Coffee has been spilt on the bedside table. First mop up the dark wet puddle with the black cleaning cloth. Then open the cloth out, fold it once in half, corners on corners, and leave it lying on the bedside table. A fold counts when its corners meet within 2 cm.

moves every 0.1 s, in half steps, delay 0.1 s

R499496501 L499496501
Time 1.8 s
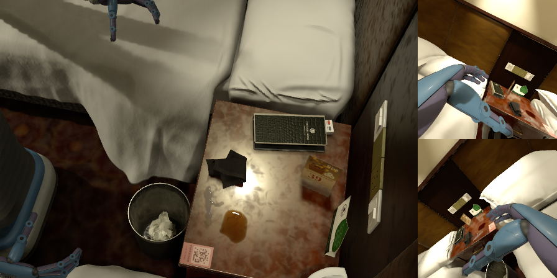C561 R429834366560516578578512438116t515473639i523611642m506611642r489611637e268875327 L465843528544525414410519460116t515527639i523389642m506389642r489389637e312876603

Ri499500500m500498500
Ri497500500m499475498r500488501
R499498499i495500500m499442479r499450491 L499498499
Ri494500500m500432453r500428464
Ri495500500m501453449r502438437
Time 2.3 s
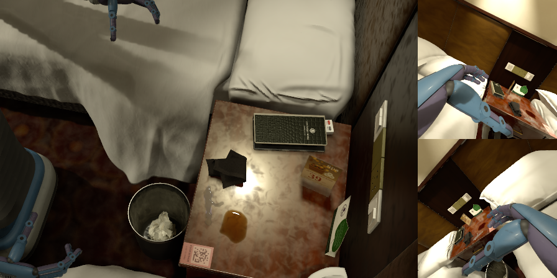C561 R429834366560516578578512438100t515473639i519611642m505567631r489577634e268875327 L465843528544525414410519460116t515527639i523389642m506389642r489389637e313876603

Rm502481462r502470445
hold
Rm500499492r501500491
hold
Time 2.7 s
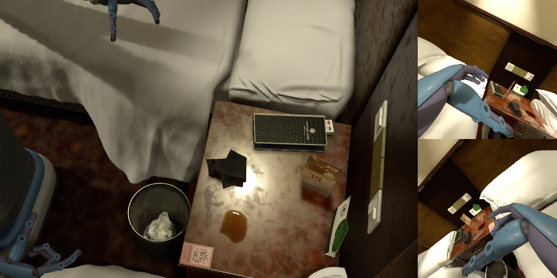C561 R429834366560516578578512438085t515473639i515611642m507534583r491531572e268875327 L465843528544525414410519460116t515527639i523389642m506389642r489389637e313877603

Rm500500498 Li499500500m500502500
Li497500500m499521499r500512501
Li495500500m498554482r499550491
Li494500500m500567458r500572464
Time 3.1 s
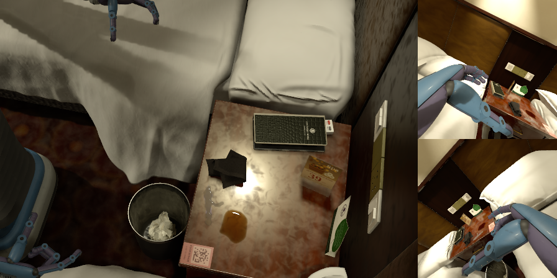C561 R429834366560516578578512438084t515473639i515611642m507534580r491531571e268875327 L465843528544525414410519460116t515527639i521389642m505403642r489396638e313877603

Li495500500m502551443r502562437
Lr502530445
Lr501507471
Lm500501494r501501492
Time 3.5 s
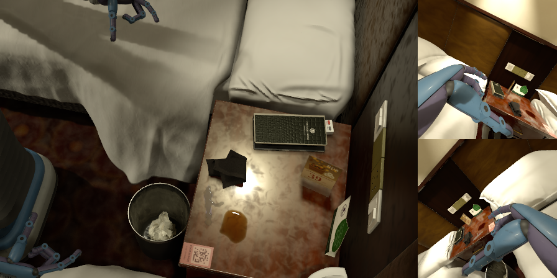C561 R429834366560516578578512438084t515473639i515611642m507534580r491531571e268875327 L465843528544525414410519460085t515527639i515389642m507465584r491469575e313877603

Rt500501500 Lt500499500r501500497
R522496515491498502500t500504501i500496500 L510500496503502506500t500496502i500504500
R559494538480494508500t500507502i500493500 L530506488507504513500t500493502i500508500
R586492551473494512500t500509502i500490500e639498453 L543512485509506519500t500490502i500510500
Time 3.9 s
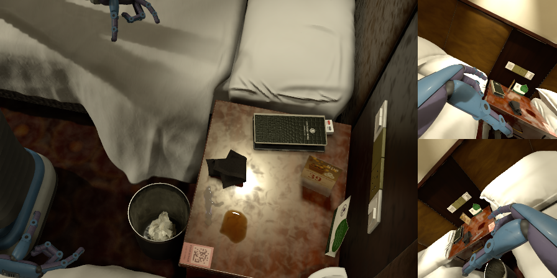C561 R432834368559520578578511439081t515475639i515608642m507534580r491531571e270876326 L467844527543528414410517461081t515525639i515392642m506466580r492469571e314876603

R590494556468494513500t500510502i500490500 L546514482512506522500t500489501i500510500
R587494556467492514500t500509504i500489500e657510496 L545512483512506522500t500491503i500510500
R590494559467492514500t500511501i500489500e666518521 L545510481510506523500t500489501i500511500
R594496566467492514500t500512500i500489500 L547512481510506523500t500489501i500511500
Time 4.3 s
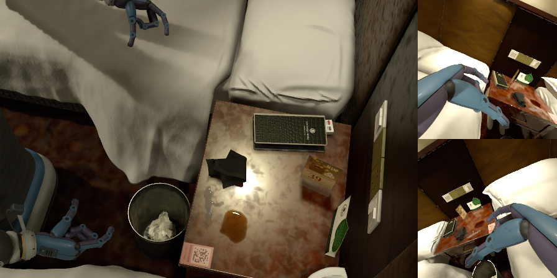C561 R451835379551543574581505441062t515487643i515595642m507534580r491531571e301877320 L477848523533540415406506466062t515512643i515405642m506466580r492469571e330875607

R595504567467492514500t500510498i500490500 L552512477512506522500t500489499i500511500
R591510566468496513500t500504500m500500499r500500499 L555512474513504520500t500494499i500511500
R584520567474504513500t500495498i500499500m499500500 L555512471515500519500i500511500
R578524567481514512500t500497497i500499500m500500501 L552510468516496515500t500495498i500511500
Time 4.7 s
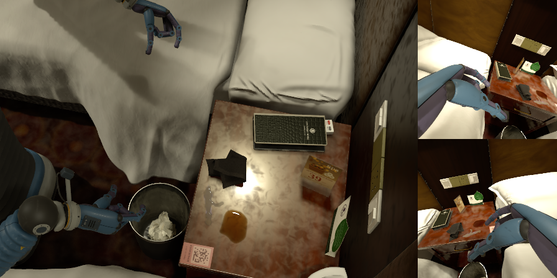C561 R471839393543564564583501444048t515496644i515584642m507534580r491531570e335875323 L488853518523552418405493469045t515502644i515419642m506466580r492469571e350871609

R572528567487526509500t500500498m500500501 L551508467517488509500t500495500i500511500
R567534566491532508500t500506500 L551508464520484506500t500493501i500511500
R565540568494536508500t500510503i500487499m500500498r500500499e575520602 L551510461521482505500t500491501i500505500
R567544569494538508500t500501500i500499500m500500499r500500501e571514603 L555508460520482504500t499489501i500505500
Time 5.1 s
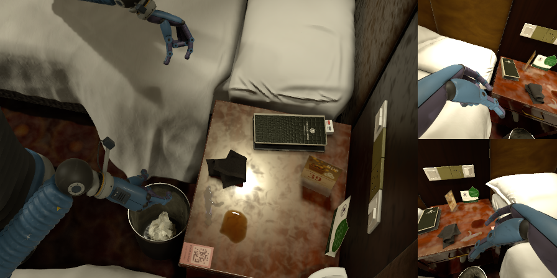C561 R488846406548573550571502429047t515497642i515583642m506534581r491531570e357878341 L499856511525564427409491460031t516496643i515433642m506465580r492469571e367872602

R565548571493536507500t500501500i500502500r500500501e569510607 L557510458520482504500t499488501i500502500
R564552572493536507500m500500501e567504607 L558510457520482504500t499499500i500503499
R565554573493536510500e576480579 L557510456520482504500t499497501i500505499m500501498r500499497
R567552572494536508500t500501500i500501500e585458560 L558508454520482504500t499498500i499500500m500501500r499500500
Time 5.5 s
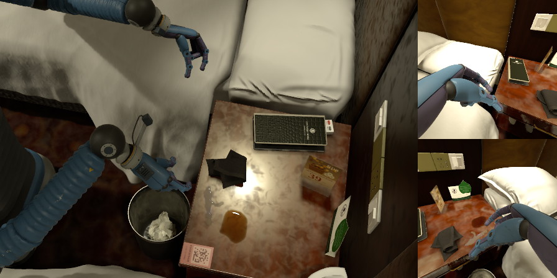C561 R503858420554578532549502413044t515499643i515582642m506534580r491531571e372881362 L512860503532574441415495448023t516488644i515436642m506465580r492469571e382875588

R567550569494536508500e581460575 L558510454521482505500t499496500i500499501r500500501
R556544560495530507500e560474586 L550510462517486503500t499497500
R530522535496516504500e532488558 L525502480510492502500t499496500
Re509496519 L505496493t499495500
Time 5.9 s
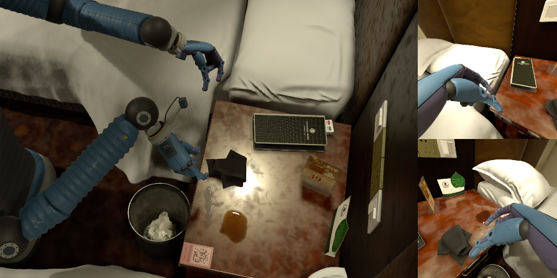C561 R516869433555582516528500404044t515499643i515583642m506535580r491531571e388873377 L524864496535582454421500438021t516486645i515436642m506464580r492469571e397875574

hold
R497494497501500499500 Lt499499500i500502499
Lt499497500i500504498m501501498r500499497
Lt499498500i499500500m500501501r499500500
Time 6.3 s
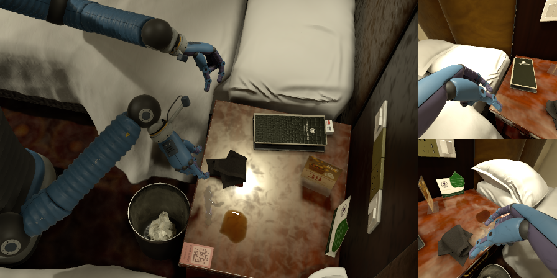C561 R516869433555582515527500404044t515499643i515583642m506535580r491531571e389873379 L524863495536582455422500438019t516484645i515437642m506464580r492469571e398874573

Li500501500m500501500r499500500
R497492497 L497492497t499496500i500502500m500501498r500500498
Lm501501496r500500496
L497494500t499498500i500498501m500501501r500500501
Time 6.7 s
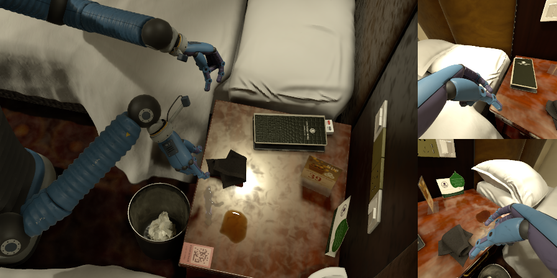C561 R516868433555582516527500404044t515499643i515583642m506535580r491531571e389873379 L524863495536582455422500438016t516482645i515439642m506464579r491468569e398874573

Li500497501m500501501
hold
R500498500t500501500i500499500
R517518512500508500500t500503501i500497500r500500499
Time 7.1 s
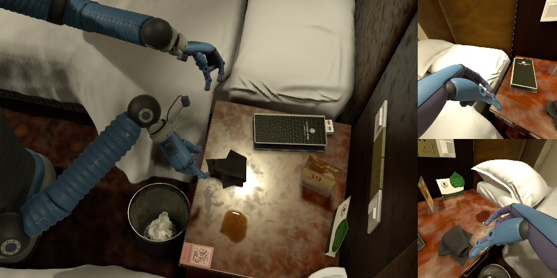C561 R516868433555582516527500404044t515499643i515583642m506535580r491531571e389873379 L524863496536582455422500438017t516482645i515437642m506464579r491468570e398874573

R537544528500518500500t500501500i500499500r500500499
R544560536500522500500r499500500e526488569
R538560530500520500500r500500501e523488560
R528552518500512500500e514492542
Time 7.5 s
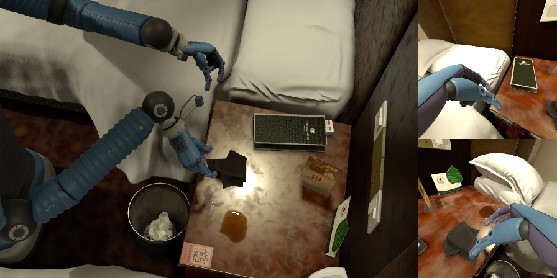C561 R524878438556582509515500401042t515500643i515581642m506535580r491531570e392872389 L524863496536582455422500438017t516482645i515437642m506464579r491468571e398874573

R517542509e511490515
R510536502e515486489
R508536500e512488489 L499496499
R508540500e504496502
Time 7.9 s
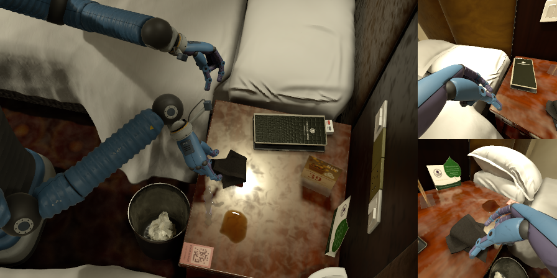C561 R528888440557582507512500401042t515500643i515581642m506535580r491531571e395869392 L523863496536582455422500438017t516482645i515437642m506464579r491468571e398874573

R508538500e500500511
R503524500e498502510
R499508499e501500507
Re501500504
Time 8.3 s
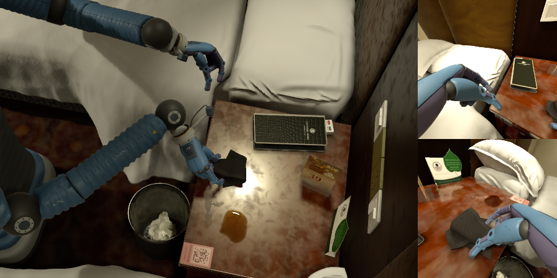C561 R530895440557582507512500401042t515500643i516581642m506535580r491531571e395869392 L524863496536582455422500438017t516482645i515437642m506464579r491468571e398874573

L499496499
Rt499501500
Rt499505501i499496501
hold
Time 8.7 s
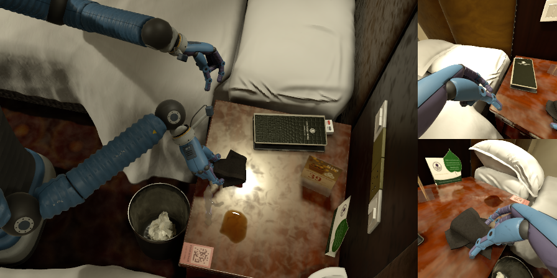C561 R529895440557582506512499401042t516501643i516581642m506535580r491531571e395869392 L524863496536582455422500438017t516482645i515437642m506464579r491468571e398874573

Ri499495500
Rt499504501i499495500
Rt499504500i499495500
Ri499495500
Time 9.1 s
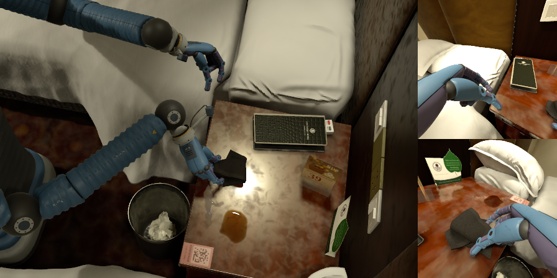C561 R530895440557582506512499401037t515504644i516578642m506535580r491531571e395869392 L524863495536582455422500438017t516482645i515437642m506464579r491468571e398874573

Rt499504500i499495500
Rt499505501i499495500
Rt499505500i499495500
Ri499495500
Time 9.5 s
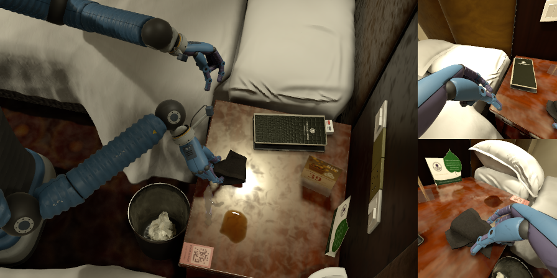C561 R530895440557582506512499401032t516507644i516574642m506535580r491531571e395869392 L524863495536582455422500438017t516482645i515437642m506464579r491468571e398874573

Rt499505500i499495500
Rt499505500
Rt499505500i500495500
Rt499505500
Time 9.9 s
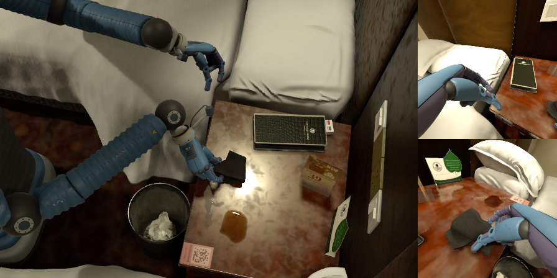C561 R530895440557582506512499401025t516512644i515570642m506536580r491531571e395869392 L524863495536582455422500438017t516482645i515437642m506464579r491468571e398874573

Rt499505500i500496500
Rt498505500i499496500
Rt498505500
Rt498505500i499496500
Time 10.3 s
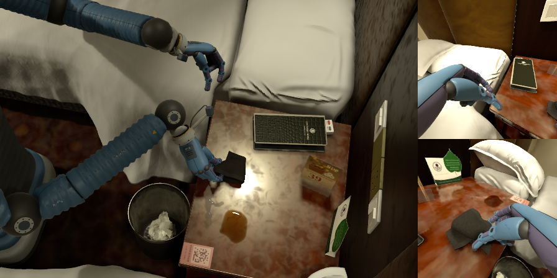C561 R530895440557582506512499401020t516516644i516565642m506536580r491531571e395869392 L524863496536582455422500438017t516482645i515437642m506464579r491468571e398874573

Rt499505500i500496500
Rt499505500
Ri500496501
Rt498505500
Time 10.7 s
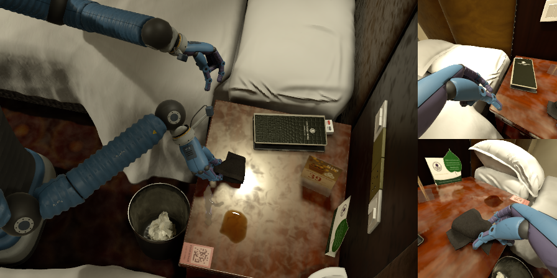C561 R530895440557582507512500401015t517518644i516562642m506536580r491531571e395869392 L524863495536582455422500438017t516482645i515437642m506464579r491468571e398874573

Rt498505500i499496500
Ri499495500
Rt499505500i500494500
Ri500495500
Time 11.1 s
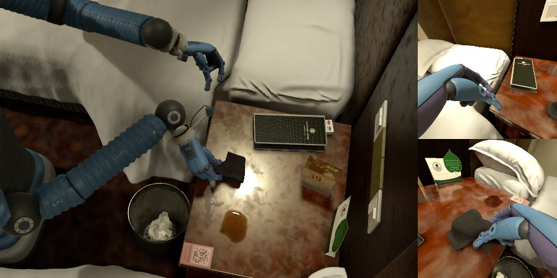C561 R530895440557582506512499401013t516520644i515560642m506536580r491531571e395869392 L524863495536582455422500438017t516482645i515437642m506464579r491468571e398874573

Ri500500499
hold
Ri499501500
Rt498505500i499501501
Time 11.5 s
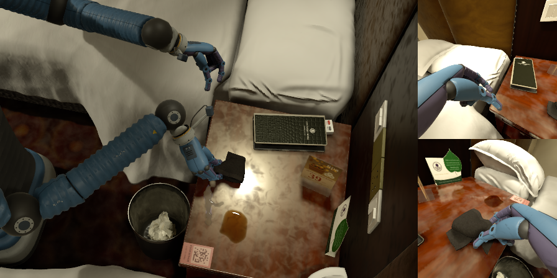C561 R530895440557582507512500401012t516521645i516559642m506536580r491531571e395869392 L524863496536582455422500438017t516482645i515437642m506464579r491468571e398874573

hold
R499502499i500501500
Rt499505500
hold
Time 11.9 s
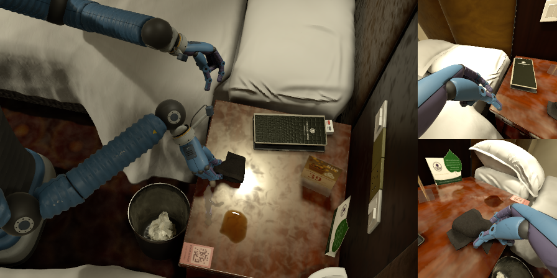C561 R530895440557582507512500401012t516521645i516560642m506536580r491531571e395869392 L524863496536582455422500438017t516482645i515437642m506464579r491468571e398874573

hold
Rt498500500i499501500
Rt499513500i500490497m500499499r500500498
Rt500529498i502476490m500499496r500500496
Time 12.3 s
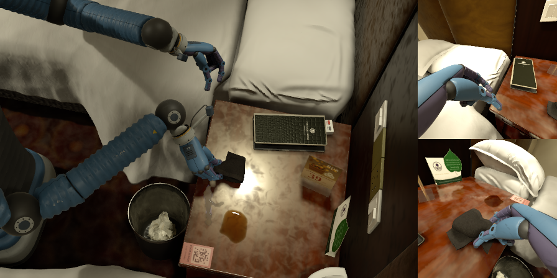C561 R530895440557582507512500401012t516521645i516560641m506536580r491531571e395869392 L524863496536582455422500438017t516482645i515437642m506464579r491468571e398874573

Rt502545494i505465482m500500496
Rt502543493i505467482m500500496r500500496
Rt502542492m500500496r500501496
Rt502541492i506467483
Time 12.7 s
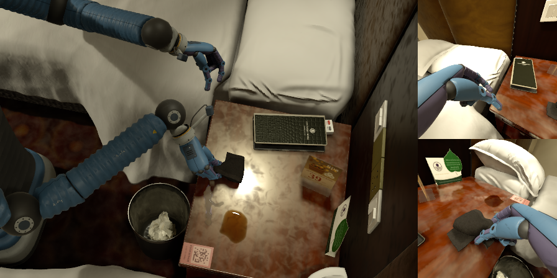C561 R530895441557582507512500401002t516529645i515556640m506536577r491532566e395869392 L524863496536582455422500438017t516482645i515437642m506464579r491468571e398874573

Rt502541492m501500496r500501497
Rm501500496r500501497
Rt502541492i506466482r500501497
R499500496m500500496r500501497
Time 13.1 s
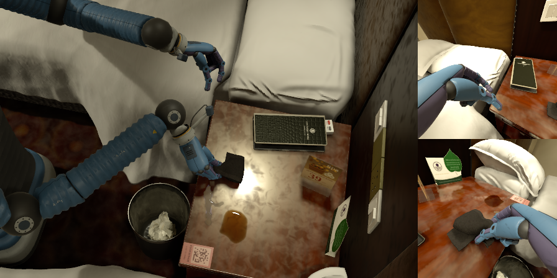C561 R530895440557582507512500401001t517530645i514556641m506537576r491533562e395869392 L524863496536582455422500438017t516482645i515437642m506464579r491468571e398874573

R501484483r500501497
R504462469i506465481r500501498
R506448456t502538492i506466482r499502498
R506450448t501529495i505472487m500500496e510486466
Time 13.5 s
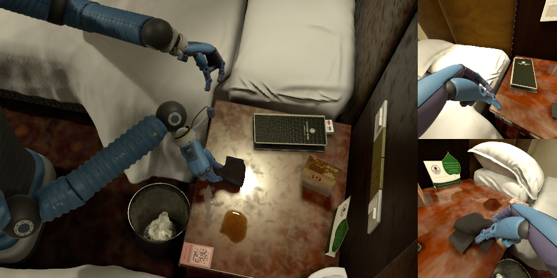C561 R530890436557582507512500401000t516532645i515557641m506537575r491534558e395869390 L524863495536582455422500438017t516482645i515437642m506464579r491468571e398874573

R508466430t500520497i503479492r500502498e505488455
R513482411t500517498i504481493r500501499e499492449
R515492402t500516498i504482493e494496446
R515496399t500517498m501500496e494494446
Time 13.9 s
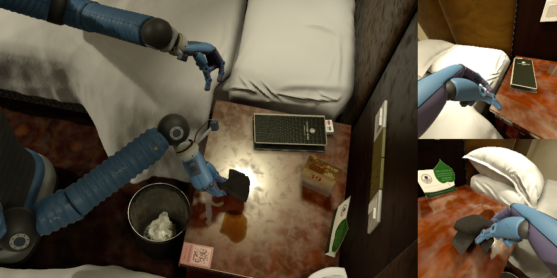C561 R533885420556582507512500401002t516530645i515557642m506537573r491537557e395867381 L524863496536582455422500438017t516482645i515437642m506464579r491468571e398874573

R515498402r500499501e492492447
R514502406m500500496e492492453
R510514425e491498467
R506526451e491502481
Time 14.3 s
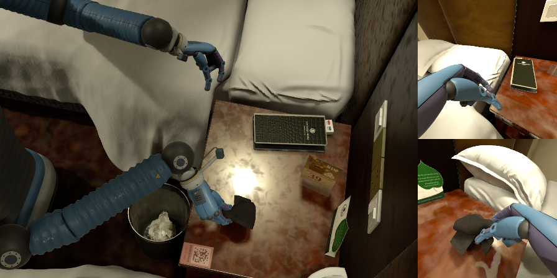C561 R536886400556582507512500401002t517530645i515557642m506537571r491536557e393866369 L524863496536582455422500438017t516482645i515437642m506464579r491468571e398874573

R504534469m501500496e492506491
R501536477e493506498
R499528487e496506501
Rm500500497e500502503
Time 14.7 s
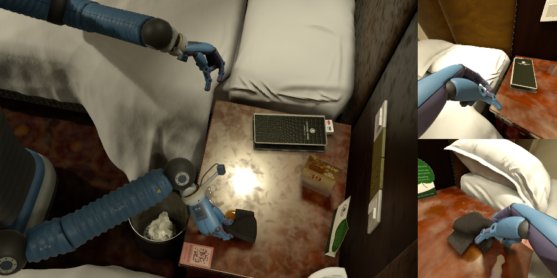C561 R536894394556582507512500401002t517530645i515557642m507537569r491536558e391867366 L524863495536582455422500438017t516482645i515437642m506464579r491468571e398874573

R499500499
hold
hold
hold
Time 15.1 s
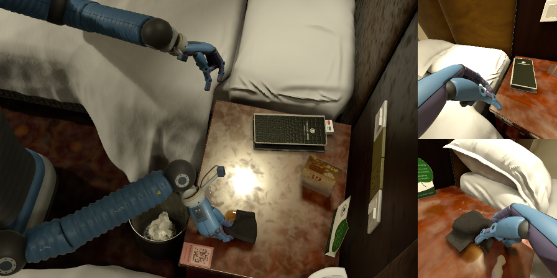C561 R537894394557582507512500401002t517530645i515557642m506537568r491536558e391867365 L524863495536582455422500438017t516482645i515437642m506464579r491468571e398875573

R493498522
R493498545t499520498i502479491
R499498552t500524497i503475489
R511498541t500529496i504472487
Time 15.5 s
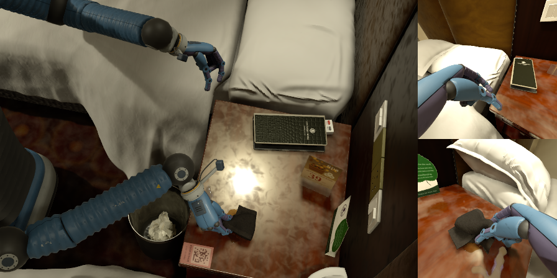C561 R536894400557582507512500401002t517530645i515557642m506537568r491536558e391868368 L524863496536582455422500438017t516482645i515437642m506464579r491468571e398875573

R524498514t501533495i505469485e523482522
R530498483t502537493i506465482e524478505
R523498457t502541491i507462479e515482489
R511498447t502538492i507465481m500500498e502492479
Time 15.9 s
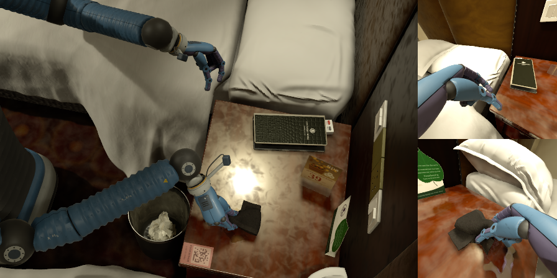C561 R541894401557582507512500401000t516532645i514557642m506537568r491536558e395865372 L524863496536582455422500438017t516482645i515437642m506464579r491468571e398874573

R500498441t502539492i506464481e493498471
R490498442t502541491i506462479e486502467
R480498445e479506465
R472498449m501499498e475510464
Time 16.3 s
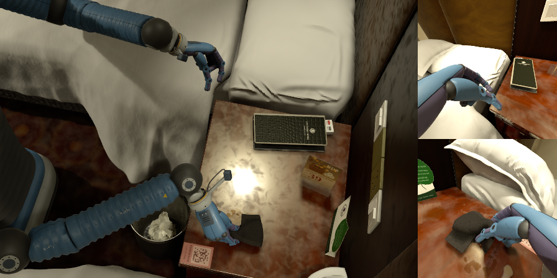C561 R541894389557582507512500401000t516533645i515557642m506538568r491536558e393865366 L524863496536582455422500438017t516482645i515437642m506464579r491468571e398874573

R463498469e470516471
R456498491e471518480
R464498520e480516499
R476498542e494512517
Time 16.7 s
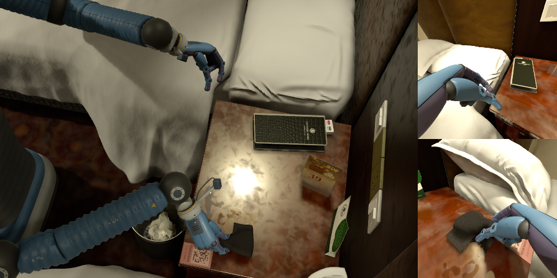C561 R533894385557582507512500401000t517533645i515557642m507537567r491536558e387868359 L524863495536582455422500438017t516482645i515437642m506464579r491468571e398874573

R488498555e507508531
R501498557e516502537
R511498556e522496542
R518498552e528492545
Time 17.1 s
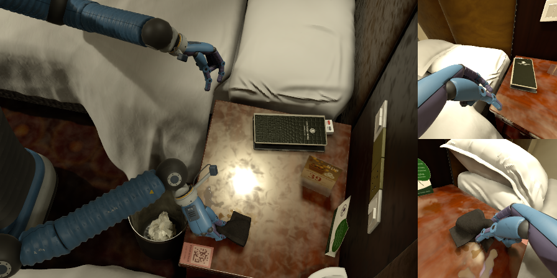C561 R532894394557582506512500401000t517533645i515557642m507537567r491536558e387869364 L524863495536582455422500438017t516482645i515437642m506464579r491468571e398875573

R530498541e532484544
R537498526501500499500e535480538
R535498497e526480519
R527498467t501536492i505464481e517484498
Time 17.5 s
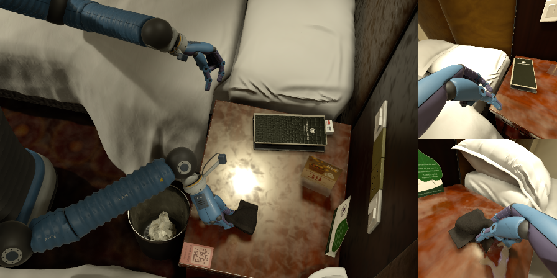C561 R539894403557582507512500401000t517533645i515557642m507537567r491536558e393867371 L524863496536582455422500438017t516482645i515437642m506464579r491468571e398874573

R515498448t502538491i506463480
R501498442t502540491i506462479
R488498443
R480498445
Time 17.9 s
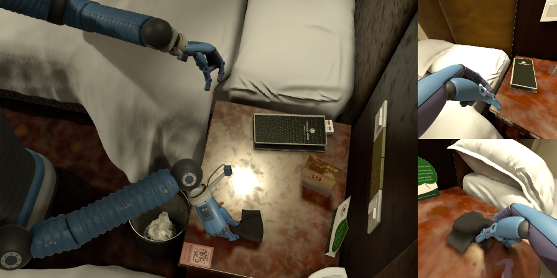C561 R541894393557582507512500401000t516533645i514557642m507537567r491536558e394865368 L524863496536582455422500438017t516482645i515437642m506464579r491468571e398874573

R469498458t502540490e476510465
R461498476e474512469
R464498506
R475498534
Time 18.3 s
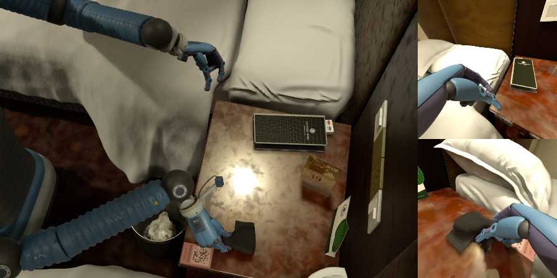C561 R535894386557582507512500401000t516533645i514557642m507537567r491536558e388867361 L524863495536582455422500438017t516482645i515437642m506464579r491468571e398874573

R490498551
R502498555
R511492556e525492539
R512484551
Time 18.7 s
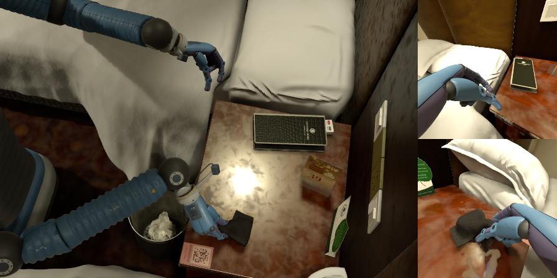C561 R534894396557582507512500401000t516533645i514557642m507537567r491536558e388869365 L524863495536582455422500438017t516482645i515437642m506464579r491468571e398874573

R504470551
R491460552t501532494i505467484m500500498
R482464569t500523496i504474489m500501497r500501499e513498534
R477478584t500516498i503480493e511500544
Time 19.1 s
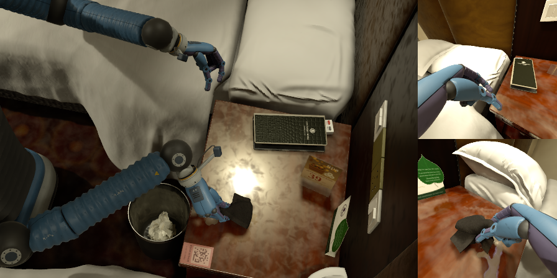C561 R534889408557582507512500401000t517533645i515557642m506537567r491536558e392868371 L524863496536582455422500438017t516482645i515437642m506464579r491468571e398874573

R475494588i503480492m500500498e508506553
R478506583i504479492e505508553
R484524559r500499501e500510541
R489534532m501499499e496508525
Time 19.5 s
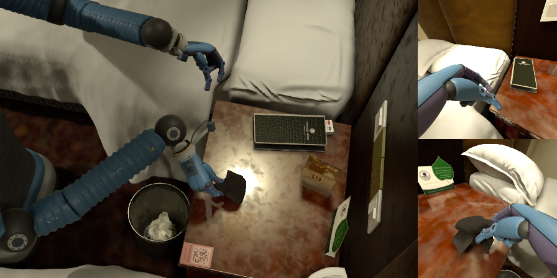C561 R530889426557582507512500401001t516532645i515557643m506538566r491537557e394869381 L524863496536582455422500438017t516482645i515437642m506464579r491468571e398874573

R494524511e497506514
R497506503
hold
hold
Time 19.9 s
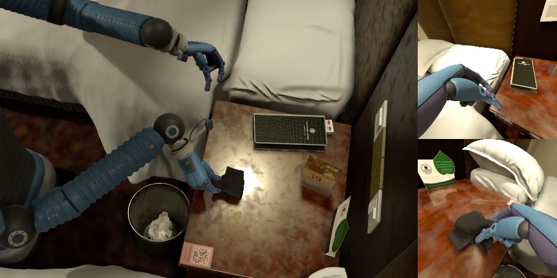C561 R529894429557582507512500401001t516531645i514557643m507537567r491536558e393871384 L524863496536582455422500438017t516482645i515437642m506464579r491468571e398874573

R508478476
R519464453
R525468436
R525486433e511484468
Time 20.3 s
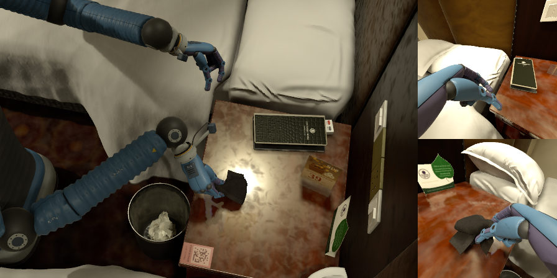C561 R532889422557582507512500401001t516531645i514557643m507537567r491536558e393869381 L524863495536582455422500438017t516482645i515437642m506464579r491468571e398874573

R524500432e508486468
R522510439e505490476
R519522455e503494489
R517526468
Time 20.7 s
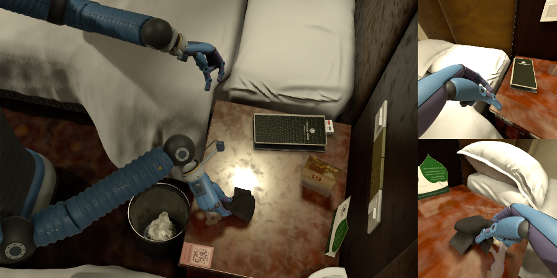C561 R537891409557582507512500401001t516531645i514557643m507537567r491536558e394867375 L524863496536582455422500438017t516482645i515437642m506464579r491468571e398875573

R524518475
R531506474
R525502466t500521497i504478490
R516502455t500525496i504474488
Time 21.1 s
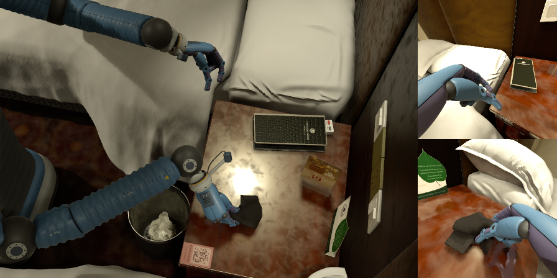C561 R542894403557582507512500401001t517531645i515557643m507537567r491536558e396865374 L524863496536582455422500438017t516482645i515437642m506464579r491468571e398874573

R506502448t500530495i504471485
R498500448t500534494i504467483e495494472
R488500446t501539493i505464481e490498466
R482500446t502543491i507461478e484504465
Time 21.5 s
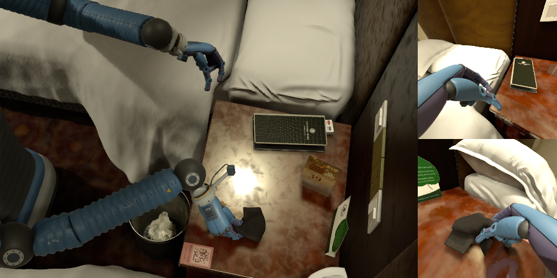C561 R544894395557582507512500401001t517531644i514556642m507537567r491536558e396864369 L524863495536582455422500438017t516482645i515437642m506464579r491468571e398874573

R475502452e479510468
R468502462t502542490
R460502480
R456502497
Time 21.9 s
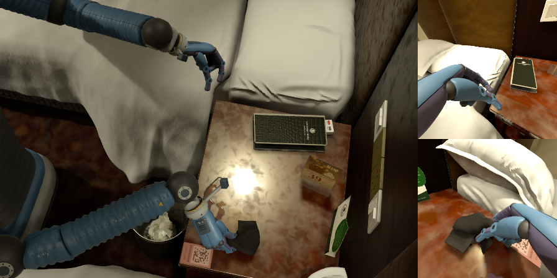C561 R538894385557582507512500401000t517533645i514557643m507537567r491536558e391865362 L524863496536582455422500438017t516482645i515437642m506464579r491468571e398874573

R462502521
R473502539
R485502549e506506524
R494502552e513500529
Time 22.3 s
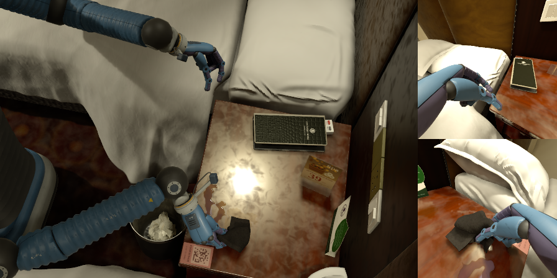C561 R532894390557582507512500401000t517533645i514557643m507537566r491536558e386869361 L524863495536582455422500438017t516482645i515437642m506464579r491468571e398874573

R504502554e520498536
R509500554
R518502549
R524500543
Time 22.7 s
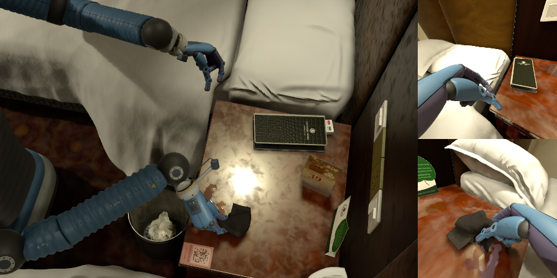C561 R533894400557582507512500401000t516533645i514557643m507537566r491536558e389869367 L524863495536582455422500438017t516482645i515437642m506464579r491468571e398875573

R532502525
R535502506
R531500480
R521502464e513484491
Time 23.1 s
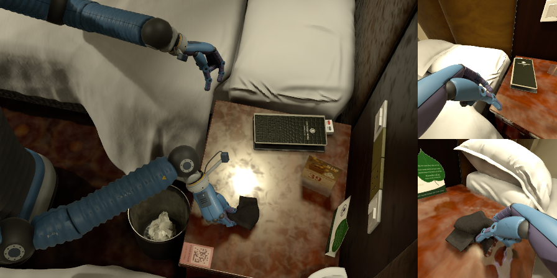C561 R540894404557582507512500401000t516533645i514557643m507537566r491536558e394866373 L524863496536582455422500438017t516482645i515437642m506464579r491468571e398874573

R508502452e502490476
R495500447
R485502448
R476500457
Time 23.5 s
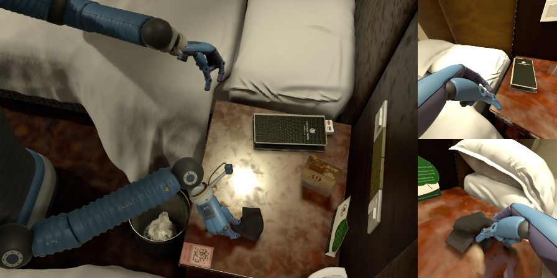C561 R542894394557582507512500401000t516533645i514557643m507537566r491536558e395864369 L524863496536582455422500438017t516482645i515437642m506464579r491468571e398874573

R468496478
R465490503
R473476530e497504506
R481466547t502538492i507463480e509498516
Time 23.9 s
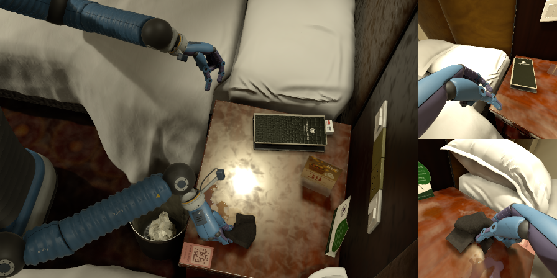C561 R536893392557582507512500401000t516533645i514557643m507537566r491536558e390867364 L524863495536582455422500438017t516482645i515437642m506464579r491468571e398875573

R486464565t501529495i505469485m500500498r500501499e514496530
R483474579t500520497i504476490m500500497r500501498e514502542
R481482591t500517498i504479492m500500498r500501499e513504553
R479494598m500500499e512508560
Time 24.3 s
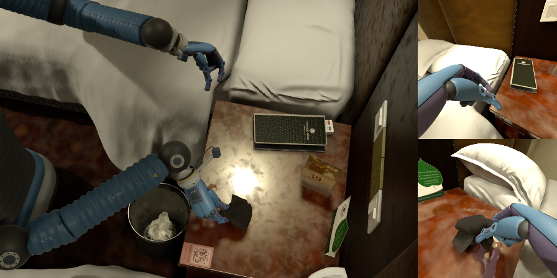C561 R533887406557582507512500401000t516532644i514557643m506538566r491537556e392867369 L524863495536582455422500438017t516482645i515437642m506464579r491468571e398874573

R479502595r500499501e510506561
R481510583i502478491e506506554
R488522558t499521498i502476490m501499500e501508543
R492534535t499519498i502478491e497510530
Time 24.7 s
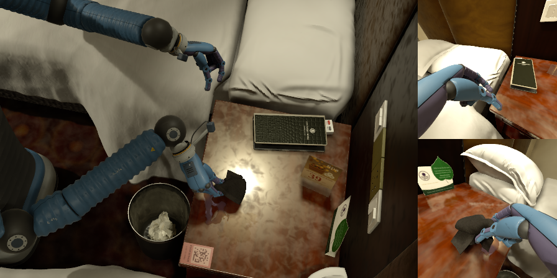C561 R530889425557582507512500401001t517532644i515557643m506538566r491536557e393869380 L524863496536582455422500438017t516482645i515437642m506464579r491468571e398874573

R495526515e498506515
hold
hold
hold
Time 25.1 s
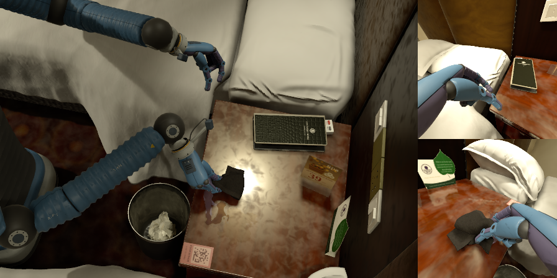C561 R529894429557582507512500401000t517531645i515557643m507537566r491536557e393870384 L524863496536582455422500438017t516482645i515437642m506464579r491468571e398874573

R495500480
R492504461
R491502452
R489500453
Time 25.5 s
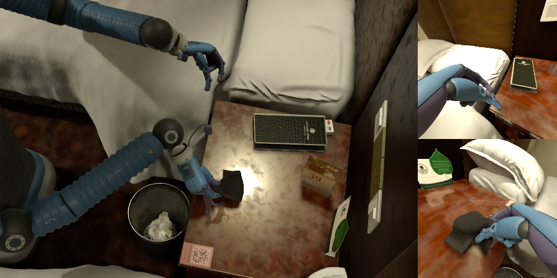C561 R528894424557582507512500401000t517531645i515557643m507537566r491536557e391871381 L524863495536582455422500438017t516482645i515437642m506464579r491468571e398874573

R489500453e489502467
R490500454t500521497i503477489e491500467
R492500450t500526496i504473487
R492498453t500530495i504470485
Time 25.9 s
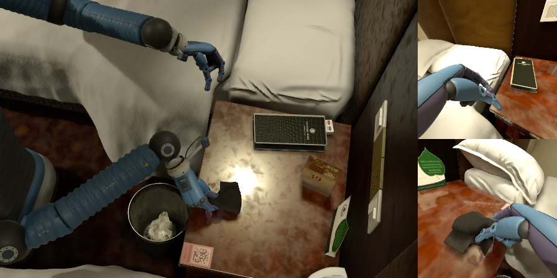C561 R526894414557582507512500401001t517531644i515556643m507537566r491536557e388872374 L524863496536582455422500438017t516482645i515437642m506464579r491468571e398874573

R491498452t501535494i506467483
R492500453t502539492i507464480
R491500452t503543490i508461477e488498470
R491500452e490498468
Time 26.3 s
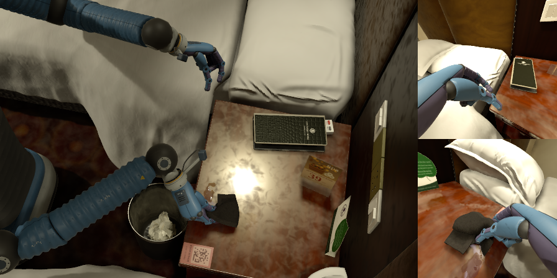C561 R525894404557582507512500401000t516532644i514556643m507537566r491536557e384873368 L524863495536582455422500438017t516482645i515437642m506464579r491468571e398875573

R489498453e488500470
R489500456t502542490i507460477e487502474
R482498465
R473498476
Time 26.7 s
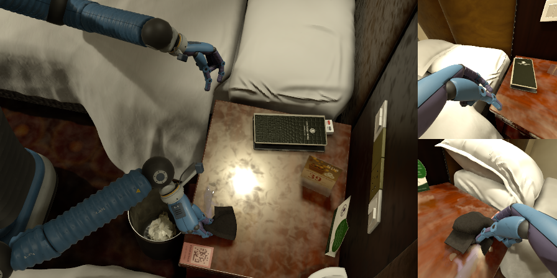C561 R522894395557582507512500401000t516533644i514557643m507537566r491536557e381873360 L524863496536582455422500438017t516482645i515437642m506464579r491468571e398875573

R469500496t502542490
R471500510
R481498526
R493498539t502542490e509502522
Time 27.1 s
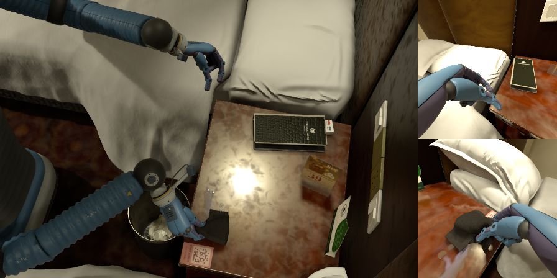C561 R517894395557582507512500401000t517534644i515557643m507538566r491536557e377875358 L524863495536582455422500438017t516482645i515437642m506464579r491468571e398875573

R500498547i507459476e516500529
R501498548e517500533
R501498548e517502536
R502498550e517500536
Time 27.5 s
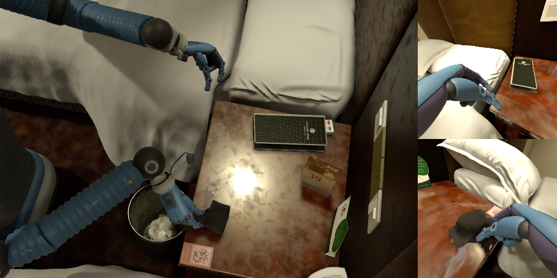C561 R517894404557582506512500401000t516534644i514557643m507538566r491536557e379876362 L524863495536582455422500438017t516482645i515437642m506464579r491468571e398874573

R502498550e517500536
R502498550e516500537
R501500548e514500536
R501498548e516498537
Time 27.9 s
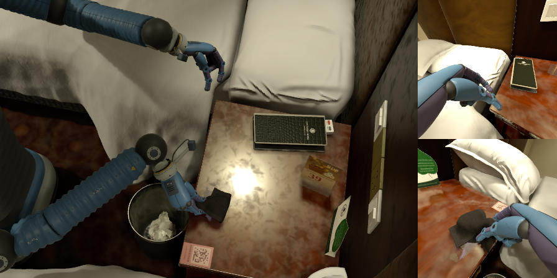C561 R517894412557582506512500401000t516534644i514557643m507538566r491536557e382876369 L524863496536582455422500438017t516482645i515437642m506464579r491468571e398875573

R501498548e514498536
R504498548e516498537
R510494543e520494536
R517488536
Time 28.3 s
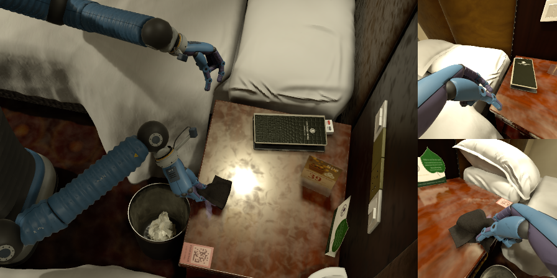C561 R518894423557582506512500401000t516534644i514557643m507538566r491536557e384876376 L524863496536582455422500438017t516482645i515437642m506464579r491468571e398874573

R526482528
R535482517t501534494i506464482m500500499
R539492510t501525496i505471487m500500498r500501499
R538504503t500518498i504477491
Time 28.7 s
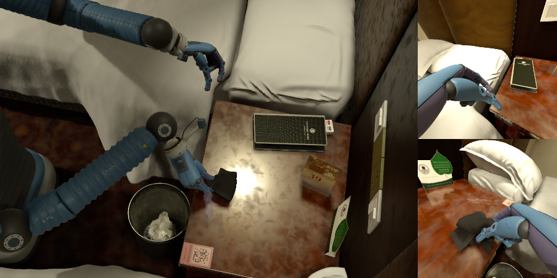C561 R525892429557582506512500401000t516534645i514557643m507538566r491536557e390873382 L524863496536582455422500438017t516482645i515437642m506464579r491468571e398874573

R523506501m500500499r500501500
Rr500500501
hold
Rm501499500
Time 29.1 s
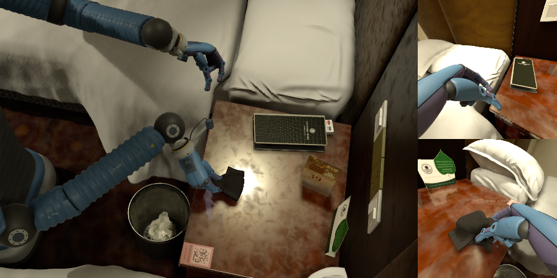C561 R529894429557582507512500401000t517533645i516557644m506538565r491537557e393871385 L524863495536582455422500438017t516482645i515437642m506464579r491468571e398874573

Rt499518498
Rt498507500i500487494m500498503r500498503
Rt497487500i499506498m500499506r500498506
Rt497474499i499519499m500496510r501495509
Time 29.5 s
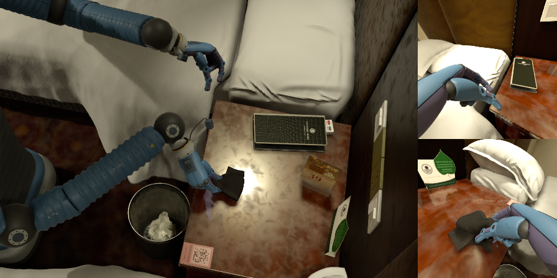C561 R529894429557582507512500401000t517531645i515558643m506536567r491535559e393871385 L524863496536582455422500438017t516482645i515437642m506464579r491468571e398874573

Rt498473498i501521499m500499511r500499508
Rt498478498i501518500m500500509r500499507
Rt498493499i500506500r500499504
Ri499500500m500500503
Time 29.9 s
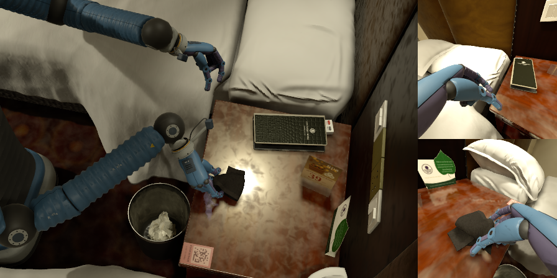C561 R529894429557582507512500401039t515503643i515580642m506534578r491533569e393871385 L524863496536582455422500438017t516482645i515437642m506464579r491468571e398874573

Rt500503500i500497500
Ri500498500
hold
hold
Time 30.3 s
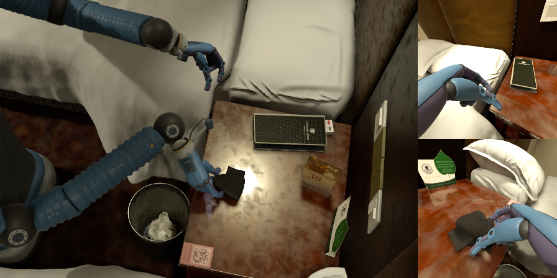C561 R529894429557582507512500401036t515505643i515578642m506535580r491531570e392871385 L524863495536582455422500438017t516482645i515437642m506464579r491468571e398874573

hold
hold
R496472498t499504500i500496500e510490496 L498500489505508493500
R493450501t499504501e512488492 L499504479508516488500
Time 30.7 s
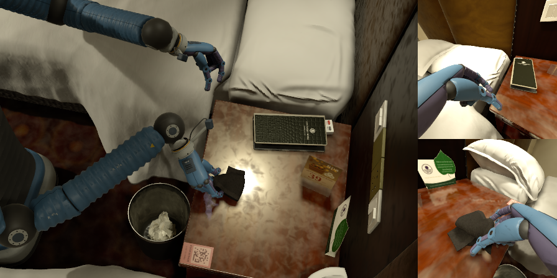C561 R529893429557582507512500401036t516505643i515578642m506535580r491531570e392871385 L524863495536582455421501438017t516482645i515436642m506464579r491468571e398874573

R492442500496494498500t500517502i501484497m500500498r500501498 L500506473511520485500
R489454497490486495500t499502500i500498500m500499501r500500501 L500508473511520485500
R489458494486478494500t500509501i501492499m500499500r500500499 L500508473511520485500
R488464492482474492500t499495499i500507502m500499501r500500501 L501508475511520485500
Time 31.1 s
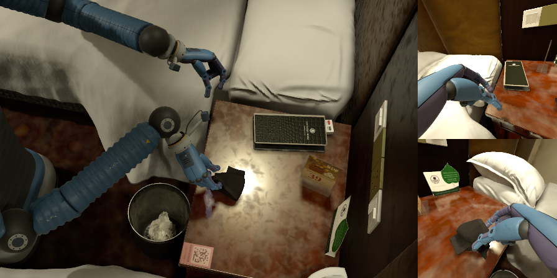C561 R527883429558581507518495402024t516513645i515568641m506535579r491531570e394869381 L524865490538581456414514451017t516482645i515436642m506464579r491468571e397874575

R485468492481472491500m501499501 L501506475509520483500
R482474489481470491500i499506501r500500501e487492436 L501506475509522483500e498492518
R483482491482470492500e487490436 L501506475511522485500e499490517
R486488491482470492500m500499501 L501506475511520485500e501490513
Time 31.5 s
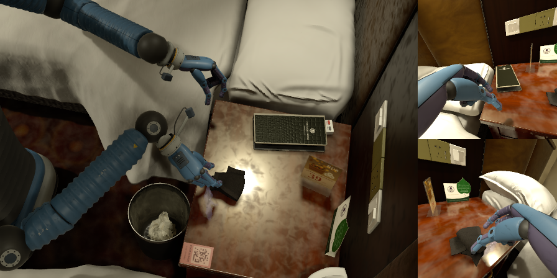C561 R525877427561579508538479410029t516509644i515573643m507535579r491532570e391868369 L525868485541580456410527466017t516482645i515436642m506464579r491468571e395873579

R486492491482470492500 L500506473508520485500
R486494491482470492500 L500506473508520485500
R488496492483470491500 L501508475511520485500
R489496491482470489500 L501508475511520485500
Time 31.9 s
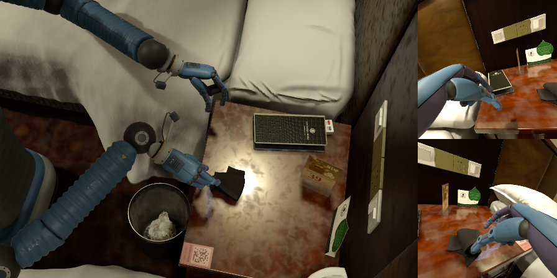C561 R522876426563577510554465424030t516509644i515573643m506535580r491531570e387866356 L525870479543578455410539481017t516482645i515436642m506464579r491468571e396871581

R486496491481470491500e487480441 L501506475511520485500
R486496488482470492500 L500506476511522485500
R486496488482470492500 L500508476509522483500
R485500489482470492500 L501508475508520485500
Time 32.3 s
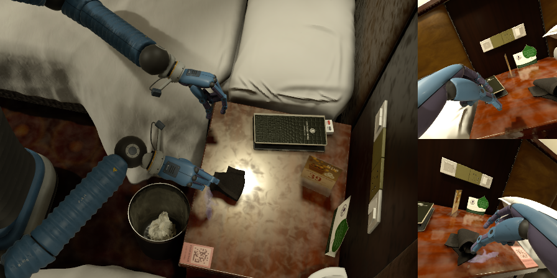C561 R520876424565574514567452443030t516509644i515573643m506535580r491531570e384862344 L526872474545577455413550499017t516482645i515436642m506464579r491468571e397869584

R485498489482470489500 L501506475509520486500
R486498488482470489500e487470447 L501506475511520485500
R488498490482470492500 L501508475511520485500
R488496490482470492500 L501508475511520485500
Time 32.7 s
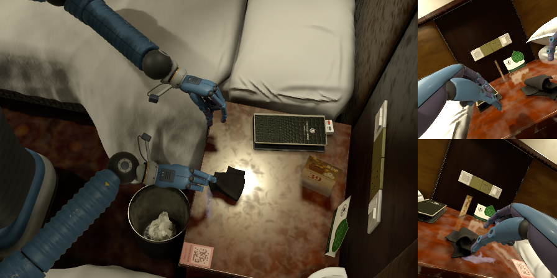C561 R517876423567572517573441466030t516509644i515573643m506535580r491531570e380857332 L526874469547575454420559515017t516482645i515436642m506464579r491468571e399866586

R485498489482470492500 L501506475511520485500
R486498488482470492500 L500508476509522486500
R486498488482470492500 L500506476509522486500
R486498488483470491500e493464460 L502506476511520485500
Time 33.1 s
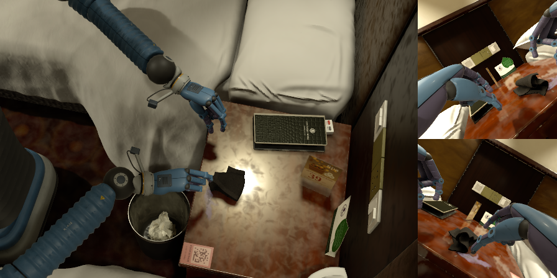C561 R515877421566572522574434491030t516509644i515573643m506535580r491531570e377851323 L527877463548574452431565531017t516482645i515436642m506464579r491468571e403861588

R486498488483470491500 L501506475511520485500
R488496490482470492500 L501508475509520486500
R486498491481470491500 L501506475509520486500
R488496490482472492500 L501506477509520486500
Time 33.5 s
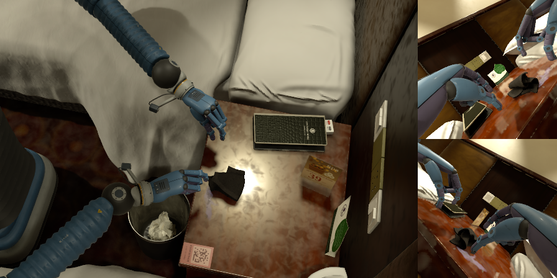C561 R512877419566571526569430516030t516509644i515573643m506535580r491531570e375843315 L527879458549572450444569545017t516482645i515436642m506464579r491468571e409855589

R490498493489482497500 L501502486506514492500
hold
hold
R499498501 L497498500
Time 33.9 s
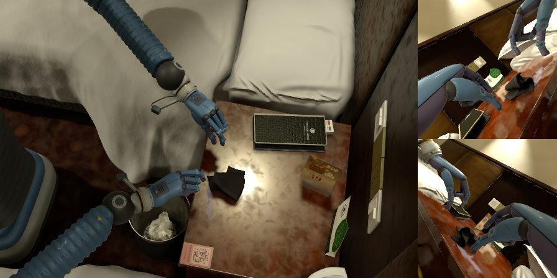C561 R511877418565571528565430529030t516509644i515573643m506535580r491531570e374838311 L528880455548571449451570551017t516482645i515436642m506464579r491468571e413850589

hold
hold
R499496501
hold
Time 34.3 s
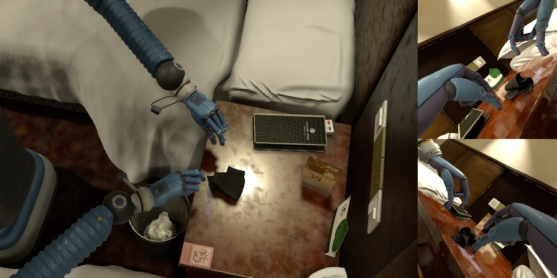C561 R511877418565571528565430528030t516509644i515573643m506535580r491531570e374839311 L528880455548571449451570551017t516482645i515436642m506464579r491468571e414850589

R499496501
R499496501
hold
hold
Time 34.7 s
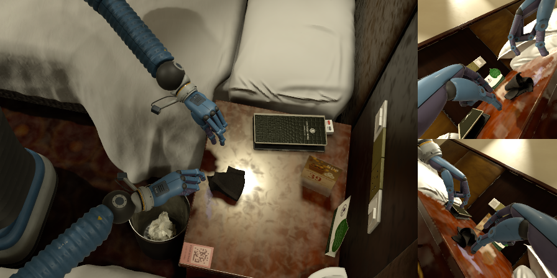C561 R511877418565571528565430528030t516509644i515573643m506535580r491531570e375839311 L527880455548571449451570551017t516482645i515436642m506464579r491468571e414850589

R510506507t499503500i500496500 L505508487t499497500i500502500m500502501
R521514516500504500500t499505500i500494500 L512522478t499496500i500505498m500502500r500500499
R526520522 L515530472t499499500i500501500m500502501r501500500
R526518522501506499500t498501500i500498499 L517528474t499499500i500501500
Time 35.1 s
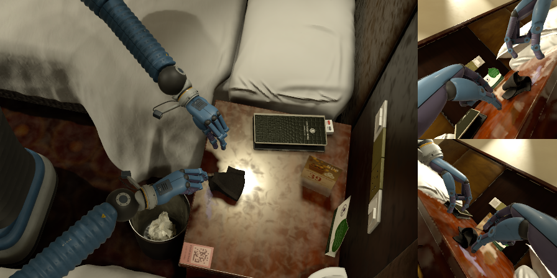C561 R514880421565571527566430527025t516511644i515569643m506535580r491531570e376840314 L529884452548571449451570551014t516481645i515439642m506465579r491468570e414852586

R525516521t499505501i501495499m500499499r500500498e521522538 L515526472t499497500i500503499m501501498r500500498
R526514519499504499500t498502500i501500500m500499501r500500501e523516536 L517522474t499500500i500501500m501501501r499500500
R526506514499504499500t499502500i500499500m500499501r500500501e521512532 L518516475t499496500i500503499m500501499r500500499
R521504514t499503500i500498499m500499498r500500498 L518510478t498499500i499497501m500501501r500500501
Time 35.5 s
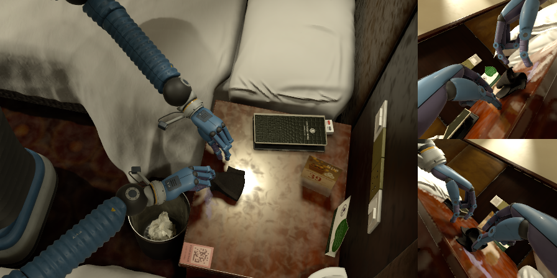C561 R520884425566571525566429526022t516513645i516566642m506536579r491531570e381845320 L533889447548571449451570551013t517481645i515440642m507465579r491468569e416855579

R522502509i500497499m500499496r500500496 L516504479m500501501r500500501
R524498511m501500496 L518500481
R522498509t499501500i500504501m500499501r500500502 L519502480i500499500
R521498508m500499503 L516502479t497500499
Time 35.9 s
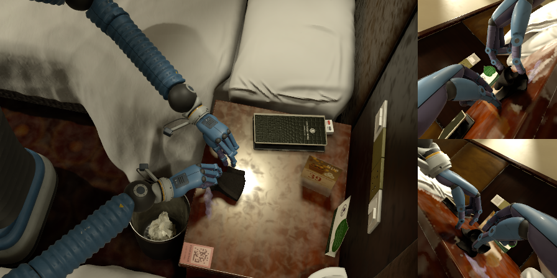C561 R524885427566571525566429525019t516515645i516563641m506536577r491531567e384846325 L536891443548571449451570551013t516479645i515438642m506465579r491468570e419856573

R513498505r500500503 L509502486
hold
hold
L500500500500500497500t497503499
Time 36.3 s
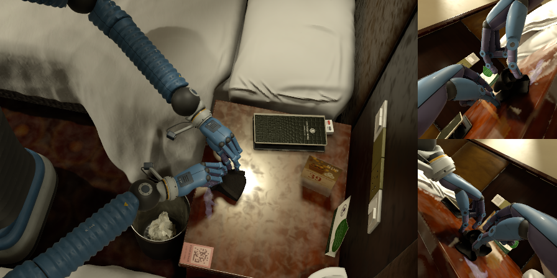C561 R527885428566571525566429525022t516515645i515568642m506536579r491531570e386846328 L539891440548571449451570551011t516477644i515438642m506464580r491468570e421855570

hold
hold
Lt497504499
L497500500t496505499
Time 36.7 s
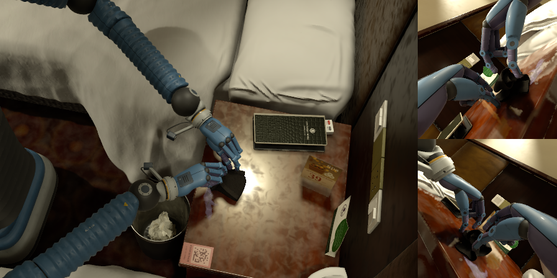C561 R527885428566571525566429525022t516515645i515568642m506536579r491531570e386846327 L539891440549571449451571551011t516477644i515438642m506464580r491468570e421856570

Rt499503500i500497500 L497500500501500501500t498497500i500503500
Rt499504500i500496500 L499500499503500503500t499495500i500505500
Ri500496500 L501502499504500504500
Rt499504500i500496500 L501500499504500504500t500496500i500505500
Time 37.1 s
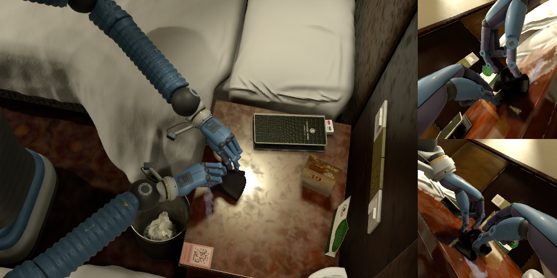C561 R527885428566571525566429525019t516516645i515565642m506536579r491531570e386846327 L539892440548572450450569552006t515474645i515441642m506464580r491468570e422855570

Rt498504500i499496500 L499500499504500504500t499496499i500505500
Rt498504500i499496500 L500498497506500503500i500505500
R500498500t499504500i500495500 L500500497506500503500t499496500i500505500
Rt499504500i500495500 L501498499504500504500t499495500i500505500
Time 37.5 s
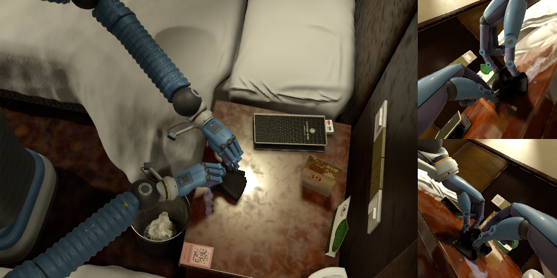C561 R527885428566571525566429525015t516518645i515561642m506536579r491531570e386846327 L539892440545575452448566555000t516470644i515446642m506465580r491468570e425851570

R497498500t499504500i500495500 L499498499505500506500i500506500
Rt499504500i500495500 L500498497505500506500t499497499i500506499
Rt499504500i500494500 L500498497t499497499i500506499
Ri500494500 Li500506499
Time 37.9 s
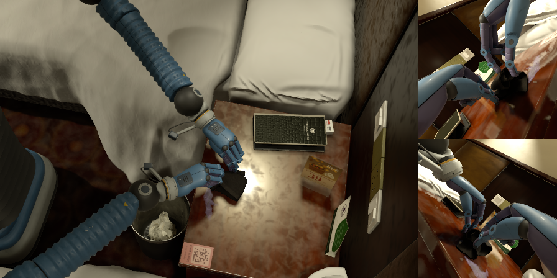C561 R527885428566571525566429525010t516520645i515555643m506536579r491531570e386847328 L540893439543578455446562557000t516468644i515451643m506465580r491468570e428846571

R500498500t499504500i500494500 Lt499499500i500504500
Ri500494500 Lt500485499i503515493m500501499r500500498
Ri500494499 Lt501468495i506529483m500500496r500500496
Rt498504499i500494499 Lt503454489i508538474
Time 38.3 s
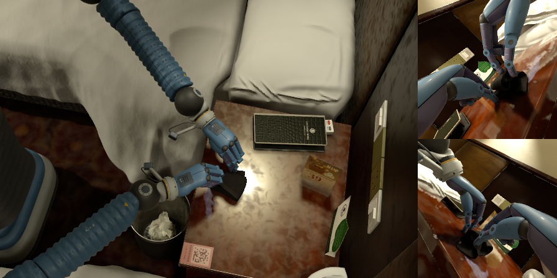C561 R527885428566571525566429525004t516522645i515548643m506536579r491531570e386847328 L540893440542579455446562557000t516467644i515453643m506465580r491468569e429845571

Ri500494500 Lm500500496r500499496
Rt498504499 Lm500500496r500499496
Rt499505500
Rt499505500 Lm500500496r500499497
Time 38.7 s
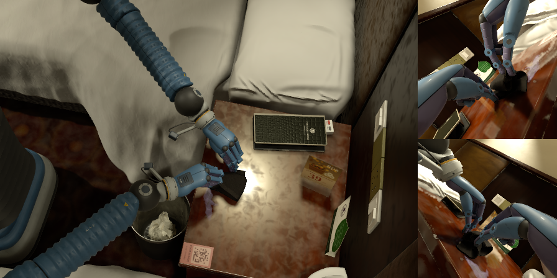C561 R527885428566571525566429525000t516525644i515543644m506536579r491531570e386847328 L540893440542579455446562557000t516465644i515453643m506463577r491467564e429845571

Lr500499497
Lr500499497
Lm501500496r500499497
R496496498 Lr500499497
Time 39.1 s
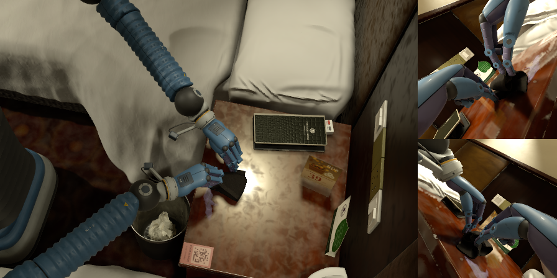C561 R527885428566571525566429525000t516525644i515543644m506536579r491531570e386847328 L540893440542579455446562557000t516465644i515453643m506463576r491466560e429845571

Lr500498498
Rt499500500 Lm500500496
Rt500515499i503484491m501498499r500500498
Rt501532497i506471482m501499496r500500496
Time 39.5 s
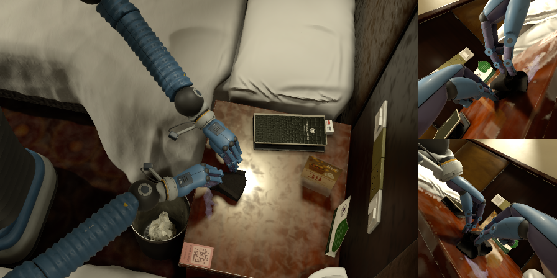C561 R527885428566571525566429525000t516524644i515543644m506536579r491531570e386847327 L540893440542579455446562557000t516465644i515453643m506463576r491464558e429845571

Rt502545493i509463473
Rt502544492m500500496r500500496
Rm500500496r500501496
R499490496t502543492 L496488501500498500500
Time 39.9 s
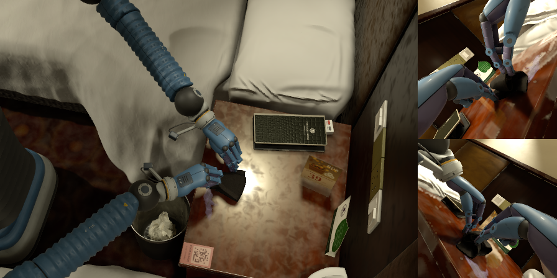C561 R527885428566571525566429525000t516527645i515542643m506536577r491531565e386847327 L540893440542579455446562557000t516465644i515453643m506463575r491464558e429845571

R492470486499504501500m500500496r500501497 L490464507500496500500
R485450475500508503500t502544492r500501497 L483440511499494499500e494496520
R483440470500508503500m501500496r500501497 L480430513499492496500e491496522
R483442470500508503500m501500496r500501497 L480432513499492496500e489500521
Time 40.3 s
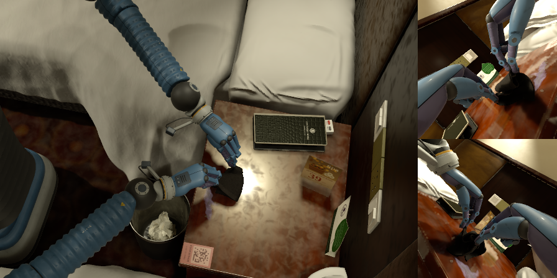C561 R525879424566571522568430523000t516528645i515542643m506537576r491533561e386842324 L538885441545578456444562555000t516465644i515453643m506463575r491464558e428845574

R484440468500508503500r500501498e503454468 L481432512497492497500
R483438467500508503500r500502498e501452466 L480430516499492499500
R483434467499508501500e499454466 L475424517499492499500
R482432465499508501500e496456469 L472420517497492497500
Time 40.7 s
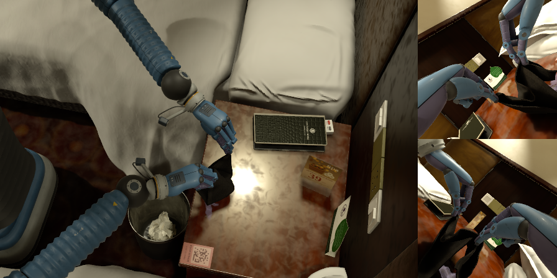C561 R522867417566573518570431519000t516528645i515542643m506537575r491535558e385832315 L534870445548577458442564550000t516465644i515453643m506463575r491464558e425844579

R480430464500508503500e493454469 L472418520497490497500
R480426464500508503500e493452469 L471416521497490497500
R480430464499508501500e491454470 L468418521497490497500
R484438468499506501500m500500496e494462476 L472430520499492499500
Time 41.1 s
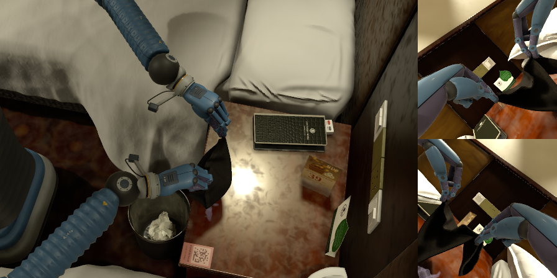C561 R518852409566574514572432515000t516528645i515542643m506537575r491535558e383822308 L528854449553575460440566545000t516465644i515453643m506463575r491464558e423842585

R491462481 L483454511500496497500
hold
Rm501500496
hold
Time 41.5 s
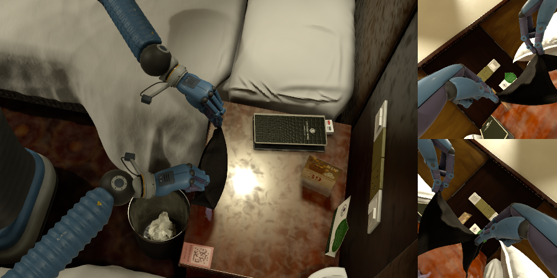C561 R516847406566574512573433514000t516528645i515542643m506537574r491535558e382817304 L525847451555574461440567543000t516465644i515453643m506462575r491464558e422840588

R497494500
Rm500500496
hold
hold
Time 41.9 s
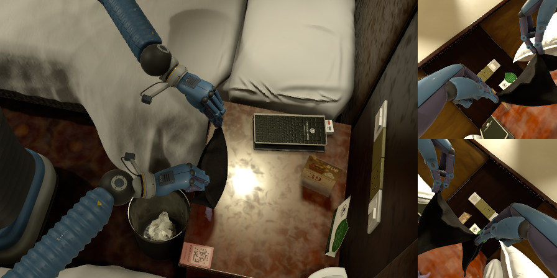C561 R516846406566574512573433514000t516528645i515542643m506537573r491535558e382817304 L525846451555574461440567543000t516465644i515453643m506462575r491464558e422840588

hold
Rm500500496
hold
hold
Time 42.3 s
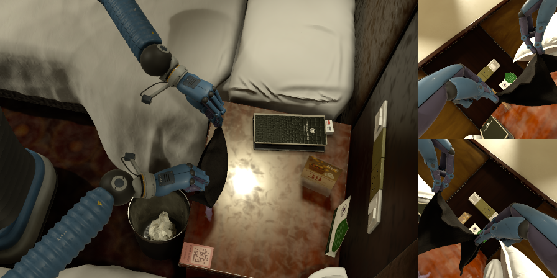C561 R516846406566574512573433514000t516527645i515542643m506537572r491535558e382817304 L525846451555574461440567543000t516465644i515453643m506462575r491464558e422840588

Rm500500496
hold
hold
hold
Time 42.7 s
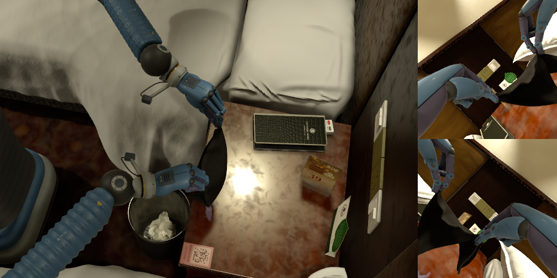C561 R516846406566574512573433514000t516527645i515542643m506538570r491535558e382817304 L525846451555574461440567543000t516465644i515453643m506462575r491464558e422840588

hold
hold
hold
hold
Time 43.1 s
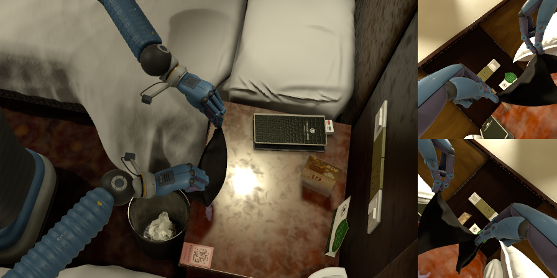C561 R516846406566574512573433514000t516527645i515542643m506538570r491535558e382817304 L525846451555574461440567543000t516465644i515453643m506462575r491464558e422840588

hold
hold
hold
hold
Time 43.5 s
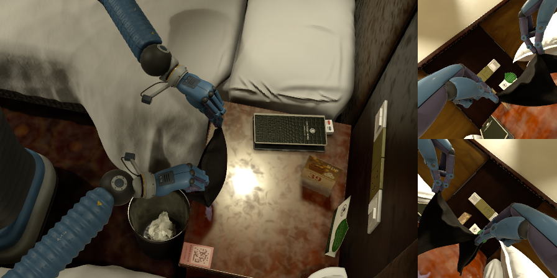C561 R516846406566574512573433514000t516527645i515542643m506538570r491535558e382817304 L525846451555574461440567543000t516465644i515453643m506462575r491464558e422840588

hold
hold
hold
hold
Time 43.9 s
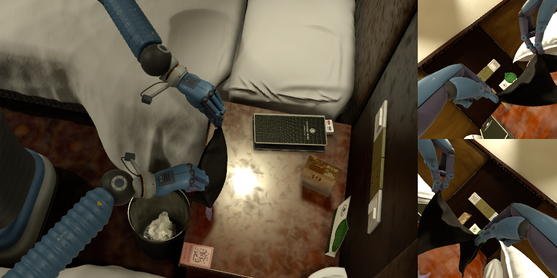C561 R516846406566574512573433514000t516527645i515542643m506538570r491535558e382817304 L525846451555574461440567543000t516465644i515453643m506462575r491464558e422840588

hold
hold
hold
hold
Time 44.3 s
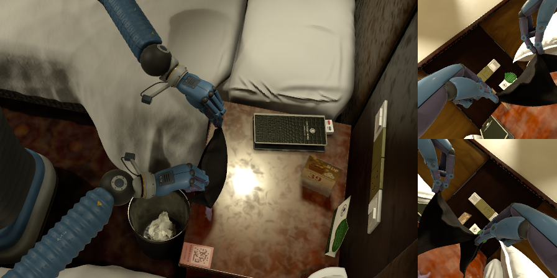C561 R516846406566574512573433514000t516527645i515542643m506538570r491535558e382817304 L525846451555574461440567543000t516465644i515453643m506462575r491464558e422840588

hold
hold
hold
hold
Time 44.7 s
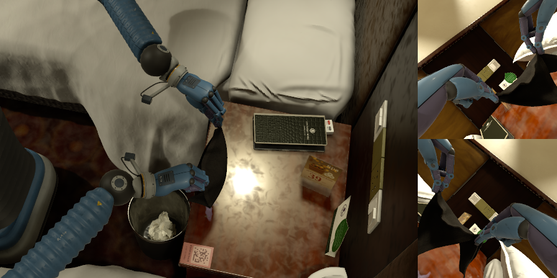C561 R516846406566574512573433514000t516527645i515542643m506538570r491535558e382817304 L525846451555574461440567543000t516465644i515453643m506462575r491464558e422840588

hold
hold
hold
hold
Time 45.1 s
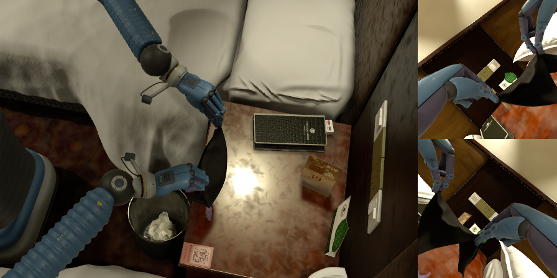C561 R516846406566574512573433514000t516527645i515542643m506538570r491535558e382817304 L525846451555574461440567543000t516465644i515453643m506462575r491464558e422840588

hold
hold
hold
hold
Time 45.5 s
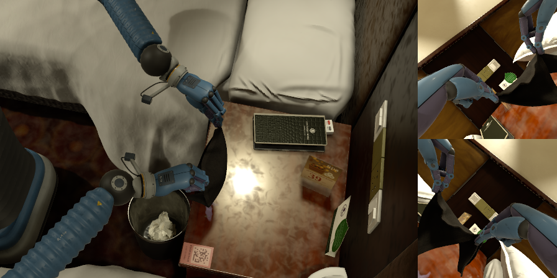C561 R516846406566574512573433514000t516527645i515542643m506538570r491535558e382817304 L525846451555574461440567543000t516465644i515453643m506462575r491464558e422840588

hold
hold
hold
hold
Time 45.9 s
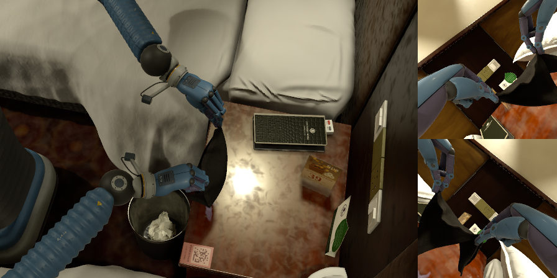C561 R516846406566574512573433514000t516527645i515542643m506538570r491535558e382817304 L525846451555574461440567543000t516465644i515453643m506462575r491464558e422840588

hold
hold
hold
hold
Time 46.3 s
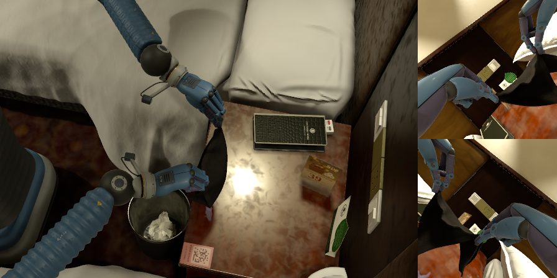C561 R516846406566574512573433514000t516527645i515542643m506538570r491535558e382817304 L525846451555574461440567543000t516465644i515453643m506462575r491464558e422840588

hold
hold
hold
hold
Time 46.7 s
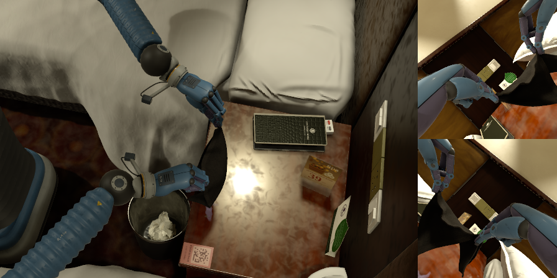C561 R516846406566574512573433514000t516527645i515542643m506538570r491535558e382817304 L525846451555574461440567543000t516465644i515453643m506462575r491464558e422840588

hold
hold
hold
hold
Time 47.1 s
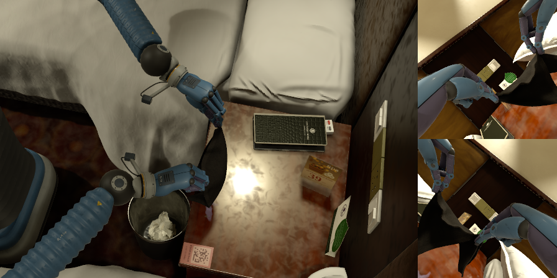C561 R516846406566574512573433514000t516527645i515542643m506538570r491535558e382817304 L525846451555574461440567543000t516465644i515453643m506462575r491464558e422840588

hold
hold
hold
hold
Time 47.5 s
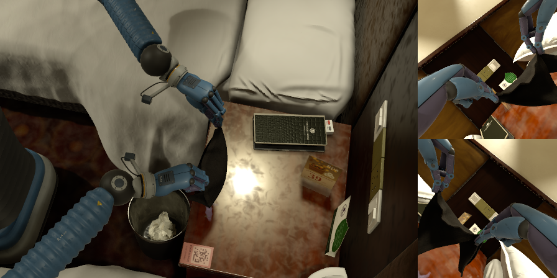C561 R516846406566574512573433514000t516527645i515542643m506538570r491535558e382817304 L525846451555574461440567543000t516465644i515453643m506462575r491464558e422840588

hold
R497502506t502538494i507469478m501499498r500500501 L499492501
R494506511t500518499i503491491m501497503r500498506 L499488501
R494510514t499498500i500515499m500497509r500496509 L500484500
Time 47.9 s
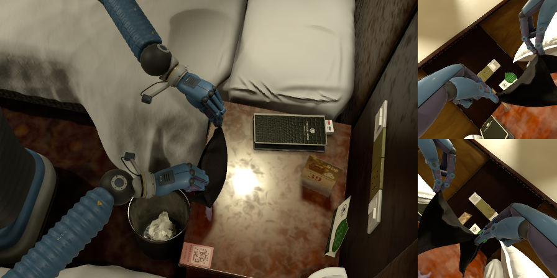C561 R516847407566574512573433514000t516528645i515542643m507538570r491535558e382817304 L525846451555574461440567543000t516465644i515453643m506462575r491464558e422840588

R494510514t498490500i499520500m500496507r500498507 L499484499
R494510514t497486499i498519499m500498506r500499507 L497486500
R492508515t498491499i499511500m500499505r500499505 L497486500
R492508515t499497500i500502500m500500503r500499503 L500484500
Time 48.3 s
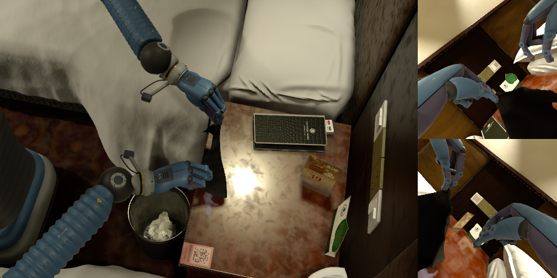C561 R515850410566574512573433514014t516520645i515564642m506534576r491532569e382820306 L525844451555574461440567543000t516465644i515453643m506462575r491464558e423839588

R494508514t499500500 L500486500
Rm501500503 L497490500
R499500501 L497494500
hold
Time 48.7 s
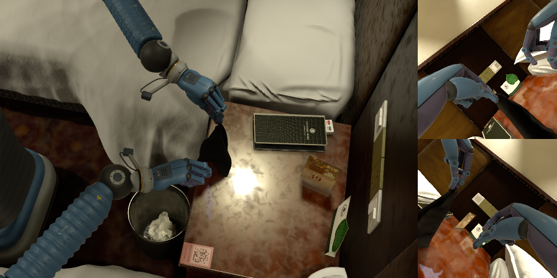C561 R514852412566574512573433514015t517519645i515564642m506534577r491531570e383822307 L525842451555574461440567543000t516465644i515453643m506462575r491464558e423838589

hold
hold
hold
hold
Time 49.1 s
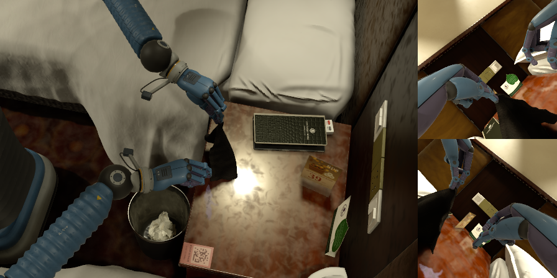C561 R515852412566574512573433514015t517519645i515564642m507534577r491531570e383822307 L526842451555574461440567543000t516465644i515453643m506462575r491464558e423838589

Rt498500499m500500504
hold
Rm500501504
Rt498498499
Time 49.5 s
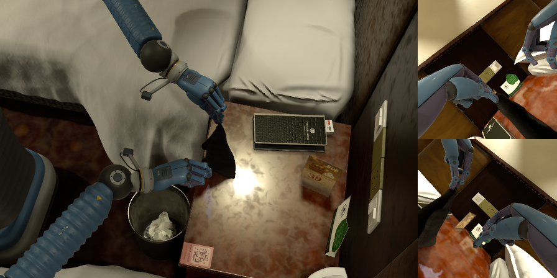C561 R515852412566574512573433514013t517521645i515564642m506534579r491531570e383822307 L525842451555574461440567543000t516465644i515453643m506462575r491464558e423838589

hold
hold
Rm500500502
hold
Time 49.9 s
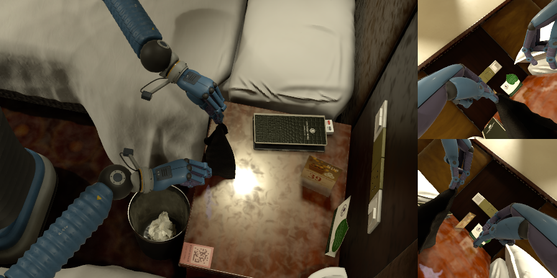C561 R515852412566574512573433514013t517521645i515564642m506534580r491531570e383822307 L525842451555574461440567543000t516465644i515453643m506462575r491464558e423838589

hold
hold
hold
hold
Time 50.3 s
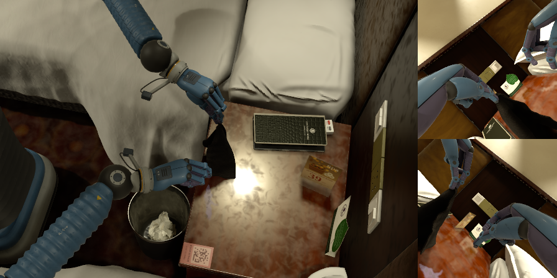C561 R515852412566574512573433514013t517521644i515564642m506534580r491531570e383822307 L525842451555574461440567543000t516465644i515453643m506462575r491464558e423838589

hold
hold
hold
hold
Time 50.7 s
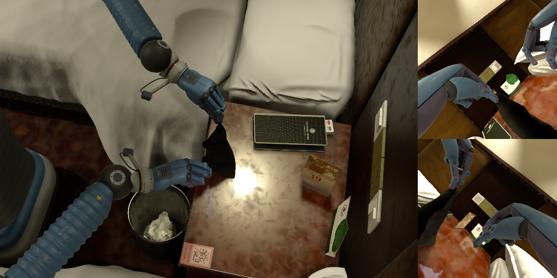C561 R515852412566574512573433514013t517521644i515564642m506534580r491531570e383822307 L525842451555574461440567543000t516465644i515453643m506462575r491464558e423838589

Rt499497498
hold
hold
Rm500500502
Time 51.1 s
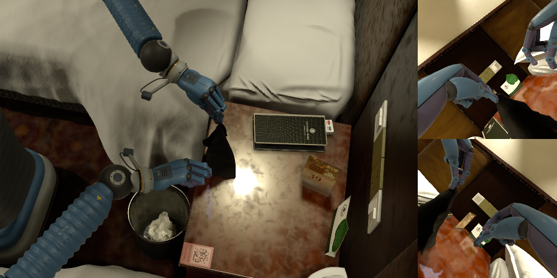C561 R515852412566574512573433514011t517524644i515564642m506535580r491531570e383822307 L525842451555574461440567543000t516465644i515453643m506462575r491464558e423838589

hold
hold
hold
hold
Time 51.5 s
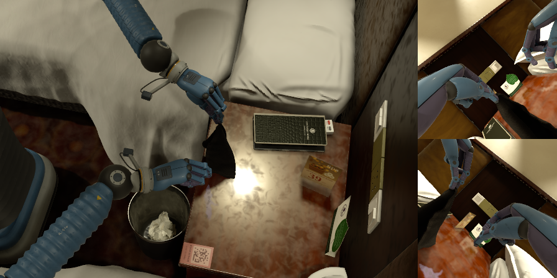C561 R515852412566574512573433514010t517524644i515564642m506535581r491531570e383822307 L525842451555574461440567543000t516465644i515453643m506462575r491464558e423838589

hold
hold
hold
hold
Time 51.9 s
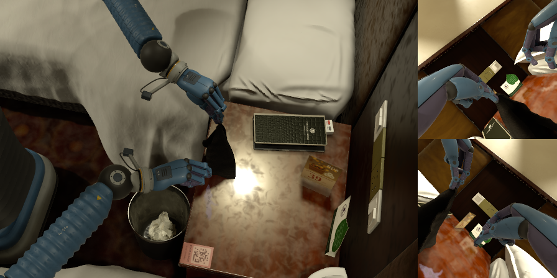C561 R515852412566574512573433514010t517524644i515564642m506535581r491531570e383822307 L525842451555574461440567543000t516465644i515453643m506462575r491464558e423838589

hold
hold
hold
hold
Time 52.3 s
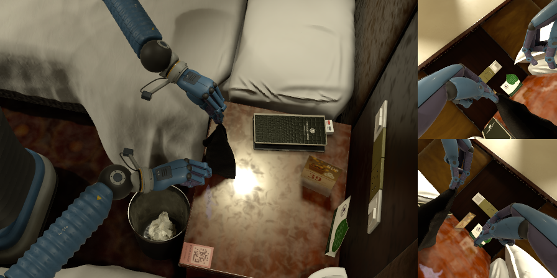C561 R515852412566574512573433514010t517524644i515564642m506535581r491531570e383822307 L525842451555574461440567543000t516465644i515453643m506462575r491464558e423838589

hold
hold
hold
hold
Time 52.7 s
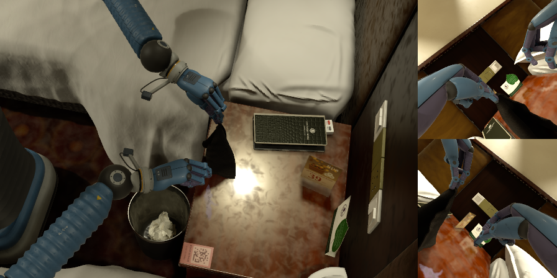C561 R515852412566574512573433514010t517524644i515564642m506535581r491531570e383822307 L525842451555574461440567543000t516465644i515453643m506462575r491464558e423838589

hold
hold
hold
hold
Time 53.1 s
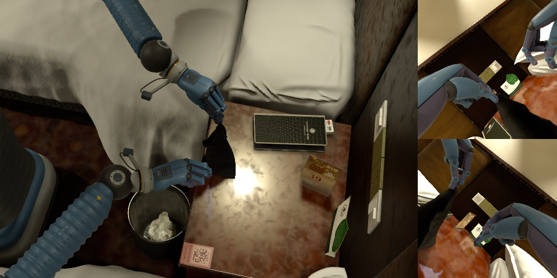C561 R515852412566574512573433514010t517524644i515564642m506535581r491531570e383822307 L525842451555574461440567543000t516465644i515453643m506462575r491464558e423838589

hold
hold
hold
R490514507500496500500t498493498 L508514512
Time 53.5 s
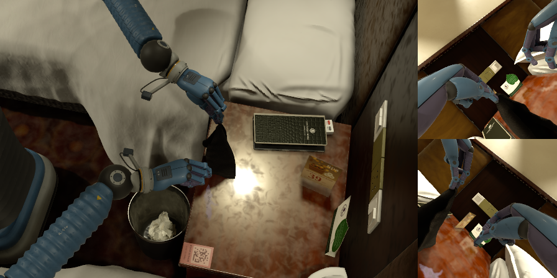C561 R515852412566574512573433514010t517524644i515564642m506535581r491531570e383822307 L525842451555574461440567543000t516465644i515453643m506462575r491464558e423838589

R482532513501492499500t498492498i500502500e491520502 L519532523
R480540516500490497500 L524544529
R480538516500490497500i500501500 L524542526
R478540518501490499500 L523542525
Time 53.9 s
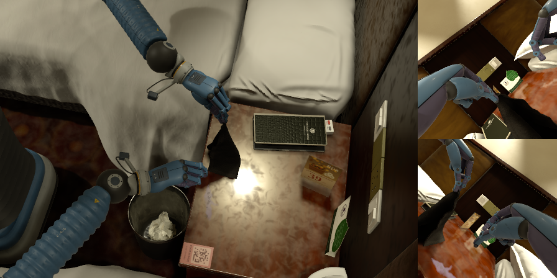C561 R511859415566573516571432518013t517522644i515566642m506535581r491531570e381825307 L530849456555574461440567543000t516465644i515453643m506462575r491464558e421840590

R480538516501490499500t499494498 L522540524
R480538516500490497500e486530508 L520538522
R480540516502490496500e486532508 L520538522
R480540516502488496500e484534509 L522538521
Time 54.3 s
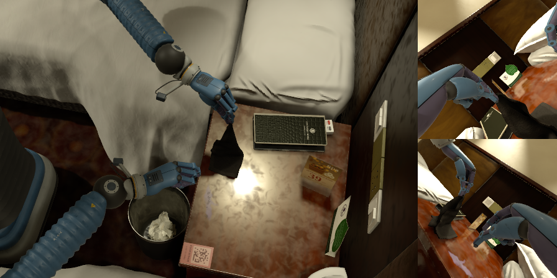C561 R507868419566572521569431523013t517522644i515566642m506535581r491531570e378831308 L535859461555574461440567543000t516465644i515453643m506462575r491464558e419842591

R480542516501488499500 L522540521
R481536515501490499500 L522536521
R481536515501490499500 L519536521
R487522509 L512522513
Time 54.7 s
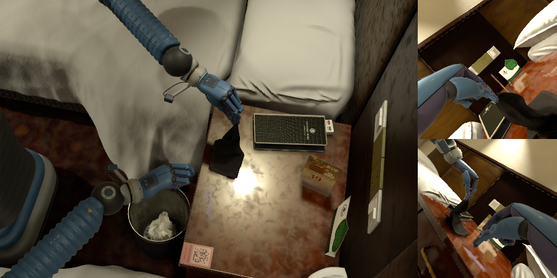C561 R503877423565571527566430527013t517522644i515566642m506535581r491531570e374838310 L540867465555574461440567543000t516465644i515453643m506462575r491464558e418844590

hold
hold
hold
R512506513501498499500t499499498i500498500
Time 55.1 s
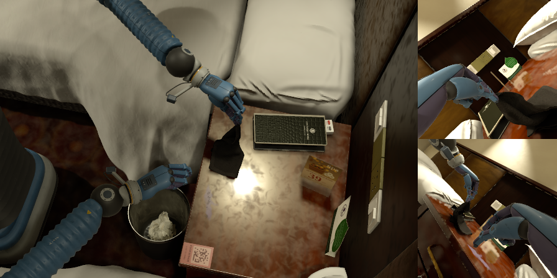C561 R502879424564571528565430528013t517522644i515566642m506535581r491531570e372841311 L541870467555574461440567543000t516465644i515453643m506462575r491464558e417845590

R526516525500496497500i500499500
R531522531499494499500t498502498i500496499m500500499r500500499
R531520528500494500500t498495498i500497500m500500501r500500501e527518538
R531520528501496499500r500500501e525520539
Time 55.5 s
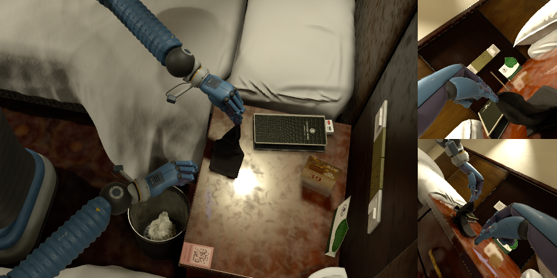C561 R508883429564571530564429531006t517528644i515563642m506535581r491531570e375844316 L541870467555574461440567543000t516465644i515453643m506462575r491464558e417845590

R531520528501496499500r500500501e522524542
R531520528501494499500e519526545
R531518528501494499500
R529514525
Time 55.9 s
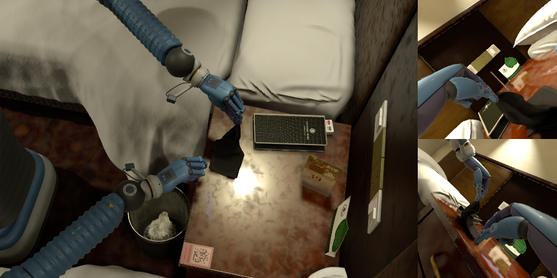C561 R515888435563570534562428533006t517527644i515562642m506535581r491531571e380848323 L541870467555574461440567543000t516465644i515453643m506462575r491464558e417845590

R525510521499498499500
R523506516
R522502512
R521500514
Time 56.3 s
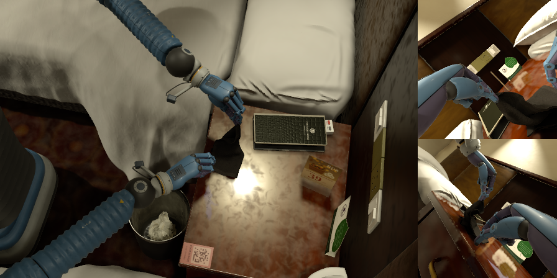C561 R521891439563570534561428534006t517527644i515562642m506535581r491531571e384851330 L541870467555574461440567543000t516465644i515453643m506462575r491464558e417845590

R519500509
R511498506t498494499
Rm500499500
hold
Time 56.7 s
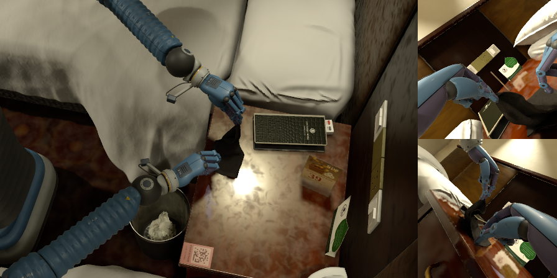C561 R525892441563570534561428534007t517526644i515562642m506535581r491531571e386852334 L541870467555574461440567543000t516465644i515453643m506462575r491464558e417845590

hold
Rt498496500m501500499
R499496501500500503500t498502500i500498500
R503496503494500511500t499505500i500495500
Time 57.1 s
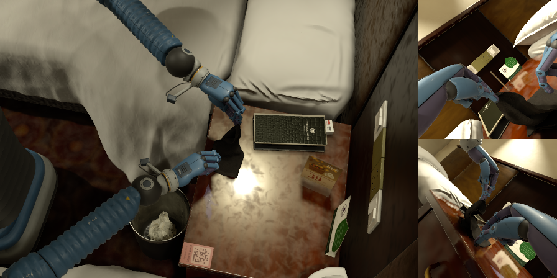C561 R524891441563570534561428534008t516525644i515562642m506534581r491531571e387852334 L541870467555574461440567543000t516465644i515453643m506462575r491464558e417845590

R507496505489500521500t499505500e568402486
R508496503485500528500t499504500i500495500e582378492
R506500503482500530500t499504499i500495500e582374503
R501496499488500522500i500495500 L497496500
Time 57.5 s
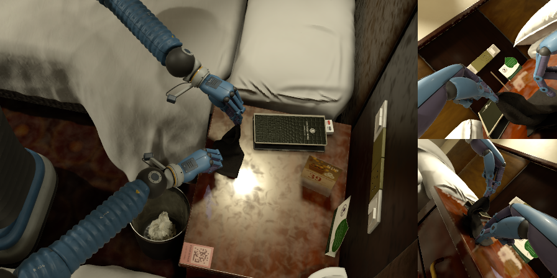C561 R525892442551581528571442539001t517529645i515556642m507535580r491531571e398835332 L541870467555574461440567543000t516465644i515453643m506462575r491464558e417845590

R497498497t498504499i500495500
R494500497t498505500i500495500
R494500497t498505500i500495500 L499494499
Ri500494499
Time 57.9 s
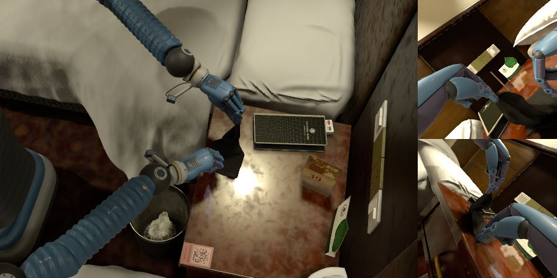C561 R525893442545585525575448541000t516533644i515550643m507535580r491531571e404824331 L541870467555574461440567543000t516465644i515453643m506462575r491464558e417845590

Ri500494500
Rt498503499i500494500
Ri500494500
hold
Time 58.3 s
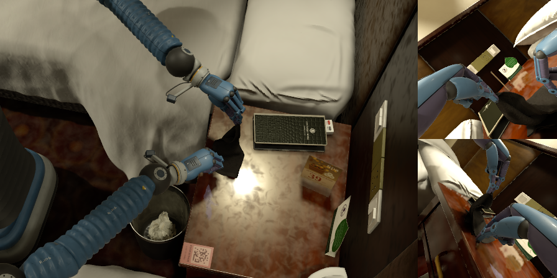C561 R525893442545586525575448541000t516533644i515546644m507535580r491531571e404824331 L541870467555574461440567543000t516465644i515453643m506462575r491464558e417845590

R499496499t499505499
hold
hold
R497480497500504497500
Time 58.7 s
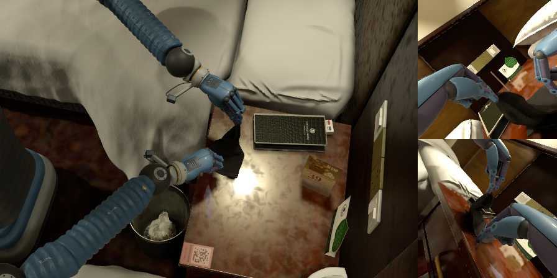C561 R525893441545586525575448541000t516534644i515545644m507535580r491531571e404824331 L541870467555574461440567543000t516465644i515453643m506462575r491464558e417845590

R496464496502508493500
R496456496505510490500i501496498
R496460496506508492500
R499472496503504494500
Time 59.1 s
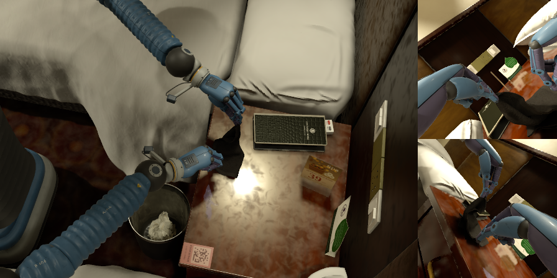C561 R525887441551583524575444536000t516534644i515545644m507535580r491531571e402826330 L541870467555574461440567543000t516465644i515453643m506462575r491464558e417845590

R499488499500502497500
Rt499506500i502490496m500499500r500500499
Rt500523497i504476487m500499497r500501497
Rt501532494i506473482m500500496r500500496
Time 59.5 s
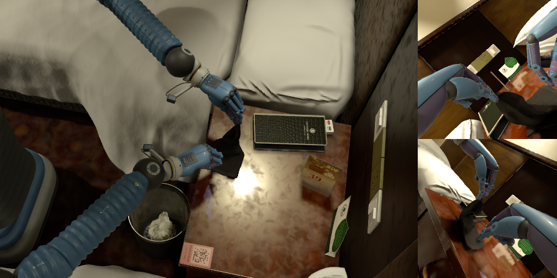C561 R525885441552582524574443534000t516533644i516544643m507535580r491531570e401828329 L541870467555574461440567543000t516465644i515453643m506462575r491464558e417845590

Rt502541491i507468477m500500496r500500496
Ri506469477m500500496r500501496
Rt502531493i506474483m500500496r500501496
Rt501523495i504480487r500501496
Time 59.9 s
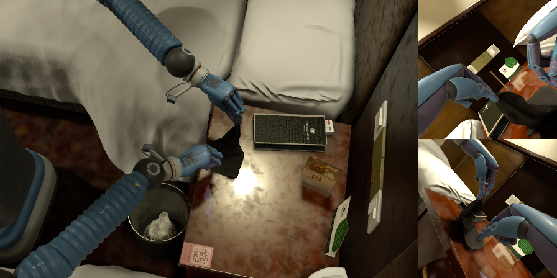C561 R525885441552582524574443534000t516535644i515544643m506537578r491532566e400828329 L541870467555574461440567543000t516465644i515453643m506462575r491464558e417845590

R501498499501500499500t500518496i503483489m500500498r500500498
R510500502503504492500t499504499i501495495m500498500r500499502
R517504506506506486500t498485501i498513500m500498503r500499506
R518506508508506485500t498476500i495521501m500497505r500499507
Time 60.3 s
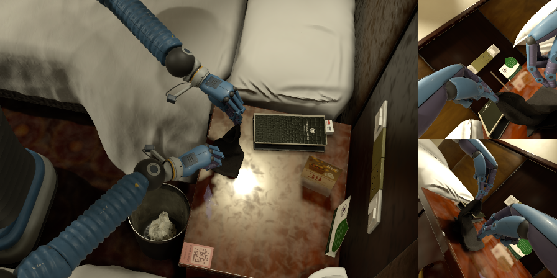C561 R526885441555580524573440532000t517538643i518549642m506537577r491532564e400831330 L541870467555574461440567543000t516465644i515453643m506462575r491464558e417845590

R518506505508506485500t498477500r500500505
R517506503506506486500
R514512503505506487500t499492498i500502500r500500501
R510516502503504492500i500499499e485546533
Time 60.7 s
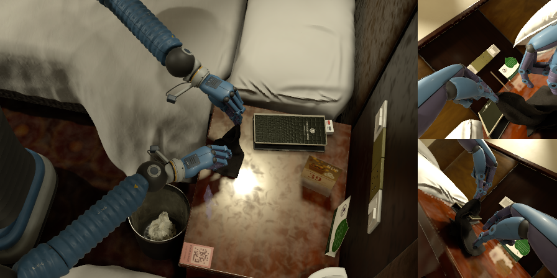C561 R531887442564573525568431527018t516518644i514569644m506533581r491532570e395845337 L541870467555574461440567543000t516465644i515453643m506462575r491464558e417845590

R501520499m500501500 L497496500
R492512500t498495498i500498499 L492496500
R481510504t498496499 L483496502
R473506503t498494499 L476496503
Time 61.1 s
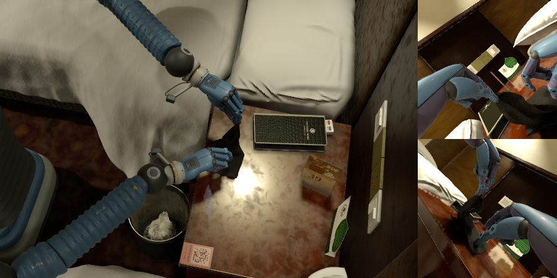C561 R531891442566571525566429525013t516522644i515567643m506534581r491532570e392852340 L540870467555574461440567543000t516465644i515453643m506462575r491464558e417845590

R467504503i500499500 L474496505e488502511
R466502504t498491499 L472498502
R466502504t498490499 L470496503
R465502503t498490499i500499500e486508491 L470496503
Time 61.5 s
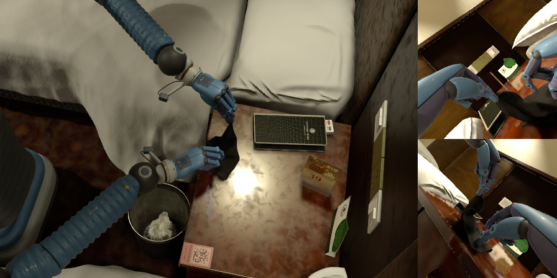C561 R525891444566571525566429525012t515523644i515566643m506534581r491532570e388854338 L535870468555574461440567543000t516465644i515453643m506462575r491464558e414846593

R467496500t498489499e489502488 L476496503
R475484499t498488499e495494486 L486498502
R472476493m501501499e494490479
R457474483e483490467
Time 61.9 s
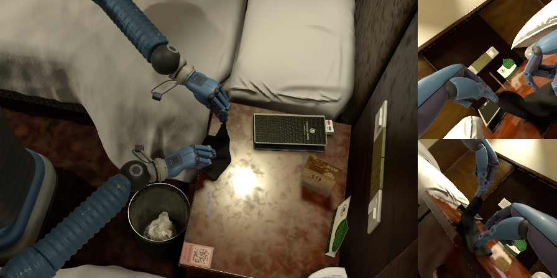C561 R519889444566571525566429525018t515517644i515566643m506533581r491532570e386853335 L531870469555574461440567543000t516465644i515453643m506462575r491464558e411847595

R439480475t499500500e466496458
R425488472t499502500e455502454
R432494476e459504462
R462496486t499501500 L499496499
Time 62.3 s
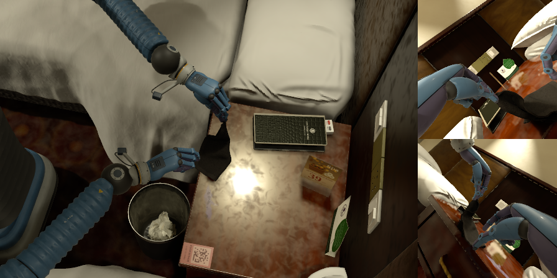C561 R506886439566571525566429525017t516518644i515565643m506533581r491532570e379852326 L531870469555574461440567543000t516465644i515453643m506462575r491464558e411847595

hold
Rm500501500
hold
Rt498499499
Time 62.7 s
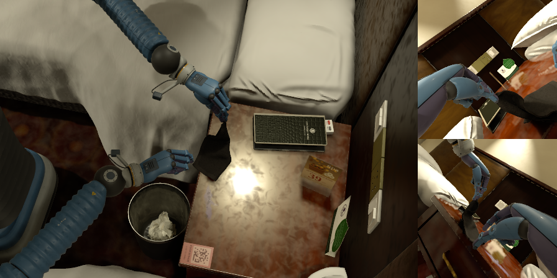C561 R504886438566571525566429525016t516519645i515565643m506534581r491532570e376852323 L531870469555574461440567543000t516465644i515453643m506462575r491464558e411847595

hold
R497496497t499498499 L497496497
Rt499497499 L497496497
hold
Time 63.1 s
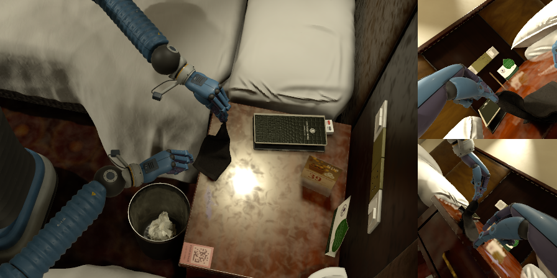C561 R503886438566571525566429525014t516521644i515565643m506534581r491532570e376852323 L531870469555574461440567543000t516465644i515453643m506462575r491464558e411847595

Rm500500501
hold
hold
R503508506500504500500
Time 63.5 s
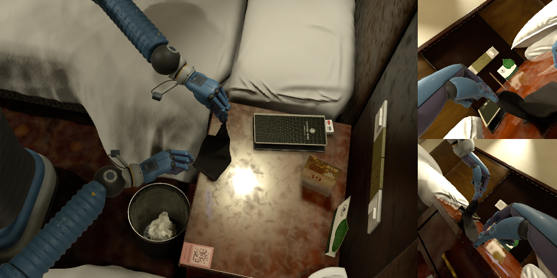C561 R503886438566571525566429525014t516521644i515565643m506534581r491532570e376852323 L531870469555574461440567543000t516465644i515453643m506462575r491464558e411847595

R505524514500510500500
R508532520500512500500
R511530517500514500500
R512522516500510500500e506526538
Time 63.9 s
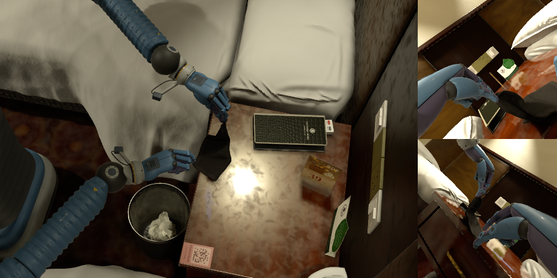C561 R505892441567571521568430521014t516521644i515565643m506534581r491532570e376857328 L531870469555574461440567543000t516465644i515453643m506462575r491464558e411847595

R515514511499506499500e510514529
R519506509e513506523
R522502507t499496498e516502520
R525498507m500501501e516500520
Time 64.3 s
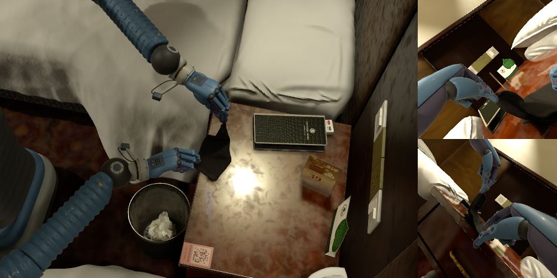C561 R509895443568571518569430518014t516521644i515565643m506534581r491532570e378861334 L531870468555574461440567543000t516465644i515453643m506462575r491464558e411847595

R522498507t499496498e516500520
R514498503m500501500e511500515
R506496500t498495499e507502507
Re503502506
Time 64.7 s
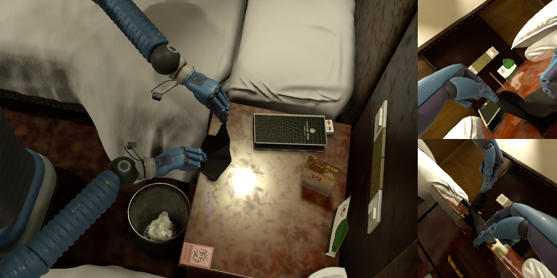C561 R513896444568571518569430518012t517523644i515565643m506535582r491532570e381860337 L531870469555574461440567543000t516465644i515453643m506462575r491464558e411847595

hold
hold
Rt498496500m501500499
hold
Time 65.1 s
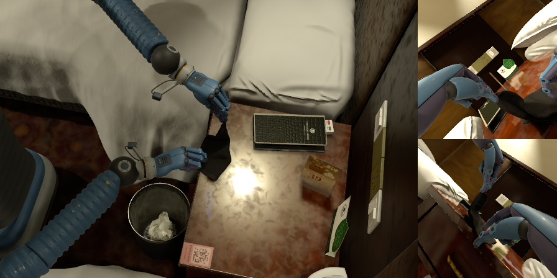C561 R513896444568571518569430518013t516521644i515565643m506535581r491532570e381860338 L531870469555574461440567543000t516465644i515453643m506462575r491464558e411847595

R499498501
Rm500500499
Rt498498500
hold
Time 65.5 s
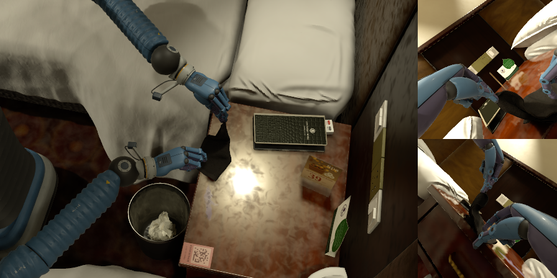C561 R513896445568571518569430518015t516519645i515565642m506534581r491532570e381860338 L531870469555574461440567543000t516465644i515453643m506462575r491464558e411847595

hold
Rt498503500i500496500
R499496499t498505500i500494500
Rt499504500i500494500
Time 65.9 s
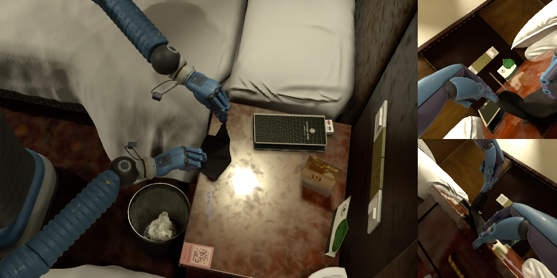C561 R513896445568571518569430518013t516520645i515564643m506534581r491532570e381860338 L531870469555574461440567543000t516465644i515453643m506462575r491464558e411847595

Rt499504500i500494500
Rt499504500i500494500
Ri500493499
Rt499503499i500493499
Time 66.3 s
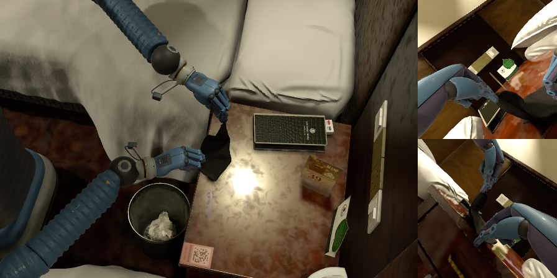C561 R513896445568571518569430518005t516525645i515557643m506534580r491532570e381860338 L531870469555574461440567543000t516465644i515453643m506462575r491464558e411847595

Rt499503499i500494499
Rt499504499i500495500
Rt499505499i500495500
Rt499505499i500495500
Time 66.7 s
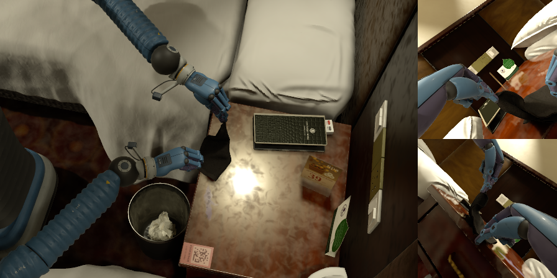C561 R513896445568571518569430518000t516529644i515550642m506535580r491532570e381860338 L531870469555574461440567543000t516465644i515453643m506462575r491464558e411847595

Rt498505500i500494500
Rt498505499i500493499
Ri500497499
hold
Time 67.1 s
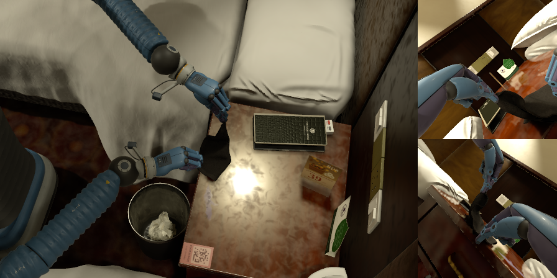C561 R513896445568571518568429518000t516531644i514548644m506535580r491532570e381860338 L531870469555574461440567543000t516465644i515453643m506462575r491464558e411847595

Rt500511499i503485493m500499499r500500499
Rt501527496i506471484m500500496r500500496
Rt503542491i509460474
Rt503543490i509460473m500500496r500500496
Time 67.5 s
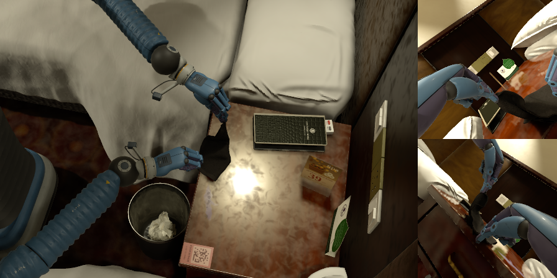C561 R513896445568571518568429518000t516533644i515548643m506536579r491532568e381860338 L531870469555574461440567543000t516465644i515453643m506462575r491464558e411847595

Rm500500496r500501496
hold
R499496499m500500496r500501497
R499494499r500501497
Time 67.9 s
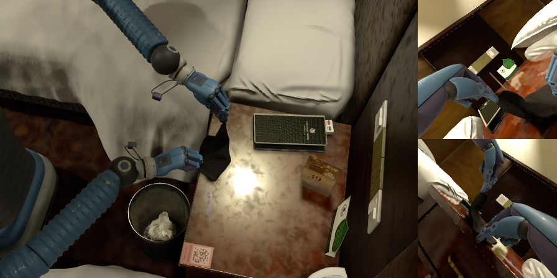C561 R513896445568571518568429518000t516533644i515548643m506537577r491533563e381860338 L531870469555574461440567543000t516465644i515453643m506462575r491464558e411847595

R499494499t503543490r500501497
R499494499m500500496r500501497
R499492499r500501497
Rr500502498
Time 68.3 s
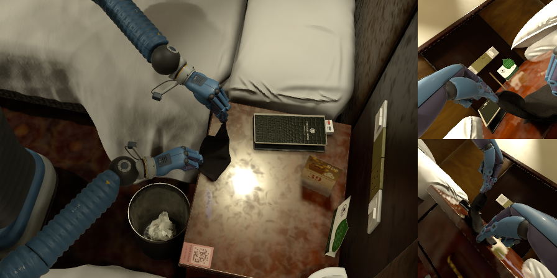C561 R513895444568571518569430518000t516534644i515548643m506537577r491534560e381860338 L531870469555574461440567543000t516465644i515453643m506462575r491464558e411847595

hold
hold
hold
hold
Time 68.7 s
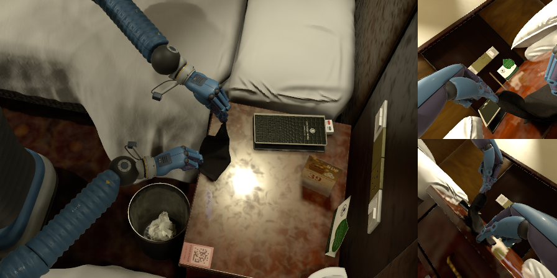C561 R513895444568571518569430518000t516534644i515548643m506537576r491536558e381860337 L531870469555574461440567543000t516465644i515453643m506462575r491464558e411847595

hold
hold
R499494499
hold
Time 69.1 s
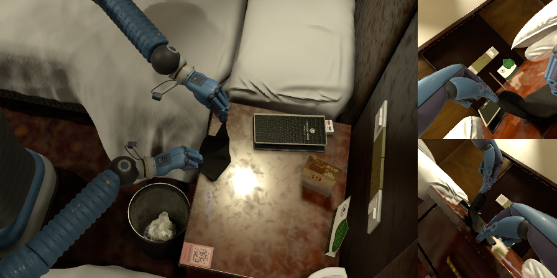C561 R513895444568571518569430518000t516534644i515548643m506537576r491536558e381860337 L531870469555574461440567543000t516465644i515453643m506462575r491464558e411847595

hold
hold
R499474487 L495486491
R502452473501502501500e511470474 L494474484
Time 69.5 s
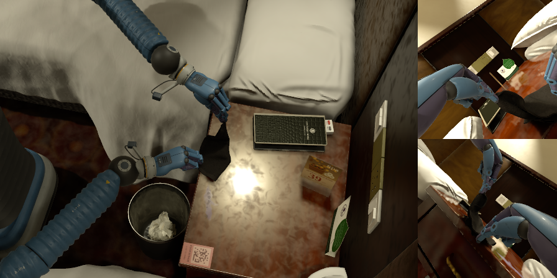C561 R513894444568571518569430518000t516534644i515548643m506537576r491536558e381860337 L531870468555574461440567543000t516465644i515453643m506462575r491464558e411847595

R503438465e514460465 L494468481
R501442466500502503500e511462468 L492472483
R500442467e508464471 L492474483
R503440465499502501500e508462471 L492470483
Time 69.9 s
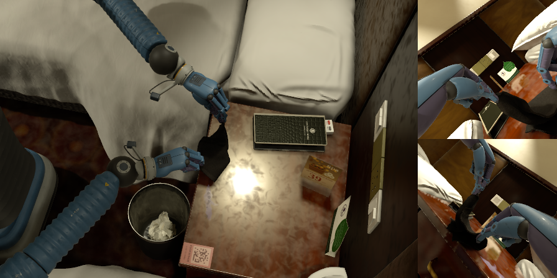C561 R514883437567572517570431517000t516534644i515548643m506537576r491536558e383853330 L530864465555574461440567543000t516465644i515453643m506462575r491464558e413846594

R501442463e507462469 L494468481
R503444462500502500500e507462469 L492470480
R503442459501504501500e506460468 L492468480
R503436453500504503500 L492468480
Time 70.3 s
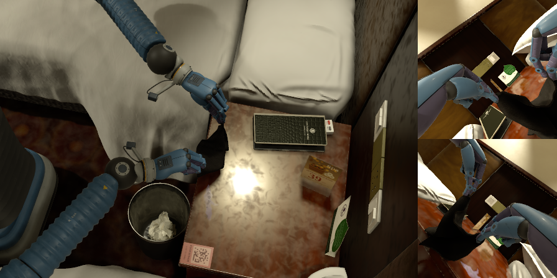C561 R515872429567572515570431516000t516533644i515548643m506537576r491536558e384844323 L528859461555574461440567543000t516465644i515453643m506462575r491464558e415844593

R502434449 L492466480500500500500
R504436445499502501500 L491468478
R504438445e496450463 L491466476
R504438445500502503500e497448465 L491466476
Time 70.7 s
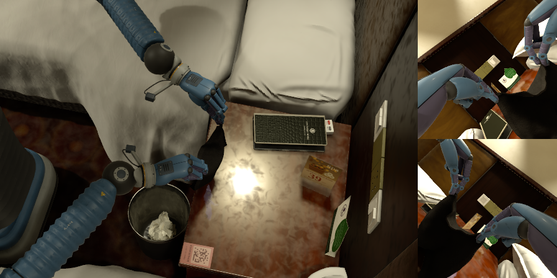C561 R516859419567573514572432515000t516533644i515548643m506537576r491536558e383835315 L527853457555574461439567543000t516465644i515453643m506462575r491464558e418843591

R505436444500504503500e494450464 L492466477
R503440448e494456470 L492470480
R503460468e496472481 L493478487
Re499490496
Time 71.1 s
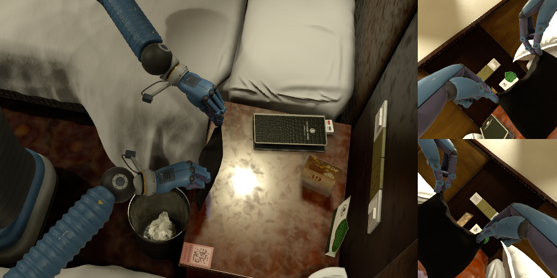C561 R516847407566574512573433514000t516533644i515548643m506537576r491536558e381824307 L526847452555574461439567543000t516465644i515453643m506462575r491464558e421842589

R499498501
hold
hold
R497496500
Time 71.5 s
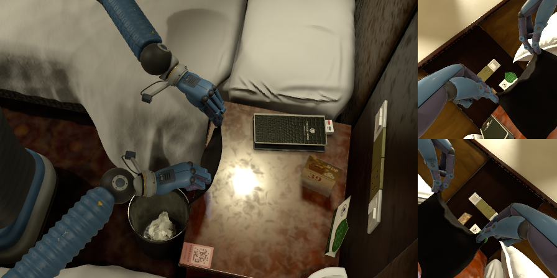C561 R517846407566574512573433514000t516533644i515548643m506537576r491536558e381822306 L525846452554574461439567543000t516465644i515453643m506462575r491464558e421841588

hold
L500496503
hold
hold
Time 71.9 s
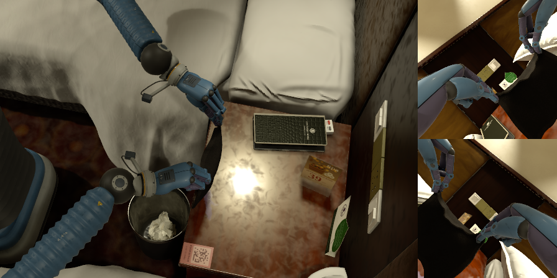C561 R516846407566574512573433514000t516533644i515548643m506537576r491536558e381822306 L526846452555574461439567543000t516465644i515453643m506462575r491464558e421841588

hold
hold
hold
hold
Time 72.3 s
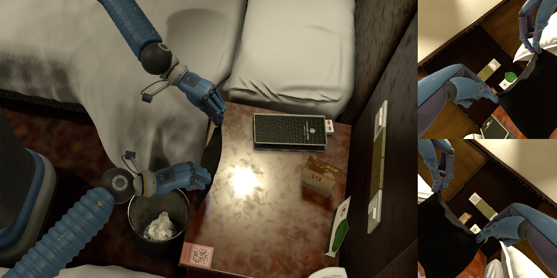C561 R516846407566574512573433514000t516533644i515548643m506537576r491536558e381822306 L526846452555574461439567543000t516465644i515453643m506462575r491464558e421841588

hold
hold
hold
hold
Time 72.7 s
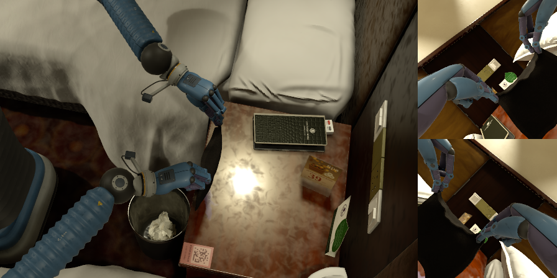C561 R516846407566574512573433514000t516533644i515548643m506537576r491536558e381822306 L526846452555574461439567543000t516465644i515453643m506462575r491464558e421841589

hold
hold
hold
hold
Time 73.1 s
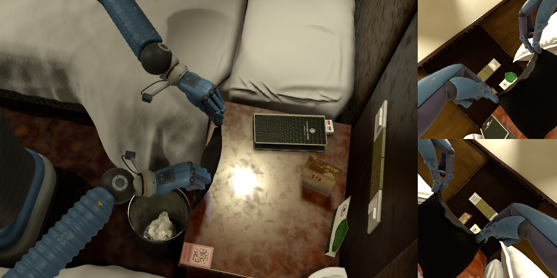C561 R516846407566574512573433514000t516533644i515548643m506537576r491536558e381822306 L526846452555574461439567543000t516465644i515453643m506462575r491464558e421841589

R500530494 L501528501
R503562492 L506560503e486530488
R514574492 L516572499e488536481
R527560491 L527562497e497530473
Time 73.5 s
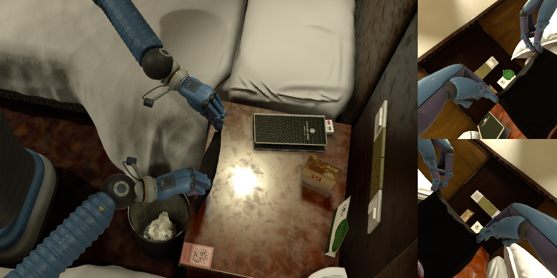C561 R517855406565575513573433514000t516533644i515548643m506537576r491536558e379826307 L527855453554575461439567543000t516465644i515453643m506462575r491464558e419844588

R537556490 L537558493
R544556492e517530533 L544556492
R550550489e523526536 L551550491
R554546488e524524538 L554544491
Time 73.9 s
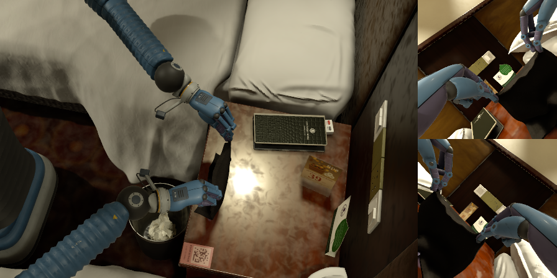C561 R526868404566574512573433514000t516533644i515548643m506537576r491536558e381833312 L535868451554574461439567543000t516465644i515453643m506462575r491464558e419849582

R556542489e525524542 L556540489
R558538490e528522545 L558540490
R557534488e528522548 L558536490
R556536489e528522548 L557534491
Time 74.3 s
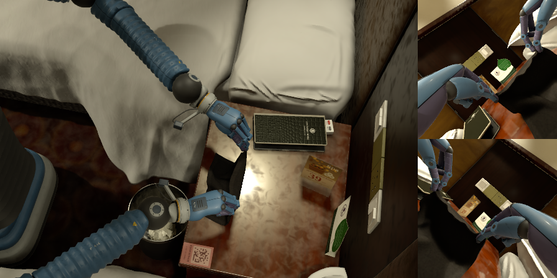C561 R539877402566574513573433514000t516533644i515548643m506537576r491536558e386837320 L548878449554574461439567543000t516465644i515453643m506462575r491464558e423851573

R553536489 L553534492
R551538491 L550538489
R548534491 L548534491
R541530492 L541532492
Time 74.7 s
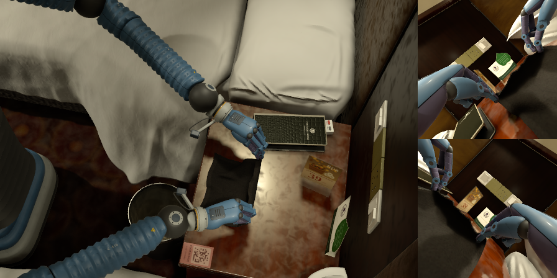C561 R550886399565575513573433514000t516533644i515548643m506537576r491536558e391841329 L560886446554574461439567543000t516465644i515453643m506462575r491464558e428851563

R523520495 L523518495
L507502499
L499494501
Rm501500496
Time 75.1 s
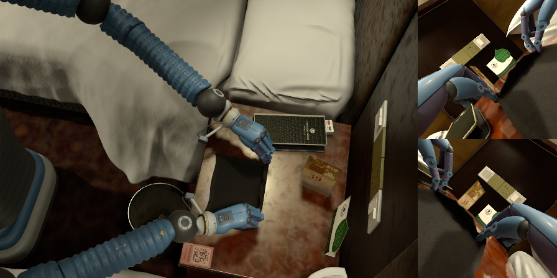C561 R555890398566574513573433514000t516533644i515548643m506537576r491536558e394845335 L564890445554574461439567543000t516465644i515453643m506462575r491464558e430852557

hold
hold
Rm500500496
hold
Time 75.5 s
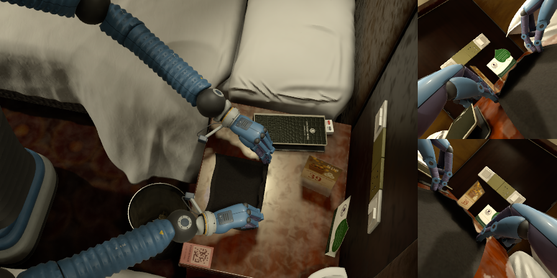C561 R555890398566574512573433514000t516534644i515548643m506537576r491536558e394845335 L564890445554574461439567543000t516465644i515453643m506462575r491464558e430852557

hold
hold
hold
R479474503 L479474503
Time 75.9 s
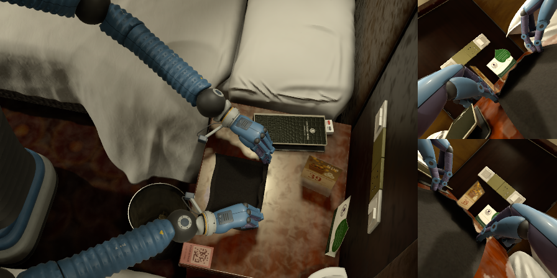C561 R555890398566574512573433514000t516534644i515548643m506537576r491536558e394845335 L564890445555574461439567543000t516465644i515453643m506462575r491464558e430852557

R456454505e487476460 L456454508
R440450506e478476452 L440452512
R436464510e473488459 L434466512
R434484512e470504468 L434484512
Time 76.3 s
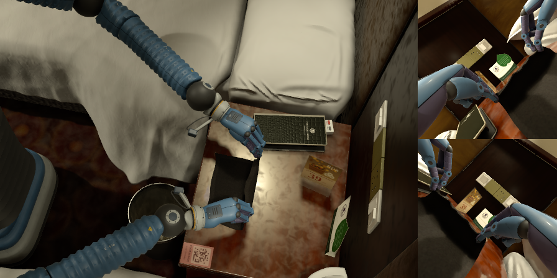C561 R545883400566574512573433514000t516534644i515548643m506537576r491536558e390841327 L555883447555574461439567543000t516465644i515453643m506462575r491464558e427852564

R435496509e466512472 L434496512
R435506509e464518479 L434506512
R437508509e465520483 L437510512
R444514508e468522489 L446514509
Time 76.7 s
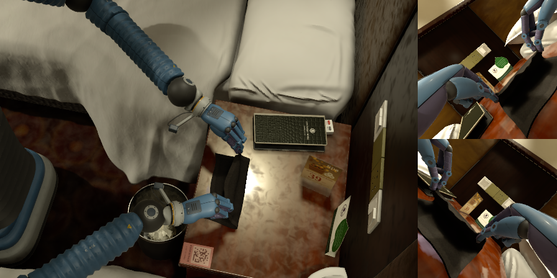C561 R532883402566574512573433514000t516534644i515548643m506537576r491536558e382842320 L541883450555574461439567543000t516465644i515453643m506462575r491464558e419857573

R456518508e473522495 L454518507
R464522506e477522499 L463520507
R467524503e479524501 L467526506
R469526504e479524503 L469526504
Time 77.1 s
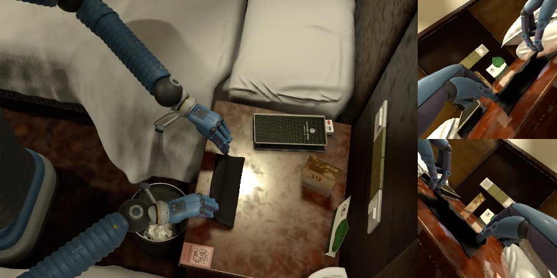C561 R523888404566574512573433514000t516534644i515548643m506537576r491536558e376846318 L532888452555574461439567543000t516464644i515453643m506462575r491464558e411862577

R472524505e481522504 L472522505
R481512504 L481512504
hold
hold
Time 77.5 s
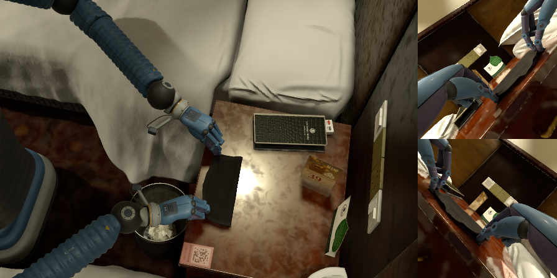C561 R518892405566574512573433514000t516534644i515548643m506537576r491536558e371850318 L527892453554574461439567543000t516465644i515453643m506462575r491464558e406866578

hold
hold
hold
hold
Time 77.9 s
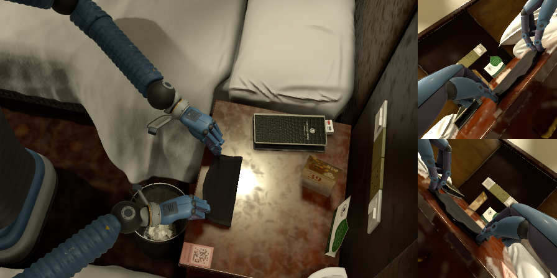C561 R518892405566574512573433514000t516534644i515548643m506537576r491536558e372850318 L528892453555574461439567543000t516465644i515453643m506462575r491464558e406866577

R499490499t502538492i508464477m500500497r500500501 L499490501t502462491i507534478m500500497r500501501
R499486499t501518498i504482489m500498500r500498505 L499486501t500482498i503516490m500502500r500503505
Rt499497501i501505497m500497503r500496508 Lt499506501i501493498m500501501r500504508
R499494501t498489501i499513499m500497504r500498507 L499494499t498514501i500485500m500501502r500502507
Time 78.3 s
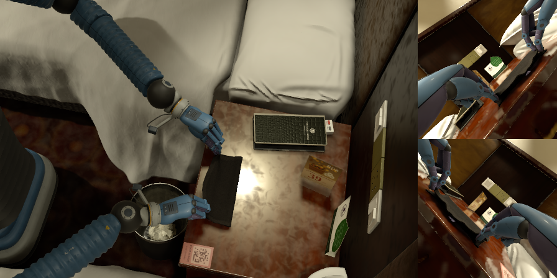C561 R518891404566574512573433514000t518534644i517548643m506537576r491534561e372850317 L528891453555574461439567543000t517464644i515454642m506463576r491466561e406866578

Rt497486500i497513499r500499507 Lt498517500i500484500m500501502r500501507
Rt498488500i498511501r500499505 Lt498511500i500489502r500501505
Rt499496499i500503500 L499496501i500498500m500501502
R497496500t499499500i500499500
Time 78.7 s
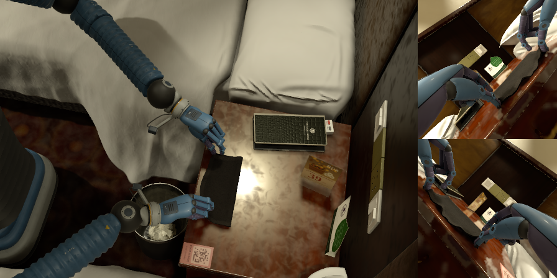C561 R518891405566574512573433514011t516522645i515563642m506534580r491532570e372849317 L528891453555574461439567543011t516477645i515438642m506465578r491469570e406866578

R487490495t499500500 L491490508m501501502
R475480488 L479480519
R467466485 L472466526e493480537
R464452487 L471452524
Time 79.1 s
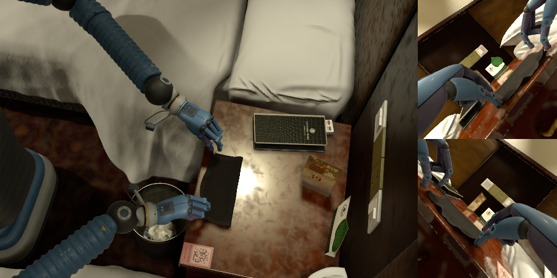C561 R515888403566574512573433514010t516522645i515561642m506534580r491531570e370849315 L525888455555574461439567543010t517478645i515439642m506467580r491469570e405865581

R464434490e492462464 L471434521
R464420490e494454462 L469420520
R464412490e494450462 L468410521
R463408493e494450464 L467410520
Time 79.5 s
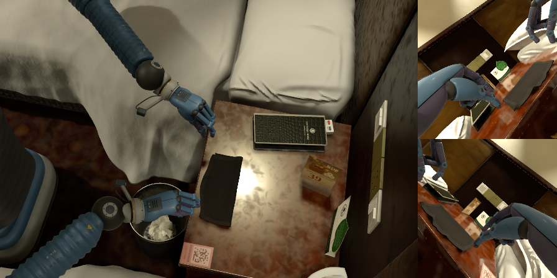C561 R507874401566574512573433514010t516522645i515561642m506534580r491531570e367841307 L519874460555574461440567543010t517478645i515439642m506467580r491469570e405858590

R463410493e496450466 L468410519t499501499m500499501
R463410493e494450467 L469410520
R473436495t499499499m500501501e497466479 L477434513
R487468498 L490468507
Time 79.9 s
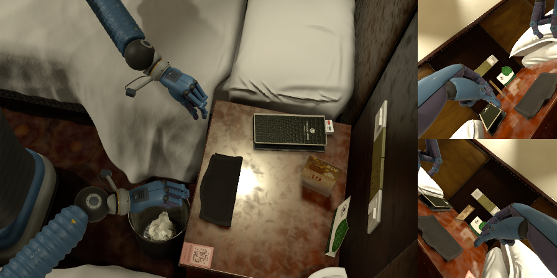C561 R500856399566574512573433514010t516522645i515561642m506534580r491531570e365830299 L513856465555574461440567543009t517477644i515439642m506466580r491469570e406848599

hold
Rt499498499m500501501
Lm500499501
L497494500t499502498
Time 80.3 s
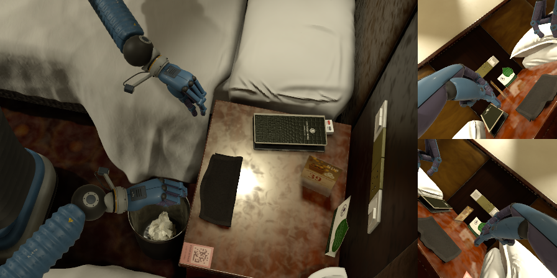C561 R499855399566574512573433514008t516525644i515561642m506534580r491531570e364828298 L512855465554574461439567543009t517476644i515439642m506466580r491469570e407846601

Rm500500501
R499498499 L497494500m500500502
hold
L499496499
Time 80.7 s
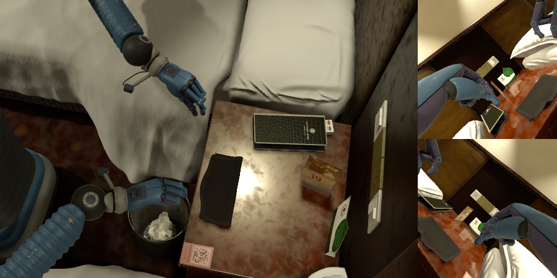C561 R499855399566574512573433514007t516525644i515561642m506534580r491531570e364828298 L512854465555574461439567543006t517473644i515439642m506465581r491469570e407846601

Rm500501501
hold
hold
hold
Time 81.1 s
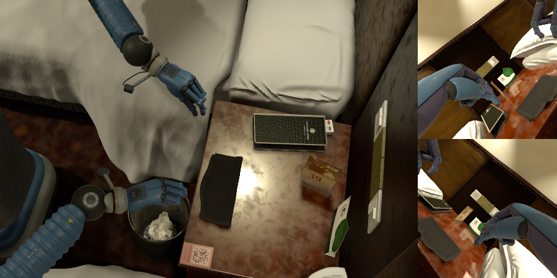C561 R499855399566574512573433514007t516525644i515561642m506534581r491531570e364828298 L512854465555574461439567543005t517473644i515439642m506465581r491469570e407846601

Rt499496498m500500502
hold
hold
hold
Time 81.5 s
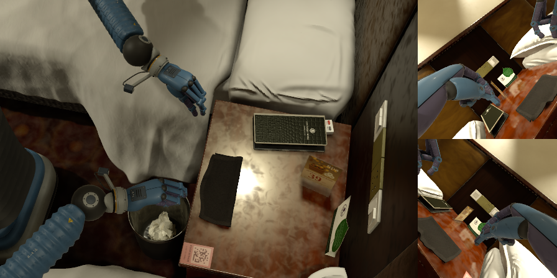C561 R499855399566574512573433514005t517527644i515561642m506534581r491531570e364828298 L512854465555574461439567543005t517473644i515439642m506465581r491469570e407846601

hold
hold
hold
hold
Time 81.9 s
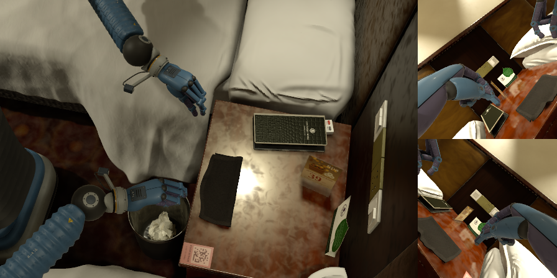C561 R499855399566574512573433514005t517527644i515561642m506534581r491531570e364828298 L512854465555574461439567543005t517473644i515439642m506465581r491469570e407846601

hold
hold
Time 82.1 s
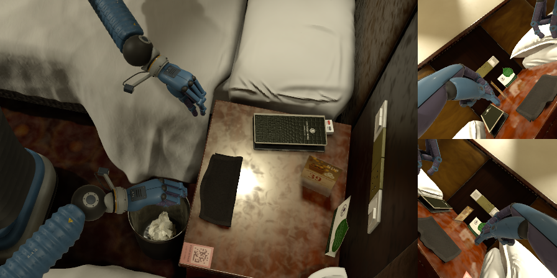C561 R499855399566574512573433514005t517527644i515561642m506534581r491531570e364828298 L512854465555574461439567543005t517473644i515439642m506465581r491469570e407846601

hold
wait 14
Rm500500501
done
